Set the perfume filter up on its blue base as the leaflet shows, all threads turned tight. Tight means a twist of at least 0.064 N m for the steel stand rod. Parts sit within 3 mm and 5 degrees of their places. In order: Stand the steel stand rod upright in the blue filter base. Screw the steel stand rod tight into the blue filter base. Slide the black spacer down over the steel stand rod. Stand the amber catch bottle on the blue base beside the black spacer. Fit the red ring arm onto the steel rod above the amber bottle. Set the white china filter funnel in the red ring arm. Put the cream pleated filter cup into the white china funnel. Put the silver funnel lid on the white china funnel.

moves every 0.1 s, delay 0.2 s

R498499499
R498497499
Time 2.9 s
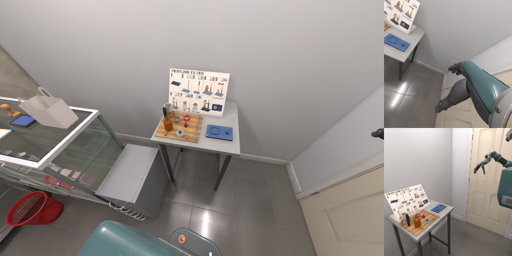C548 R609558285500600500538500593096t515488623i521606624m504606625r487607622l472604602e619552194 E522548

R498490500e499491497
R498484500e499483497
R498482500e499481496
R498489499e499488496
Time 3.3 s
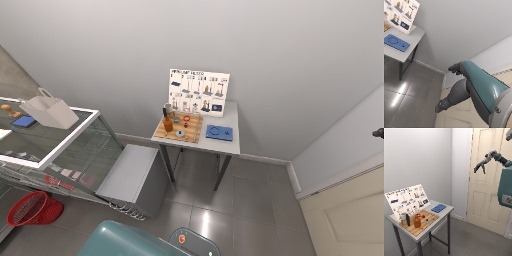C548 R609558286500600500538500593096t515488623i521606624m504606625r487607622l472604602e619553195 E522548

hold
hold
hold
hold
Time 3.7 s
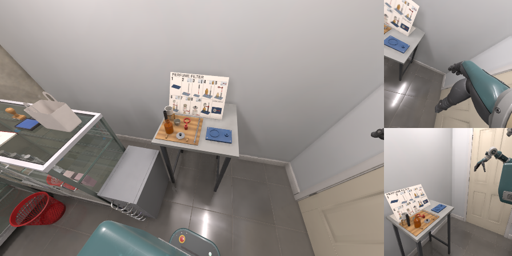C548 R609558286500600500538500593096t515488623i521606624m504606625r487607622l472604602e619552194 E522548

hold
B502500503
B509502513
B520504529
B532507545
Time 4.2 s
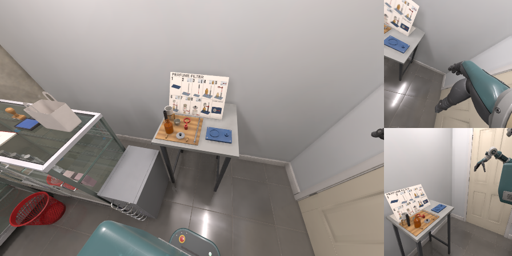C548 R609558286500600500538500593096t515488623i521606624m504606625r487607622l472604602e619552194 E522548

B541510558
B547512567
B551513573
B553514576
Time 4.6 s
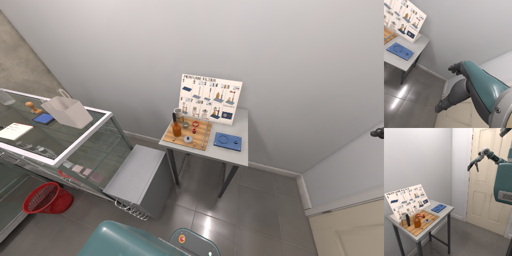C548 R609558286500600501538500593096t515488623i521606624m504606625r487607622l472604602e619552196 E522548

B552514576
B549513573
B545511566
B538510555
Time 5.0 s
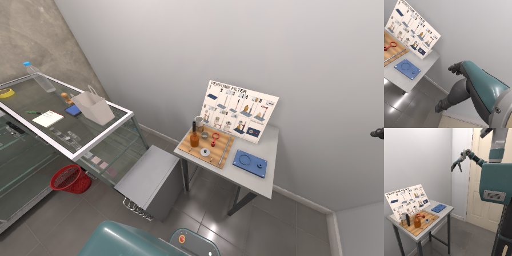C548 R608558286499600500538500593096t515488623i521606624m504606625r487607622l472604602e619552195 E522548

B529507542
B519504527
B509501513
hold
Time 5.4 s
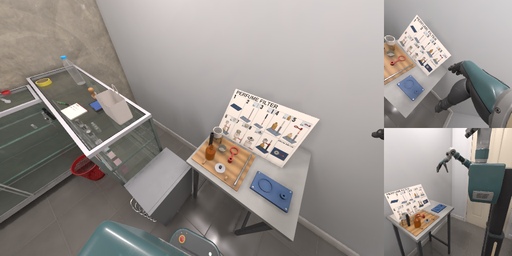C548 R608558285500600500538500593096t515488623i521606624m504606625r487607622l472604602e618552192 E522548

hold
hold
hold
hold
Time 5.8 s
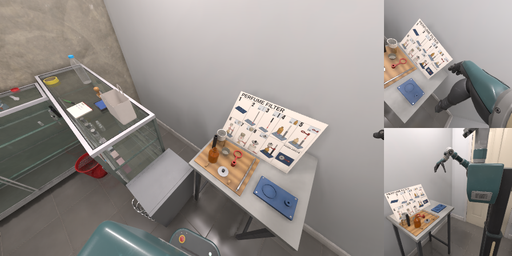C548 R609558285500600500538500593096t515488623i521606624m504606625r487607622l472604602e619552193 E522548

hold
hold
hold
R498499499 E499500
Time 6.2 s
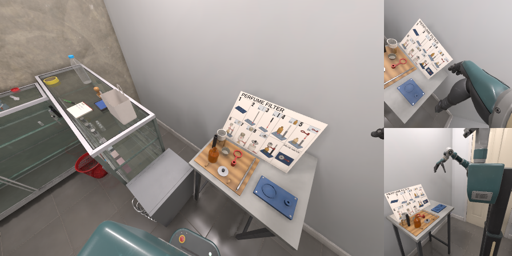C548 R609558286500600500538500593096t515488623i521606624m504606625r487607622l472604602e619552194 E522548

E484503
E455509
E420516
E392522
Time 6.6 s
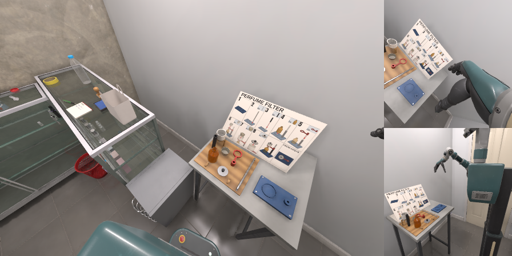C548 R608558287500600500537500593096t515488623i521606624m504606625r487607622l472604602e620552196 E521548

E380525
E387523
E413518
hold
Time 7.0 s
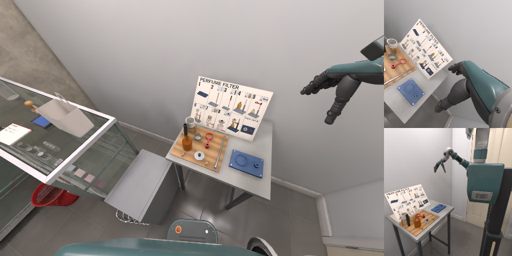C552 R580557324500600500500500600096t515488623i521606624m504606625r487607622l472604602e624550243 E500552

hold
hold
hold
hold
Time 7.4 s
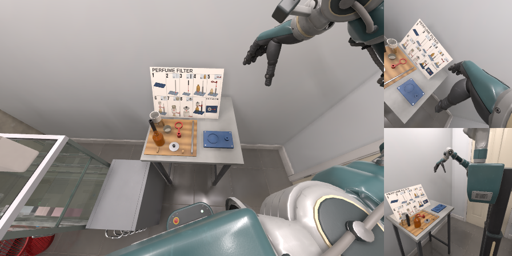C556 R550556344500600500471500596096t515488623i521606624m504606625r487607622l472604602e615549279 E483556

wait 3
Ri498500500m500487500r500495501
Ri496500500m500461491r500472499l501485506
Ri495500500m501444468r501440477l505454502
Rm502456454r502443452l507438477
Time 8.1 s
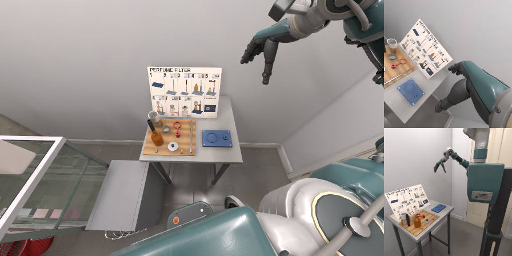C556 R549556344500600500470500595096t515488623i521606624m504603625r487606622l472604602e615549280 E482556

Ri498500500m502479461r505469449l506455454
Rm501495481r502493473l504484459
Rr500500492
Rm500500498r500501496l501500495
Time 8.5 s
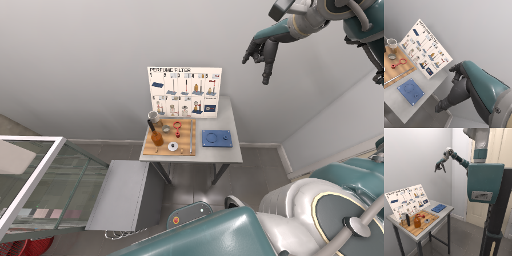C556 R549556344500600500470500595071t515488623i516604624m506544580r490540577l478539581e615549280 E482556

R499498498t500504501i500496501m500500499l501500498
R499493498t500510502i500490502
R499490499t500512501i500488501l500501499
Rt500511499i500487495
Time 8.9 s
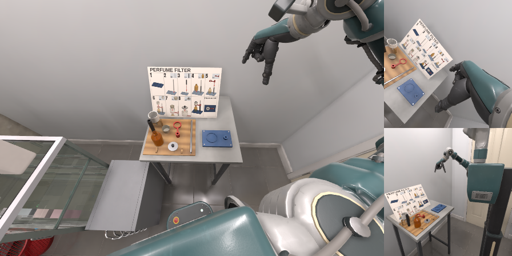C556 R549556344500600500470500595071t515488623i515605624m506544574r490540568l479538561e615549280 E482556

Rt500510495i500489491
Rt499510489i500489484
Rt501511484i501489487
Rt501510487i501490492
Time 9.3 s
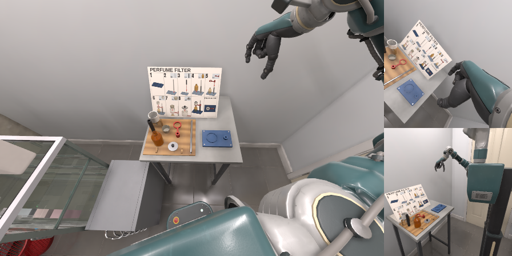C556 R549553344500600500470500595045t515504623i515586620m506544574r490541566l479539560e614549282 E482556

R499499498t501511493i501490498
R498499497t501510498i501495500
Rt501510499i501495500
Rt500501499i500498499
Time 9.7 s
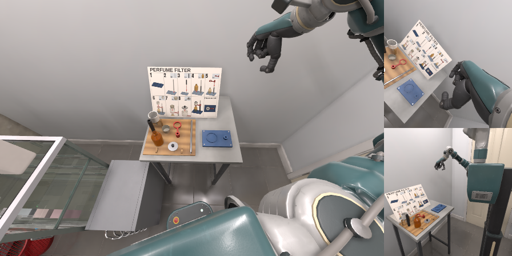C556 R549553344500600500470500595024t516518607i517572608m506544574r490541566l479539560e614549282 E482556

R499499498t500502498i501492497m500500498r500500498l500500498
Rt500496500i500498500m500500501r500499500l501500500
Rt500502500i500499501m500500501l500500501
Rt500503500i500498500m500500501r500500501l500500501
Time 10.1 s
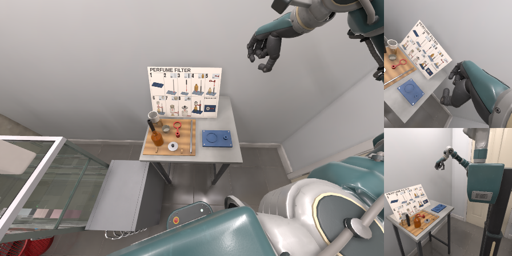C556 R549553344500600500470500595015t517525606i517566607m506543574r490541566l479539559e614549282 E482556

R498499498t500500501i500500501
R496500498499500501500t500501500i500499500
R492502497498499503500t501502500i500501500
R488504496496498505500i500501500
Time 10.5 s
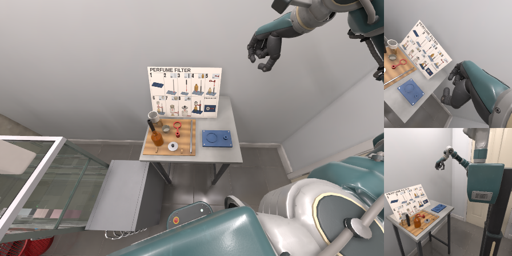C556 R548553344500600500470500595012t517527606i518564607m506543574r490540566l479539560e614549282 E482556

R485506494495497507500t500501500
R481506493493497509500
R477507491492497511500
R473507489490496513500
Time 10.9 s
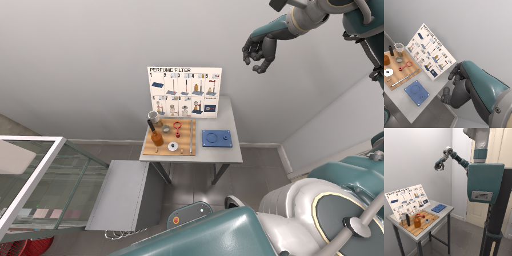C556 R545554343495600496468502595011t518528606i518565607m506543574r490540566l479539560e614549283 E482556

R470507487488496515500
R468505486486497517500
R467503484484498519500
R466500483481499521500e499501499
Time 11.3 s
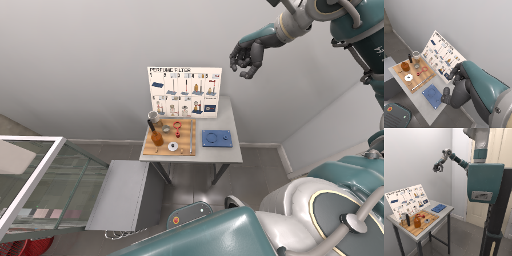C556 R533558339477595480462509592011t517528606i518565608m506543574r490540566l479539560e613550284 E482556

R465497483479500522500e499500500
R465493484476502523500e499500501
R465489486473503524500
R467484490471505525500
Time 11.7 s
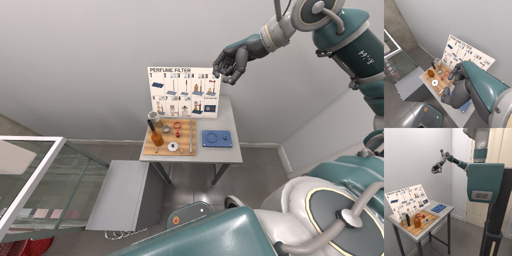C556 R518558332452577457456521587011t517528606i518565608m506543574r490540566l479539560e613551285 E482556

R470481496468507525500
R474479502465510525500
R478479510462512525500
R483481519459514524500
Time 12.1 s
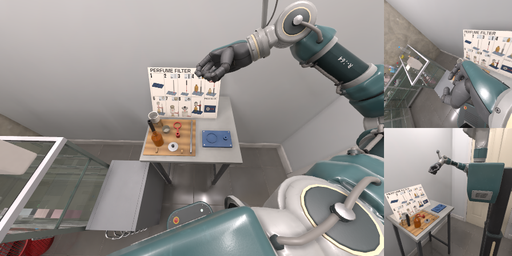C556 R506552327431541440451536580011t517528606i518565608m506543574r490540566l479539560e611554287 E482556

R487485529456515523500
R492492539454517522500
R497502547452519520500e499500503
R503514552450520518500e500491503
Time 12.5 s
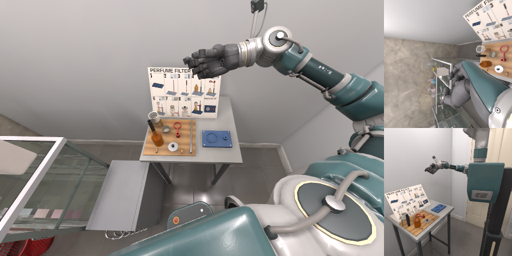C556 R497541336417473451446560558011t517528606i518565608m506543574r490540566l479539560e610557289 E482556

R507519550451520516500e501493501
R508512536457517516500e501499499
R505494515466512516500e503501495
R502478498474508515500e506497492
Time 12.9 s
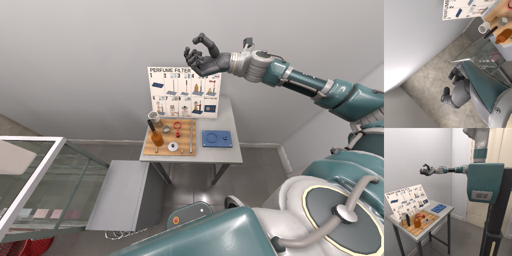C556 R497542356422437499440574530011t517528606i518565608m506543574r490540566l479539560e609556291 E482556

R499476489475506514500e505495492
R493489491467504514500
R486507499460501513500
R481520506458500512500
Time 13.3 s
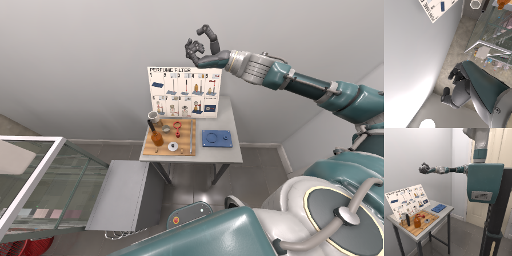C556 R500537363443432545425566504011t517528606i518565608m506543574r490540566l479539560e611555289 E482556

R481523507461501511500e490503516
R481524504462502510500e490502515
R482522501463503511500e489501515
R483522499463504511500e489504514
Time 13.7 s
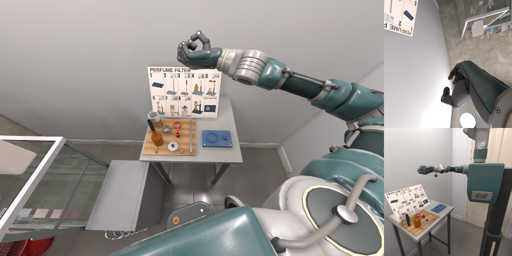C556 R495542366452454575416548476011t517528606i518565608m506543574r490540566l479539560e608556294 E482556

R484521499465506511500e489502514
R485521498466507511500
R486523497466508510500
R489528496463510510500e488505512
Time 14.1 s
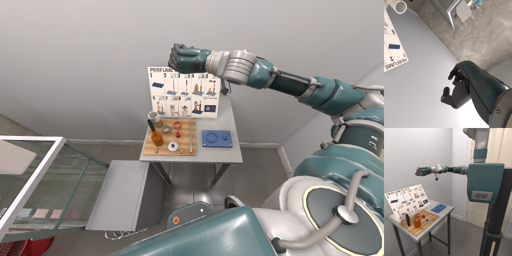C556 R488554368461497592409513462011t517528606i518565608m506543574r490540566l479539560e603557300 E482556

R492534495461512508500e489502511
R494538492460515507500e489503511
R495541489461516505500e488505511
R496539487463517503500e488504511
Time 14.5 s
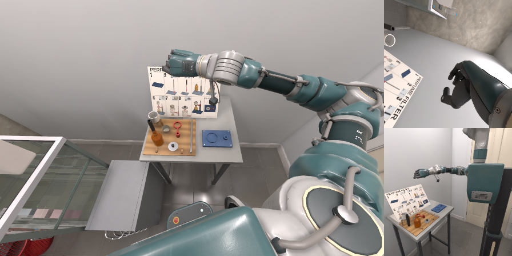C556 R484567368471539587404483476011t517528606i518565608m506543574r490540566l479539560e598559305 E482556

R497535485465517502500e488505510
R498531482468516502500
R499528481471516501500
R499524482474515499500
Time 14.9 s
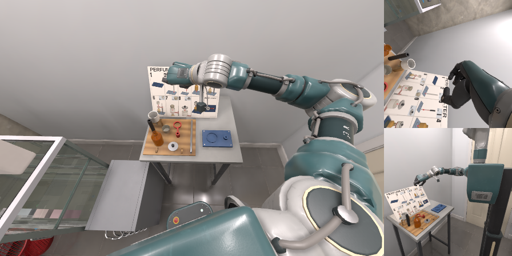C556 R483585362485579560404473510011t517528606i518565608m506543574r490540566l479539560e593561310 E482556

R499520482477514499500
R500517483481513498500
R500515484483512498500
R500512486486510498500
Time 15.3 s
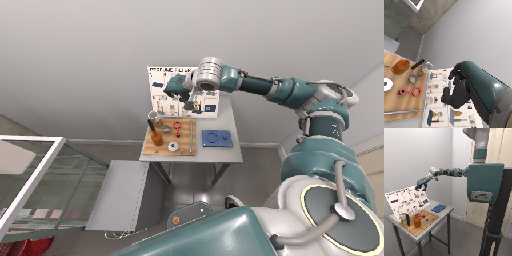C556 R483596354493596528410482539011t517528606i518565608m506543574r490540566l479539560e589563313 E482556

R500510488488509498500
R500507490491507498500
R500505492493505498500
R500503494495503499500
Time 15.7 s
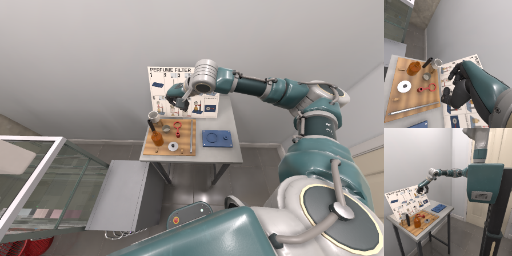C556 R484602348498600508417494555011t517528606i518565608m506543574r490540566l479539560e586565315 E482556

R499502496
R499501497499501500500
R499500498
hold
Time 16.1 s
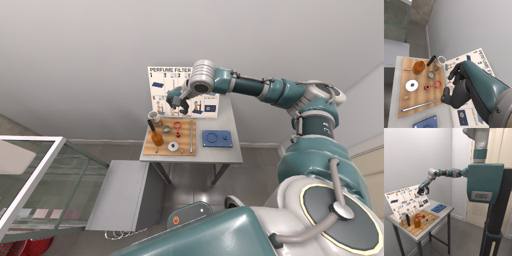C556 R484604346500600500420500559011t517528606i518565608m506543574r490540566l479539560e585565315 E482556

R499499499
R501502502501498500500
R505510509501493500500
R511521517500487500500
R514532523499484500500
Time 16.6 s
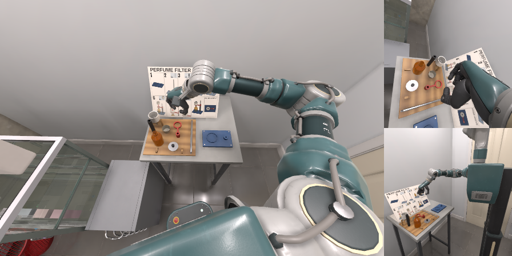C556 R484604346500600500419500559011t517528606i518565608m506543574r490540566l479539560e585565315 E482556

R515539525500483500500
R514543524500483500500
R513544523500483500500
R513545521500483500500
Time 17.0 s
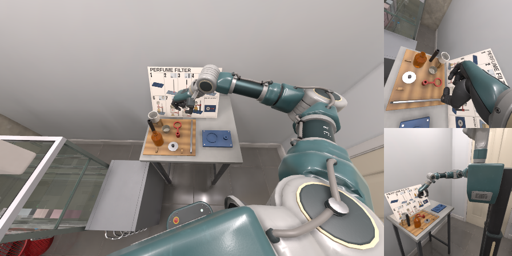C556 R489616355500600500409500542011t517528606i518565608m506543574r490540566l479539560e587569313 E482556

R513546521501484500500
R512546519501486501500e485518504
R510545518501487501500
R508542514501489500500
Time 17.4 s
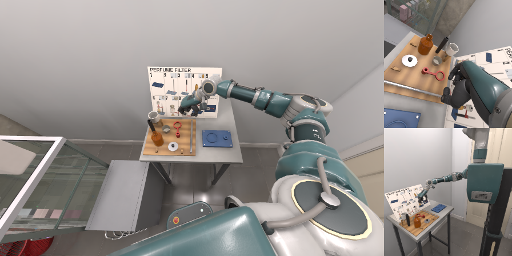C556 R495635365501600500402501520011t517528606i518565608m506543574r490540566l479539560e584576313 E482556

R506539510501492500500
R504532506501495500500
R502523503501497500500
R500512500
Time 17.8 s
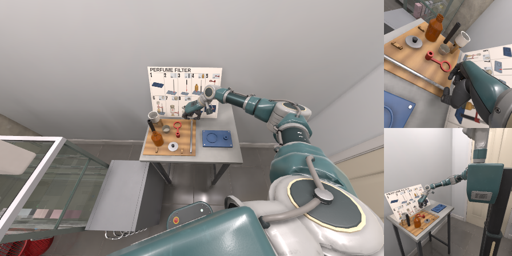C556 R499653371500600500400500505011t517528606i518565608m506543574r490540566l479539560e577584314 E482556

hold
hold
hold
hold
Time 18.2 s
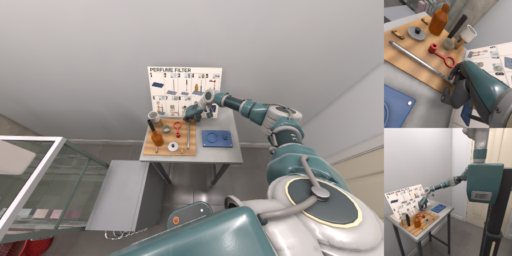C556 R500660372500600501400500502011t517528606i518565608m506543574r490540566l479539560e574587314 E482556

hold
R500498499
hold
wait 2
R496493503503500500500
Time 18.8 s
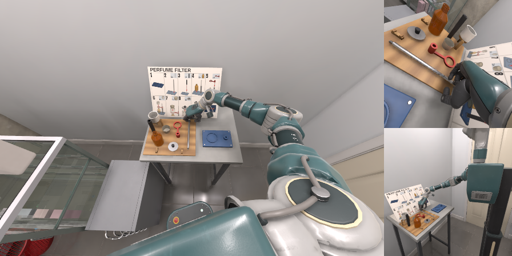C556 R500659373500600501400500502011t517528606i518565608m506543574r490540566l479539560e574587314 E482556

R493487508507500500500
R490489512511500500500
R490498513513500499500
R491506511511500499500
R493510508508500500500
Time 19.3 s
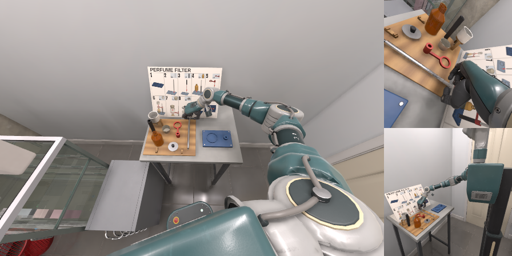C556 R498656376500600509400500503011t517528606i518565608m506543574r490540566l479539560e574586315 E482556

R496508503
R498503500502500500500
hold
hold
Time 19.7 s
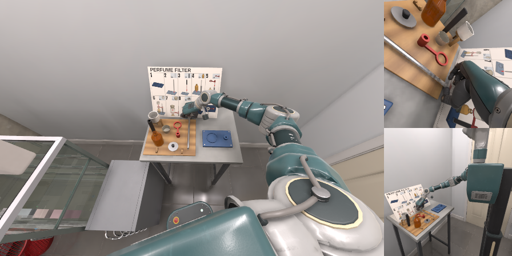C556 R495659380501598520400500503011t517528606i518565608m506543574r490540566l479539560e572588315 E482556

hold
hold
R500501498
R500503498
R500504498
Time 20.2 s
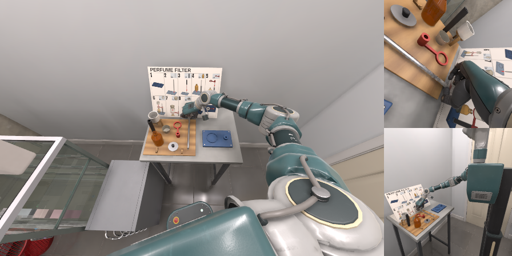C556 R495659381501598521400500503011t517528606i518565608m506543574r490540566l479539560e572588315 E482556

R499505498e497500502
R499505499
R499505499
R499505498
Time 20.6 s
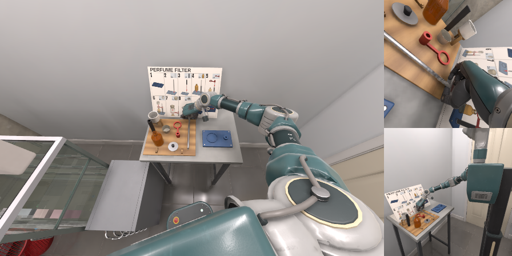C556 R495661380501598521400501503011t517528606i518565608m506543574r490540566l479539560e572588315 E482556

R499505498
R499504499
hold
hold
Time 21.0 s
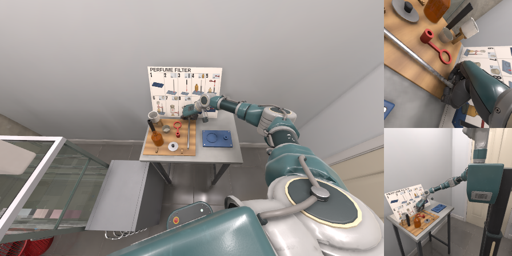C556 R495663380501598521400501503011t517528606i518565608m506543574r490540566l479539560e571589315 E482556

hold
Rt500504500i500496500
R500500498t500505500i500495500
Ri500495500
Ri500495500
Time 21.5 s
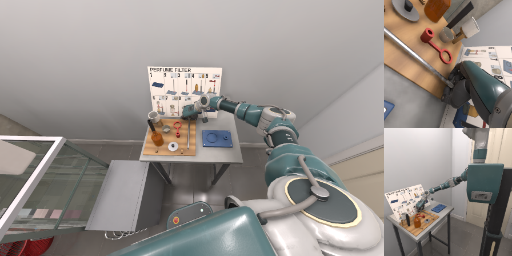C556 R495664381501598521400501503008t517530606i518563608m506543574r490540566l479539560e571589315 E482556

Rt500501500i500495500
Rt500502500i500495500
Rt500503500i500499500
Rt500500499i500499499r500500499l500500499
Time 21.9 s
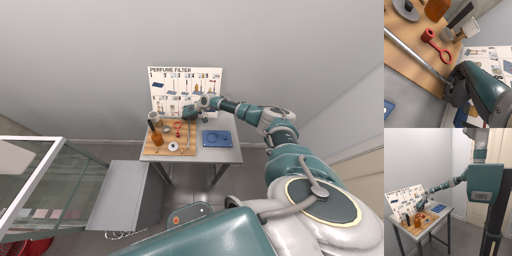C556 R495664380501598521400500503002t517533606i518558608m506543574r490540566l479539560e571589315 E482556

Rt501502498i501496498m500500497r500500497l500500497
R499500499l501500497
R499500499t501503499m500500497r500500497
Ri500496499m500500497r500500497l501501498
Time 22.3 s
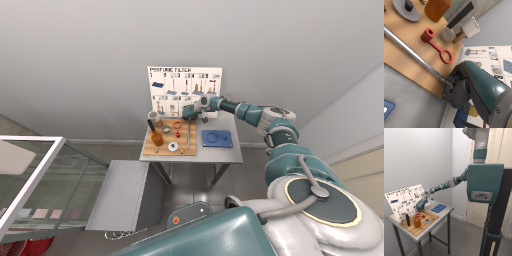C556 R495664381501598521400501503001t518534606i519557608m506543572r490540564l478539558e571589315 E482556

Rt500504499m500500497r500500497l500500498
Rm500500497r500500497l500500498
Rm500500497r500501497l500500498
R499501499
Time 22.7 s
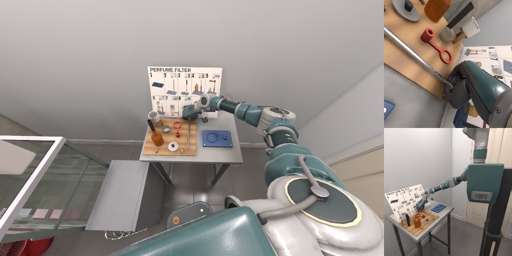C556 R495664381501598521400500503001t518534606i519556608m506543569r490540561l479540555e571589315 E482556

Rm500501498l500501498
hold
Rm500501498r499501499l500501499
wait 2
R500498499t500505498i501496498
R500495499t500507496i501493496r500501499
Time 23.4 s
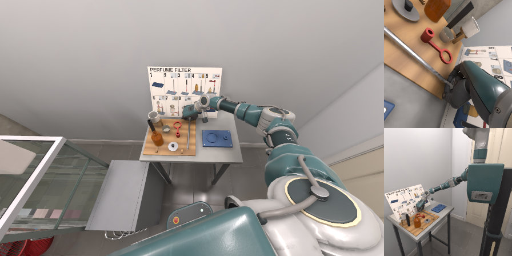C556 R495664381501598521400500503001t518534606i519556608m506545564r490542558l478541552e570590315 E482556

R499491499t500508496m500500499l500501499
R499489499i502492496r500501499
R500491499r500501499
hold
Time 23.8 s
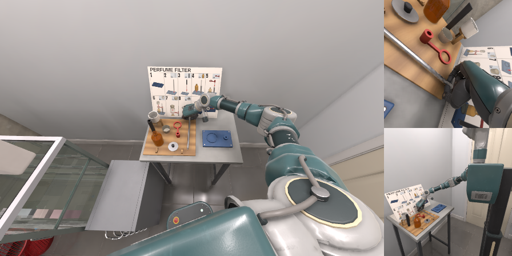C556 R495662380501598521400501503001t518535606i519556608m506545564r490542557l478542552e571589315 E482556

R499498498
hold
hold
Rt501508496m499497499r500498500l501499501
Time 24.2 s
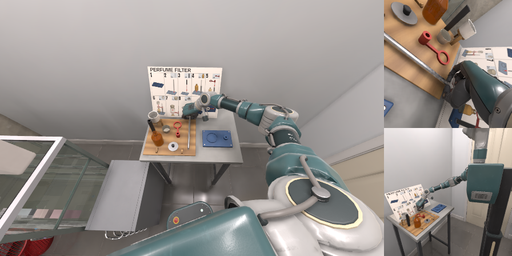C556 R495661381501598521400500503001t518534606i520556608m506545563r490543556l478542551e572588315 E482556

hold
Rm499498500
Rm500498501r500498501l501499501
hold
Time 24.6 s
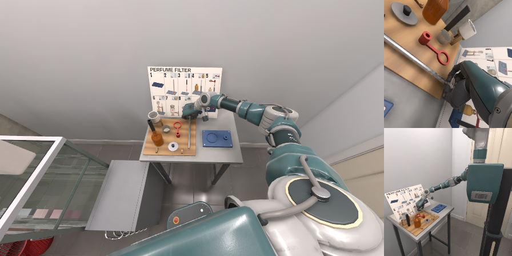C556 R495661380501598521400500503000t518535606i520556608m505542563r490541557l478541552e572588315 E482556

Rl501499501
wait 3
R499491499
R499482499
R500473499499500500500
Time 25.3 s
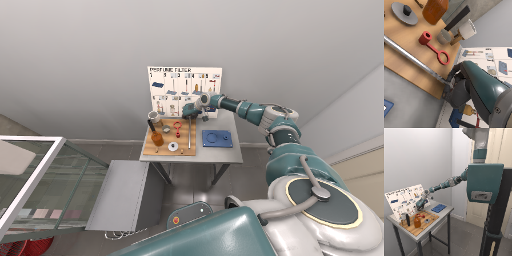C556 R495661380501598521400501503000t518535606i520556608m506540564r490540558l479540553e572588315 E482556

R500467499498500500500
R500459500496500500500
R499453500494500500500e503479507
R499450499493500500500e500478509
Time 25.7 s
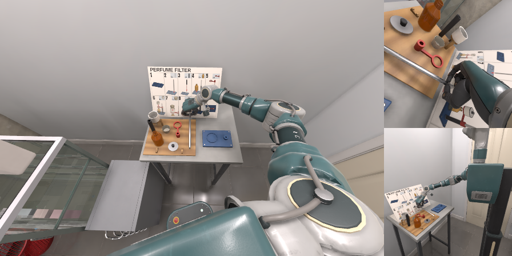C556 R495650380501598519400500503000t518535606i520556608m506540564r490540558l479540553e574584315 E482556

R499450499492500500500e499478508
R499450499491500500500
R499450499492500500500
R499454499494500499500
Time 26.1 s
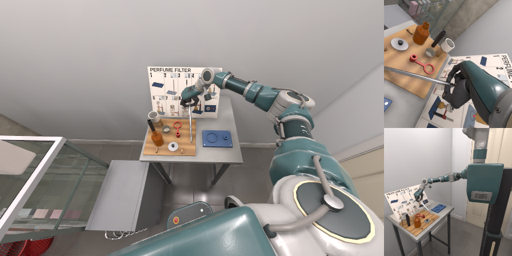C556 R495630380500600509400500503000t518535606i520556609m506540564r490540558l479540553e576575318 E482556

R500459499495500499500
R499468499
R499476499
R499486499
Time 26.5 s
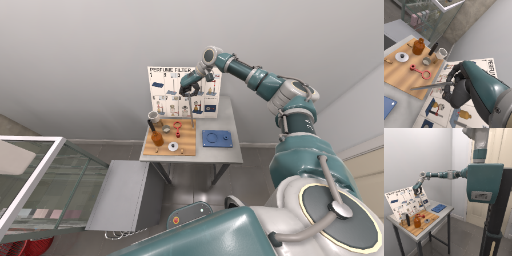C556 R495612380501600501400501503000t518535606i520556609m506540564r490540558l479540553e574568321 E482556

hold
R500499498499500500500
hold
hold
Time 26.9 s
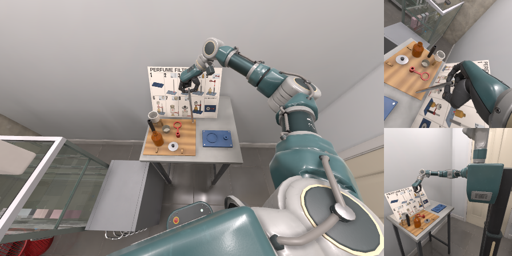C556 R495607380501600500400501502000t518535606i520556609m506540564r490540558l479540553e574566321 E482556

hold
hold
R499499498
hold
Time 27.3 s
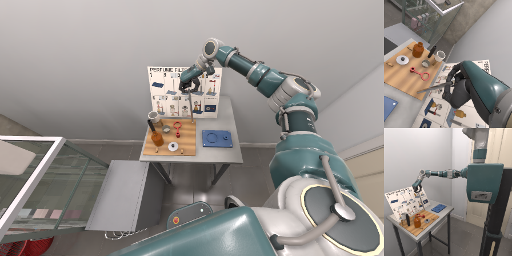C556 R495608380500600500400500502000t517535606i520556609m506540564r490540558l479540553e574566321 E482556

hold
R504495494501500500500
R511492490
R521490484502500501500
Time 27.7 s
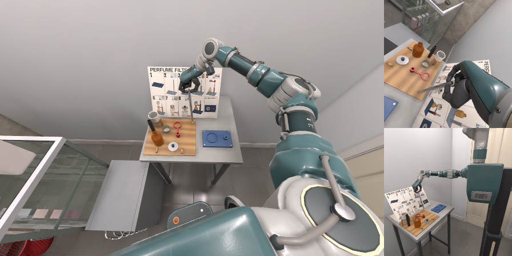C556 R495608380500600500400500502000t517535606i520556609m506540564r490540558l479540553e574566321 E482556

R528491479503500502500e533496481
R535492475503500502500e540494474
R539493471503500502500e542493469
R541495470504500502500
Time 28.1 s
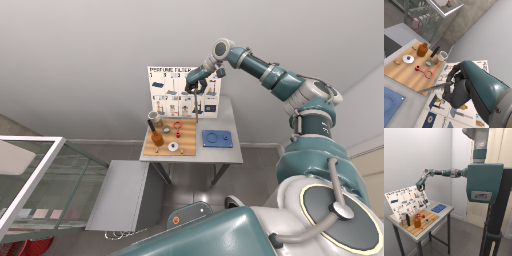C556 R505604373498600503400498502000t517535606i520556609m506540564r490540558l479540553e583565316 E482556

R541495470504500502500
R542496469503500502500
R542497470503500502500
R540499470503500502500
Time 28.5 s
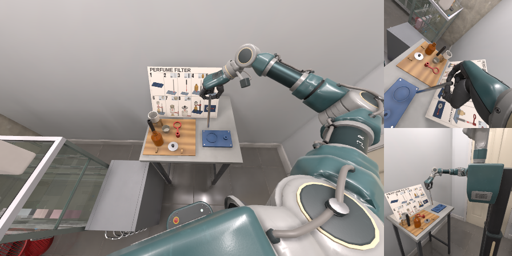C556 R521603362495599509400495503000t517535606i520556609m506540564r490540558l479540553e601562302 E482556

R537500472503501502500
R532500476503501502500
R526500481502500502500
R519502485501500501500
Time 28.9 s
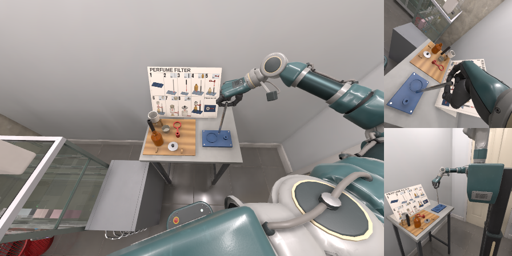C556 R536603352493599514400492503000t517535606i520556609m506540564r490540558l479540553e613556283 E482556

R515503488501500501500
R510504491
R507504493
R503502496
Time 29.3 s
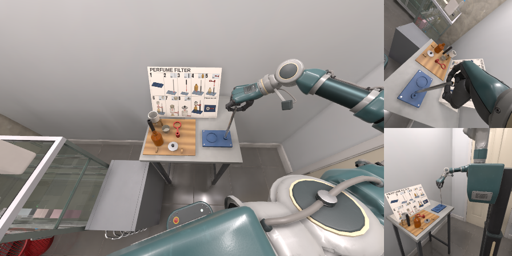C556 R546604346491598517401490503000t517535606i520556609m506540564r490540558l479540553e618550273 E482556

hold
hold
hold
hold
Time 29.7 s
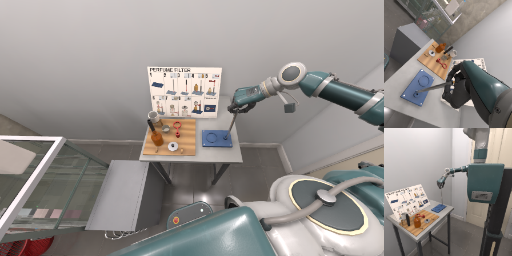C556 R548605345491598517401490503000t517535606i520556609m506540564r490540558l479540553e618549270 E482556

hold
R499499498
R499499498501500500500
hold
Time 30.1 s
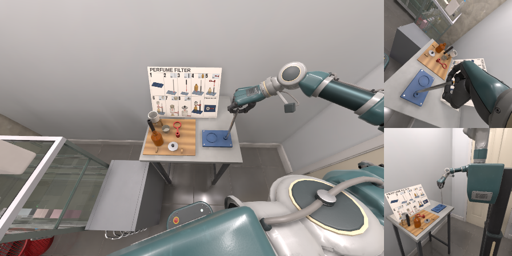C556 R548605345491598517401490503000t517535606i520556609m506540564r490540558l479540553e618549270 E482556

hold
R500500500501500500500
R500502502502500500500
R500503502502500500500
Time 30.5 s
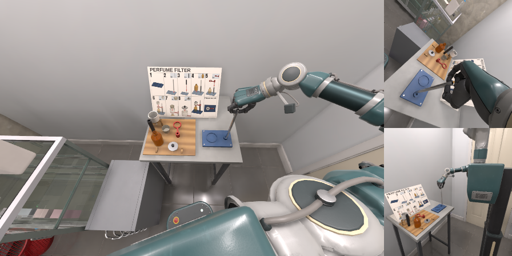C556 R548605345491598518401490503000t517535606i520556609m506540564r490540558l479540553e618549270 E482556

R499502501502500500500
R499501500
R499500499501500500500
hold
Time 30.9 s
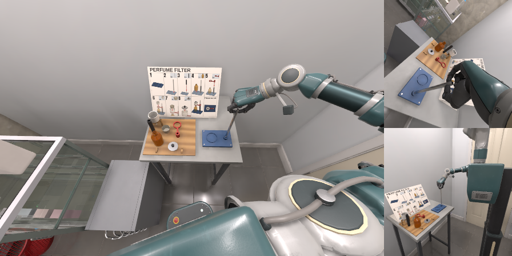C556 R548606346491597520401490503000t517535606i520556609m506540564r490540558l479540553e618549270 E482556

hold
hold
R500499499
R500500501
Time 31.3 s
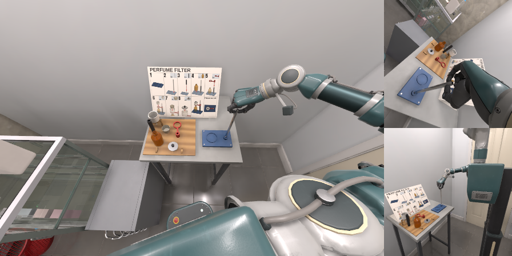C556 R548607347491597521401490503000t517535606i520556609m506540564r490540558l479540553e618549270 E482556

R500502501
R499504499
R499504498
R499499498
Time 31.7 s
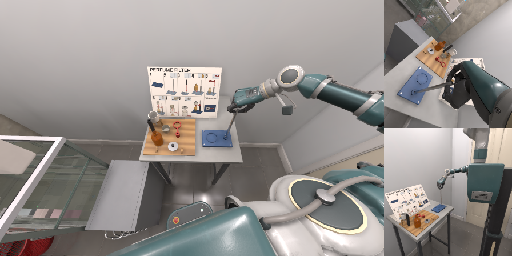C556 R548608347491597521401490503000t517535606i520556609m506540564r490540558l479540553e618549271 E482556

hold
hold
hold
R499498498
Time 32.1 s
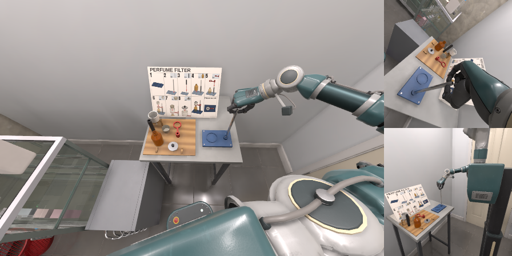C556 R548608347491597521401490503000t517535606i520556609m506540564r490540558l479540553e618549271 E482556

hold
R499498498
R499500497501500500500
R498502495502500500500
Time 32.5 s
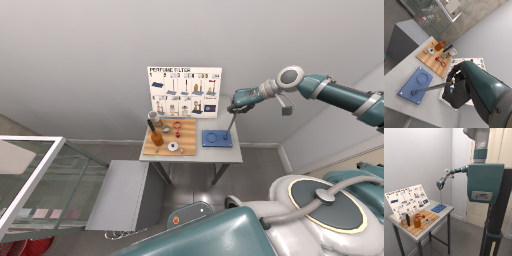C556 R548608347491597521401490503000t517535606i520556609m506540564r490540558l479540553e618549271 E482556

R498502494502500500500
hold
hold
hold
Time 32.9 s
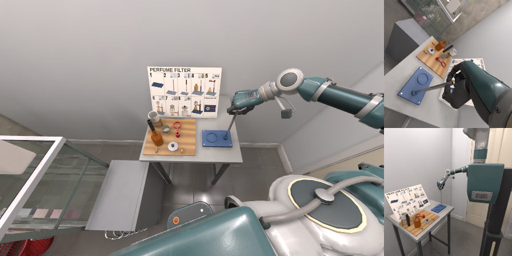C556 R548609346491597523401490503000t517535606i520556609m506540564r490540558l479540553e619549270 E482556

hold
hold
R499498499
hold
R499499500
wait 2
R499499498i501493496r500499500l500499501
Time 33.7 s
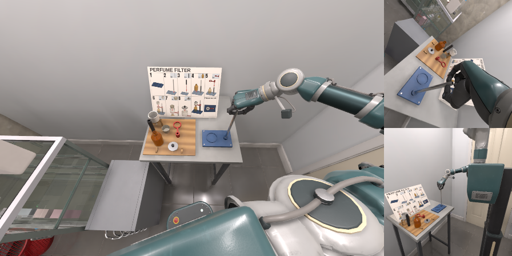C556 R548609346491597523401490503000t517535606i520556609m506540564r490540558l479540553e619549270 E482556

Rt501505501i500497503m500499505
Rt501492513i499514515m499501526r500499501
Rt499471519i501537517m500526553r500500504l500500502
Rt492458513i503542510m501559553l500500503
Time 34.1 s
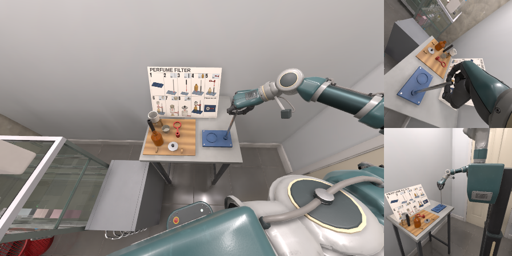C556 R548609346491597523401490503000t518535607i520556610m506540565r490539558l479539554e619549270 E482556

Rt499465504i504532499r500502505l501499503
Rt500481498m501540508r500501504l501500502
Rt502492498m500518499r500501503l501500502
Rm500509499
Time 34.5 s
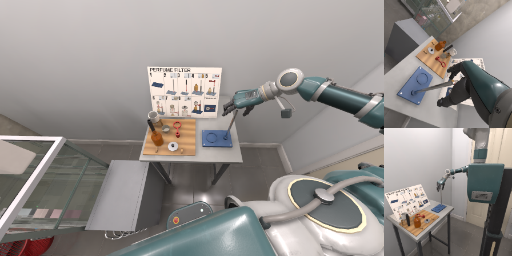C556 R548609346491597523401490503084t513496625i522601626m506588626r490539563l479538557e619549270 E482556

R499499499500499500500t499502501i501500500m500498500l500501502
R499499500498493497500t500508501i501494500m500490500r500500501
R499498500495485495500t500511501i500491500m500489500
R499497501494475493500t500513501i500492499m500489500
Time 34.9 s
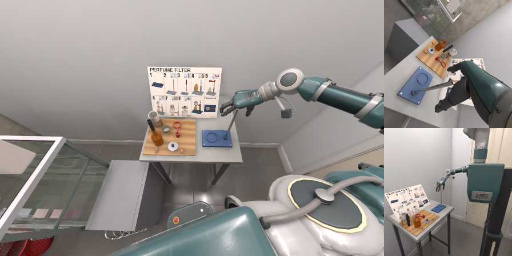C556 R548609346490597523401490502096t515488623i523601626m506605625r490540566l479539559e619549270 E482556

R499497501494468492500i500492499m500488500
R499496500495464492500i500490500m500488500
R499495499496463491500t500503498i500489500m500488500
R499495498497463490500t500507499i500489500m500488500
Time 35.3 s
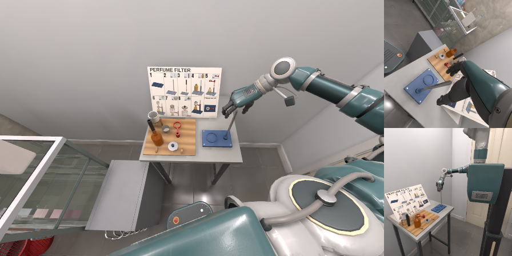C556 R548608347493599515403496478074t515502627i524591626m506591626r490540566l479539560e614555281 E482556

R498495497498463490500t500510500i500489500m500488500
R498495497499464490500t500511500i500488500m500494500e478506529
R499495497501464490500t500511500i500494500m500494500e479502526
R499495497502464490500t500511500i500496500e482500521
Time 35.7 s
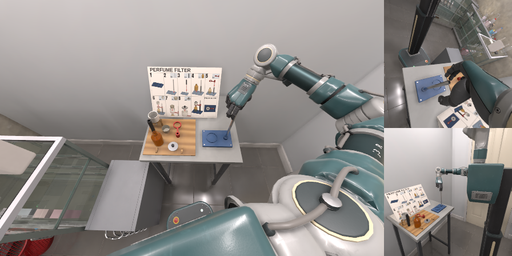C556 R547607346501600508431506428049t515510624i524575626m506573626r490540566l479539560e606561295 E482556

R498496496503464490500t500500499i500498500m500498500e485493518
R498497495504464491500t500504499i500496499m500496499r500500499l500500499e490485513
R498497495505465492500t500504500i500499500m500499500r499500500l500499500e493482509
R499498495506465494500t500504501i500501500l500499500e498480504
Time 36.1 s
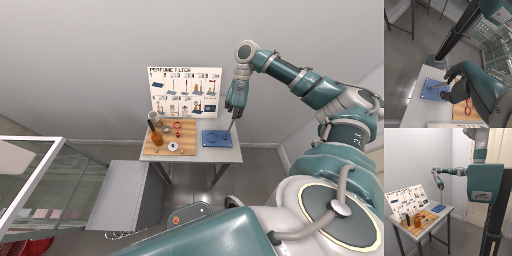C556 R548605345510599513477515404031t515522624i524568626m506568626r490540566l479539560e598561304 E482556

R499500495507465495500t500499500i500501500m500501500l500500501e500480501
R500500495508466495500t500502500i500501500m500501500
R500500496509466496500r501500500
R501501496509466498500
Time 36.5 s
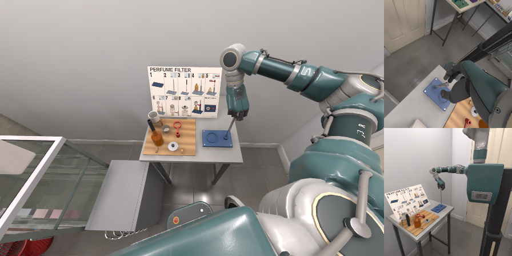C556 R547604344510596526522523405027t515525625i524567625m506567625r490540566l479538560e597553307 E482556

R501501496509467499500l500500499
R501500496509473500500
R500500496508480501500
R499500497505489501500
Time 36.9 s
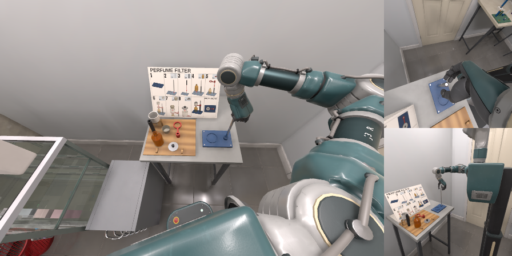C556 R548605344497591542568533435026t516526624i524567625m506567625r490540566l478539560e601553303 E482556

R499500498502496500500
hold
R499499499
R499499499t499503500i500497500m500497500
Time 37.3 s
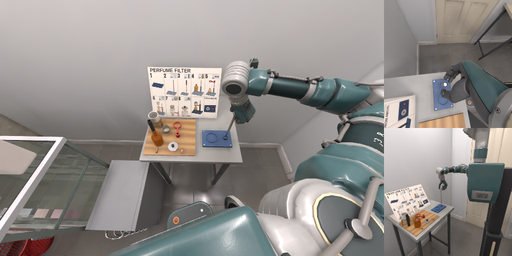C556 R547605344487587548579538452026t516526624i524567625m506567625r491540566l478539559e604553299 E482556

R501498501t499505500i500495500m500495500
R502498503t500505500i500495500m500495500
Rt500504500i500494500m500495500
R500499500500501500500t500504500i500494500m500495500
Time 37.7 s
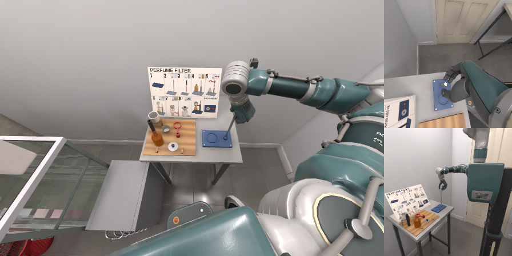C556 R547605344488587547579537452021t515529624i524565626m506565625r491540566l478539559e604553299 E482556

Rt500504500i500494500m500499500
Rt500504500i500494500
Rt500500499i500494500
R499500499500501500500t500501499i500498499m500498499
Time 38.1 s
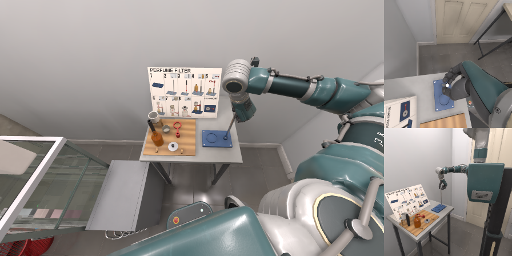C556 R548605345488587547579537451010t515534625i524557626m506561626r491540566l478539559e604553299 E482556

R499500499500503500500t501507498i499497498m500494498r500501499
R499499499501506500500t501514496i499496497m500492497r500500497l501500497
R498499499501513500500t502517494i498494497m499490496
R498499499501522500500t501513496i499497499m499491497r500500497
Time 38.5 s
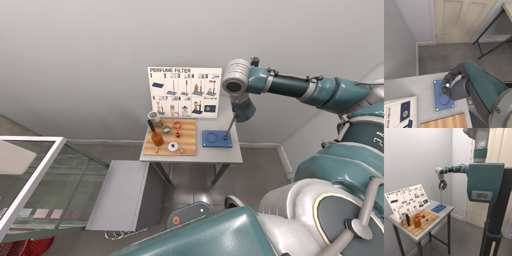C556 R548605345489587547578537450007t515535624i524553625m506561626r491540566l478539559e604553299 E482556

R496500500500538500500t501510497i500499500m500492497r500500497l501501497e487499516
R495500500501552499500t502512496m500491496
R495500501501559499500t502514495i499497499m500490496r499500497l500501498
R496500502501561499500t503515495m499488495r499500497l500500498
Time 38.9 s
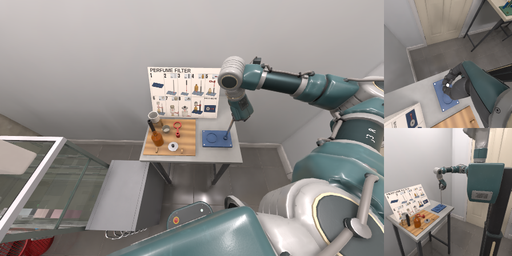C556 R548605345504587549558538428005t514536624i523551624m506561626r491540562l479539556e600553304 E482556

R497500503501562500500l500500498
R498500503502562500500i499496498m499489495r500501498l500501498
R499500504502562499500
R500500504502562499500
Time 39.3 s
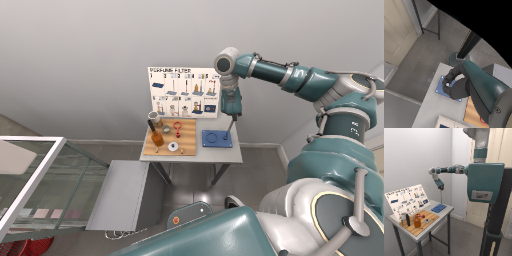C556 R548605345540587528484536408004t514538624i523551624m507562626r490540559l479540553e595555309 E482556

R500500504502562499500t502513495r500501499l500501499
R501500503502562499500
R502501503502562498500m499487495r500501499
R503501502502562498500
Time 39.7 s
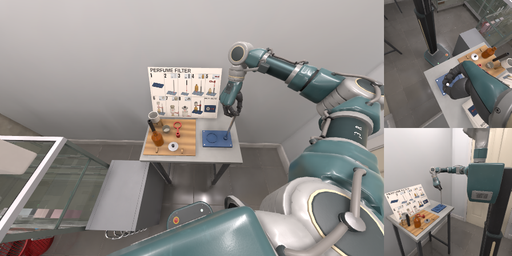C556 R548605345547587487420537453004t515538624i523552624m507563626r490541557l478541552e598556306 E482556

R504501500502562498500
R505501499502562498500i499497499m499488496r499502499
R505501498501562498500
R505501496501562498500
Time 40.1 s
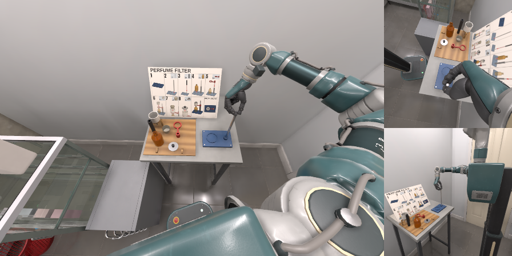C556 R548605345521587455413537531004t514537624i523551624m507562625r490542556l478542551e607556294 E482556

R504502495501561498500
R504502494501558498500
R503502494500556498500
R503502493500555498500
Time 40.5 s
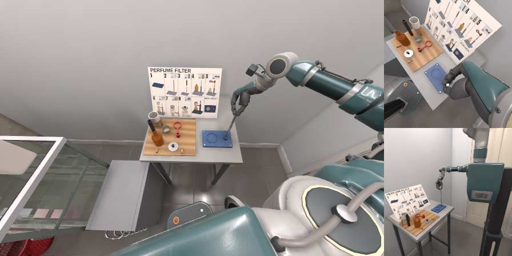C556 R548605345480587455467537587004t514537624i523551624m507563626r489543556l478542551e616553278 E482556

R502502493500554499500
R501502493500554499500
R501501493499554499500e497506512
R500501493499555499500e492508523
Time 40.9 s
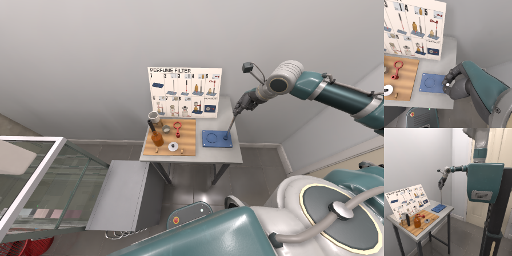C556 R548605345454587483537537585004t514538624i523551624m507563626r489543556l478542551e619550270 E482556

R499501493500552499500t503514495i500497499m499487494e489506529
R499500494500534499500
R499500496500514499500
hold
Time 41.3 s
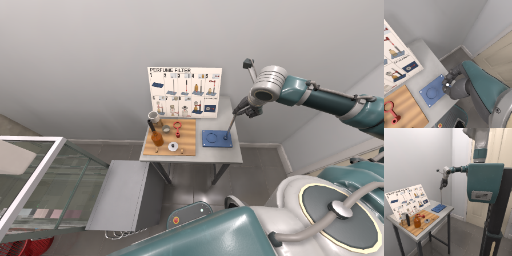C556 R548605345454587519585538536004t515537624i523551624m506562626r489543556l478542551e616553278 E482556

R500500497499500500500
hold
Rt500515495i499498499
Rt500511496i499499499m499491496
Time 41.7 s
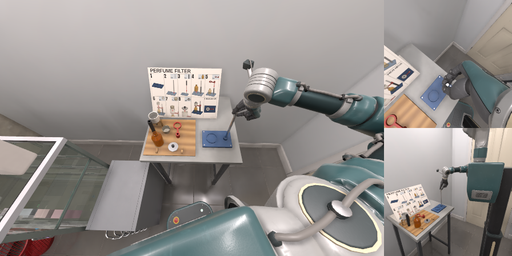C556 R548606345457587524590537525004t517537624i523551624m506561625r489543556l478542551e614554281 E482556

R499500498t500504499i500499500m500497499
R499500499500498500500t500499500i501500500m500501500
R499500499500496500500t500499500i500501500m500502500
R500500499500493500500t500498500i500502500m500502500
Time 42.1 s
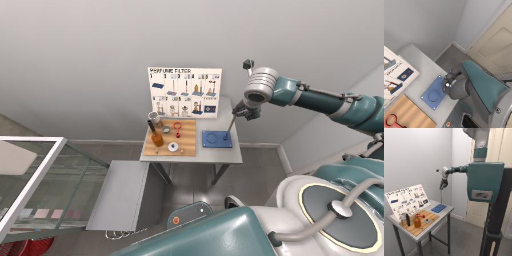C556 R548606345457587524590537524005t516537624i523551624m506561625r489543556l478542551e614554281 E482556

R500500499499486500500t500498500i500503500m500503500
R500500500499478501500t500497500i500504500m500503500
R499499500499464501500i500504500m500501500
R499499500500452501500m500498500
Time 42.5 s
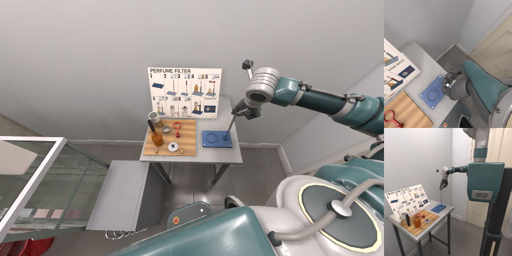C556 R548606345455587519586537534010t516534624i524554624m506564625r489543556l478542551e615553280 E482556

R499499501500446501500i500505501m500498500r500499502l500499501
R499500501500445501500
R497500501500445501500l500499501
R497499501500446501500i500501500r500500502l501500501
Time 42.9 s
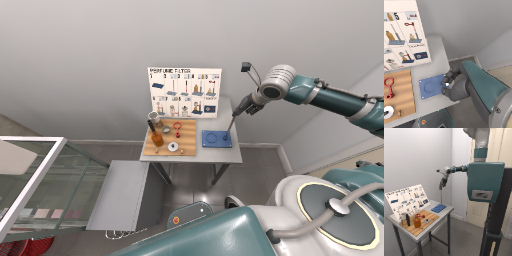C556 R548606345452587489552538577014t516532624i524559625m506564625r490543556l478542551e618551272 E482556

R496499501500445501500l501500502
R496499500500442501500r500499502
R496499499500439501500m500499500
R496499499500438501500e482510538
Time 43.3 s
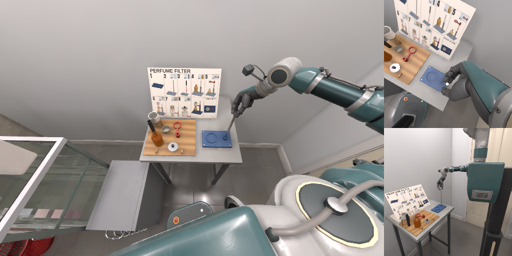C556 R548606345472587459484538591016t516532624i524561625m506564626r490542559l478541553e616552276 E482556

R495499499500438501500m500498500
R496498499500438501500m500498499
R496499497500438501500
R497499497500438501500
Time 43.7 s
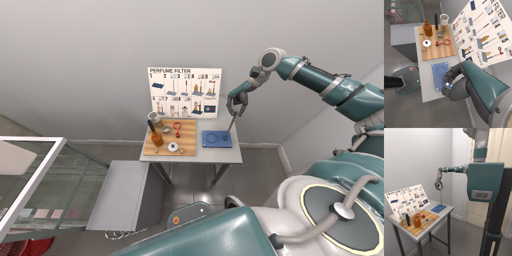C556 R548606345513587453420537548016t516532624i524561625m506564626r490541560l478541554e609556290 E482556

R498499496500438500500
R499499495499438500500e480503521
R500499495499438500500e484500516
R500499494499439501500e490489511
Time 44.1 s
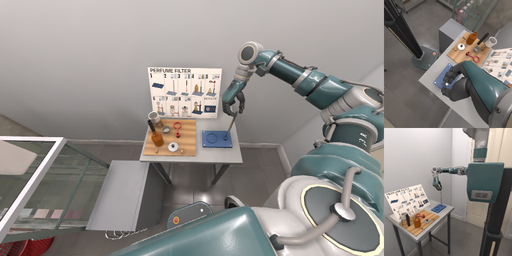C556 R548606345544587480412537469015t516532624i524561625m506564625r490541560l478541554e600560303 E482556

R501500494499439501500m501498500e496480506
R502500495499439501500e501479501
R502500496499439501500e505482497
R502499496499439501500e510488490
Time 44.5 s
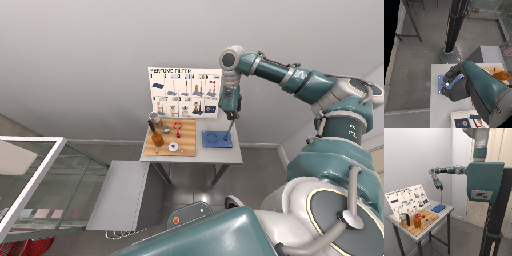C556 R548606345546587516458537417016t516532624i524561625m506564625r490541560l478541554e595556308 E482556

R503500497499439501500e516494484
R503500498499439501500m499499500
R502499499500446500500
R500499499500467500500
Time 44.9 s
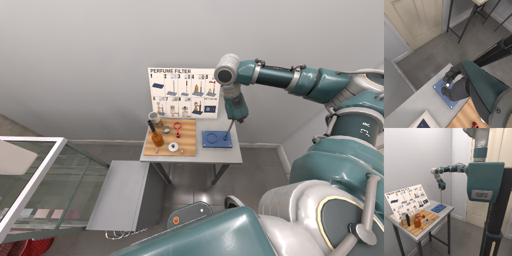C556 R548606345512587548545538419015t516532624i524561625m507563625r490541560l478541554e599551305 E482556

Rt499499500r500500501l500500501
Ri500501500m500501500r500499503l501498503
Rr500498503l501499504
Rt499503500i500497500m500499499r500499505l501499505
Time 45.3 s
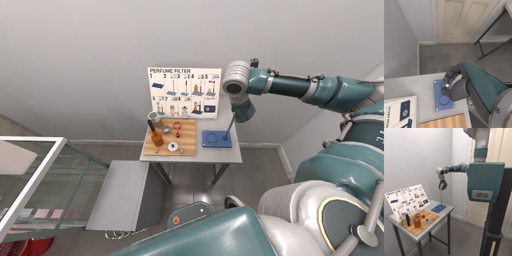C556 R548606345487587548579538452015t516532624i524561625m506563626r490541560l478541554e604551299 E482556

Rt499505500l500500503
R499499498500501500500i500496500m500499500
Rt500504500i500496500m500501500
R499499499500502500500t500504500i500496500
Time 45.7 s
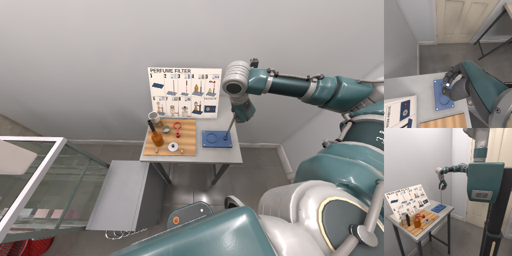C556 R548606345487587548579538452013t515533624i524559625m506563625r490540565l479539559e604551299 E482556

R499499498500503500500t500504500i500496500
R499500498500507499500t500499500i500495500
R499500498500514499500t500501499
R498500498501525500500t501508498i499499499m500497499r500500499l500500499
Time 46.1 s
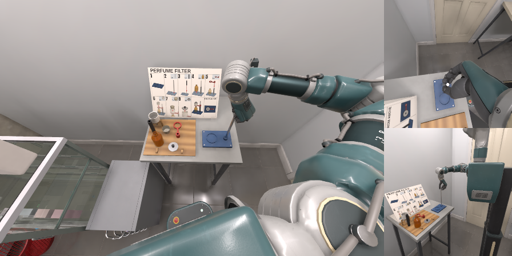C556 R548606345489587548578538449008t515537625i524555625m506564625r490540566l478539560e604551299 E482556

R497499499501541500500t501511497i499499499m500496499r500500497l501500497e485499515
R496499499501554499500
R496499500500561499500t502510497i499498499r500500497l501501497
R497500501501562499500t502511496i499496498m500495498r500500497
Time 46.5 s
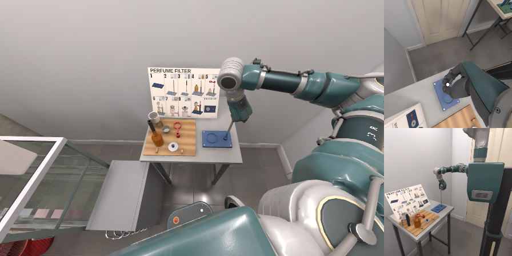C556 R548606345506587549555538426005t514538624i523552625m506563625r490540565l479539558e600551304 E482556

R497500501501562499500l500500498e496500505
R498500502501561499500t502511496m500493497r500500497l500500498
R498499503501561499500t502513496l500500498
R499500503502561499500i499496498m499492497r500501497l500501498
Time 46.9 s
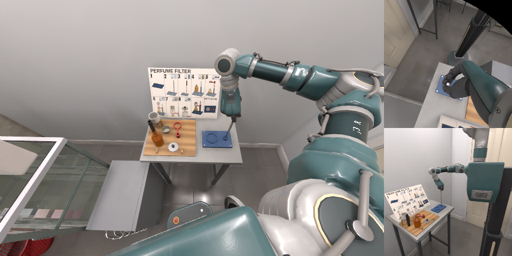C556 R548607345541587526479537409004t514539624i523552624m507564625r490540561l479540555e595552309 E482556

R500500503502561499500t502513495i499495498l500501498e516500485
R500500502502561499500t502514495m499491497r500501498l500501498
R501500502501562498500t502515494i498494498m499490497r500501499
R502500501501562498500r500501499l500501499
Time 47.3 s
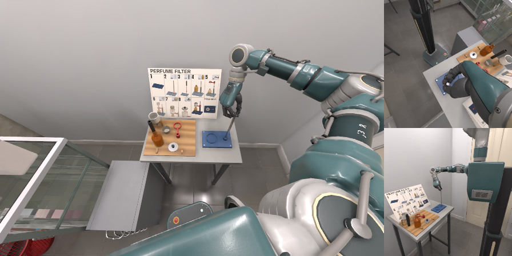C556 R548607345548587490423537449004t515540624i523552624m507564625r490540558l478541553e598553305 E482556

R502500500501561498500r500501499
R503501499501561498500i499495498r500501499
R504501498501562498500
R504501497501561498500
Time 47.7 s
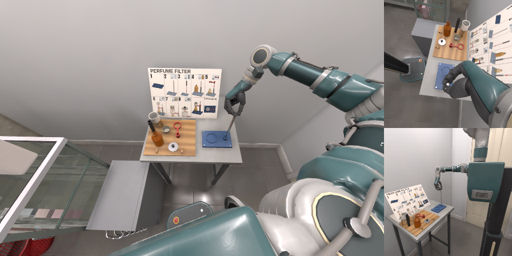C556 R548606345519587454414537536004t514539624i523551624m506564625r490542556l478542551e608553294 E482556

R503501497501559498500
R503501496500557498500
R502501496500555498500e508501476
R502501496500554498500e505502485
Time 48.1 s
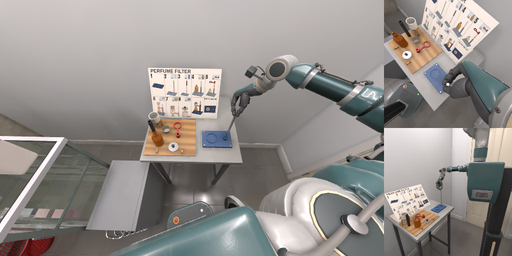C556 R548606345478587456471537588003t514539624i523551624m506564625r490542556l478542551e616552278 E482556

R502501496500554499500e502501494
R501501496499554499500e499500504
R501501495499555499500
R500501495500556499500
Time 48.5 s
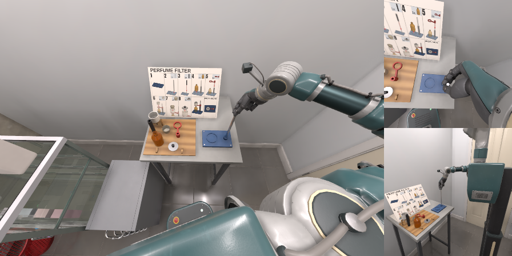C556 R548605345453587484540537584003t514539624i523551624m506563625r490542556l478542551e619552271 E482556

R500500496500550499500t502516494i499497499r499501500e489501529
R500500497500530499500e492500520
hold
hold
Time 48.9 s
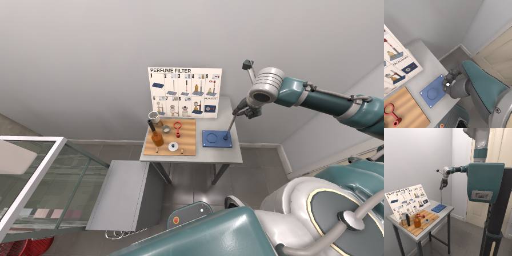C556 R548606345454587520586537534003t514539624i523551624m506563625r490543556l478542551e616553279 E482556

R500499498500500500500
hold
hold
hold
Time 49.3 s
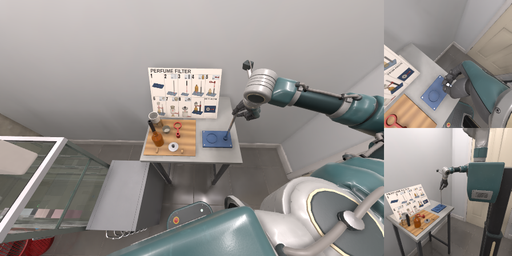C556 R548606345457587525590537525003t514539624i523551624m505563625r489543556l478542551e615553282 E482556

hold
R500500498499499500500t501509497i500499499m500496498
R500500498499498501500t500499500i500499500m500499500
R500500498499496501500i500501500m500501500
R500500498499493500500t500499500i500502500m500502500
R500500499499487500500t500499500i500503500m500503500
R500500499499478500500t500498499i500504500m500504500
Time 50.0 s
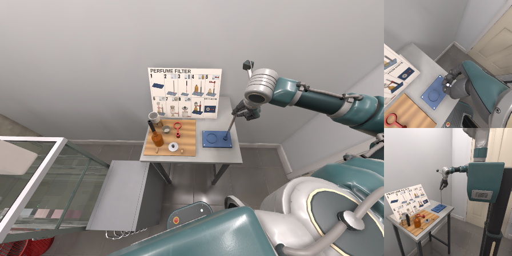C556 R548607345456587523589538527005t515536625i523551624m505563625r489543556l478542551e615553281 E482556

R500500499499463501500t500495499i501510500r500498503l501498502
R499500500499451501500t500494500i500511501m500501501r501497504l500499503
R499500501500445501500t500496500i500509501m501499500r501497504l501498505
R498499502500445501500t500499500i500502501m501497500r500499505l500499504
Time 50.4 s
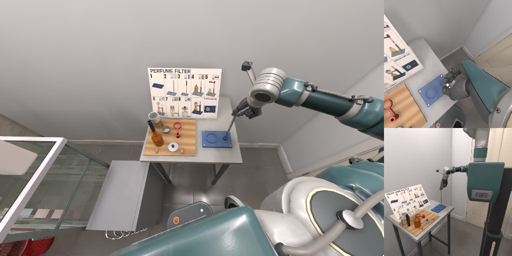C556 R548607345451587508577538552013t515534624i523557624m505567625r490542557l478541552e617552275 E482556

R497499502500446501500m501496500r500500504l500500502
R496499501500446501500r500501503l500500502
R496499500500445501500m500499500r500500502
R496499500500443501500r500500502
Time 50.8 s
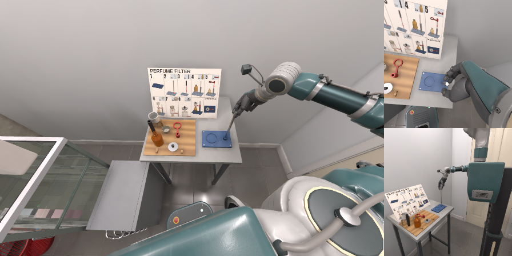C556 R548607345459587472519538590019t515530624i523564625m507564625r490540563l478540557e618551272 E482556

R496499499500441501500m500498500l501500501
R496499499500439501500e482504537
R496499499500438501500l500500501e479503539
R496499498500438501500m499498499e477503537
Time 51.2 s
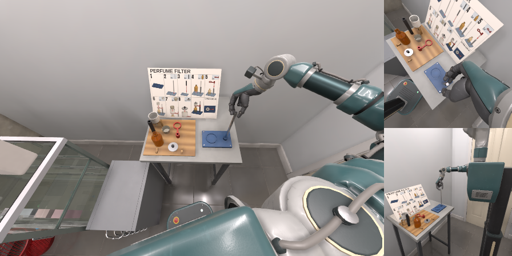C556 R548607345491587452449538577019t515530624i524563625m507564626r490540565l478540558e614554282 E482556

R496498497500438501500l500499501e475503536
R497498496499438501500
R498499496499439501500m500499499
R499500495500439501500
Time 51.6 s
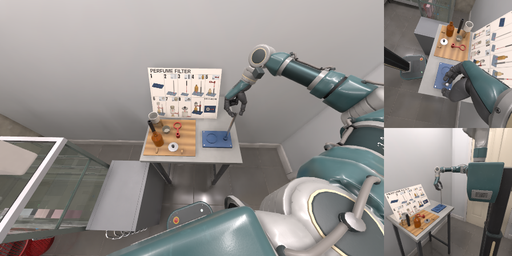C556 R548606345531587462408537511018t515530624i524563625m506563625r490540566l478539559e605555297 E482556

R499499495500439501500
R500499495500438500500m501499500e489499511
R501499495499438500500e493496507
R502500495499439500500e500491501
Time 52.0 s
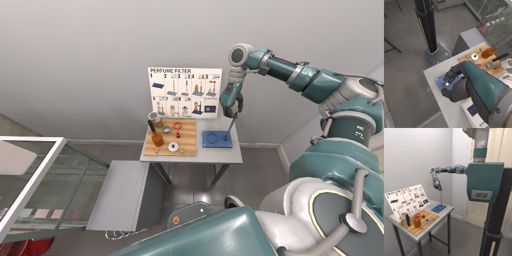C556 R548606344549587499432537437018t515530624i524563625m506564625r490540566l479539560e597556306 E482556

R502500495499439501500e505490496
R503500496499439501500m500498500e509492491
R503500497499439501500
R503500498499439501500
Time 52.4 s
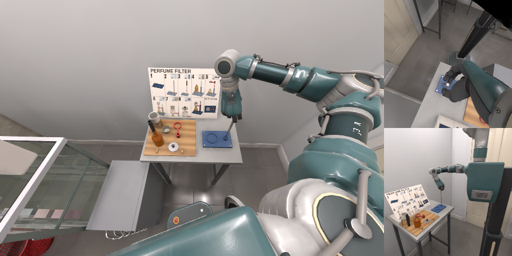C556 R548607345536587534495538408018t515530624i524563625m507563625r490540566l479539560e596553308 E482556

R502499499499444500500
R500499499500465500500
R498500499500487500500m500501500
R498500499
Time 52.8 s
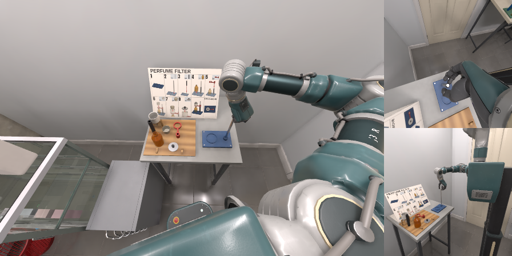C556 R548607345493587549573538443018t515530624i524563625m507562625r490540566l479539560e603552300 E482556

hold
Rt500502500i500496500
Rt500504500i500495500
Ri500494500
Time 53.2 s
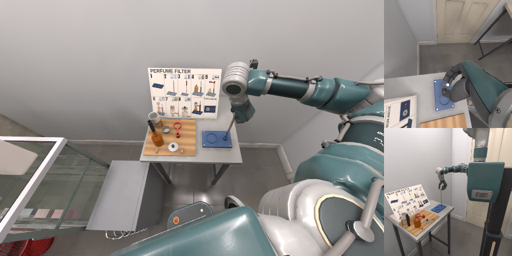C556 R548607345488587548579538452018t515530624i524563625m507563625r490540566l479539560e604552299 E482556

R499500499500501500500t500503501i500494500
Rt500503501i500494500
R499499498t500504500i500494500
R499499498500501500500t500506500
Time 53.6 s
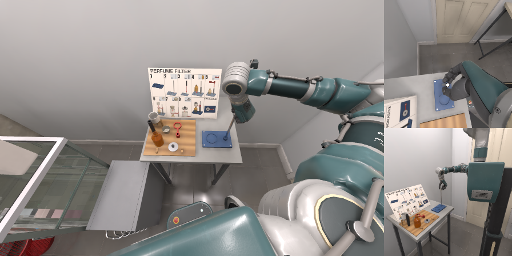C556 R548607345488587548579538451011t515534624i524557626m507563625r490540566l479539560e604552299 E482556

R499499498500503500500t500502499i500498499
R499499498500506500500t501508497i499496498m500496499r500500499l500500499
R498499498500513499500t502514494i498494497m499493497r500500497l501500497
R498499498501524499500t502518493i498493497m499492497
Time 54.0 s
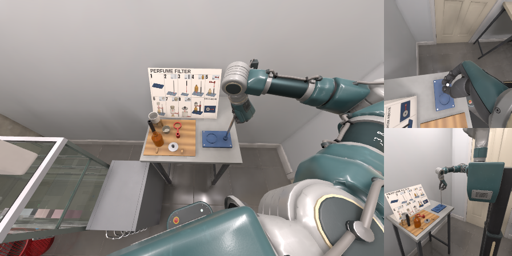C556 R548607345489587548578538450006t515536625i524552626m507563625r490540566l479539560e604552299 E482556

R497499498501540500500r500500497l501501497
R496499499501553500500t502516494r500500497l501501497e484499518
R495499500501560499500m500492497r500500497
R496499501501562499500i499496498r500500497l500500498
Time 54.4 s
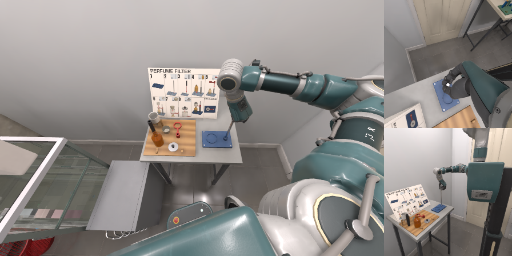C556 R548607345505587549557538427002t515538624i523549624m506562625r490540563l479539556e600553303 E482556

R497500502501562499500
R497499502502561499500r500501497l500500498
R498500503502561499500e506499495
R499500504502561499500
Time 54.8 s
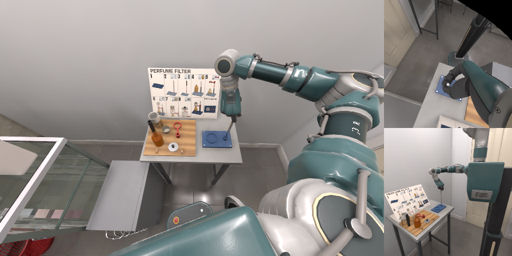C556 R548607345541588526481536409002t514539624i523549624m506563625r491540559l479540554e595554309 E482556

R500500504502561499500r499501499l500501499
R501500503502561498500
R502500502502562498500
R502500502501562498500m499490496r500502499l500501499
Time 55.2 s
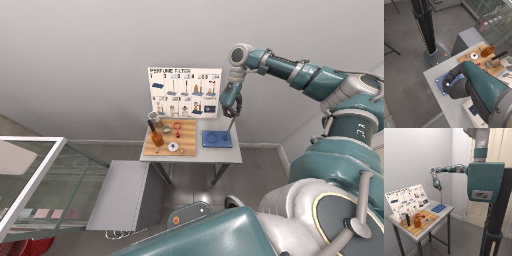C556 R548606345547587486418536455002t515539624i523549624m507563625r490541557l479540552e598554306 E482556

R503500501501562498500e527495465
R503501499501561498500
R504501498502561498500
R504501497501561498500
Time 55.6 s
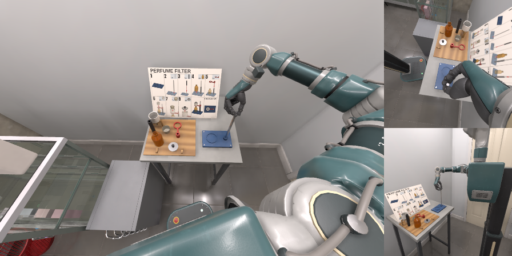C556 R548607345519587454414537534003t515538624i523549624m506563625r490543556l478541551e607554294 E482556

R504501497500560498500
R503501496500558498500
R503501496500556497500
R502501495500554498500
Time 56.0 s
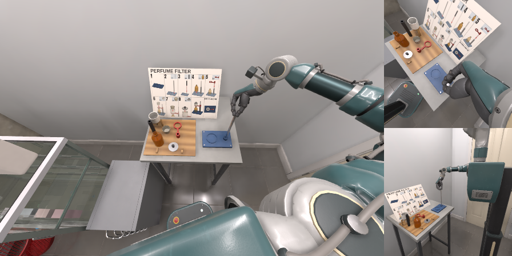C556 R548607345478587456469537588002t515538624i523549624m506563625r490543556l478542551e616552278 E482556

R502501495500554498500
R501501495500554498500
R501501495500554499500
R500500495500556499500
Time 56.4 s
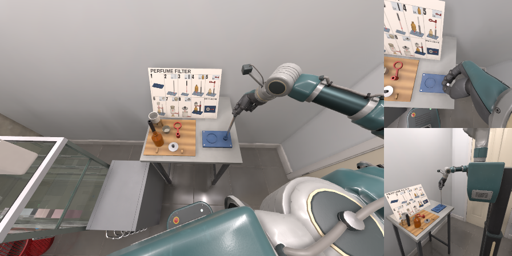C556 R548607345453587483539537584002t515539624i523549624m506563625r490543556l478542551e619551271 E482556

R500500495500551499500t501515494i499497499
R500500497500532499500
hold
hold
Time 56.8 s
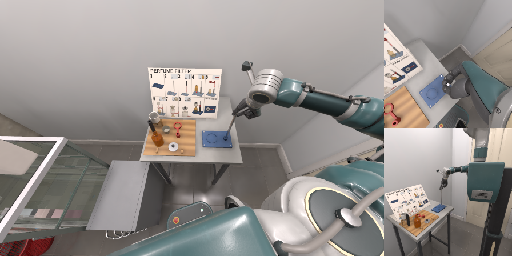C556 R548607345455587520586537534002t515538624i523549624m506563625r490543556l478542551e616553279 E482556

hold
R500499498500500500500
hold
hold
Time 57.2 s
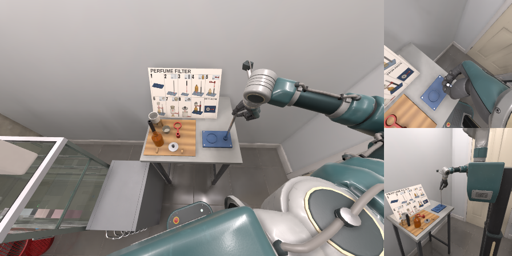C556 R548607345457587524590537525002t515538624i523548624m506562625r490543556l478542551e615553282 E482556

hold
Rt501512496i499498500m500493498
R500500498499498501500t500504499i500499500m500498499
R500500498499496501500t500499500i500500499m500501500
R500500498500493501500t500499500i500501499m500502500
R500500498500486500500t500499500i500503500m500503500
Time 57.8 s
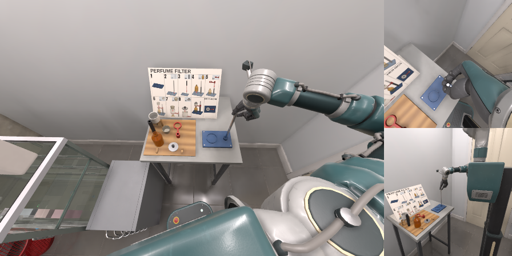C556 R548607345457587524589537525003t515537624i523549625m506562625r490543556l478542551e615553282 E482556

R500499499499477500500t500498499i500503500m500503500
R500500500499463501500t500497499i500505500m500503500
R499500500499450501500t500497499i500504500m500501500
R499499500500445501500t500498500i500503500m500499500
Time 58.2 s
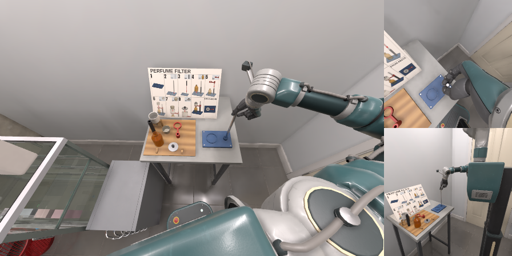C556 R548607345454587515583537540008t515535624i523551624m506565625r490543556l478542551e616553278 E482556

R498499501500444501500i500501500m500497500
R497500501500445502500m500496500
R497499501500445502500i500498500
R496498500500444502500
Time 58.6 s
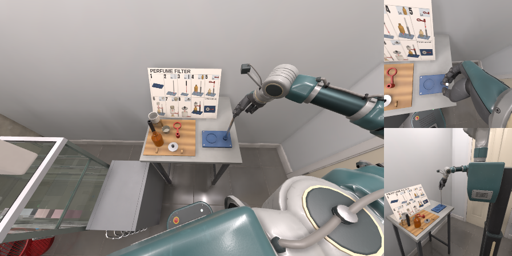C556 R548607345455587480537538585014t515532624i524557624m506565625r490543556l478542551e618551272 E482556

R496498500500442502500i499497499m500497499
R495499499500441502500i499496499
R495499499500440502500i499496499m500496499e483506536
R496498498500439502500i499496499m500496499e479505538
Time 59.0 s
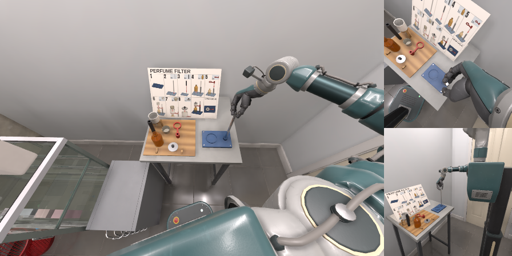C556 R548607345481587454466538586014t515532624i524557625m506564625r490543556l478542551e615553279 E482556

R496498498500438501500i499497499m500496499e476505538
R497498498500438501500e474505537
R498499497500438501500m500496499
R499499496500438501500i500497499
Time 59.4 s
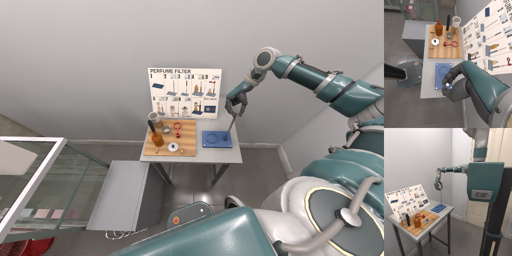C556 R548607344517587454416537540012t515532624i523555624m506563625r490543556l478542551e607556294 E482556

R499499496500438501500
R500499496500439501500
R501499495500439500500e489497511
R502500495500439500500e493493507
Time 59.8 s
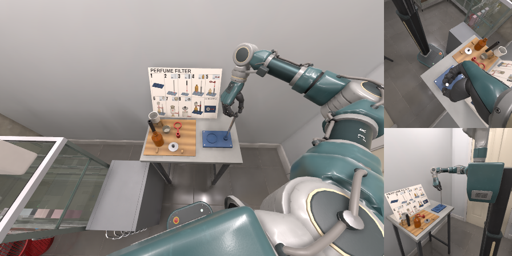C556 R548607345547587489420537452011t515532624i524554624m506562625r490543556l478542551e598557305 E482556

R502500496500438500500e499487502
R503500496500438500500i499497499m500497498e505485497
R504500497500439501500i499498499e510488490
R503500498499439501500e516495485
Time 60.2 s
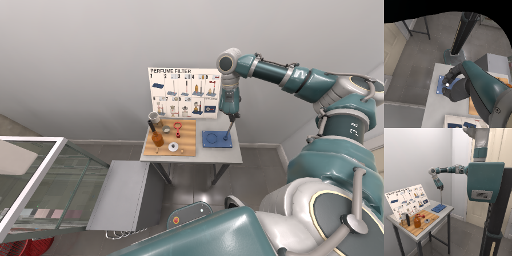C556 R548607344539587529485537408010t515532624i524553624m506561625r490543556l478542551e595555308 E482556

R503500499499439501500
R502499499500444501500i500501500
R500499499500465500500m500499500
R499499499500486500500
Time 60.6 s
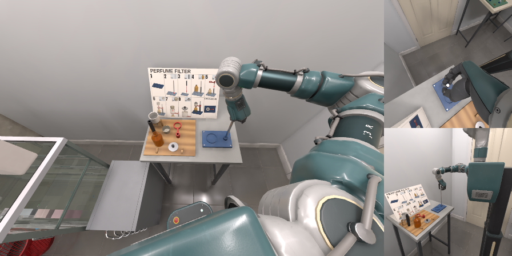C556 R548607345503587549560537429009t515532624i523552623m506560624r490543556l478542551e601552303 E482556

Ri501501501m500501501
Rm500501501
R498500498t500502501i501502502m500503502r500497510l501498509
Rt500503501i500498501m500502501
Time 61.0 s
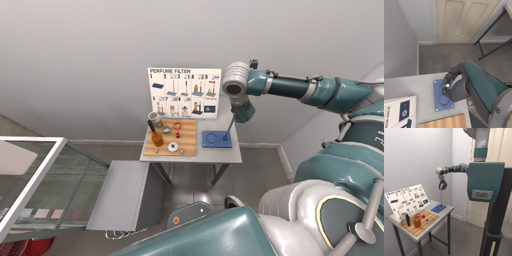C556 R548607345487587547579538452010t515532624i523553624m506561624r490543556l478542551e604552299 E482556

R499500498500501500500t500504501i500497501
Rt500506500i500496500l500500502
R499499499500502500500t500506500
R499499499501503500500t500503499i499498499m500499500
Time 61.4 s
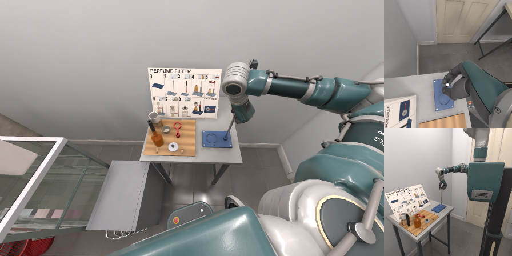C556 R548607345487587547579538452009t515534625i524553626m506563625r490540565l479539559e604552299 E482556

R499499498501506500500t501508497i498496498m500496499r500500499l500500499
R499499498500514499500t502512495i498493497m500493497r500500497l500500497
R498499498500524499500t502515494i498493497m500492497l501500497
R497499498500540499500t503517494r500500497e486499517
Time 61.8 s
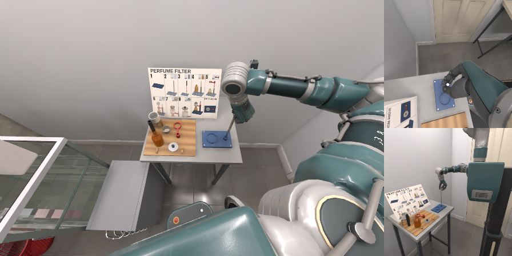C556 R548607345490587548577538448005t514537625i524551625m506563625r490540565l479539559e604552299 E482556

R496499499501553500500m499492497r500500497l501501498
R496499500501560499500l500500498
R496499500501561499500m499491496r500500497l500500498e490502510
R497499502501562499500t503515494l500500498e495501505
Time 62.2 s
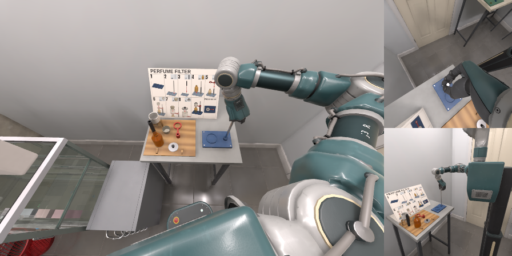C556 R548608345515587546541537416002t514539624i523549625m506563625r490540562l479540556e598552306 E482556

R497499502502562499500r500501497l500501498
R498499503502561499500
R499500503502561499500
R500500503502561499500m500490496r500501499l500501498e516498485
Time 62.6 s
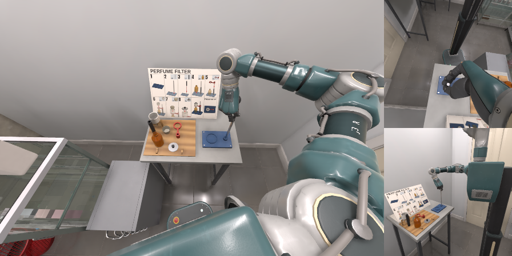C556 R548607345546587517462537415002t514539624i523549625m506563625r490540559l479540553e595553309 E482556

R500500503502561498500
R501500503501561498500
R502500502501562498500i499495498r499501499
R503500501502562498500
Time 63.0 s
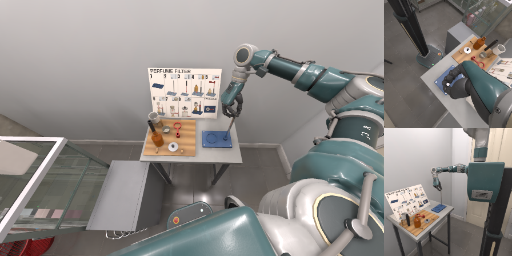C556 R548607345543587476411537474002t514539624i523549625m506564625r490541557l478541551e600553303 E482556

R503500499502562498500
R504500498501562498500
R504501497501561498500
R503501497501559498500
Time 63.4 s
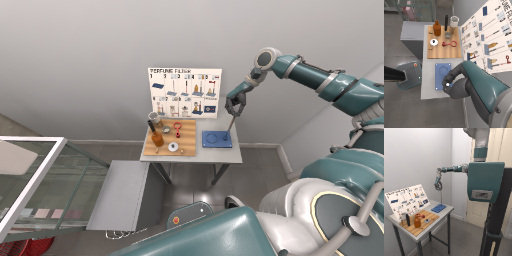C556 R548607345509587452423537552002t514538624i523548624m506563625r490542556l478542551e610553290 E482556

R503501496500557498500
R503501496500556498500
R502501496500555498500
R502501495500554498500i499497499m499489496r500501500
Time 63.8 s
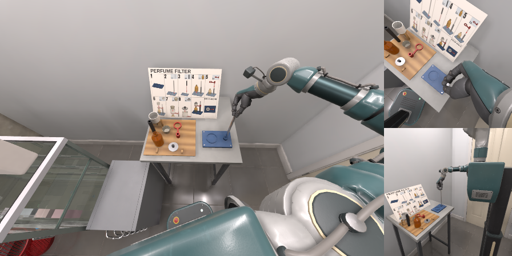C556 R548607345470587461487537592002t514539624i523548624m506563625r490542556l478542551e617552275 E482556

R501500495500554499500
R501500495500554499500
R500500495500555499500
R500500496500551500500
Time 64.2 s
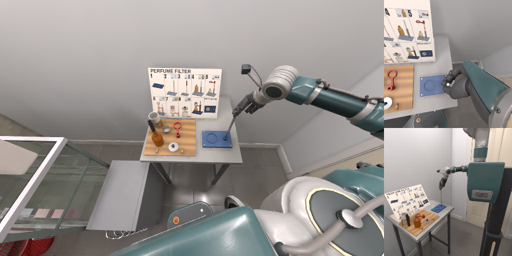C556 R548607345453587488547537580002t514539624i524549625m506563625r490543556l478542551e618552272 E482556

R500500497500532500500
R500499497499513500500
R500499498
hold
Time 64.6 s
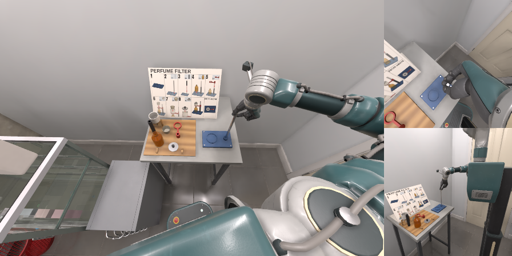C556 R548607345456587523589537527002t514538624i523548624m506562625r490543556l478542551e615553281 E482556

R499499498500500500500
hold
hold
hold
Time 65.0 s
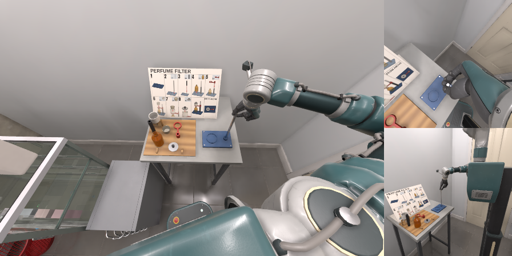C556 R548607345457587524590537524002t514538624i523548624m506562625r490543556l478542551e614553282 E482556

R500499498500499501500t502513496i499498500m500492497
R500499498500498501500t501505499i500499500m500497499
R500500498500496501500t500499500i500500499m500501500
R500500499500493501500i500501500m500502500
R499500499499486501500t500499499i501505501m500503500
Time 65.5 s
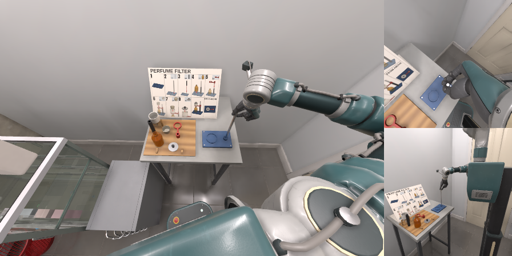C556 R548607345457587524589537525003t514537624i524549625m506562625r490543556l478542551e615553282 E482556

R499499499499477500500t500500499i500504500m500503500
R499500499499463501500t500497499i500507499m500505500r500500501l500500501
R499500499499450501500t500496500i500511498m500503500r500499502l500499504
R499500500500445501500i501517497m500500501r500498506l500499503
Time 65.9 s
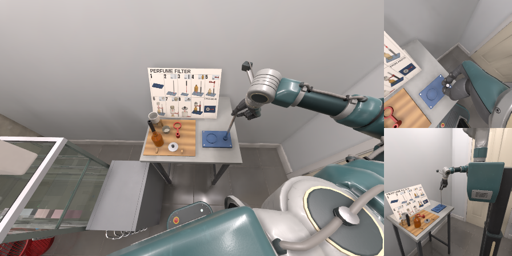C556 R548607345453587515583538540008t514534624i523549625m506565625r490543556l478542551e616553278 E482556

R498499501500444501500i500516498m500497500r500499504l501498505
R497498502500445502500i500508500m500496500l500500503
R497498502500446502500t501500500i500498502r500500502l500500503
R497499501500445502500i500495502
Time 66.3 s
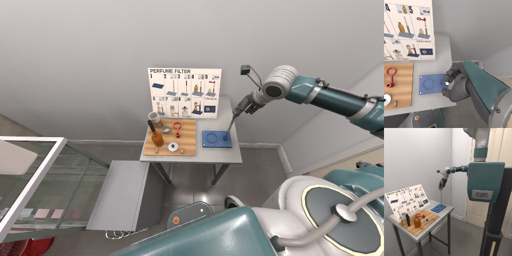C556 R548608345455587480536538585021t514530624i524566623m506566625r490541561l478540555e618551272 E482556

R496499500500443502500i500495501m501498500r500500502
R495499500500441501500m501497500r500500502l501500501
R495499499500440501500r500500502e482507537
R495499499500439501500e480505537
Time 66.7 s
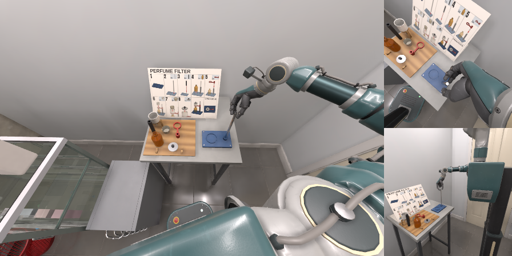C556 R548607345481587454466538586019t515530624i524564625m506565626r490541563l478540558e615553279 E482556

R496498498500438502500r500499501l500499501e476504538
R497498497500438501500m500498499r500499501
R498499497500438501500
R498499496500438501500m499498499
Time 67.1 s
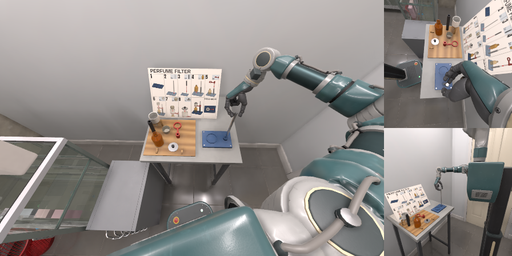C556 R548607345522587456413537531018t515530624i524563625m507563626r490541565l479540559e607555294 E482556

R498499495500438501500
R500499495500439501500e483500517
R501499495499439500500e488497512
R501500495499439500500e492494508
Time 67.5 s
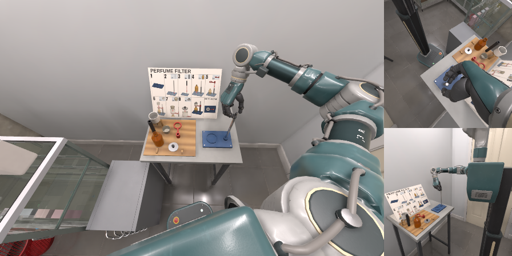C556 R548607344547587489420537453018t515530624i524563625m506563625r490540566l478539559e598558305 E482556

R501500495499439500500e498490503
R502500495500439501500e505484497
R503500496499439501500m501498500e510487491
R503499497499439501500m501499500
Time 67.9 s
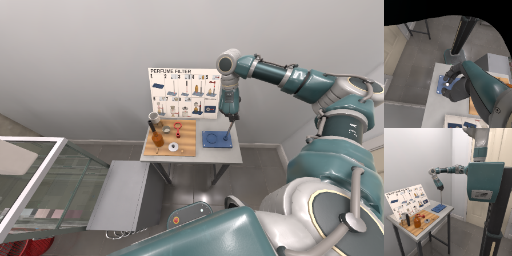C556 R548607345539587529485538409018t515530624i524563625m506563625r490540566l478539559e595555308 E482556

R503500498499439501500
R502500499499444501500
R501499499499465500500
R499499499500486500500m500501500
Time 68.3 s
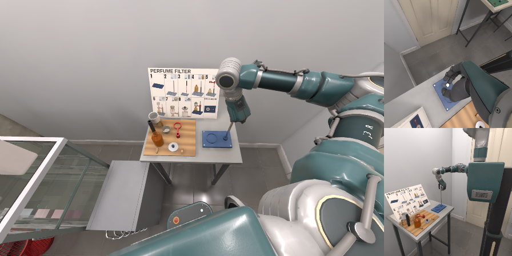C556 R548607345502587549560538430017t515530624i524563625m507562625r490540566l478539559e601552303 E482556

hold
hold
Rt500502500i500498500
R499499498500501500500t500504500i500496500
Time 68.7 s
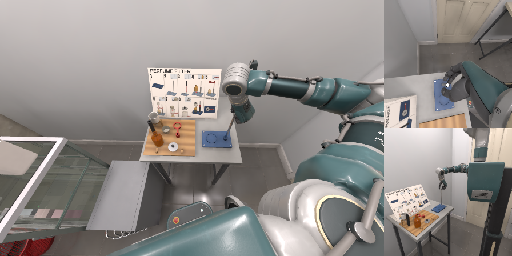C556 R548607345487587548579538452018t515530624i524563625m507563625r490540566l478539559e604552299 E482556

hold
R499500498500501500500t500503500i500496500
Rt500503500i500496500
R499500498500501500500t500503500i500496500
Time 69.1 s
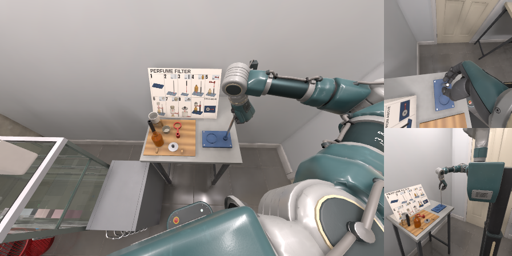C556 R548607345487587548579538452013t515534624i524560625m507563625r490540566l478539559e604552299 E482556

R499499499500503500500t500503500i500496500
R499499499500506499500t500499500i500496500
R499499499500513499500i500495500
R498499498501522500500t500504499i499499500m499498500
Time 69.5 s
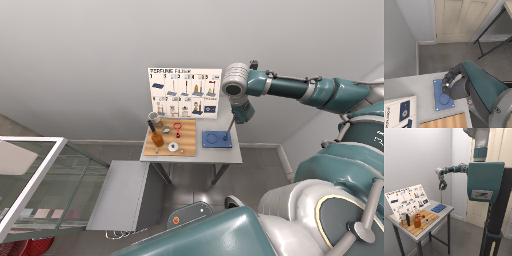C556 R548607345488587548578538450008t515536624i524555625m507563625r490540566l478539559e604552299 E482556

R497500499501538500500t501512496i498497498m499495498r500500498l501500498e487499515
R496500499500551499500t501517494i498495497m499492497r500500497
R496500500500558499500t502513496i499496498m500494498r500500497l501501497
R496500501501560499500r500500497
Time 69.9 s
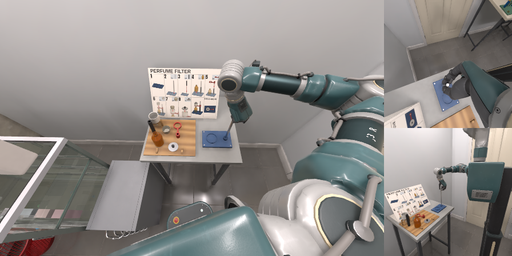C556 R548608345504587549558538428005t515537624i523552625m506562625r490540565l478539559e600552303 E482556

R497500501501561499500t502513496m500492497r500500497l501500498e495501506
R497500502501561499500t502515494i499496498m500491496r500500497l500500498
R498499503502560499500t502516494i499495498r500500497l500500498
R499500503502560499500m499490496r500501497l500500498
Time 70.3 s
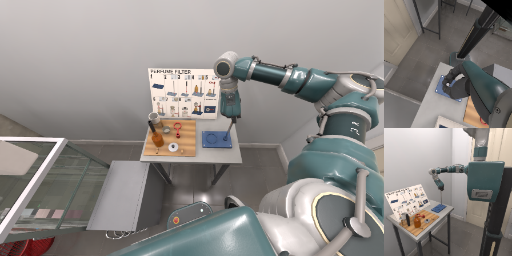C556 R548608345536587533495537407004t515538624i523551624m506563625r490540562l479540556e595554309 E482556

R500500503502560499500l500501498e514499487
R500500503501560499500
R501500503501560498500r500501498l500501498
R502500502501561498500
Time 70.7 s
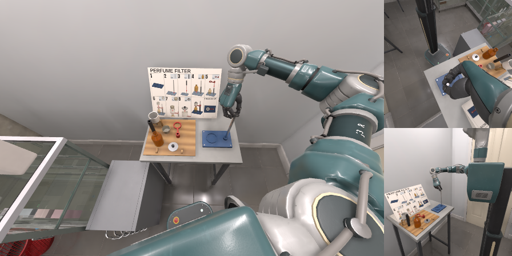C556 R548607345547587489421537451003t515539623i523551624m506563625r490541558l479540553e598553306 E482556

R503501501502561498500
R503501500502561498500i499496498r499502499l500501499
R503501499501560498500
R504501498501560498500
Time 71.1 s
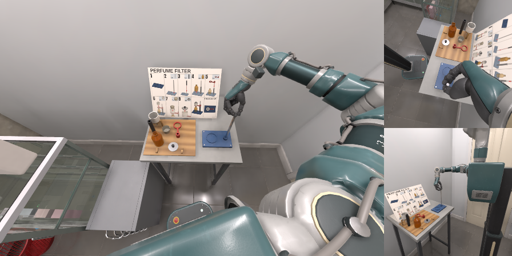C556 R548607345522587456411537528003t515538624i523551624m506563625r490541556l478541551e607553295 E482556

R504501497500560498500
R503501496500559498500
R503501495500556498500
R502501495500554498500
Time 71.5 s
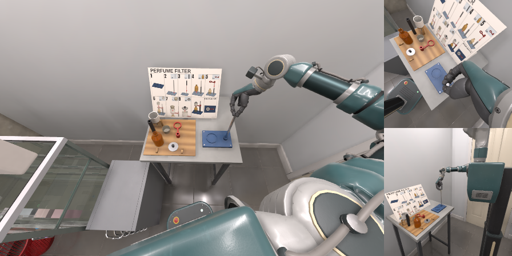C556 R548607345482587454462537585003t515538624i523551624m506563625r490543556l478542550e615553279 E482556

R502501495500553498500
R501501495499553498500
R501501495499551499500
R500501496500546499500
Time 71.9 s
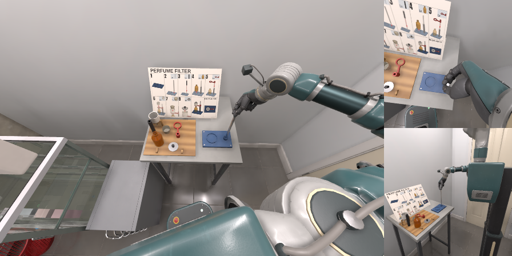C556 R548607345455587480532537587003t515538624i523551624m506563625r490543556l478542550e619551271 E482556

R500500496500540499500
R500500496499532499500t500516494i499497499
R500500497499525499500
R500500497500517500500
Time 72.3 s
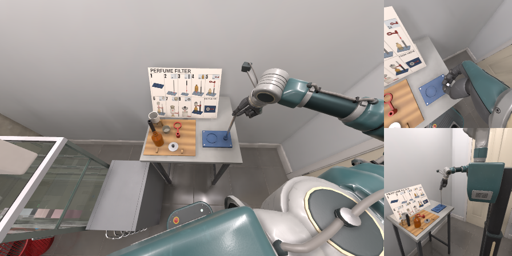C556 R548607345451587508575537554003t515538624i523550624m506563625r490543556l478542550e617552276 E482556

R500500497500511500500e498498506
hold
hold
hold
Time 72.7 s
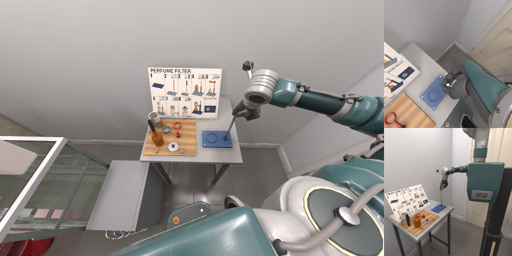C556 R548607345456587524589538526003t515538624i523550624m506563625r490543556l478542550e615553281 E482556

R499499498500500500500
hold
hold
hold
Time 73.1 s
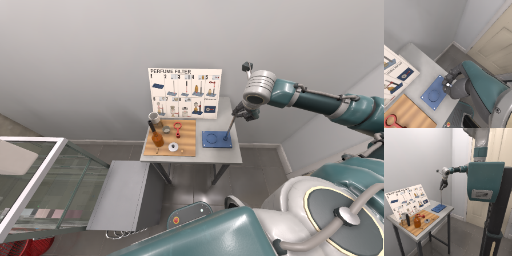C556 R548608345457587524589537525003t515538624i523550624m506563625r490543556l478542550e615553282 E482556

R499499498500500500500i500498500m500489496
hold
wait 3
Rt500509497i500499499m500494497
R500500498t500501500i500499500m500499500
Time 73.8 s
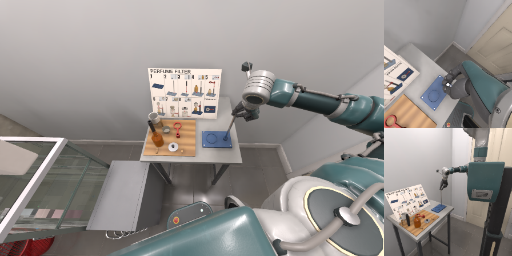C556 R548608345457587524590537525003t515538624i523550625m506563625r490543556l478542550e614554282 E482556

R500500498500500501500t500499500i500501500m500501500
Rt500499500i500502500m500502500
Rt500499499i500503500m500503500
Rt500498499i500503500m500503500
Rt500491500i501513500m500507500r500499502l500499501
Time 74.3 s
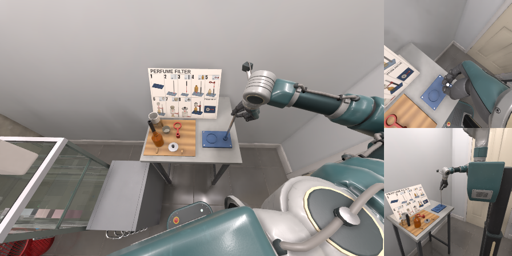C556 R548608345457587524589538525007t515536624i524552625m506564625r490543556l478542550e614553282 E482556

Rt500490500i500517500m500505500r500498506l501498505
Rt500494501i500512501m500501500r500499504l501498504
Ri500504501m500498500r501497504l501499506
R499499499500499500500t500504500i500497500m500495500r500499506l501499505
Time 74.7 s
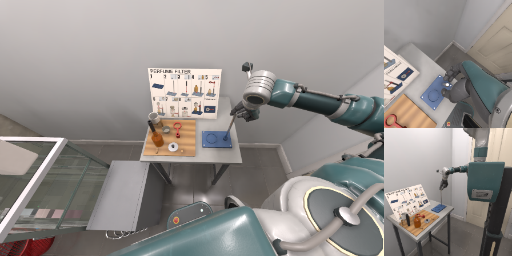C556 R548608345457587524589538524023t515529624i524564625m506570625r490542558l478541552e614553282 E482556

Rt500504500i500495500m500495500
R500500499500498500500t500501500i500498500m500498500l500500502
R499500499500496500500t501505499i499498499m500499499
R499500499499490500500t500501500i500499500m500498500
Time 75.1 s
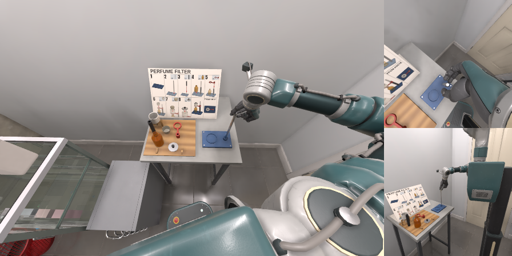C556 R548608345456587524589538525020t515530624i524565625m506565625r490540566l479539559e614553282 E482556

R499499499500483500500t500504499i500497500m500497500r500500499l500500499
R500499500500472500500t501509497i499494499m500495498r500500497l501500497
R500500500500459501500t500498500i500500501m500499500r500500501l501500500
R499500501499451501500i500502501m500501501r500500501
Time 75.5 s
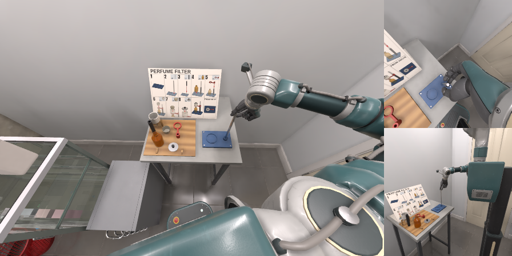C556 R548608345454587517585538537016t515532624i524563625m506564625r490540566l478539560e616553279 E482556

R499500501499448501500t499494502
R498499501500448501500t500498501
R497499500500448501500
R497499500500448501500m500499500
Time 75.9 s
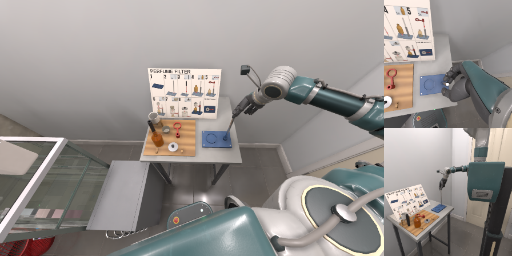C556 R548608345454587482539539584018t515530624i523563626m506564626r490540566l479539559e618551272 E482556

R496500500500447501500
R496500500501447501500m500498499
R496499499500448501500
R497498498500459501500m500498499
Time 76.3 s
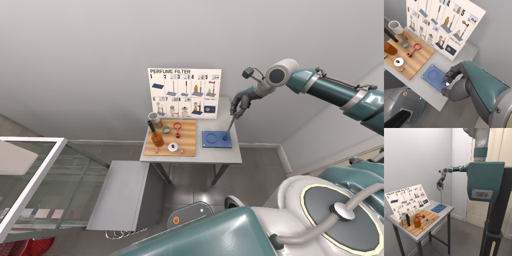C556 R548608345477587456473538588018t515530624i523563626m506564626r490540566l479539559e616552276 E482556

R498499498500478501500
hold
hold
R500499498
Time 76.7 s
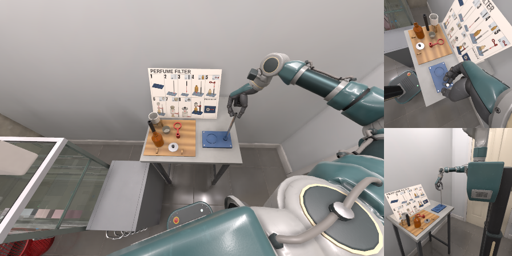C556 R548608344499587450436537567018t515530624i523563626m506563625r490540566l479539559e613555285 E482556

Rt500505500i500493500m500499500
hold
Rt500505500i500493499
Rt500505500i500493499m500499500
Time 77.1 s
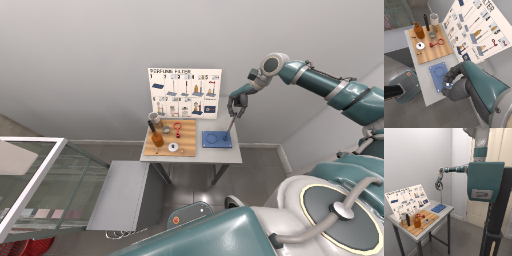C556 R548608344499587451436537567014t515533624i524560626m506564625r490540566l479539559e612555285 E482556

R499500498500501499500t500504500i500494500
Rt500505500
R500500498500502500500t500504499i499498499m500497499
R500500498501504500500t501510496i498496497m500493497r500500498l500500498
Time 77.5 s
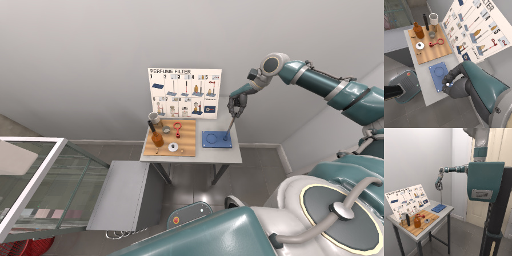C556 R548608344499587451437538568006t515537625i524553626m506564626r490540566l479539559e612555285 E482556

R500500498501509500500t502517493i498493496m499490496r500500497
R500499498500516500500t502517493m499489496r500500497l501500497
R502499498500528499500r500500497
R502500498500542499500r500500497l501500498
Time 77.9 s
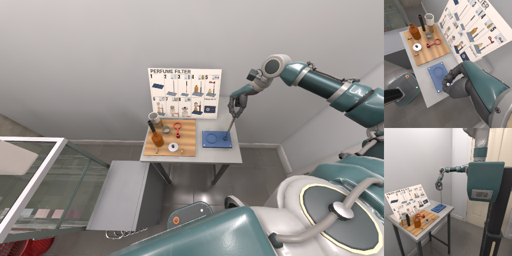C556 R548608344496587451441537572003t515539624i523551625m506564625r490540564l479539558e613555284 E482556

R503500497500551498500i499496499r500500497l500500498
R503500497500554499500i499497499m499488496r500500497l500500498
R503500497500554499500
R502500497500554499500t505515494m499486494r500501498l500501498
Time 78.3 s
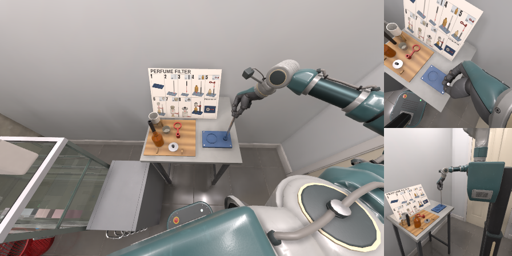C556 R548608345468587463493537593002t513540623i523549624m506565626r490540560l479539555e617552275 E482556

R502500497499555498500
R502500496499555499500
R501499496500552499500t507515494r500501498l500501498
R501499496500546499500
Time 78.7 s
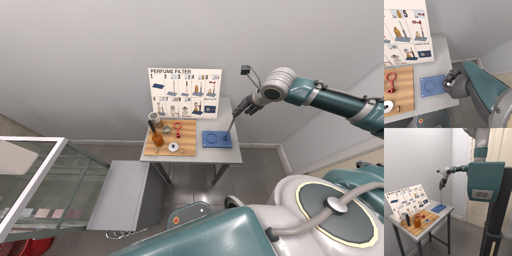C556 R548608345451587495559538572002t512540623i523548624m506565626r490541558l479540553e619550272 E482556

R501499497500539499500
R500499497499531499500t508516494r499502499l500501500
R500499497499524499500
R500499497499517500500
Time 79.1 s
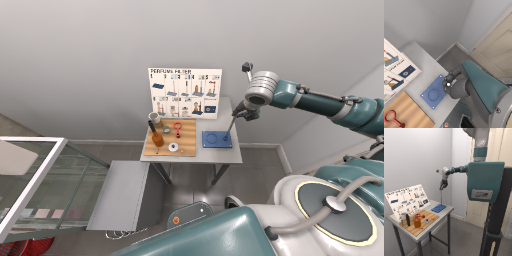C556 R548608345456587524589538526002t514539624i523548624m506564625r490542556l478541551e615554280 E482556

R500498496500510500500
Rt504516494i499496498m500489496
hold
Re500491500
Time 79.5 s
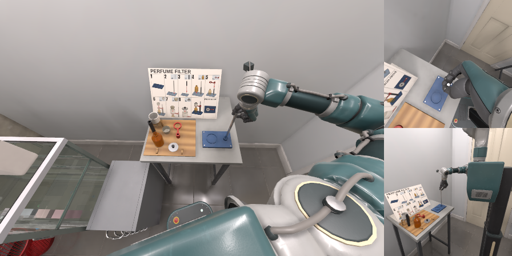C556 R548608345463587533592538506001t516539624i522548624m506563625r490543556l478542551e613556285 E482556

hold
hold
hold
hold
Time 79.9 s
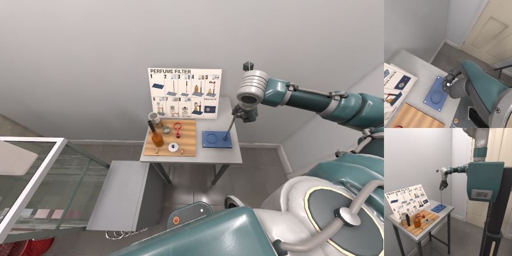C556 R548608345463587533593537506001t516539624i523548624m507563625r490543556l478542551e612554286 E482556

R499499498500500500500
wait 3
R499499499500500500500t502516493
hold
hold
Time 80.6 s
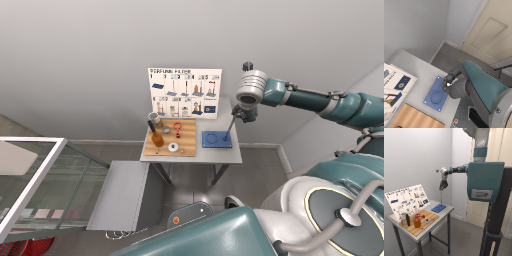C556 R548608345463587533593537506001t516539624i523548624m507563625r490543556l478542551e612554287 E482556

Rt502515493
R499499498t501510496i500498499m499492497
R500499497t500502499i500501500m500498499
R500498497t500498500i500502500m500501500
R500498497500500501500t500498500i500503500m500502500
R500498497t500498500i500503500m500502500
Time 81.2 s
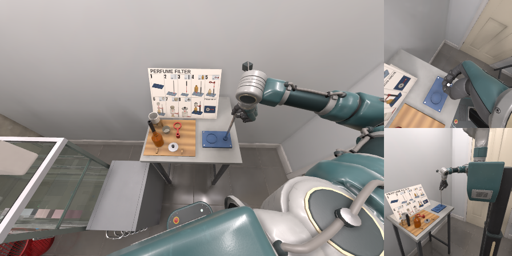C556 R548608345464587533593537506002t516538623i523548623m506563625r490543556l478542551e612554287 E482556

Rt500498500i500503500m500503500
Rt500494500i501509501m500506500r500499502l500499501
Rt500491500i501516501m500506500r500498504l501498503
Rt500493501i500516501m500502500r500499503l501498506
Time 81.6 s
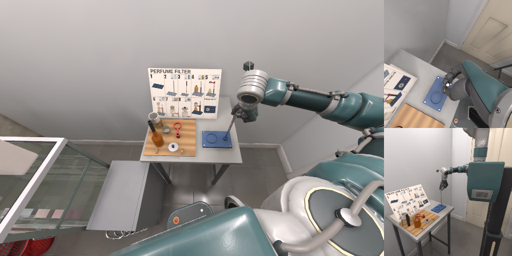C556 R548608345463587533593537505010t516534624i523553624m506566625r490543556l478542551e612554286 E482556

Rt499500501i500504501m500496500r500499508l501498507
R499500499500499500500
R499500499500498500500m500495500r500499505
R499500499499496500500t500504499i500499500m500499500
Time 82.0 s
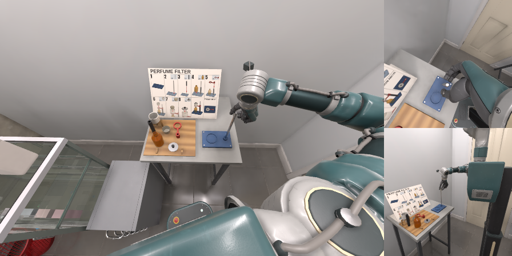C556 R548608345463587533593537506024t515528625i524567625m506568625r490541563l479539558e612554286 E482556

R499499499500493500500t501508498i500497499m500497499r500500499l500500499
R500499499500486501500t500499500i500499500m500498500r500500501l501500500
R500500499500477501500t500497500r500500501
R500500500499465500500t500496501r500500501l500500501
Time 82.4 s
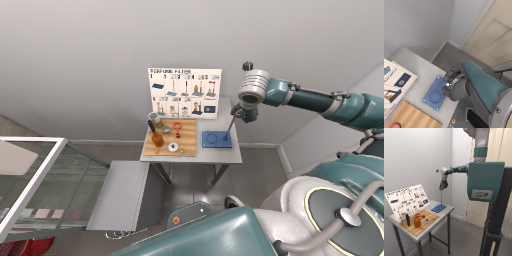C556 R548608345461587530592538511016t515533624i524564625m506565625r490540566l478539559e612554285 E482556

R500500501500455500500
R500499501500450501500
R499499501500449501500
R498499501500449501500
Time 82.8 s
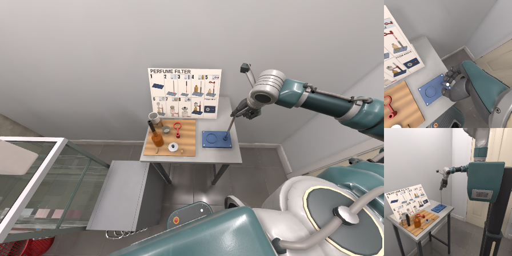C556 R548608345451587505573538557018t515530624i524563625m506563625r490540566l478539560e616552277 E482556

R498500501500453501500
R498500500500470501500
hold
hold
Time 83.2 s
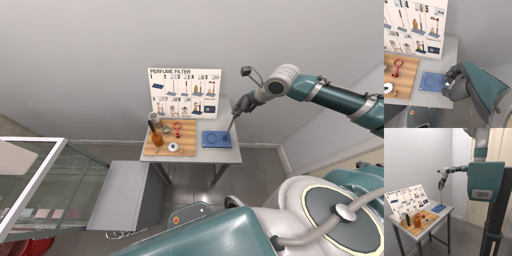C556 R548608345458587474522538590018t515530624i524563625m506564625r490540566l478539560e618551272 E482556

Rm500499500
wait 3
R499500497
Rm500498500
hold
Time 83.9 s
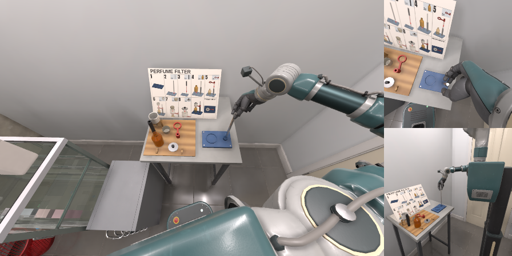C556 R548608345459587472518538591018t515530625i524563625m506564625r490540566l478539560e618551272 E482556

hold
Rt500504500i500496500m500498499
Rt500505500i500495500m500499499
Rt500505500i500495500
R499500498500501499500t500505500i500494500
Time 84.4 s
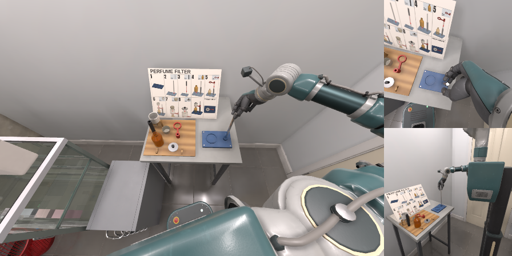C556 R548608344459587472518538591016t515532625i524561626m506564626r490540566l478539560e618551271 E482556

Rt500505500i500494500m500499500
R499499498500501500500t500505500i500494500
R499499498500502500500t500501500
R499500498500506500500t500507497i499496498m500495498r500500499l501500499
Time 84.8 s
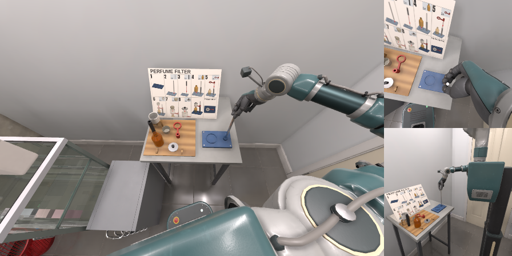C556 R548608344459587473519537591008t515537625i524556626m506565625r490540566l478539560e618551272 E482556

R500500498500513500500t501514494i498493496m499492496r500500497l501500497
R500499497500521500500t502518492i497492496m499490496
R500499497501530499500t503517493i498494497r500500497l501500497
R501499497501536499500m500488496r500500497l501501497
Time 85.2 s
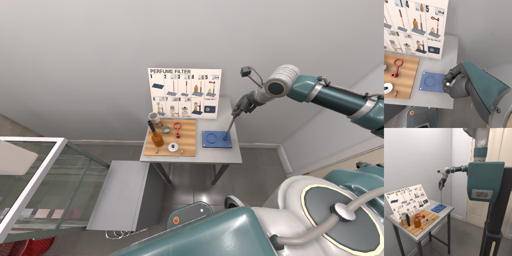C556 R548608344457587476527538589004t515539624i524552625m506565625r490540565l479539559e618551271 E482556

R501499497500539499500i499496498r500500497
R501499497500540500500t505515494r500500497l500500498
R501499497500540500500m498487495r500501497l500500498
R501499497500539499500
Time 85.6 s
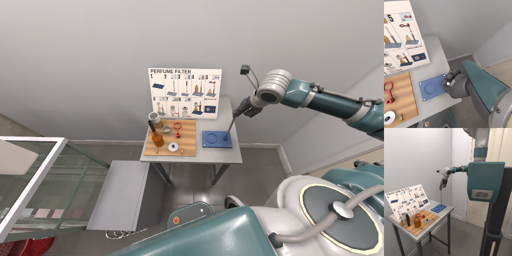C556 R548608345451587502569537562002t512541623i523551624m508566626r490540561l479540555e618551273 E482556

R501498497500534499500t508515494i499497499r500501498l500501498
R501498497500528500500
R501499497500520500500t510516494i499498499r500501498e494501514
R501499497499514500500
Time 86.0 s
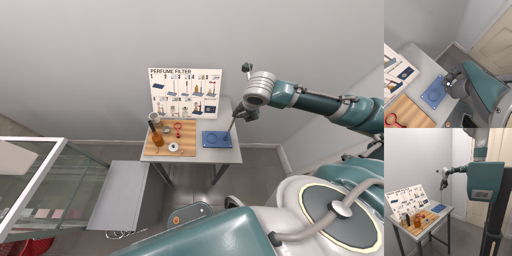C556 R548608345457587524589537526002t511541623i523550624m506565626r490541558l479540553e615554281 E482556

Rt511516494r500501499l500501499
hold
hold
R500499498500500500500i500499500r499501499
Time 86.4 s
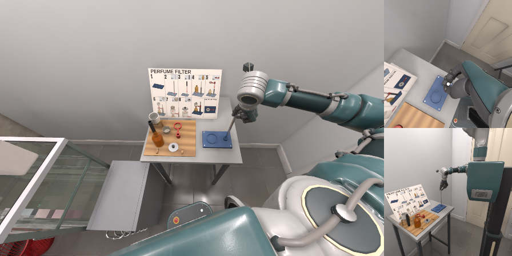C556 R548609345462587532592538506002t513540624i523550624m506564625r490542556l478541551e613555285 E482556

hold
Rt502516494
hold
Rt501510497m500493497
R501498497t500502500i499500500m500499500
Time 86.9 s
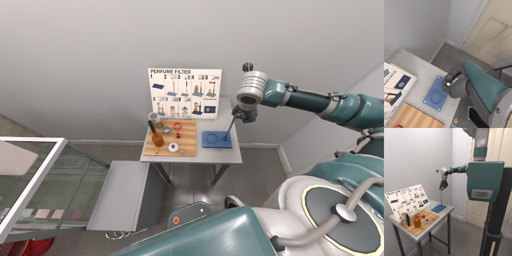C556 R548609345463587532593537506001t518540624i523550624m506564625r490543556l478542551e612555286 E482556

R502498497500501501500t500499500i500501500m500501500
Rt500499499i500502500m500502500
R500499497500500500500t501499499i500502500m500503500
Rt500499499i500503500m500503500
R499499498t499493500i501512500m500507500r500499502l500499502
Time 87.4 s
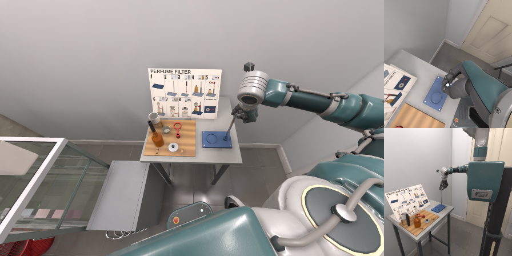C556 R548609345463587533592538505007t518536624i523552624m506565625r490543556l478542551e612555286 E482556

Rt498490500i501515500m500505500r500499504l500499503
Rt497491500i500513500m500502500r501497505l501497504
Rt498497500i500504501m500498500r500499506l501499505
R499493500t499495500i500504501m500502500r500500504
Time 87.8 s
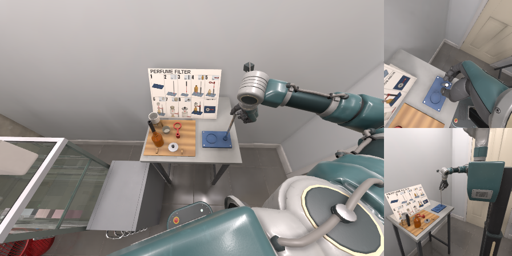C556 R548609345463587533592538505022t517530624i524563624m506571625r490542558l478541553e612555286 E482556

R498478500t500492500i500507501m500507500r500501503l500500503
R492466504500495499500m500505500r500500502
R477467514499484497500r500500502l500500502
R463475525498474496500
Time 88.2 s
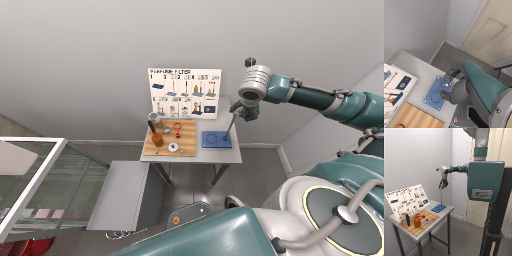C556 R548605345463587533592538506035t515523624i524571625m506574625r490541564l478539558e612554286 E482556

R454485530498468495500r500500501l501500501
R451492530498466494500
R449497526500465493500e470500534
R449500522501465493500e469498531
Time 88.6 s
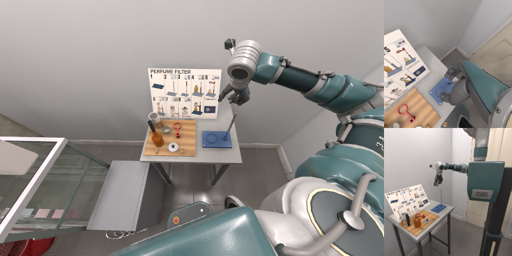C556 R535594353459589518588534534042t515518624i524575626m506576625r490541566l478539560e604555298 E482556

R449502519501465494500
R449504516502465494500
R448505513503465494500
R448508510504465494500
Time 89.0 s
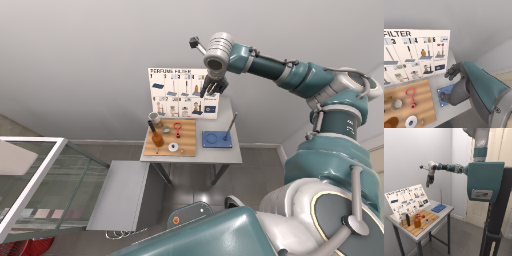C556 R512594363466594496560525576042t515518624i524575626m506576625r490541566l479539560e591554312 E482556

R448510506504465495500
R448511503505465496500e471504515
R448512499506465496500e473503513
R449514496506465497500e474505511
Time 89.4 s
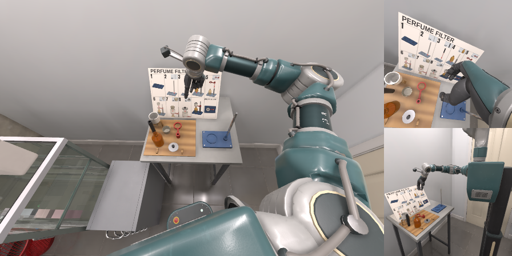C556 R492597367479597487518517597042t516518624i524575626m506576625r490541566l479539560e578556321 E482556

R449518492506465497500e473509510
R449520489507465498500e472511509
R449523486507465499500e474513507
R451525483507466501500e475515505
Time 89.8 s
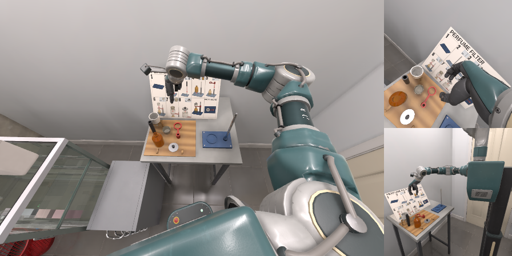C556 R471604366491599488470509595042t516518624i524575626m506576625r490541566l479539560e566558326 E482556

R453530480507467501500e476518503
R458534480506470502500e476520502
R466536481505476502500e481520500
R476536485503483502500
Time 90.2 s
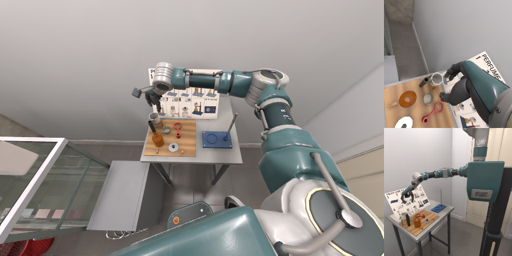C556 R452615360496600495429501571042t516518624i524575626m506576625r490541566l479539560e555564328 E482556

R485533489502489501500
R493526494501494501500
R497513496
hold
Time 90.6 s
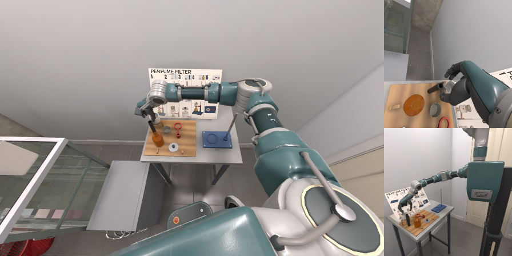C556 R443627356496600498416497554042t516518624i524575626m506576625r490541566l479539560e548571328 E482556

hold
hold
R499505499t499504500i500494500m500495500
R498510498t499510500i500489500m500490500
R498515498t500511500i500487500m500488500
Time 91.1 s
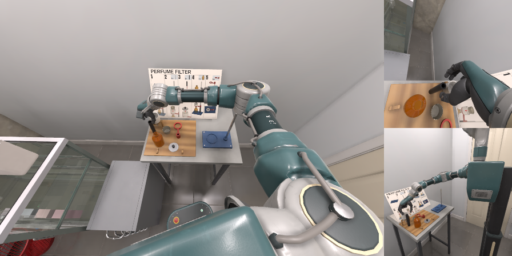C556 R442630355495600499415496552042t516518624i524575626m506576625r490541566l479539560e547573328 E482556

R498516498t500511500i500491500m500488500
R499515499t500509500i500493499m500495499
R499511498t500503500m500498499
R500506498t500501499i499497499m500498499
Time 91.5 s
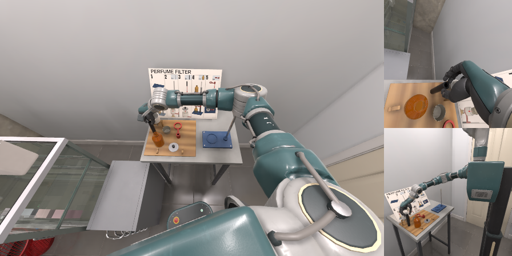C556 R442636355495600499415496552018t515529624i524562626m506563626r490541566l479539560e546576327 E482556

R500504498t501505498i499496499m500496499r500500498l500500498
Rt501510496i499495498m500495498r500500497
Rr500500497l501500497
R499501499t501511497i499495498m500495498r500500497
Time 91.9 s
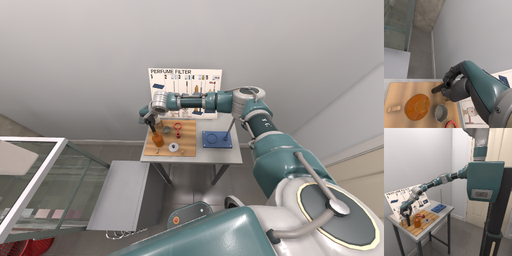C556 R442639355495600499415496552015t515530624i524560625m506561625r490541565l479539559e546578327 E482556

Rt501510498i499495499m500495499r500500497l501501497
Rr500500497
hold
R501498498r500501497l500500498
R505485498e507491502
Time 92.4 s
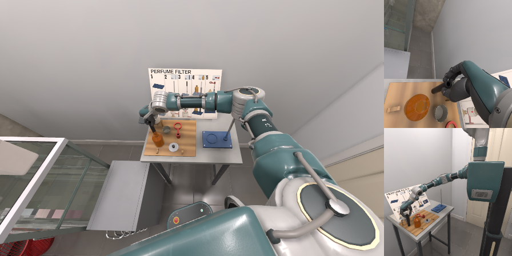C556 R442639355495600499415496552014t515531624i524559625m506561625r490541561l479540555e546578327 E482556

R512470498e514481504
R524459497500499500500r499501498l500501498
R535458494500498500500t501507498i499496499m500496499
R542460494500498500500
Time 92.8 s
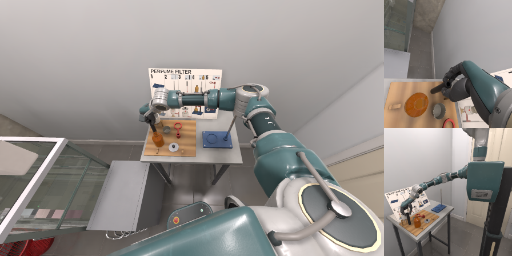C556 R444633355495600499415496553014t515531624i524559625m506561625r490541558l479540553e549574327 E482556

R544462494500498500500t501509498i499495499m500495498r500501499l500501499
R545464494500497499500t501510497
R545466493i499494498
R547467493499497500500m500495498e545480480
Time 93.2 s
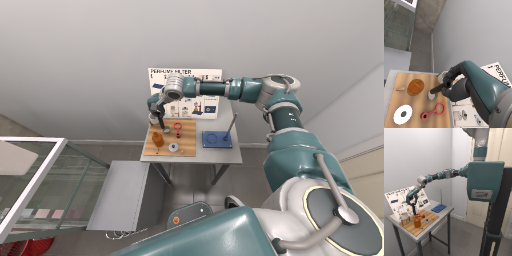C556 R460617353494600499414496550014t515531624i524559626m506561626r490542556l478541551e565565325 E482556

R548468494499497500500t501510497
R548468494i499495498
R548470493500498499500
R549471493500497500500
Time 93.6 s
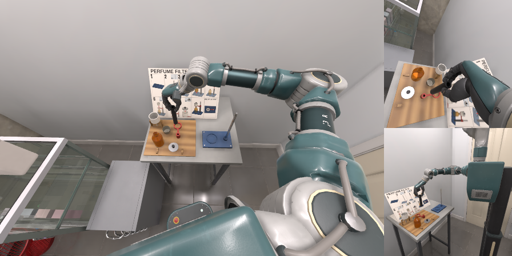C556 R480603351494600499412496547014t515531624i524559626m506561625r490543556l478542551e583557317 E482556

R549471494499497500500
R550472494499497500500
R550473493500497499500
R550475493500497499500
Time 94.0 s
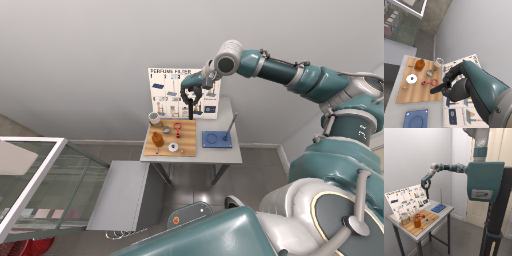C556 R500591349494600499411495544014t515531624i524559625m506561625r490543556l478542551e599553305 E482556

R551475494
R552477494499498500500
R552479493499497500500
R550484493
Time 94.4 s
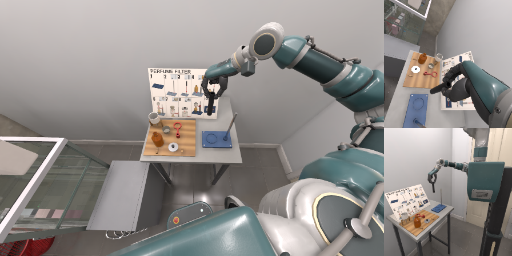C556 R521581347495600499409496541014t515531624i524559625m506561625r490543556l478542551e610551291 E482556

R545490494500498499500
R534500495500498499500
R523509496t501507498i499497499m500496498
R511510498499499500500
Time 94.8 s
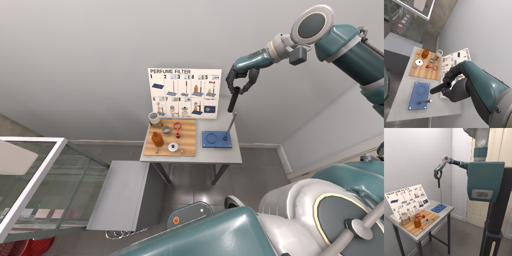C556 R542574345494600499408495538014t515531624i524559625m506561625r490543556l478542551e616551277 E482556

R503506499
R499502499
R499501498
hold
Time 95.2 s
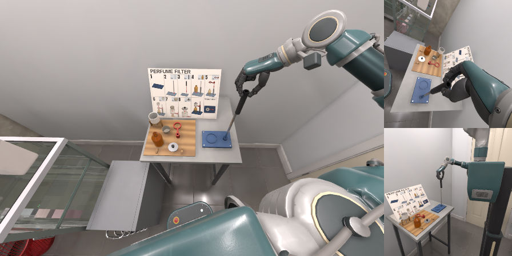C556 R548577344494600498407496537015t516530624i524559625m506561625r490543556l478542551e618551273 E482556

hold
hold
hold
hold
R499499499
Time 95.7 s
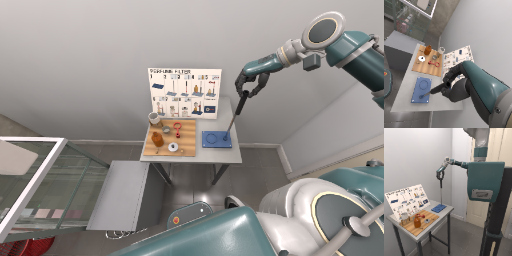C556 R549578344495600498407496537015t516530624i524559625m506561625r490543556l478542551e618550272 E482556

R498499499
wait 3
R499500499501500500500
R497501500502500501500
R496502501
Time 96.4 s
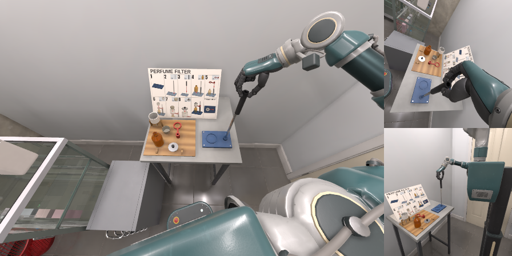C556 R548578344495600498407496537015t516530624i524559625m506561625r490543556l478542551e618551273 E482556

R497504500
R499505499
R499505498
R499505498
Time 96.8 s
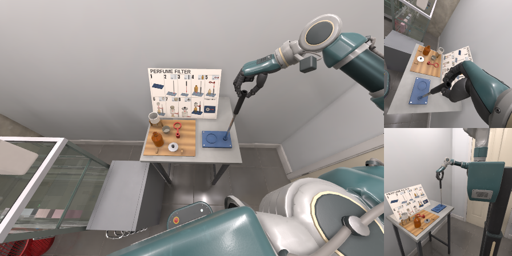C556 R547579345494600499407494537015t516530624i524559625m506561625r490543556l478542551e618551273 E482556

R499504498
hold
hold
R499511498499500501500
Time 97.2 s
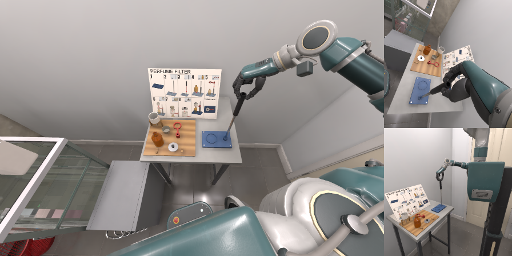C556 R548581345494600499407494537015t516530624i524559625m506561625r490543556l478542551e618551272 E482556

R499523499496500502500
R500533500490499503500
R500536501486499505500
R500536502483499506500
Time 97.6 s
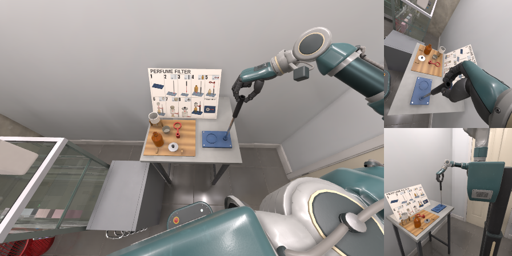C556 R548584345493600498407494537015t516530624i524559625m506561625r490543556l478542551e618551272 E482556

R500534501483499506500
R500533501483499506500
R500535501483500506500t500509498i499496499e491508522
R500541501485500505500t500510498e489508522
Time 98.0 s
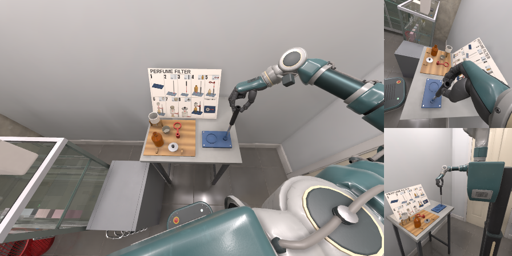C556 R548601345485596475407495537015t516530624i524559625m506560625r490543556l478542551e615553278 E482556

R500545500489500503500t500511497i499495499e489508521
R499543498495500502500t501512497m500496499e491510515
R499536498499500501500
R499529498
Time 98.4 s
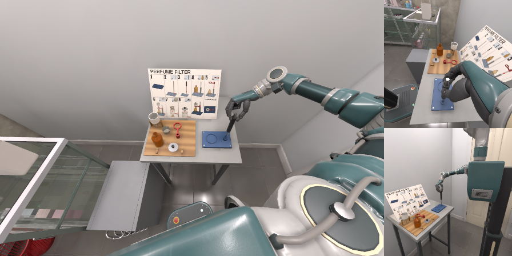C556 R548618345479587456407496537015t514530624i524559626m506560625r490543556l478542551e611557287 E482556

R499522498
R498517498
R499513498
R499508498
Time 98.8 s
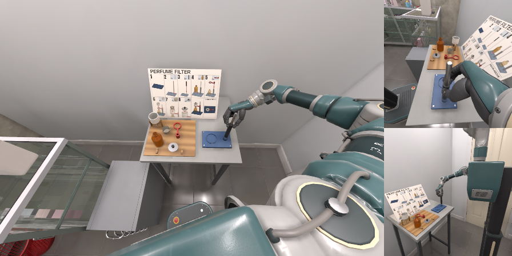C556 R548630346478586455407496537015t514530624i524559626m506561625r490543556l478542551e609560290 E482556

R499504498
R498502498
hold
hold
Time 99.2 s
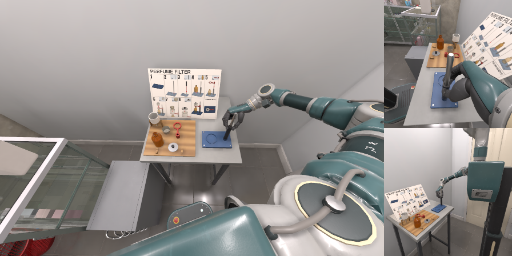C556 R548635346478587455407496537015t514530624i524559626m506561625r490543556l478542551e608561291 E482556

R499499499
Rt503511497
hold
hold
R499500498t502510497i499496498m500497499
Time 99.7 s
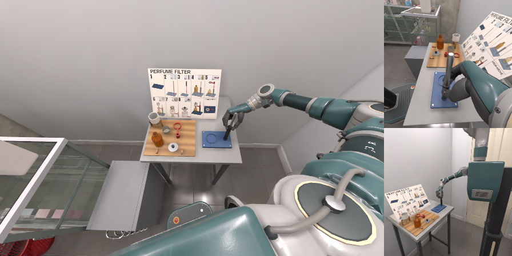C556 R548635346478587455407496537015t515530624i524559626m506560625r490543556l478542551e608561292 E482556

R498500498499500500500t501504499i500498499m500499500
Rt500499500i500501500m500501500
Rt500499500
R499500498t500499500i500502500m500502500
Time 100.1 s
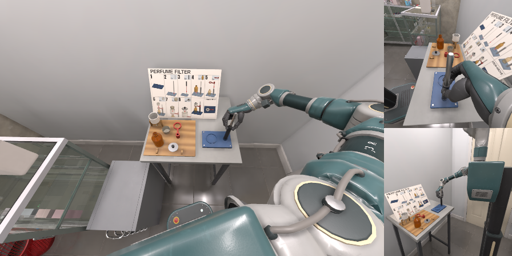C556 R548635346478586455407496537015t515529624i524559626m506560625r490543556l478542551e608561292 E482556

Rt500499500i500503500m500503500
Rt500496500i500505500m500505500
Rt500492500i500512500m500509500r500498503l500499501
R500499499t500494500i500510500r500498506l501498505
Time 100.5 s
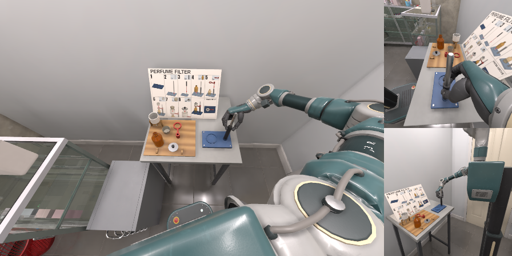C556 R548635346478586454407496537020t515527624i524561626m506563625r490543556l478542551e608561292 E482556

Rt500498500i500506500r500499504l500498504
Rr500500502l501498504
Rr500500502l500499505
hold
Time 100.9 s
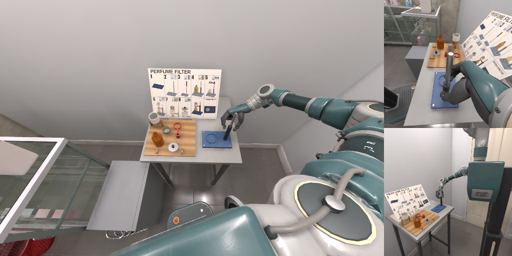C556 R548635346478586454407496537036t515521624i524572626m506571625r490541561l478540555e608561292 E482556

Rr500500502
R500490498t500495500i500505500m500506501r500500502
R500474499r500500502
R499458499m500504500r500500502
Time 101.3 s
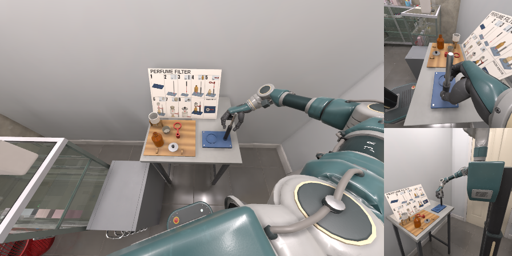C556 R548635346478586454407496537036t515521624i524572626m506572625r490541563l478539559e608561292 E482556

R499448498l501500500
R498443498500499500500
R497442499
R485450498502496499500
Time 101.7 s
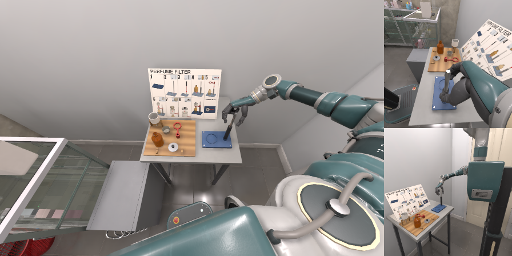C556 R548620345478586454407496537045t515517624i524577626m506577625r490541565l478539560e611558288 E482556

R466463497504491498500
R449477495507486497500e486497525
R442488495508484497500
R441496494509484498500
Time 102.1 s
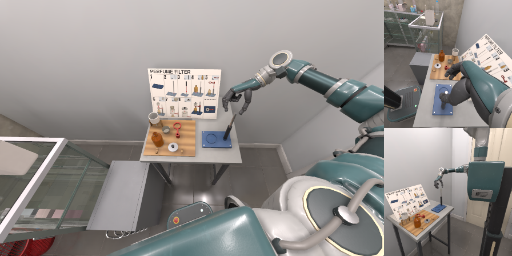C556 R542600345482588456405496531045t515517624i524577626m506577625r490541565l479539560e610555289 E482556

R441501493509484499500
R442504493509484499500
R442506494509484500500e467501533
R442509494509484501500
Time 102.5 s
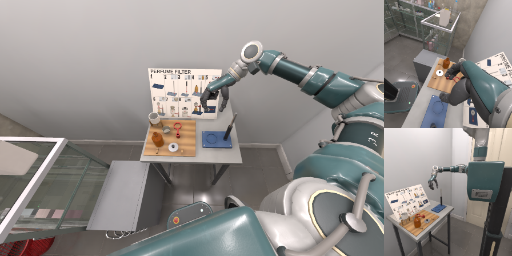C556 R519598343494593464400497508045t515517624i524577626m506577625r490541565l479539560e601555302 E482556

R442511493510484501500
R443514493509484501500
R444516493509485502500e457506525
R446519494509485503500e455508522
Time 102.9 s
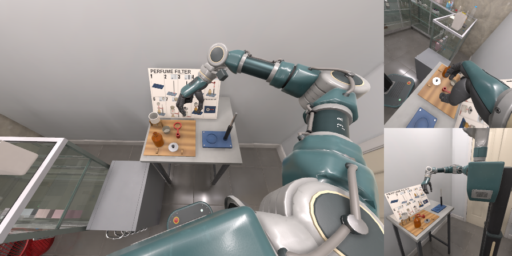C556 R498600342501597474401498488045t515517624i524577626m506577625r490541565l479539560e586556316 E482556

R447522494509485503500e454509519
R449527494508486503500
R452531494507487503500
R458534494506488503500
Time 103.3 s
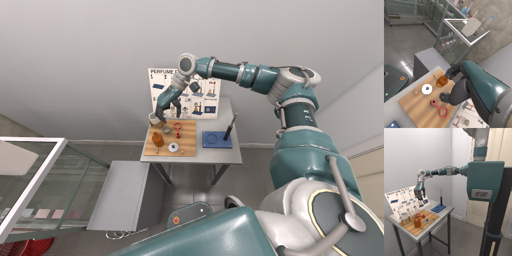C556 R473609340504599489407499463045t515517624i524577626m506577625r490541565l479539560e567560325 E482556

R466536495505490503500
R477536496504493503500e477518500
R487532497
R494522498501499501500
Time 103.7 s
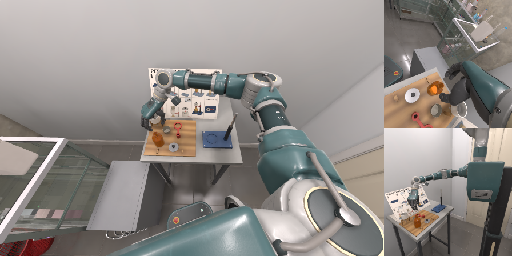C556 R455623339501600497415500448046t515517624i524577626m506577625r490541565l479539560e551567329 E482556

R497510498
R499502499501500500500
hold
hold
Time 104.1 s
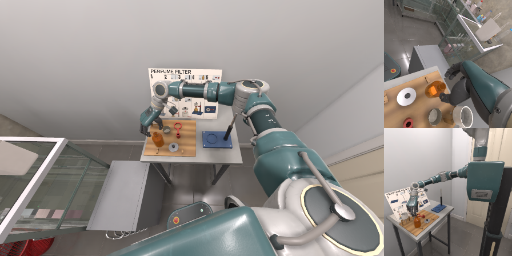C556 R452633339500600499416499445046t515517624i524577626m506577625r490541565l479539560e546572328 E482556

R500503498t500506500i500493500m500495500
R500508498t500512500i500488500m500489500
R499512499t500512500i500487500m500488500
R499512499t500511500i500493500m500488500
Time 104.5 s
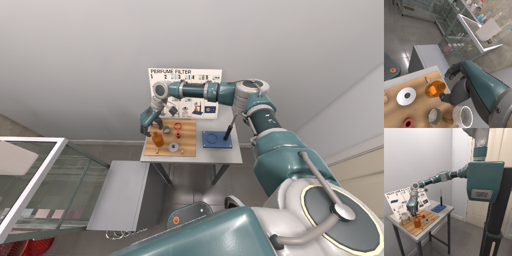C556 R452633339500600500416500445043t515518624i524575626m506576625r490541565l479539560e546572328 E482556

R499510498t500503500i500493500m500495500
R499508498t500503500m500496500
R500506499t500502499i499498499m500499499
Rt501508498i499497499m500497499r500500499l500501498
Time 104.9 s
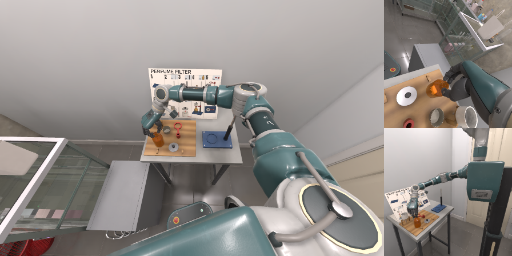C556 R452637339500600500416500445018t515530625i524564626m506563625r490541565l479539560e546575328 E482556

R500503499t501510497i499497498m500496498r500500497l500500497
Rt501510497i499496498m500495498l501500497
Rt501511497i499495498m500494498r500500497l501500497
Rt501512497r500500497
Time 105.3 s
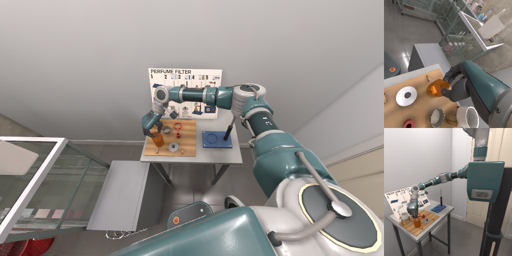C556 R452639339500600500416500445018t515530624i524562626m507563625r490541564l479539558e545575328 E482556

Rt501513497i499494499m499493498l500500498
Rt502514496r500500497l500500498
R501499498
R507487499500499500500i499494498r500501497l500501498
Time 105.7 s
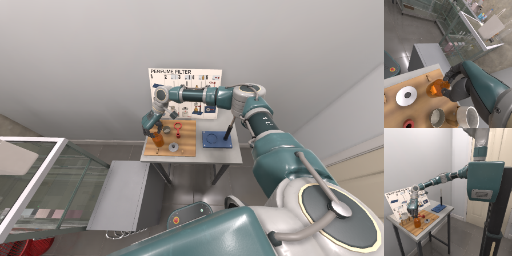C556 R451639339500600500416500445017t515530624i524562625m506563625r490541560l479539554e545575328 E482556

R516475501500498500500
R532470503500497500500t501512497e529483500
R546476502500496500500t500511497i499495498m500494498r499501499l500501499e539485496
R555484503500495500500t500512496i499494498e543489492
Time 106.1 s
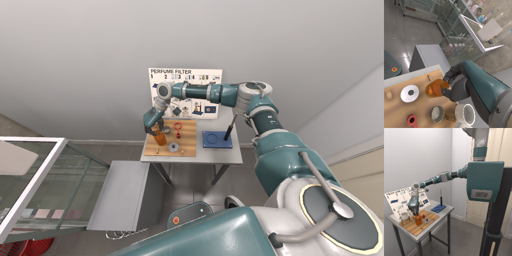C556 R456633339500600500417500444017t515530624i524562626m506563625r490541557l479540552e549573327 E482556

R556490503500494500500t501514496m500493497r500501499l500501499e543494488
R556495504500494500500r500501499e540496486
R556499503499494500500e537496485
R556501504499494499500
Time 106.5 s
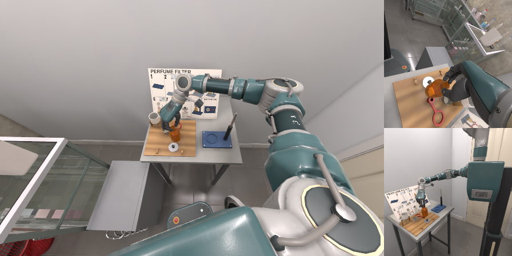C556 R478627341499600501422500438017t515530624i524562625m506563625r490542556l478541551e566568324 E482556

R556502503499494499500
R556503504500494500500
R556505504500494500500
R553507503500495499500e524496483
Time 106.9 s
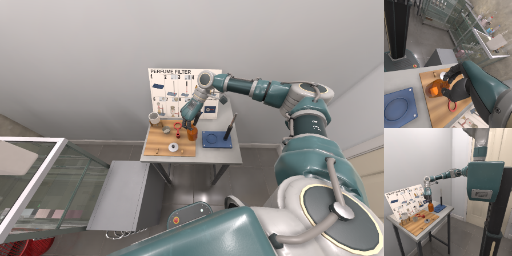C556 R499627343499600500426499432017t515530624i524562625m506563625r490543556l478542551e581567317 E482556

R547507503500496499500e519495486
R537509502500496500500e514497489
R527510501
R514508500
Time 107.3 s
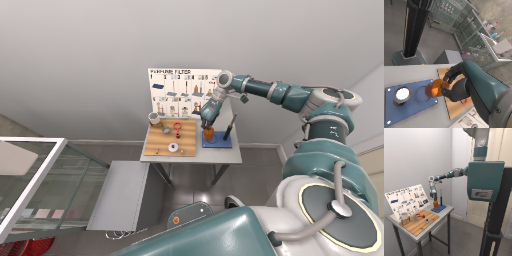C556 R523631345499600500432499427017t515530624i524562625m506563625r490543556l478542551e592565310 E482556

R504504499500499499500
R499502499
hold
hold
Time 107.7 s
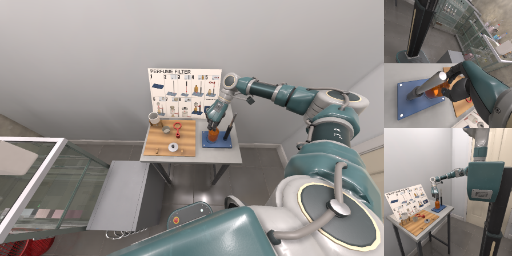C556 R528634346499600500434499425017t515530624i524562625m506563625r490543556l478542551e594566308 E482556

hold
R499501498500500501500
R498503498500500503500
R499504498500500503500
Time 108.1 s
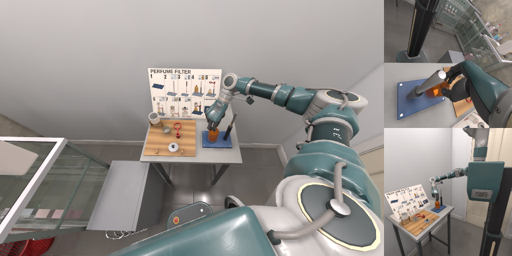C556 R528634346499600500434499425017t515530624i524562625m506563625r490543556l478542551e594566308 E482556

R499504499500500502500
R499505499
R499506498t500514496m500492497
R499505498
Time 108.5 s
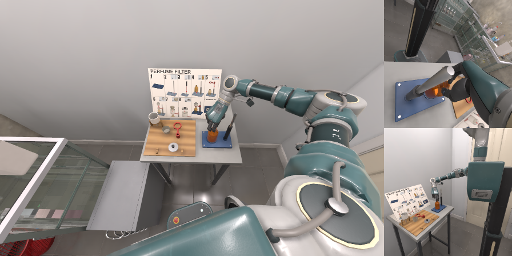C556 R528636346496600500434497425017t515530624i524562625m506563625r490543556l478542551e594567307 E482556

hold
R500499499
hold
hold
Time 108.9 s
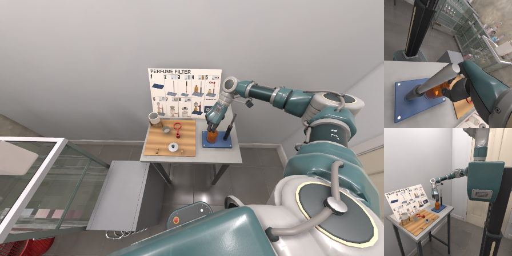C556 R528638346496600500434497425017t515530624i524562625m506562625r490543556l478542551e594567308 E482556

hold
R499499498
hold
Rt500509498i499496499m500494498
Rt500503499i500499499m500498499
R499499499t500499500i500501500m500501500
Rt500499500i500502500m500501500
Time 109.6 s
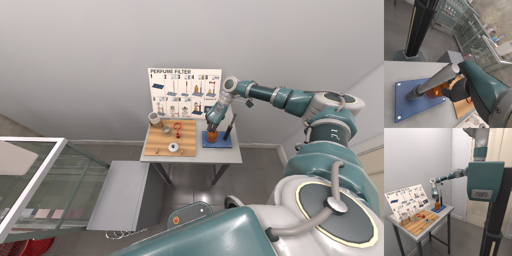C556 R528637346496600500434497425017t514530624i524562625m506563625r490543556l478542551e594567308 E482556

Rt500499500i500502500m500502500
Rt500498500i500502500m500502500
Rt500494500i500506500m500507500r500499502l500499501
Rt500492500i500509500m500508500r500499504l500499504
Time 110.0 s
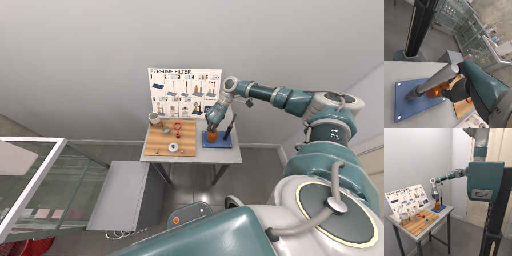C556 R528637346496600500434497425021t514528624i524564625m506565626r490543556l478542551e594567308 E482556

Ri499507500l500499503
R497496499499503499500t501499500i499502500m500501500r500499506l501499505
R492486499499510499500t501496500i500504500m500504500
R485479499500518499500r500499505l500500503
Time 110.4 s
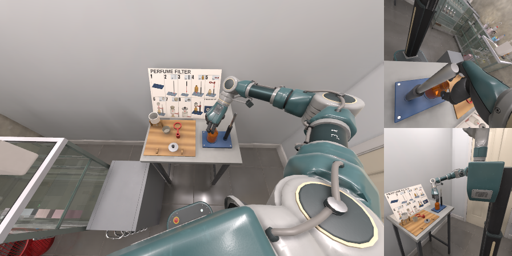C556 R528637346496600500434497425036t514521624i524572625m506573626r490542559l478540554e594567308 E482556

R480481499500526500500t500497500i500503500r500500502l500500502
R476488499499532500500r500500502
R475494500499534500500
R474498500499534500500l501500501
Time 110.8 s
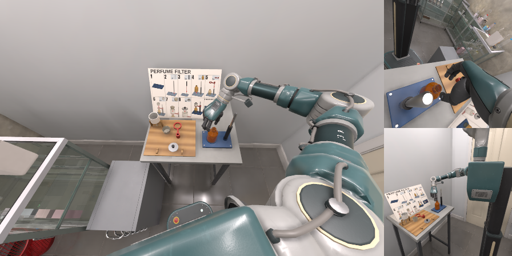C556 R523631346497600499419497442043t515518624i524576625m506576626r490540565l478540558e596565306 E482556

R474501500499534500500e506494495
R475503499499534500500
R475504500499534500500
R476505500499534500500
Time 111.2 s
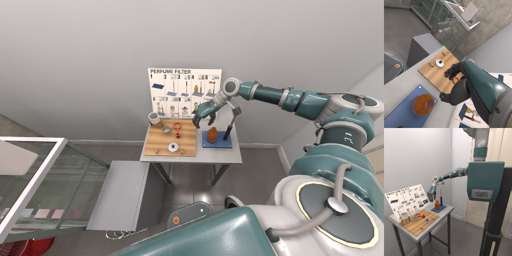C556 R513630347496600499401496487044t515517624i524576625m506577626r490541566l479539559e599564303 E482556

R476505500500532500500
R477505500500531501500e494510504
R476507500500531501500e492524503
R476509500500533501500e486532505
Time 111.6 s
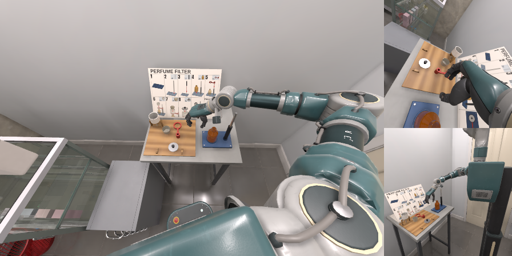C556 R503631347495600499406495533044t515517624i524576625m506577626r490541566l479540559e599563304 E482556

R475510501501535501500
R475511502501535501500
R475513502501535501500
R475516502501535501500
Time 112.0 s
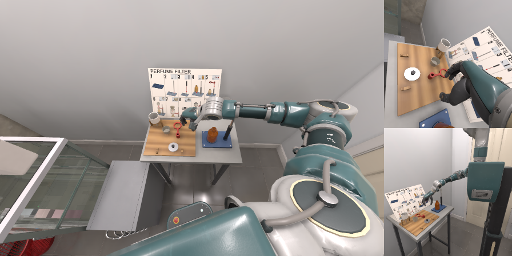C556 R493635347493600501429494570044t515517624i524576625m506577626r490541566l479540559e593574307 E482556

R475520501501534501500
R477524500501532501500e455534507
R482526499501524500500
R489525499501515499500
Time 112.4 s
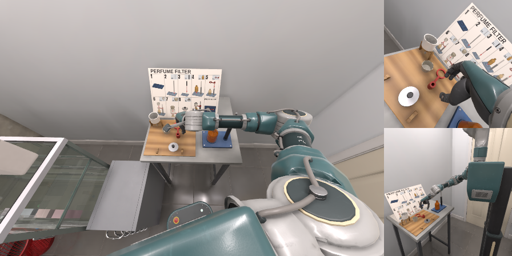C556 R484641348492600504464493593044t515517624i524576625m506577626r490541566l479540559e578589311 E482556

R495517499500507499500
R499506499500503500500
hold
hold
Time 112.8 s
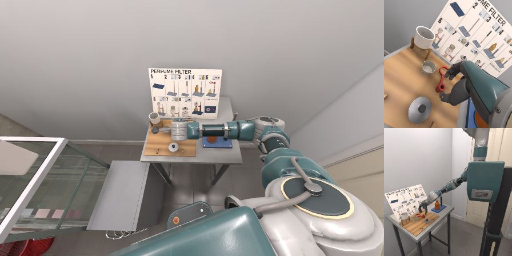C556 R478652349493600507494493600044t515517624i524576625m506577626r490541566l479540559e567598311 E482556

R499504499t500502500i500498500m500497500
R499508499t500508500i500492500m500491500
R499512498t500512500i500488500m500487500
R499513499t500511500i500488500m500487500
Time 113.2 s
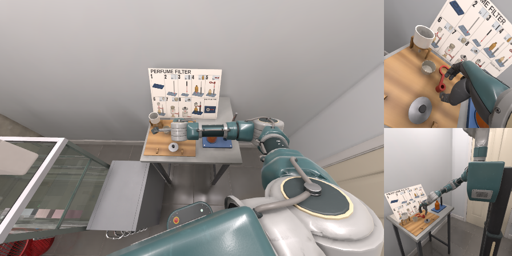C556 R478652349493600507495493600043t515518624i524576625m506576626r490541566l479540559e566598311 E482556

R499512499t500510500i500489500m500494499
R499509499t500503500i500495500m500494499
R499506498t500501499i500500499m500497499
Rt501506498i499498499m500495499r500500498l500500499
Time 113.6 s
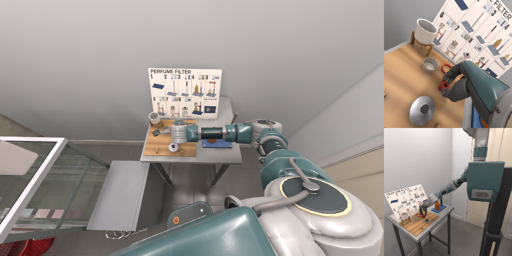C556 R478657349493600507495493600017t515530625i524562626m506563626r490541566l479540559e566600310 E482556

R499501498t501511496i499496498m500494497r500500497l500500497
Rt501512496r500500497
Ri499495498m500493497r500500497l501500498
R500500499t501508498i499497499m500495498r500500497l501501498
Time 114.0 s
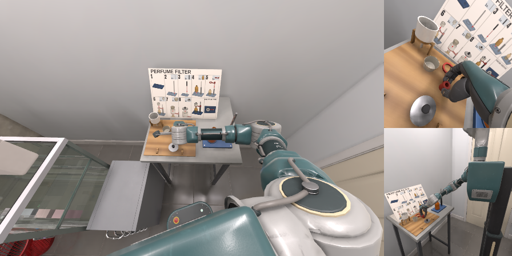C556 R478659349493600507495493600017t515530624i524561625m506562626r490541564l479540558e566601310 E482556

Rr500500497l501501498
Rr500500497l500500498
R500497499r500500497l500500498
R504483499501498500500e508489505
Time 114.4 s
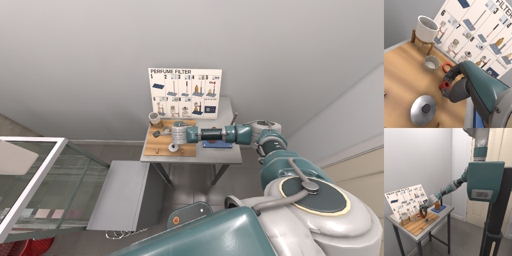C556 R478659349493600507495493600016t515530624i524561625m507562625r490540561l479540555e566601310 E482556

R509467500501494500500r500501498l500501498
R519455500500489500500
R528452500500484500500
R533453499500481500500t500509498r499501499l500501499
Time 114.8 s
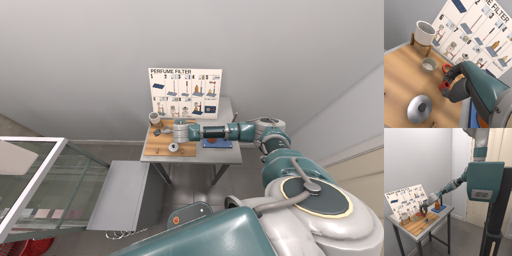C556 R480653349493599507491492599017t516530624i524561625m507562625r490541558l479541553e569597311 E482556

R534457499500479500500t500511497i499496499m499494498
R534460498499479500500t500512497i499495499r500501499e547456481
R534462499500479500500m499493497r500501499e543456477
R534465498500479500500t500511497m500493497e539459473
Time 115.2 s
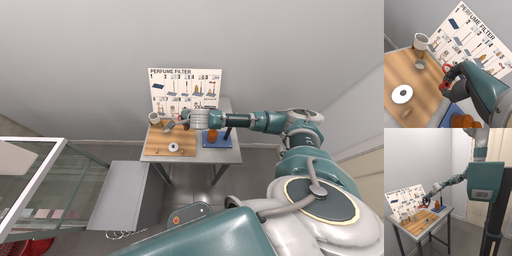C556 R492634349491599505467492594017t516530624i524562625m506562625r490542557l478542551e587582308 E482556

R534467498499480500500i499494498
R534468497499480500500
R534469497499479500500
R534470497499479500500
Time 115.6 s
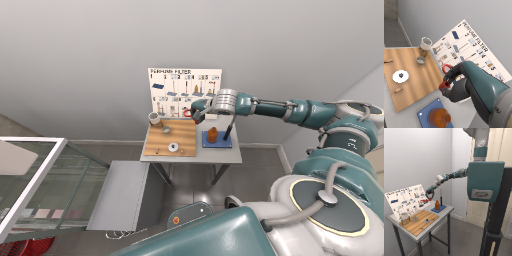C556 R507619348491600502441493580016t515531624i524562625m506562626r490543556l478542551e603566298 E482556

R534471497499479500500
R534473496500479500500
R534474495500478501500
R533475495499478501500
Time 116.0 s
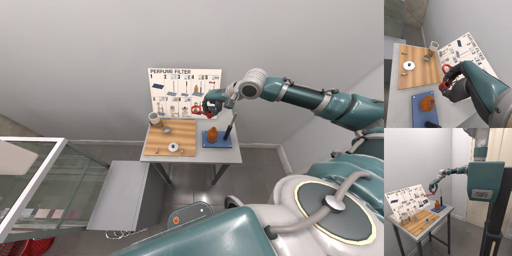C556 R519608348490600500423493563016t515531624i524562625m506562626r490543556l478542551e612557286 E482556

R533477495499479500500
R533481494499479500500
R533486494499479500500
R528496495500482501500
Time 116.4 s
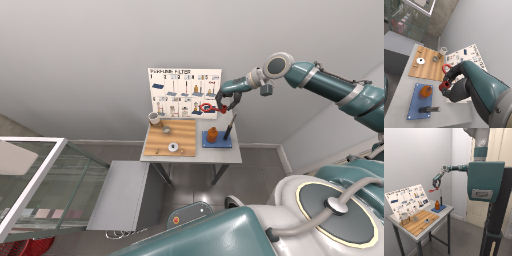C556 R536597347491600497407492535016t515531624i524562625m506562626r490543556l478542551e615553279 E482556

R521506496500487500500
R511509496499493500500
R503506498
R499503498
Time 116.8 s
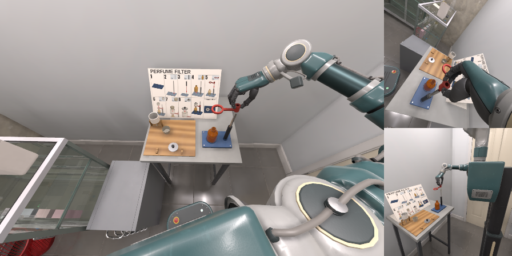C556 R548595345491599495401492511016t515531624i524562625m506562626r490543556l478542551e616552277 E482556

hold
R499500498
hold
hold
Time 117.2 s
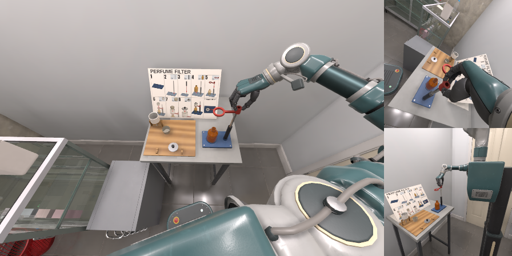C556 R549597345492599494401492509016t515531624i524562625m506562626r490543556l478542551e616552277 E482556

R499500499501498502500
R498502499503496506500
R499504499503497507500
R499505499
R499505498
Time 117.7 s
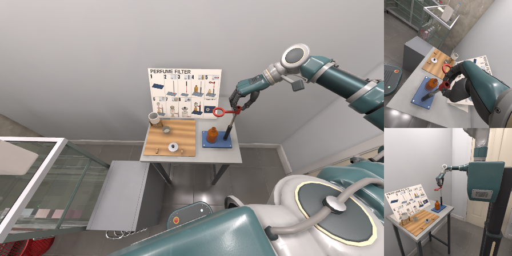C556 R548598345488599495401489506016t515531624i524562625m506562626r490543556l478542551e616552277 E482556

R498505498500499501500
R499505498
R499504499t499510497
hold
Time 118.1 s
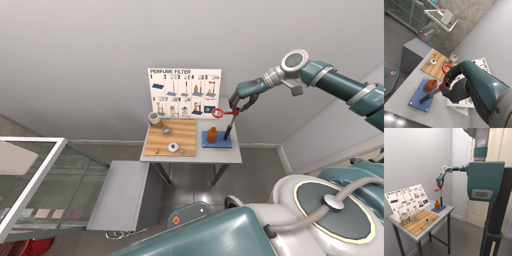C556 R548600345485599496401485505016t515531624i524562625m506562626r490543556l478542551e616552276 E482556

hold
hold
hold
R499509499496500498500
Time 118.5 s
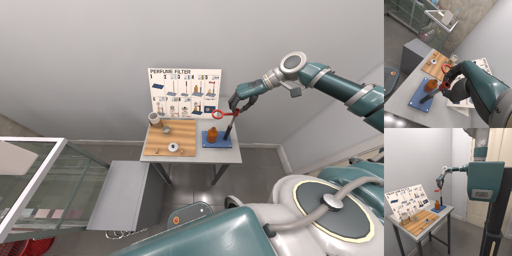C556 R548601345484599496401485504016t514530624i523561625m506562626r490543556l478542551e616552277 E482556

R499520500492500495500
R498526502488501493500
R498525502486501493500t502510498m500492497
R498525502486501493500
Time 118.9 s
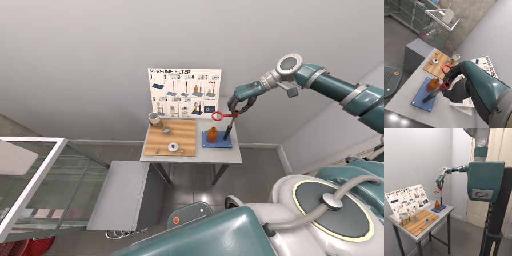C556 R548605345487599491401488505016t514530624i523561625m506562626r490543556l478542551e615554280 E482556

R499526502488501494500
R499525501493501496500
R500522499t499512497m500495498
R500518499e497502505
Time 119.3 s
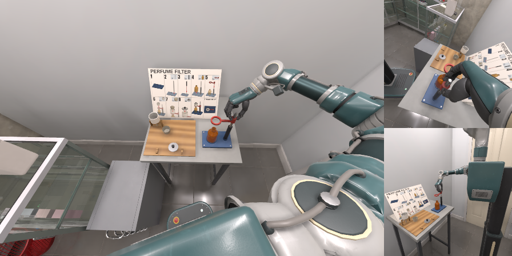C556 R548616346496596472400498508016t516529624i523561625m506561625r490543556l478542551e611559288 E482556

R500513499500500500500
R499508499
R499505499
hold
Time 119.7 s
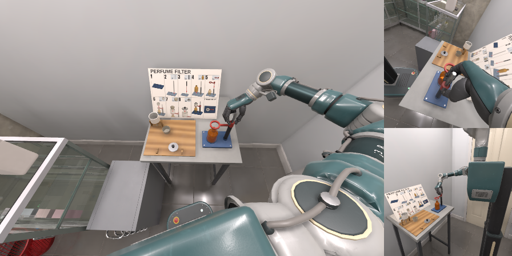C556 R548624346497595470400499508016t515530624i524561625m507561625r490543556l478542551e609561291 E482556

R500501499
hold
hold
R499499499
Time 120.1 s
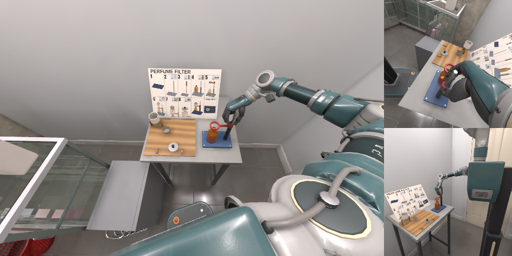C556 R548625346497595470400499508016t515530624i524561625m507561625r490543556l478542551e609561291 E482556

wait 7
Ri500496499
Rt500505498i500498499m500497499
R500500499499500500500t500499500i499500500m500500501
Ri499501500m500501500
Rt500499500i500502500m500502500
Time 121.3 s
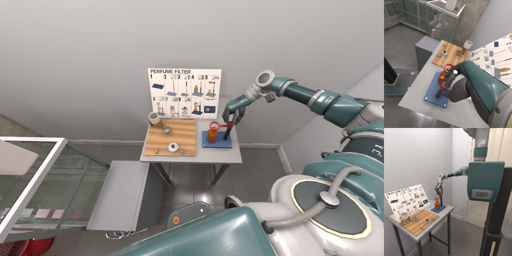C556 R548625346497595470400499508017t515529624i524561625m507561625r490543556l478542551e609561291 E482556

Rt500498500i500502500m500502499
Rt500497500i500503500m500503500
Rt500494500i500508500m500508500r500498503l500500502
Ri500507500r500498506l501498505
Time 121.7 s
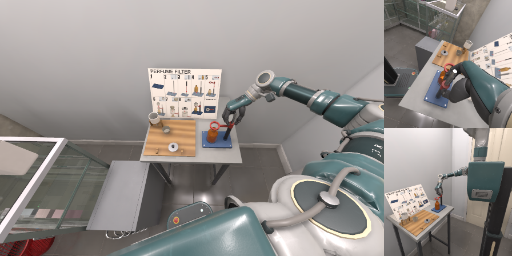C556 R548625346497595469400499508022t515527624i524564625m507564625r490543556l478542551e609561291 E482556

Rr500498506l501497505
Rr500500502l501498504
R499491499t500496500i500504500m500505500r500500502l500500503
R499476499t500491500i500509500m500510500r500500502l500500502
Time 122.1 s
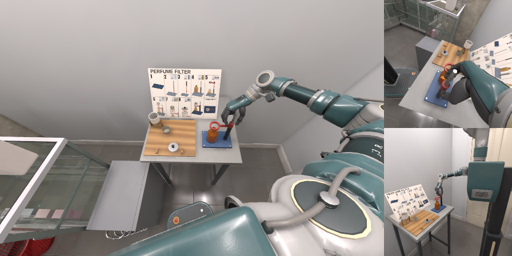C556 R548625346497595469400499508035t515522624i524572625m507571625r490540562l479540556e609561291 E482556

R496461499t500486500i500514500m500514500l500500502
R492451500t500484500i500516500m500515500r500500502
R483450502501500499500r500500502
R472455505503499499500r500500502
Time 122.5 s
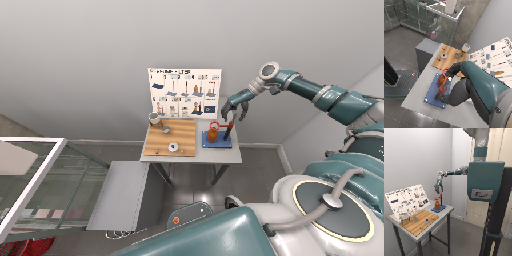C556 R547614346497595469400499508058t515511624i524584626m507584625r490540564l479539559e609560290 E482556

R460467507504499499500
R452479509504499500500
R447490510504500500500e478502528
R446499510505500500500e476502528
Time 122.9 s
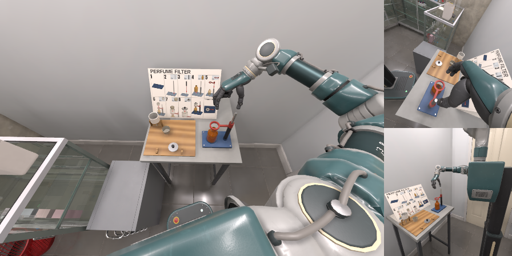C556 R535598349498596473400500507074t515502624i524592625m507591625r490540566l479539559e607558295 E482556

R446506510505499500500
R447511510505499500500
R447513510505500500500
R448516509506500500500
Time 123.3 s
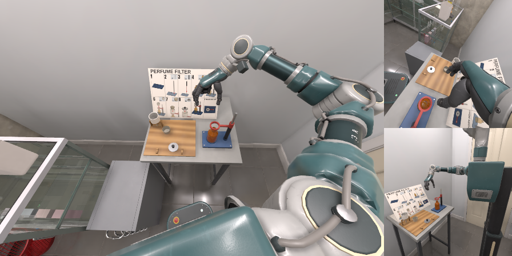C556 R513598354498598478400500506075t515502624i524592625m507591625r490540566l479539559e597560306 E482556

R449518509506499500500
R450520509505499500500e465508521
R450522509505500500500e464508519
R450523509505500500500e462510517
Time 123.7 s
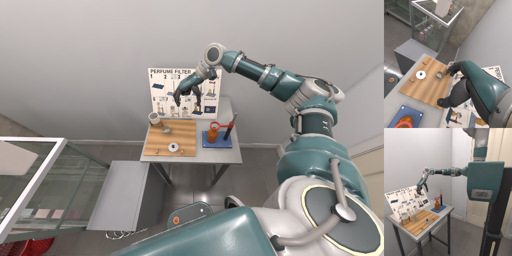C556 R492605358499599485400500505075t515502624i524592625m507591625r490540566l479539559e583564316 E482556

R451524509505499500500e460511515
R452525509505499500500e459511513
R452526508505500501500e459513510
R453527508505500501500e455514509
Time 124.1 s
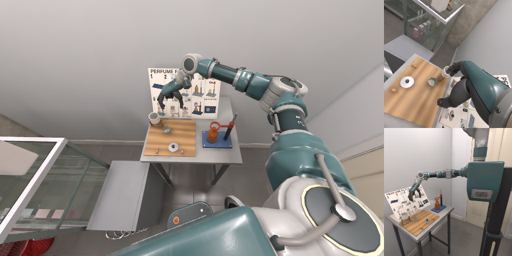C556 R474613362500600490400500505075t515502624i524592625m507591625r490540566l479539559e567567324 E482556

R456527508505499500500e457513505
R460526507504499500500e458512503
R466524506503500500500
R474521504503500500500
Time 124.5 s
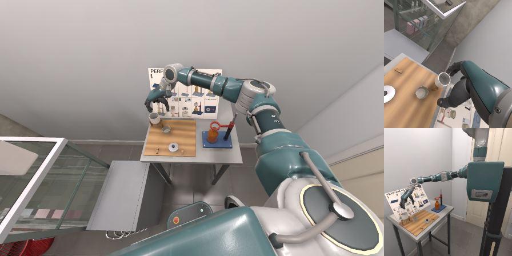C556 R454626367500600497400500503075t515502624i524592625m507591625r490540566l479539559e550572328 E482556

R484515502
hold
R499501499
hold
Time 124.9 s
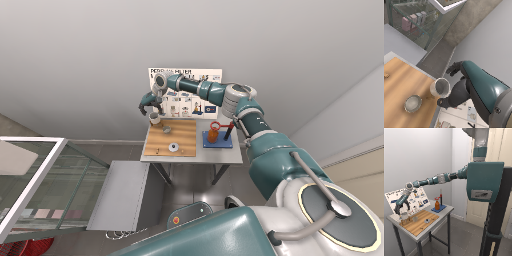C556 R445633369500600500400500503075t515502624i524592625m507591625r490540566l479539559e538576327 E482556

hold
R499504498t500506500i500495500m499494500
R500510498t500511500i500489500m499489500
R501515498t500512500i500488500m500488500
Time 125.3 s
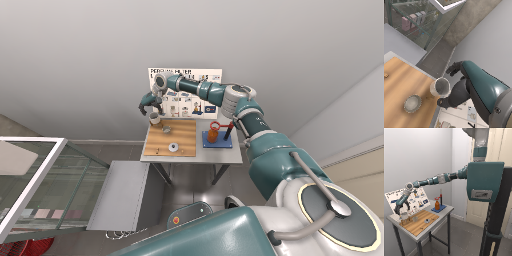C556 R444634370500600500400500503074t515502624i524592625m507591625r490540566l479539559e537576327 E482556

R500516498t500511500i500488500m500489500
R499514498t500502500i500499500m500499500
R500512498t501505500i499500500m500499500r500500498l500500499
R500508499t501507499m500498499r500500497l500500497
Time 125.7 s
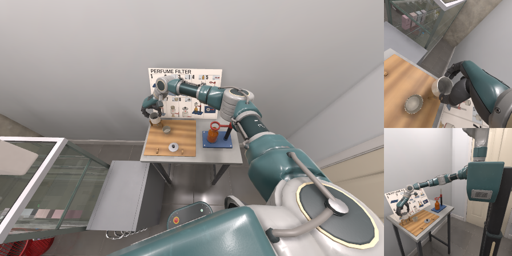C556 R444639369500600500400500503050t515514624i524579625m506579625r490540566l479539559e537579326 E482556

R500503499t501510499i500496500m500494499r500500497
Rt500511499i500494499m500493499r500500497l501501498
Rt500512499i500493499m500492499r500500497l501501498
Rt500513498r500500497l501501498
Rr500500497l500500498
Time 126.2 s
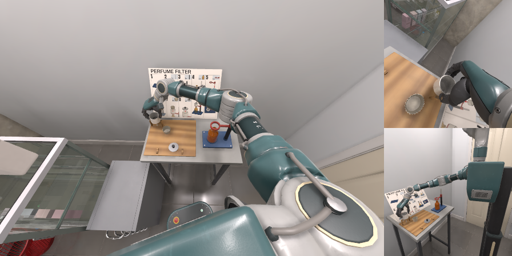C556 R444642369500600500400500503050t515514624i523579626m506580625r490540563l478540556e536581326 E482556

Rr500501497l500500498
hold
R500498499m500492499r500501498l500501498
R500484499
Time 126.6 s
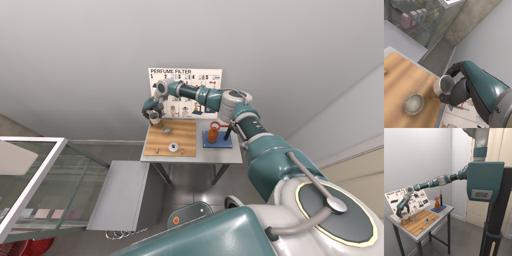C556 R444642369500600500400500503049t515514624i524578625m506579625r490540559l479541553e536581326 E482556

R501467499e507483505
R504452498m500492498r499501499e512475507
R509448496e517474506
R523454492e529480503
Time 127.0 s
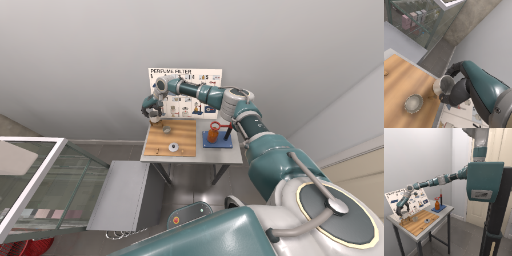C556 R445636369500600500400500503049t515514624i524578625m506579626r490541557l478541552e538578327 E482556

R537464488500500500500r500502499l500500499e542484499
R548474485e551488494
R551478484e552490490
R551483483e549493487
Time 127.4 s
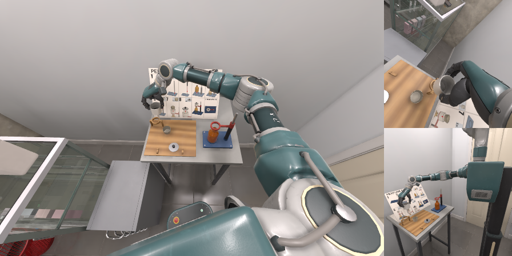C556 R454618367500600501400500503049t515514624i524578625m506579625r490542556l478542551e550569328 E482556

R551485483e549494483
R552488483e549494479
R553489483e547494476
R553491483e545494473
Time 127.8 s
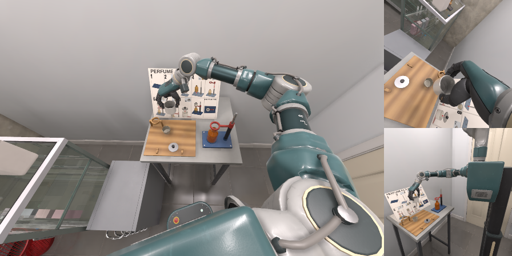C556 R472611362499600501400499503049t515514624i524578625m506579625r490543556l478542551e571565323 E482556

R552492483e542494471
R552493483e542493467
R553493483e539492465
R553495483e536492463
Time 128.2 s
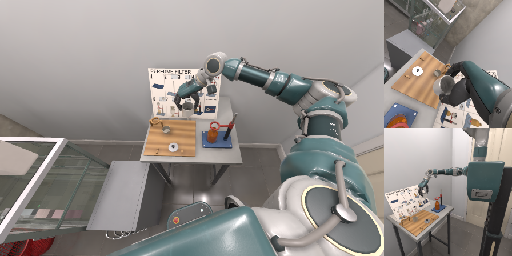C556 R497607354499600501400499503049t515514624i524578625m506579625r490543556l478542551e590562312 E482556

R552498483e533489462
R544504485e526491466
R535512488
R519520493
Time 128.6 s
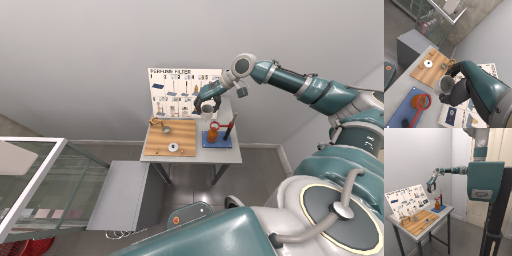C556 R516605349499600501400499503049t515514624i524578625m506579625r490543556l478542551e605558297 E482556

R506523497
R499517499
R499508499
R499502498500500500500
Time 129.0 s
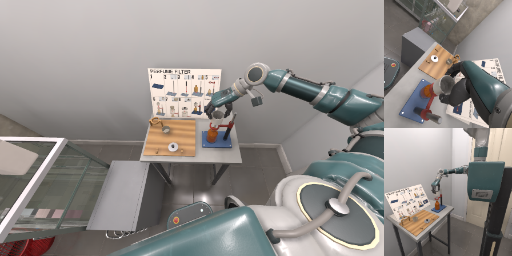C556 R528611345499600501400499503049t515514624i524578625m506579625r490543556l478542551e610558290 E482556

hold
hold
hold
R499500499
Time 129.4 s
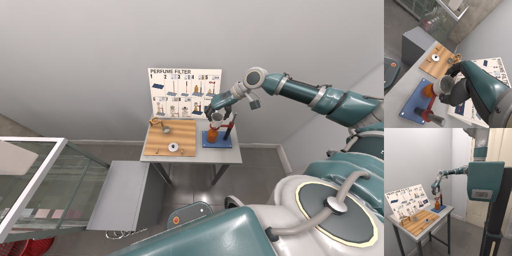C556 R528615345500600500400500503049t515514624i524578625m506579625r490543556l478542551e610558290 E482556

R498501499502500500500
R498503498504500500500
R498505498
R499506498
R499506499
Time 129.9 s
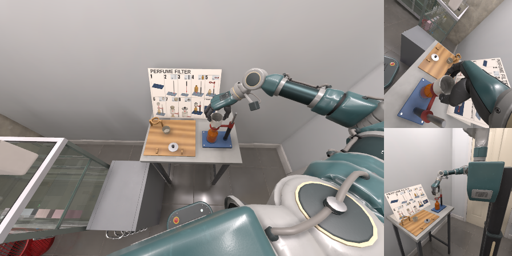C556 R528616345500600503400499503049t515514624i524578625m506579625r490543556l478542551e610558289 E482556

R499505499
R499505498
R499505498501500500500
R499505498t499513499m501492498
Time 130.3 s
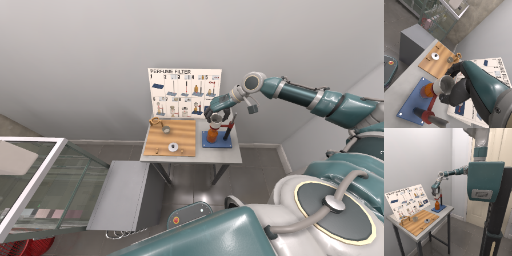C556 R528618345500600504400499503049t515514624i524578625m506579625r490543556l478542551e610559289 E482556

R499505499
R499505499
R499505499
R499503498
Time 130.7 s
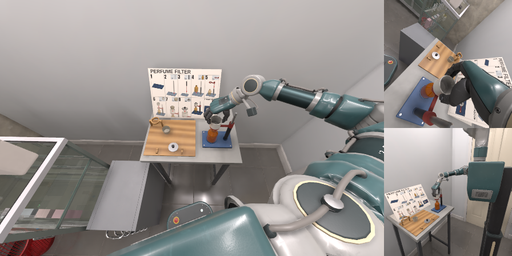C556 R528621345500600504400499503049t514514624i524578625m507579625r490543556l478542551e610559289 E482556

R499499498t501514499
hold
hold
Rt502514498
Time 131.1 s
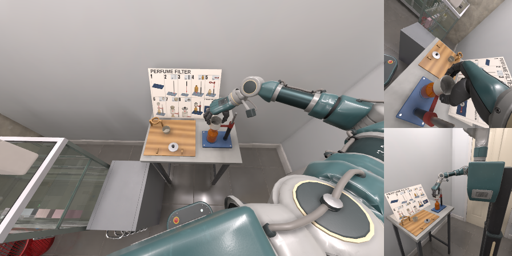C556 R528622346500600504400500503049t514514624i524578625m507579625r490543556l478542551e610560290 E482556

hold
hold
R500499499499500500500t501511499i499496500m500494499
Rt500504500i500499500m500498500
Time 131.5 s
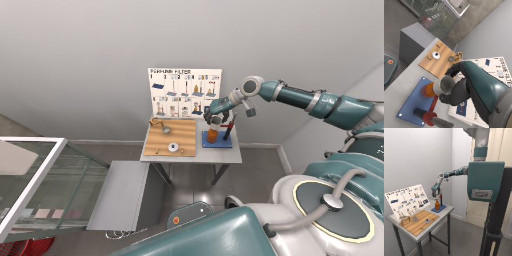C556 R528622345500600504400500503049t514514624i524578625m507579625r490543556l478542551e610560290 E482556

Rt500499500i500501500m500501500
R499499498501500500500t500499500i500501500m500501500
R499498498t500498500i500502500m500502500
R499497498t500498500i500502500m500502500
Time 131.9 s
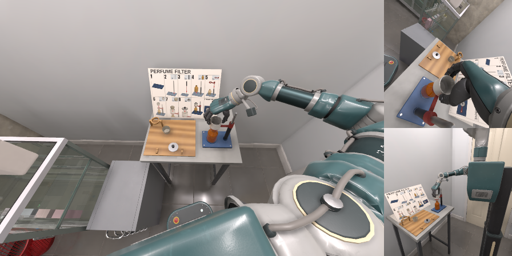C556 R528622346500600503400500503052t514512625i524579625m507580626r490543556l478542551e610560290 E482556

R499490499t500495500i500506500m500505500r500499501l500499501
R498483499t500493500i500508500m500507500r500499502
R489478501r500499505l500499504
R480479502t501497500m499503500r500497505
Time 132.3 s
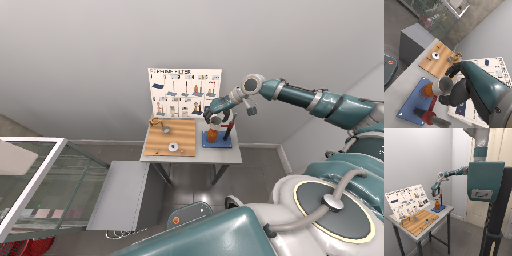C556 R528619345500600504400500503060t514509625i524584625m507584626r490543556l478541551e610559289 E482556

R470484504r500498506l501499506
R469491504r500499505l501500503
R478496503l500500503
Rr500500502l500500502
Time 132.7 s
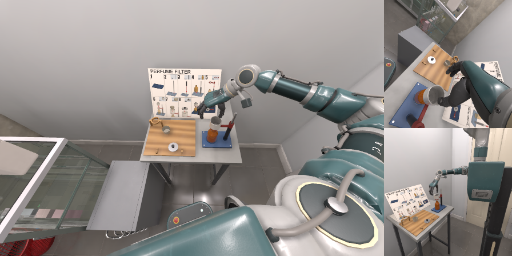C556 R519612347500600504400499503069t515505625i524588625m506588626r490540563l478540557e607560294 E482556

hold
hold
Rl501499501
hold
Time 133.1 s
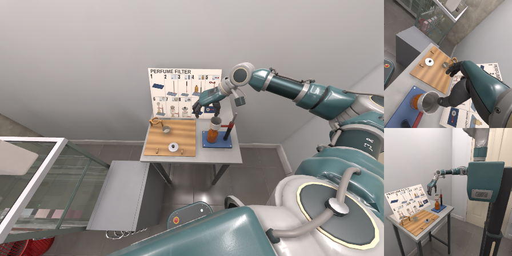C556 R516611348500600504400499503069t515504625i524588625m506589626r490540566l478540559e604561297 E482556

R498500499
hold
hold
hold
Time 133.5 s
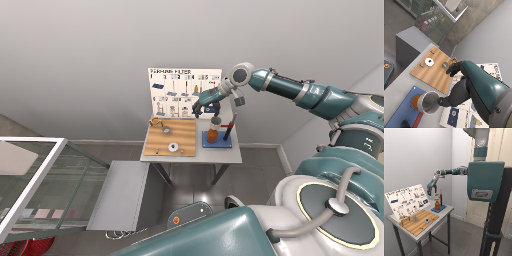C556 R516611348499600504400499503069t515504625i524588625m506589626r490540566l479539560e604561298 E482556

Ri499501500m500499499
Rt500496500i498506500m499488496
Rt500490500i495512500m499465480
Rt500486499i494513499m500460463
Rt500488498i494510498m501472460
hold
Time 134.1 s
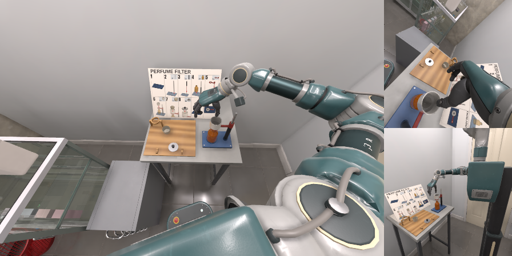C556 R516611348499600504400499503068t515497625i520598626m505561612r490540566l479539560e604561298 E482556

Ri498502499
Rm500499494
Rm500500495
hold
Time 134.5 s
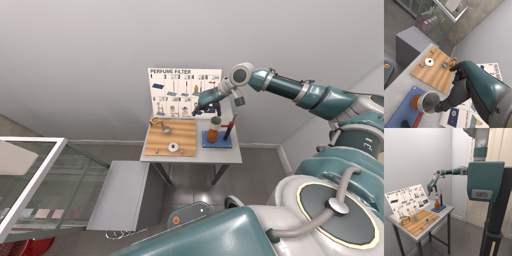C556 R516611348499600504400499503071t515488623i516605624m506543579r490540566l479539560e604561298 E482556

hold
R483502502500494500500t500511502i500488502
R467507505500487500500t500517502i500483502
R454514508499482500500t500514501i500488501
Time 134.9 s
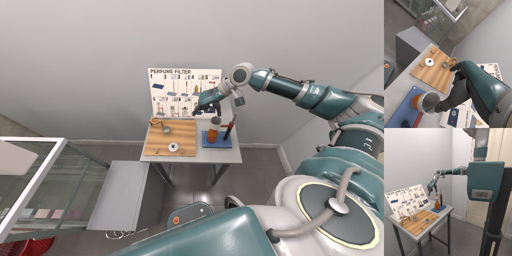C556 R515611348499600504400499503071t515488623i515605624m506543574r490540566l479539560e604561298 E482556

R452520509499480500500t500505501i500496501m500500499l500500499e456515537
R451525509499480500500t500500499i500499500m500501500l500501500
R451527509499480500500t500502500
R451530508499480500500t500508500i500495500m500500499r500500499l500500499
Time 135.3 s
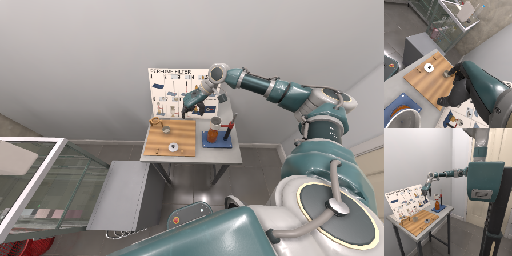C556 R497618351499600502403499477049t515503625i515590626m506543574r490540566l479539559e590567311 E482556

R452531508500480500500t500502500i499500500m500499500r500500501l500499500
R453534508500481500500t500502500i500498500r500501500
R455536507500482500500t500506500i500493500m500500499r500501498l500500499
R461537506500484500500t500501500i500500499m500501500r500500499l500501500e437515507
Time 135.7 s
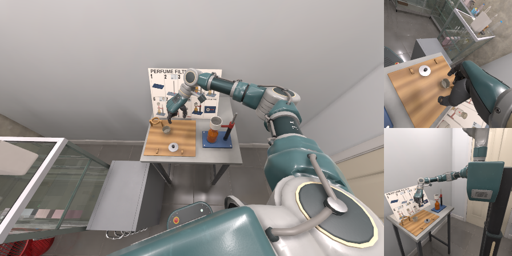C556 R478631355499600500413499451043t515507625i515588626m506543574r490540566l478539559e567575322 E482556

R468537505500487500500t500497500r500499501e443512502
R479532504500492500500i500504500m500500501
R488527501500495500500r500500501l501500500
R496515500
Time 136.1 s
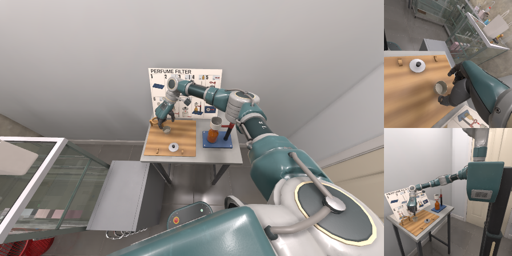C556 R463646358500600499425499433043t515507625i515587625m506544574r490540566l478539559e542581326 E482556

R499506499
hold
hold
hold
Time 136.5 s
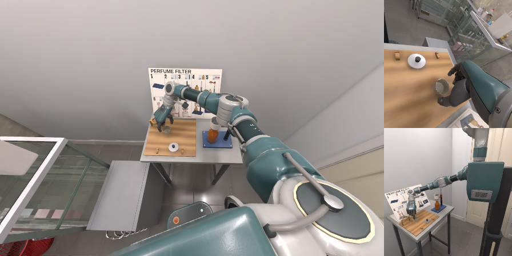C556 R461652359500600499427499431045t515506625i515587626m506544574r490540566l479539559e534584324 E482556

hold
hold
R500498499
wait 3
R500503498t500501500i500498500
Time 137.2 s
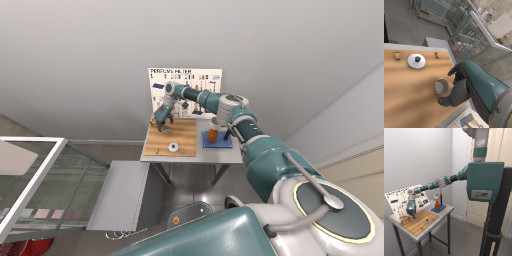C556 R461651359500600499427499431045t515506625i515587626m506544574r490540566l479539559e534584325 E482556

R500506498t500507500i500496500
R500509498t500509500i500496500
R499509498t500503500i500496500
R499508498t500502500i500496500
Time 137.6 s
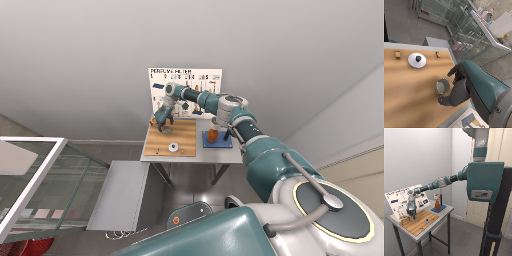C556 R461653359500600499427499431039t515510625i515585626m506544574r490540566l479539559e534585324 E482556

R499505498t500498500i500499500
R499503498t500502500i500497500m500500498r500500498l500500499
Rt500500499m499500500r499500500l500499500
R500500499t500501500m500500501r499500500
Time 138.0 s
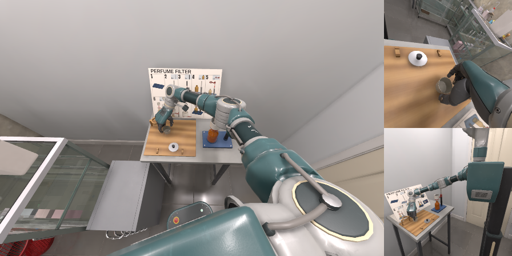C556 R461656359500600499427499431035t515512625i515581626m506544574r490540566l479539559e533586323 E482556

Rt500503500i500496500m500500499r500501499l500500499
Rt500502500i500498500m501500500r501500500l500501500
Ri500501500l500500501
Rt500502500i500497500m500500501r500500501
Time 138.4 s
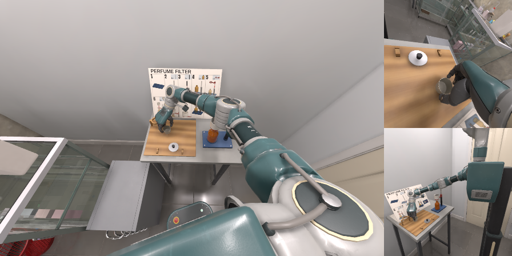C556 R461657359500600499427499431031t515514625i515577626m506544573r490540565l479539559e532587323 E482556

Rt500505500i500496500
hold
Ri500497499l501500499
Ri500496499m500500498r500500498l501501498
Rt500503499m500500497r500500497l501500497
Rm500500497r500500497
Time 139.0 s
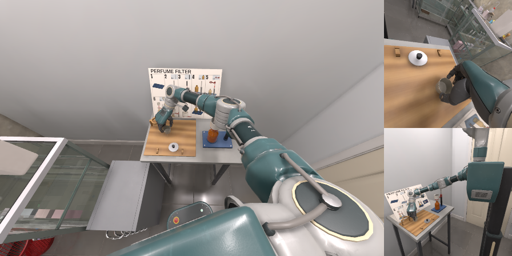C556 R461657359500600499427499431028t515516625i515576625m506543574r490540566l479539559e532587323 E482556

Rm500500497r500501498l500500498
hold
hold
R500500498
hold
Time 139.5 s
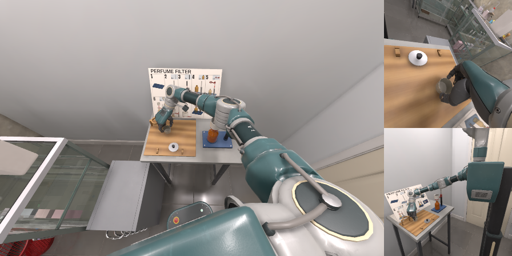C556 R461657359500600499427499431028t515517624i515575625m506544569r490541562l479539556e532587323 E482556

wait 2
R507486497500501499500
R515472495500503499500
R527462494500505500500e546484505
R535462492500507500500e553482502
R540462491500507500500
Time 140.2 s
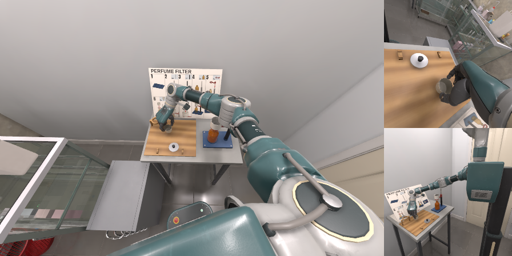C556 R464651358500600499426500433028t515517624i515575625m506544569r490541562l479539556e539585324 E482556

R540463490500507500500
R540464491500508500500
R540465491499508500500
R541466490499508499500
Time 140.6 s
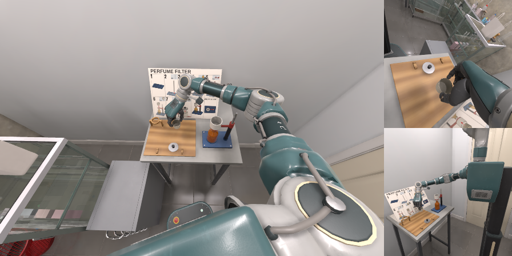C556 R477638355500600500421500439027t515517624i515575625m506544569r490541562l479539556e561578323 E482556

R542466490500508499500e543481482
R543467490500508500500e542478480
R543468490499508500500e540480477
R544470490499508500500
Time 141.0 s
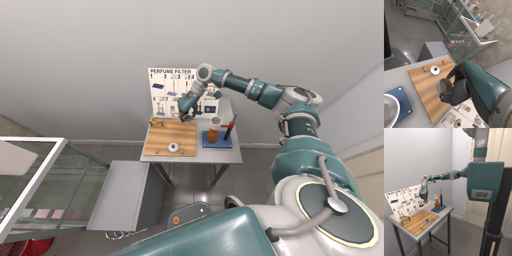C556 R496622352500600500413500450027t515517624i515575625m506544569r490541562l479539556e580571317 E482556

R544471491500508500500
R543477490500508499500
R539484490500507499500
R530497493499505500500
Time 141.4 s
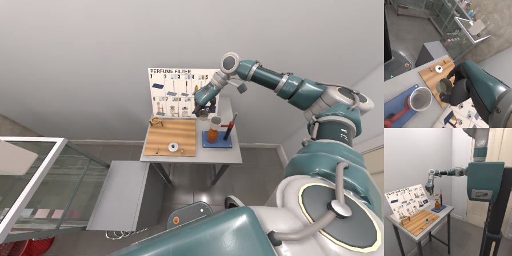C556 R515609348499600500408499460027t515517624i515575625m506544569r490541562l479539556e596563306 E482556

R520508495499504500500
R509510497
R502506498
hold
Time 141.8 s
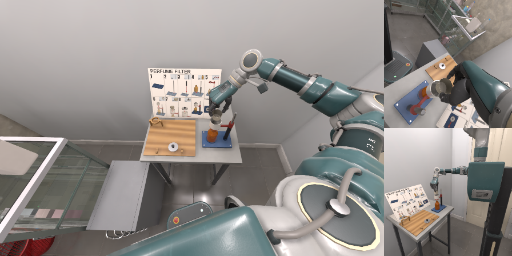C556 R528607346499600499405499468027t515517624i515575625m506544569r490541562l479539556e605560297 E482556

R499502498
hold
hold
R499499499
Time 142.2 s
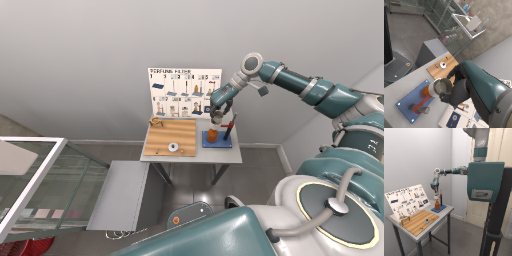C556 R529609345499600499405499469027t515517624i515575625m506544569r490541562l479539556e605560296 E482556

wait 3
R499500498
R497502498501500501500
R497504497501500502500t499503500i501496500r500500499
R497505498
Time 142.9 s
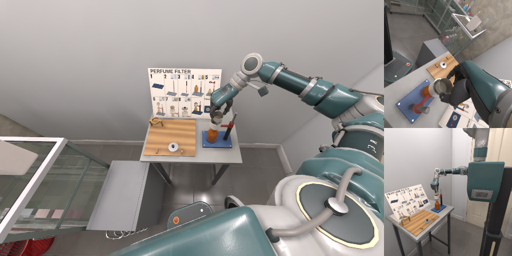C556 R529609345499600499405499469027t515517624i515575625m506544569r490541562l479539556e605560296 E482556

R499505498
R499506498
R499506498
R499506498
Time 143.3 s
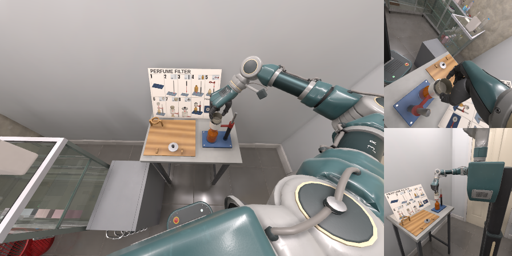C556 R528611345497600500405497469027t514517624i516574625m506544569r490541562l479539556e605561296 E482556

R499505499
R499505499
R499505499t501504500
hold
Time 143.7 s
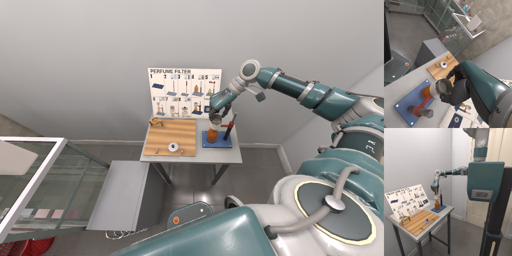C556 R528614345497600500405497469027t514517624i516574625m506544569r490541562l479539556e605561296 E482556

hold
hold
Rt501503500i500499500
Rt501496501i501505501m499499511
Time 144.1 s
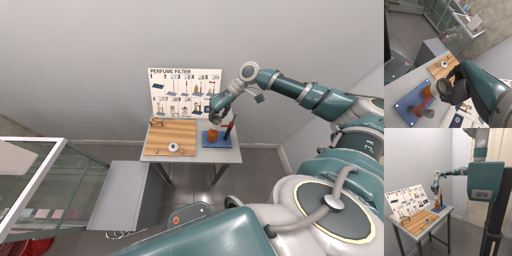C556 R528616345497600500405497469027t515517624i516574625m506544569r490541562l479539556e605562296 E482556

Rt500487502i502515502m499508534r500500501
Rt500476499i505527499m499536551r500500502l500500502
Rt500479498i504523497m501558541
Rt500485497i504511498r500500502
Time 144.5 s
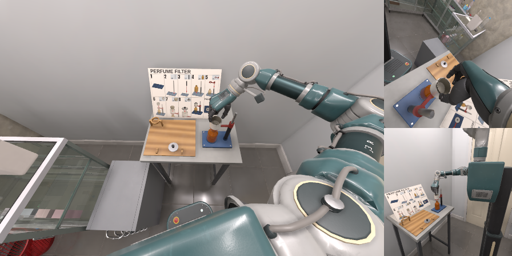C556 R528616345497600500405497469035t515512626i517581627m505542585r490541562l479539556e605562296 E482556

Rt500492498i504504499r500500502l500500502
Rm500512499
Ri501502500r500500502
Rr500499501
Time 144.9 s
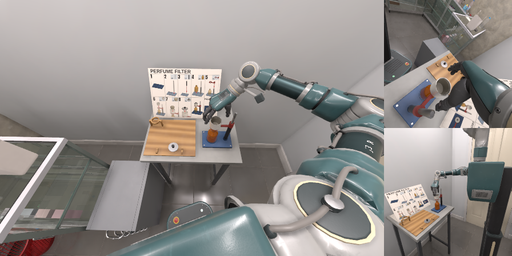C556 R528616345497600500405497469094t515491624i521603625m506597626r490541564l479539558e605562296 E482556

Ri500501500
hold
hold
hold
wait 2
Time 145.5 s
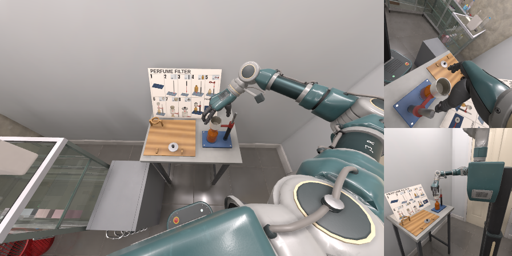C556 R528616345497600500405497469096t515488623i524606624m506606625r490540566l478539559e605562296 E482556

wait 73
R496492498t500511502i500495501m500494500
R492486497500499500500t500516502i500490501m500489500
R486487495t500516501i500487500m500487500
R482493494500499500500t500511500i500489500m500487500
R480499494500498500500t500511500i500489500m500488500
R480502494t500513500i500488500m500488500e491502510
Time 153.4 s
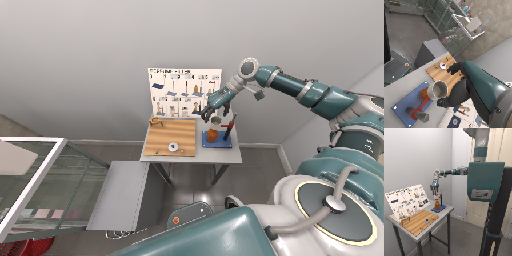C556 R525612345497600500405497468077t515503625i523595626m506595625r490540566l478539559e604562297 E482556

R480505494500498499500t500512500i500489500m500488500e492502509
R480506494t500503500i500489500m500490500e492502509
R481507494500498500500t500502500i500495500m500495500
R481507494t500499500i500499500m501500500
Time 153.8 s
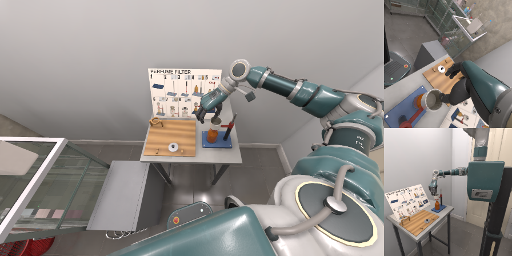C556 R517613343498600500406498466047t515517625i523580625m506580625r490540566l478539559e601563301 E482556

R482508494500498500500t500504500i500499500m500499500r500501498l500500499
R481509494t500501500i500498500m500498500r499500500l501500500
R481509494501499500500t500503500m500498500
R482510494501498500500t500501500r500500501l500500501
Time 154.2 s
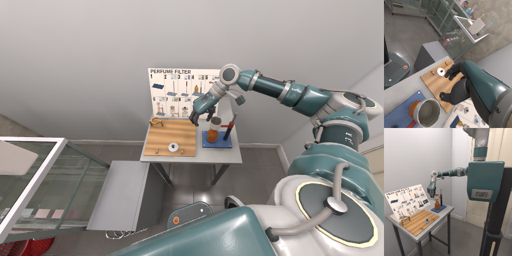C556 R510616341498600499407498463041t515519625i523575625m506575625r490540565l478539559e597565305 E482556

R483510494
R483511494500498500500
R482511494
R482511494500499500500
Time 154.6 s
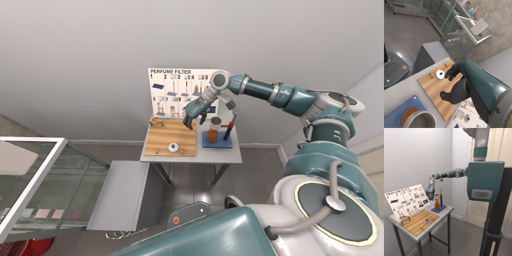C556 R502620339498600500408498461037t515521625i523573625m506573625r490540566l478539560e593568308 E482556

R483511495500499500500
R484512495500498500500
R484512494e488504508
R483512494501499499500
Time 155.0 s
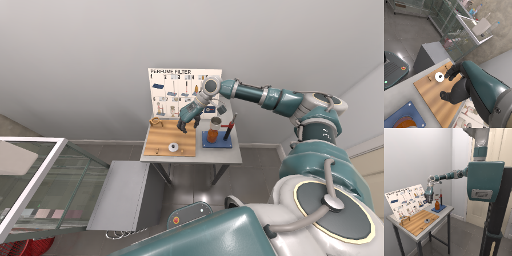C556 R495625337498600499409498459037t515521625i523573625m506573625r490540566l478539560e588571311 E482556

R484512495501499500500
R484513495500498500500
R485513495
R484513495500499500500
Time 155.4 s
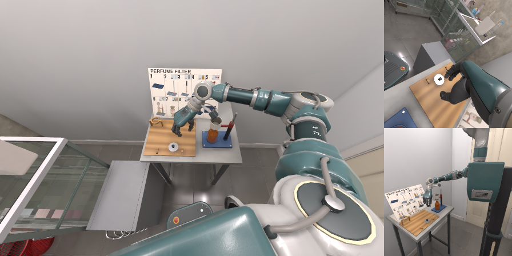C556 R490629336499600500409499458037t515521625i523573625m506573625r490540566l478539560e583573315 E482556

R485514494500499500500
R486515495
R486515495501499500500
R486515495501498500500
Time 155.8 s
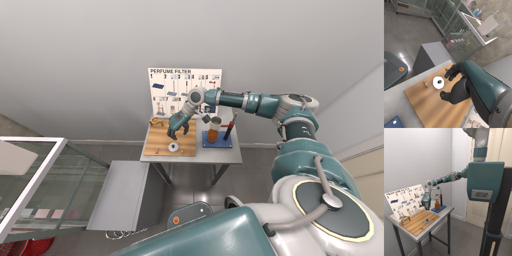C556 R483636334499600499410499456037t515521625i523573625m506573625r490540566l478539560e578577317 E482556

R487515495
R487516496500499500500
R489517496
R490518496500499500500
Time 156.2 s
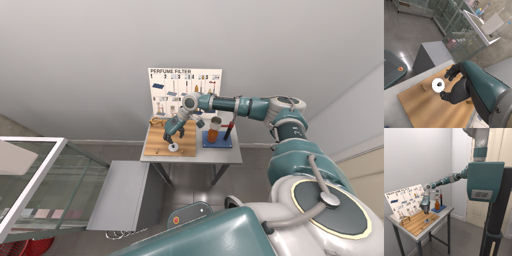C556 R478641333500600500411500454037t515521625i523573625m506573625r490540566l478539560e573580318 E482556

R493518497
R494518497
R497512498
hold
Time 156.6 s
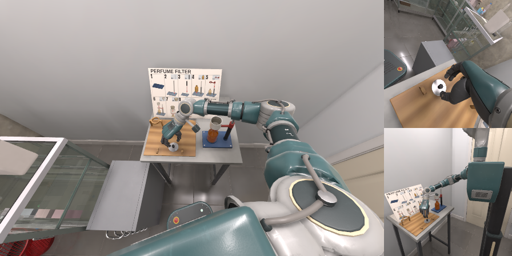C556 R474650332500600499412499453037t515521625i523573625m506573625r490540566l478539560e568585318 E482556

hold
hold
R499503499t500506500i500495500m500495500
R499506499e497500501
R499510499t500505500i500495500m500495500
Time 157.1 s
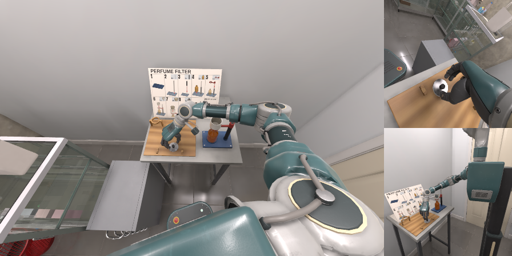C556 R473653331500600500412499453037t515521625i523573625m506573625r490540566l478539560e568586318 E482556

R499511499t500505500i500495500m500495500
R499510498t500505500i500495500m500495500
R499506499t500505500i500495500m500495500
R500503499t500505500i500494500m500495500
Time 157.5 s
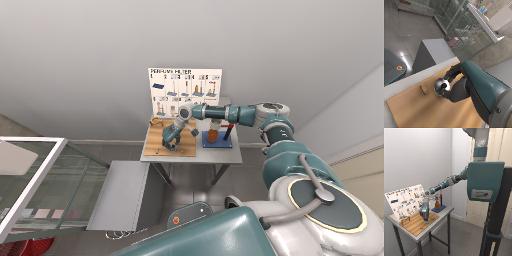C556 R473657332500600500412500453024t515528625i523566626m506567625r490540566l478539560e567587318 E482556

R500502499t500505500i500494500m500495500
Rt499505500i500494500m500495500
Rt499501500i500494500m500501500
Rt500504498i500498499m500498499
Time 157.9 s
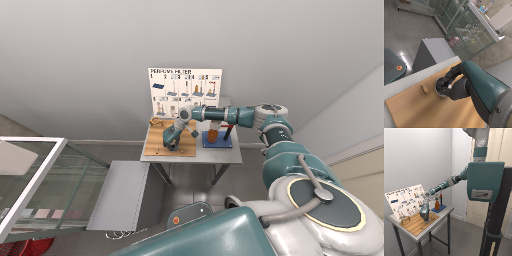C556 R473659332500600500412500453012t516533625i523559626m506561625r490540566l478539560e566588318 E482556

Rt500509497i499498498m500496498r500500499l501500499
Rt501511497i499498498m500495498r500500497l501500497
Ri499497499
R500497498t501509497r500500497l501500497
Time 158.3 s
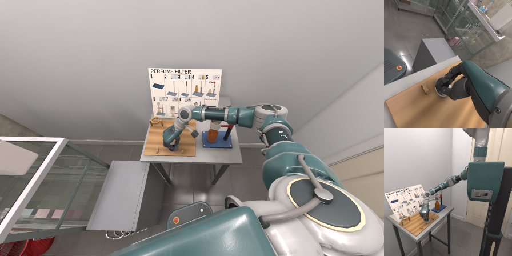C556 R473659332500600500412500453009t515534625i524557625m506560625r490540566l479539560e566588318 E482556

R503483499500501500500r500500497
R508467501500502500500i499496499m500494498r500500497l500500498
R517456504500505500500t500505499m500497499r500500497l500500498
R526454506500507499500t500503499i500498499r500500497l500500498e531473496
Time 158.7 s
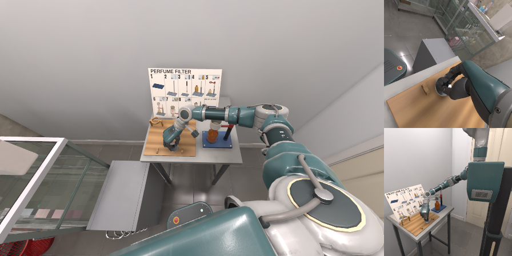C556 R474657331500600500412499453003t516539623i523556625m506558625r490540562l479539556e567587317 E482556

R531455507500509499500t499497503i501497501m500498502r500500506l500500505
R521471504t499498502
R508489501500502500500t499500502i500496500m500497501
Rt500501499m500499499l500500501
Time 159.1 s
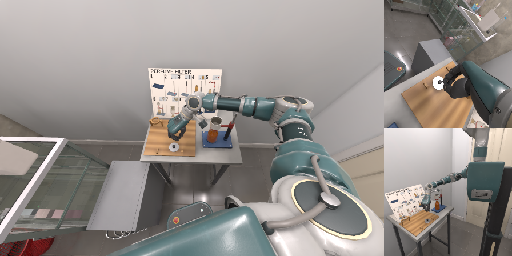C556 R483638334500600500408500461000t516542623i523554625m506555624r491540561l479539555e579577316 E482556

Rt500507498i499496499m500497499r500501499l500500499
Rt501511496i499494498m499495498r500500497l500500497
Rl501500497
Rt501503499i499498499m500499499r500500497
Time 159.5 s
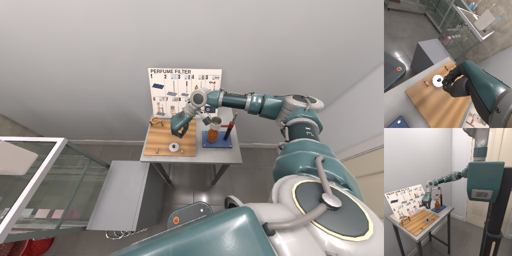C556 R485636335500600500407500463000t515542624i524551626m506553625r490540566l479539559e581576315 E482556

Rr500500497l500500498
Ri499498499
Rr499501498l500501499
R499499499
hold
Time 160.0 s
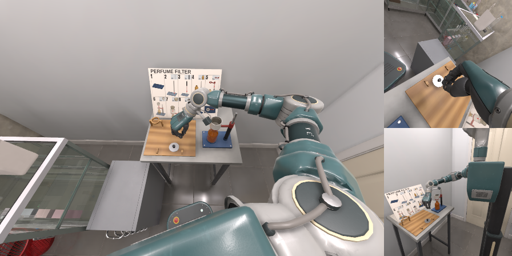C556 R485636335500600500407500463000t515543624i524551625m506552625r490541560l479540555e581576315 E482556

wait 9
R489508496500497500500t500502499i499498499m500499500r500500501
R480518493500494500500t500495501i500505501m500506501r500500502l500500501
R474529491500493500500t500484501i502515501m500515501l500500502
R477533492501494500500t500479500i501517500m500520500r500500502
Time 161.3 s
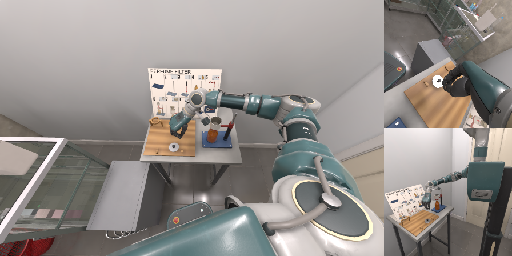C556 R482638334499600500408499461000t515542624i524551625m506552625r490541561l479540555e579577316 E482556

R483533493500495500500i500517499r500500502l500500502
R490526495500497500500r500500502
R495515497t500497500i499505500r500500502l500500502
R498505499r500500502
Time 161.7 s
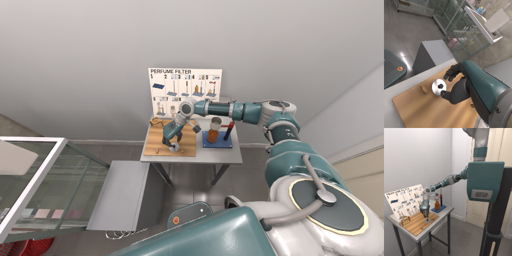C556 R475651332500600499412500453034t515522624i524570625m506572625r490541563l478540557e570584318 E482556

R499500499l501499501
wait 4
R499500500
hold
R499499499
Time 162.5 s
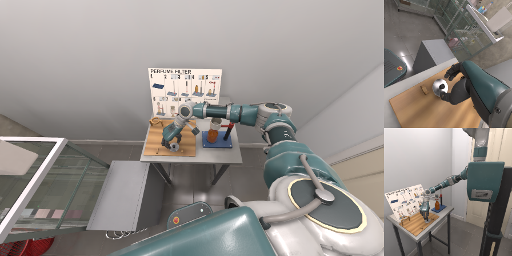C556 R474653332500600500412500453038t515520624i524573625m506573625r490541566l479539559e568586318 E482556

hold
hold
R499503499t500505500i500495500m500495500
R499507498
R499510498t500505500i500494500m500495500
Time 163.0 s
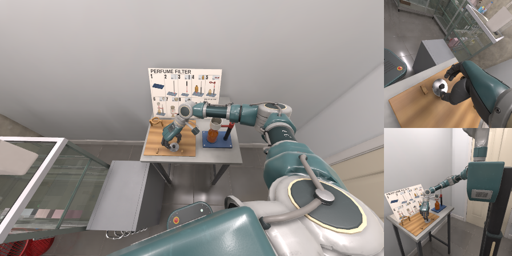C556 R474653332500600500412500453038t515520624i524573625m506573625r490541566l479539559e568586318 E482556

R500511498t500504500i500494500m500495500e498502500
R500509499t500504500i500494500m500495500
R500506499t500504500i500494500m500495500
R499503499t500504500i500494500m500495500
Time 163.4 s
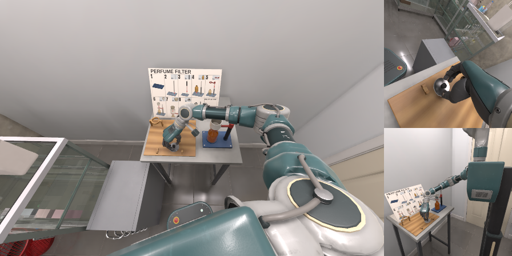C556 R474657332500600500412500453025t515526624i524566626m506567625r490541566l479539559e567588317 E482556

R499502499t500504500i500494500m500495500
Rt500504500i500494500m500495500
Rt500504500i500494500m500495500
Rt500502499i500498499m500499499
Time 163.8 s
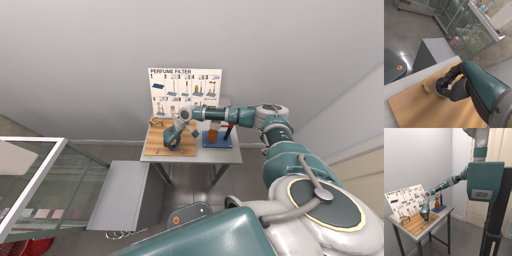C556 R474659332500600500412500453013t515531624i524558626m506560625r490541566l479539559e567588317 E482556

Rt501507498i499497498m500498498r500500499
Rt501511497i499496498m500497498r500500497l500500497
Rt501512496i499495498m499495498
R500497498i499494498m499494498r500500497l501500497
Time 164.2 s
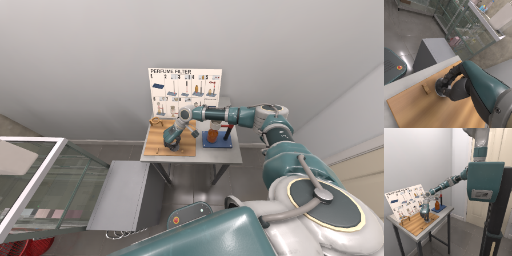C556 R474659332500600500412500453010t515532624i524556626m506559625r490541565l479539559e566588317 E482556

R503483499t501511497r500500497l501501498
R508467501501502500500i498494498l501501498
R517456504501505500500r500500497l500500498
R526454505500507499500i499497499l500500498
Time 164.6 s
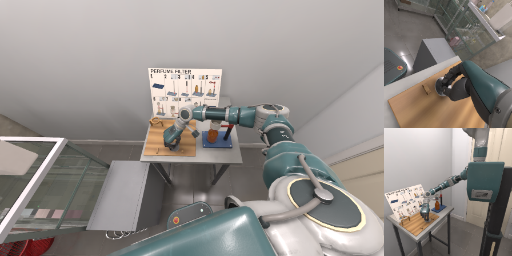C556 R474657331500600500412500453003t515537623i524553625m506557625r490540561l479540555e568587317 E482556

R531455507500509500500t499494502i501501501m501502502r500500506l500499505e533473492
R521471504499506500500t500497502i501499501m501499502l500499506
Rt500499502
Rt500502501m500496500
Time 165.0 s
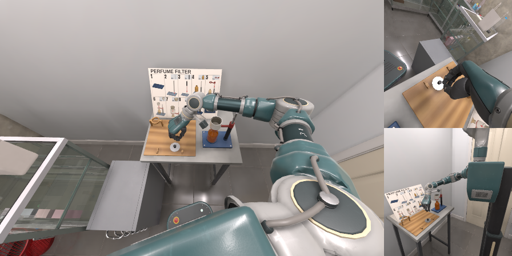C556 R484638334500600501408500461000t515541622i523552624m506554624r490540561l479540555e579578315 E482556

R498500499t500500501i500502500m500502500
R493505496501500498500t500493500i500511500m500509500
R483513493503499494500t500487500i500514500m500515500
R475525492504498492500t500483499i500517500m500517500
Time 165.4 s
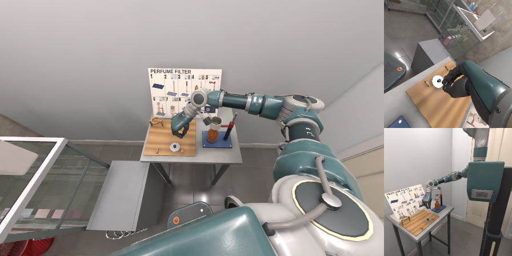C556 R486636335500600499407500463000t515539625i524551625m506552625r490540566l478539559e581576315 E482556

R473533493504498492500t500487500i500513500m500513500
R479534493503499494500t500493500
R487529494502499496500
R494519496
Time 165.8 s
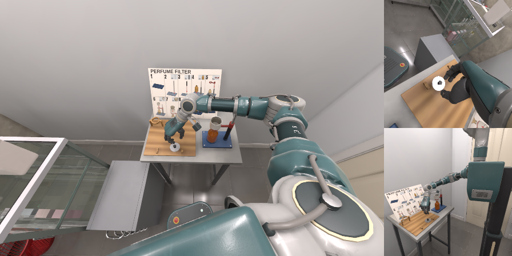C556 R478645333509600504408510461032t515523624i524570625m507571625r490540566l478539559e571580319 E482556

hold
hold
hold
R499503499t500505500i500497500m500497500
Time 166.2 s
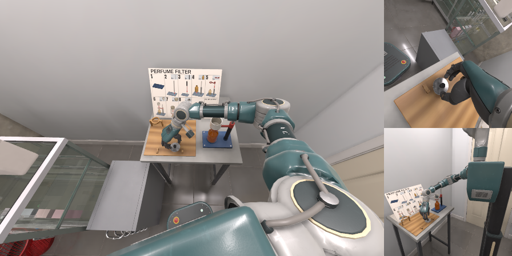C556 R475653331513599505409514461037t515521624i524573625m507573625r490540566l478539559e566584320 E482556

R499507499t500506500i500496500m500496500
R499511499i500496500m500496500
R499512499t500504500i500496500m500496500e495502501
R499511499i500496500m500496500e495502501
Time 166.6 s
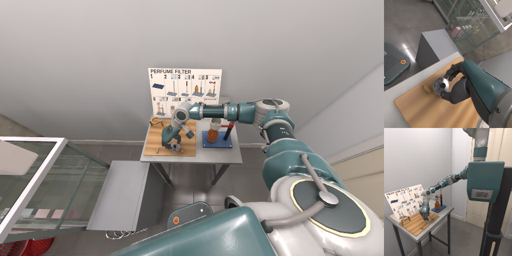C556 R474655331513599505409514461031t515524624i524570625m507571625r490540566l478539559e566584320 E482556

R499508499t500503499i500499500m500499500
Rt500501500i500499500m500499500
R500502498t500502500
Rt500506499i499497499m500497499r500500498l501500499
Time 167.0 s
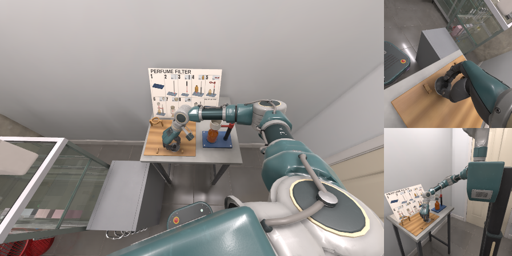C556 R474659332513599505409514461023t515528624i524566625m506567625r490540566l478539559e564585320 E482556

Rt500501500i499500500m500499500r500499500l501500500
Rt500498501i500500501r500500501
Rt500496501l500500501
Rt500501500i501499500m500498500
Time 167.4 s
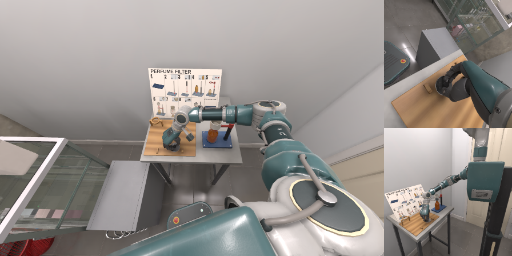C556 R474660332513599505409514461018t515532624i523565625m506565624r490540565l479539559e564586319 E482556

R500500499498500505500t500506500i500494500m500496501
R501500499495500510500
R501500499496500510500t500505500i500494500m500495500
R500500499498500506500t500505500i500494500m500494500
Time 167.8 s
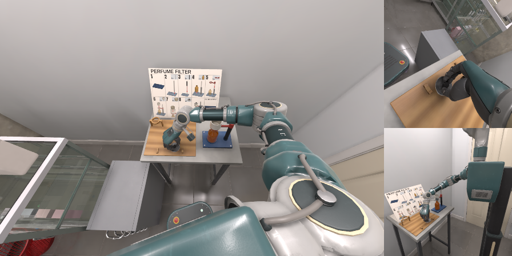C556 R475660332508600503409509461014t515533625i524562626m506563626r490540566l479539560e565586319 E482556

R499500499499500503500t500502499i500498499m500498499
Rt500507497i499498498m500498498r500500499l500500499
Rt501511496i499497498m499496497r500500497l500500497
Rt501512496i499495499m499495498l501500497
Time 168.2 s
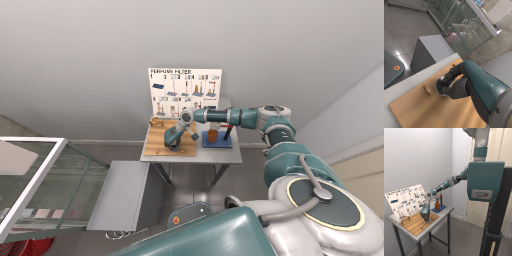C556 R474660332500600500408500460010t515534625i524558626m507560626r490540566l479539560e568588317 E482556

Ri499495499r500500497
Rm500494498r500500497l501501497
R499497499i499495498r500500497
R501483500r500500497l500500498
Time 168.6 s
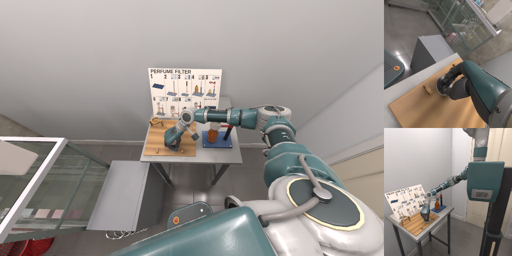C556 R474660332500600500408500460007t515537624i524558625m506560625r490540563l479539557e569589316 E482556

R504467501500501500500r500500497l500500498
R513455503500504500500
R523452504500506499500
R531452507500507499500r500501498l500501498e533471493
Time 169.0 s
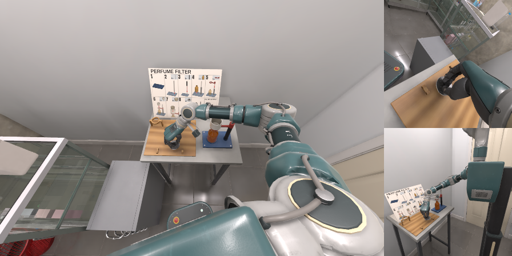C556 R476652332500600500408500461007t515536624i524557625m506560625r490540559l479540553e571586317 E482556

R535455508500508500500
R537458509500509500500
R539460509500509499500t501510497r499501499l500501499
R541462510500510499500
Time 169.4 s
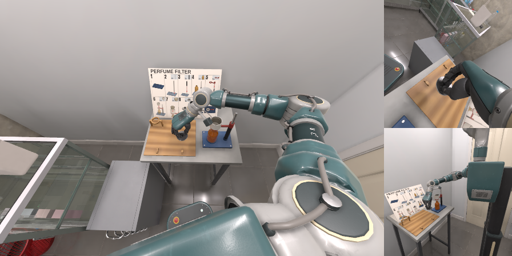C556 R489632335500600500404500472007t515536624i524557625m506560625r491541557l479541551e584575314 E482556

R542464510500510499500
R544466510500510500500r500502499
R545469511500511500500
R545477511500511499500
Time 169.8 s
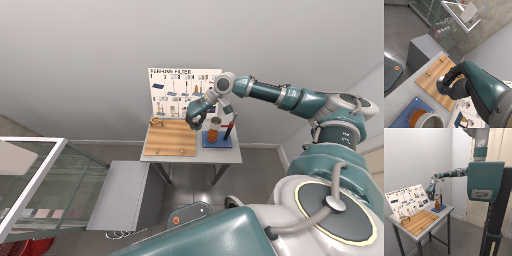C556 R506617340500600500401500485007t515536624i524557625m506560625r490542556l478542551e597566305 E482556

R541485510500510499500
R531499507500507499500
R520510504499504500500
R508512501499502500500
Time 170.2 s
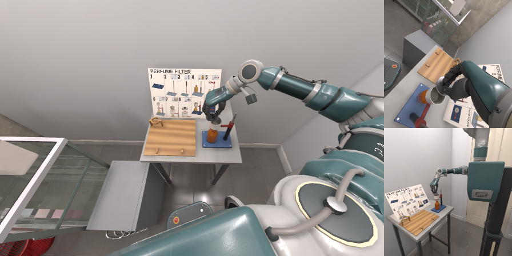C556 R524608345500600501400500500007t515536624i524557625m506560625r490543556l478542551e607559293 E482556

R502507500
R499503499
R499501498
hold
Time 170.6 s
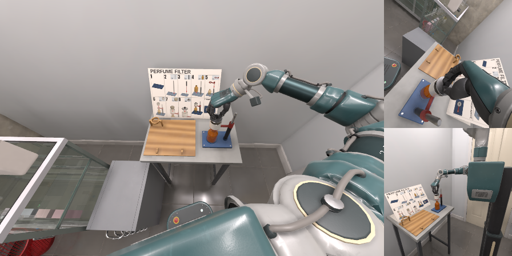C556 R528612346500600500400500503007t515536624i524557625m506560625r490543556l478542551e609559290 E482556

R499500498
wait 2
R499500499501500500500
R500501498502500503500
R502503497503500505500
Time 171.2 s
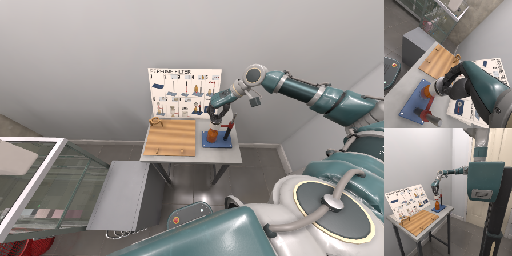C556 R528613346500600500400500503007t515536624i524557625m506560625r490543556l478542551e609559290 E482556

R502505497503500504500
R500506498502500502500
R499506499
R499505499
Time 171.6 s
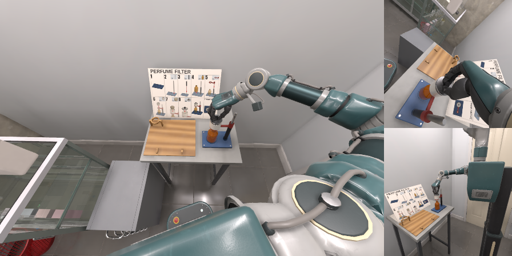C556 R528615345495600503400495503007t515536624i524557625m506560625r490543556l478542551e611559288 E482556

R499503498
R499499498
hold
hold
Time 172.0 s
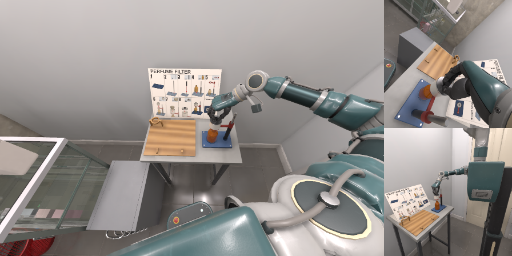C556 R528616346495600504400495503007t515537624i524557625m506560626r490543556l478542551e611559288 E482556

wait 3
Rt500507498i499496499m500495498
R499499499499500500500t500503499i500499499m500498499
Rt500499500i500501500m500501500
R499499499500500500500t500499500i500501500m500501500
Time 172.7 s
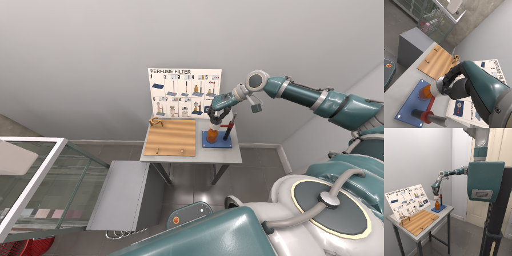C556 R528616345495600504400495503007t515536624i524557625m506560626r490543556l478542551e611559288 E482556

R499498498t500498500i500502500m500502500
R500497498t500498500i500502500m500502500
R500491498t500495500i500506500m500505500r500499501l500500501
R501484497501500500500t500489500i500511500m500509499r500498504l500499504
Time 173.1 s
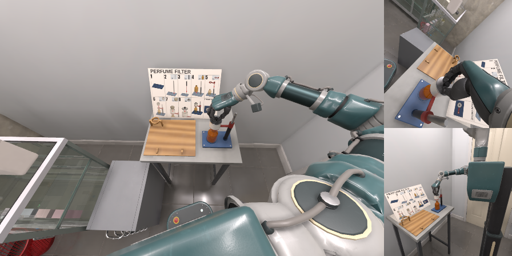C556 R528616345495600503400495503011t515535624i524559625m506562626r490543556l478542551e611559288 E482556

R506476492t500486500i500513500m500511499l501497504
R513470486m500508500r500498506l500499504
R521465480i500505500r500500504l500500502
R526462475r500500504l500500502
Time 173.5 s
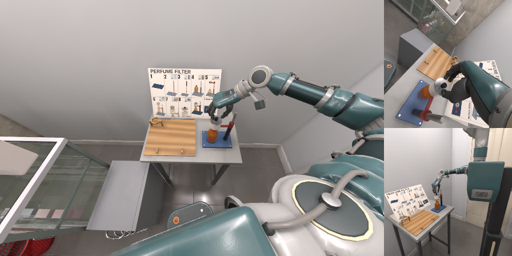C556 R530610344495600504400495503032t515524624i524570625m506571625r490541559l478540554e612557286 E482556

R530462472r500500502
R530465472r500500502l500500502
R527473474r500500502
R522483478499500499500l501500502
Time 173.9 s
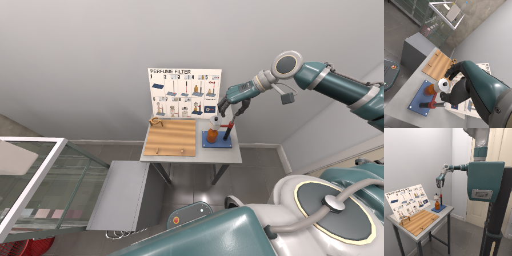C556 R540595335494600504400494503041t515519624i524575625m506575625r490541564l478540557e618550272 E482556

R513492487
hold
hold
hold
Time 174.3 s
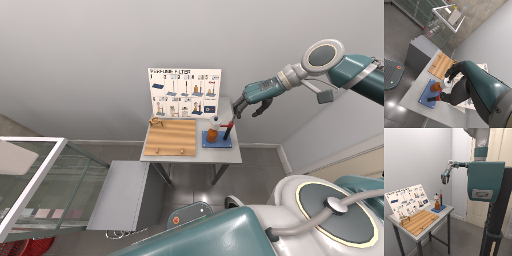C556 R549587327495600504400495503042t515519624i524575625m506575625r490541566l478540559e620545260 E482556

hold
hold
hold
hold
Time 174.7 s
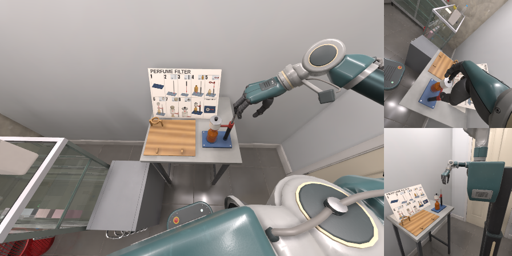C556 R550587327495600504400495503042t515519624i524575625m506575625r490541566l479540559e620545260 E482556

hold
hold
hold
hold
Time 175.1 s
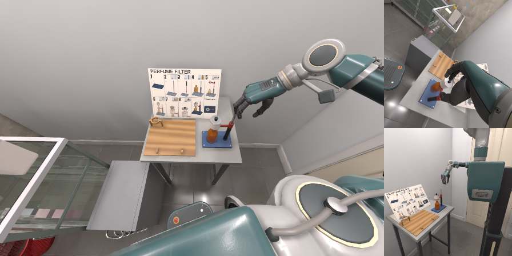C556 R550587327495600504400495503042t515519624i524575625m506575625r490541566l479540559e620545260 E482556

hold
hold
hold
hold
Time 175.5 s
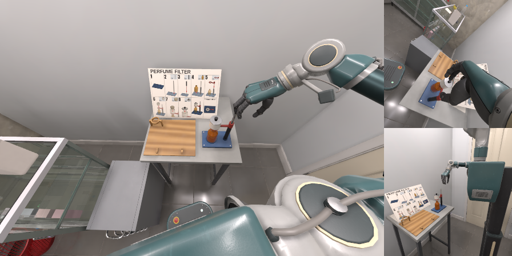C556 R550587327495600504400495503042t515519624i524575625m506575625r490541566l479540559e620545260 E482556

done
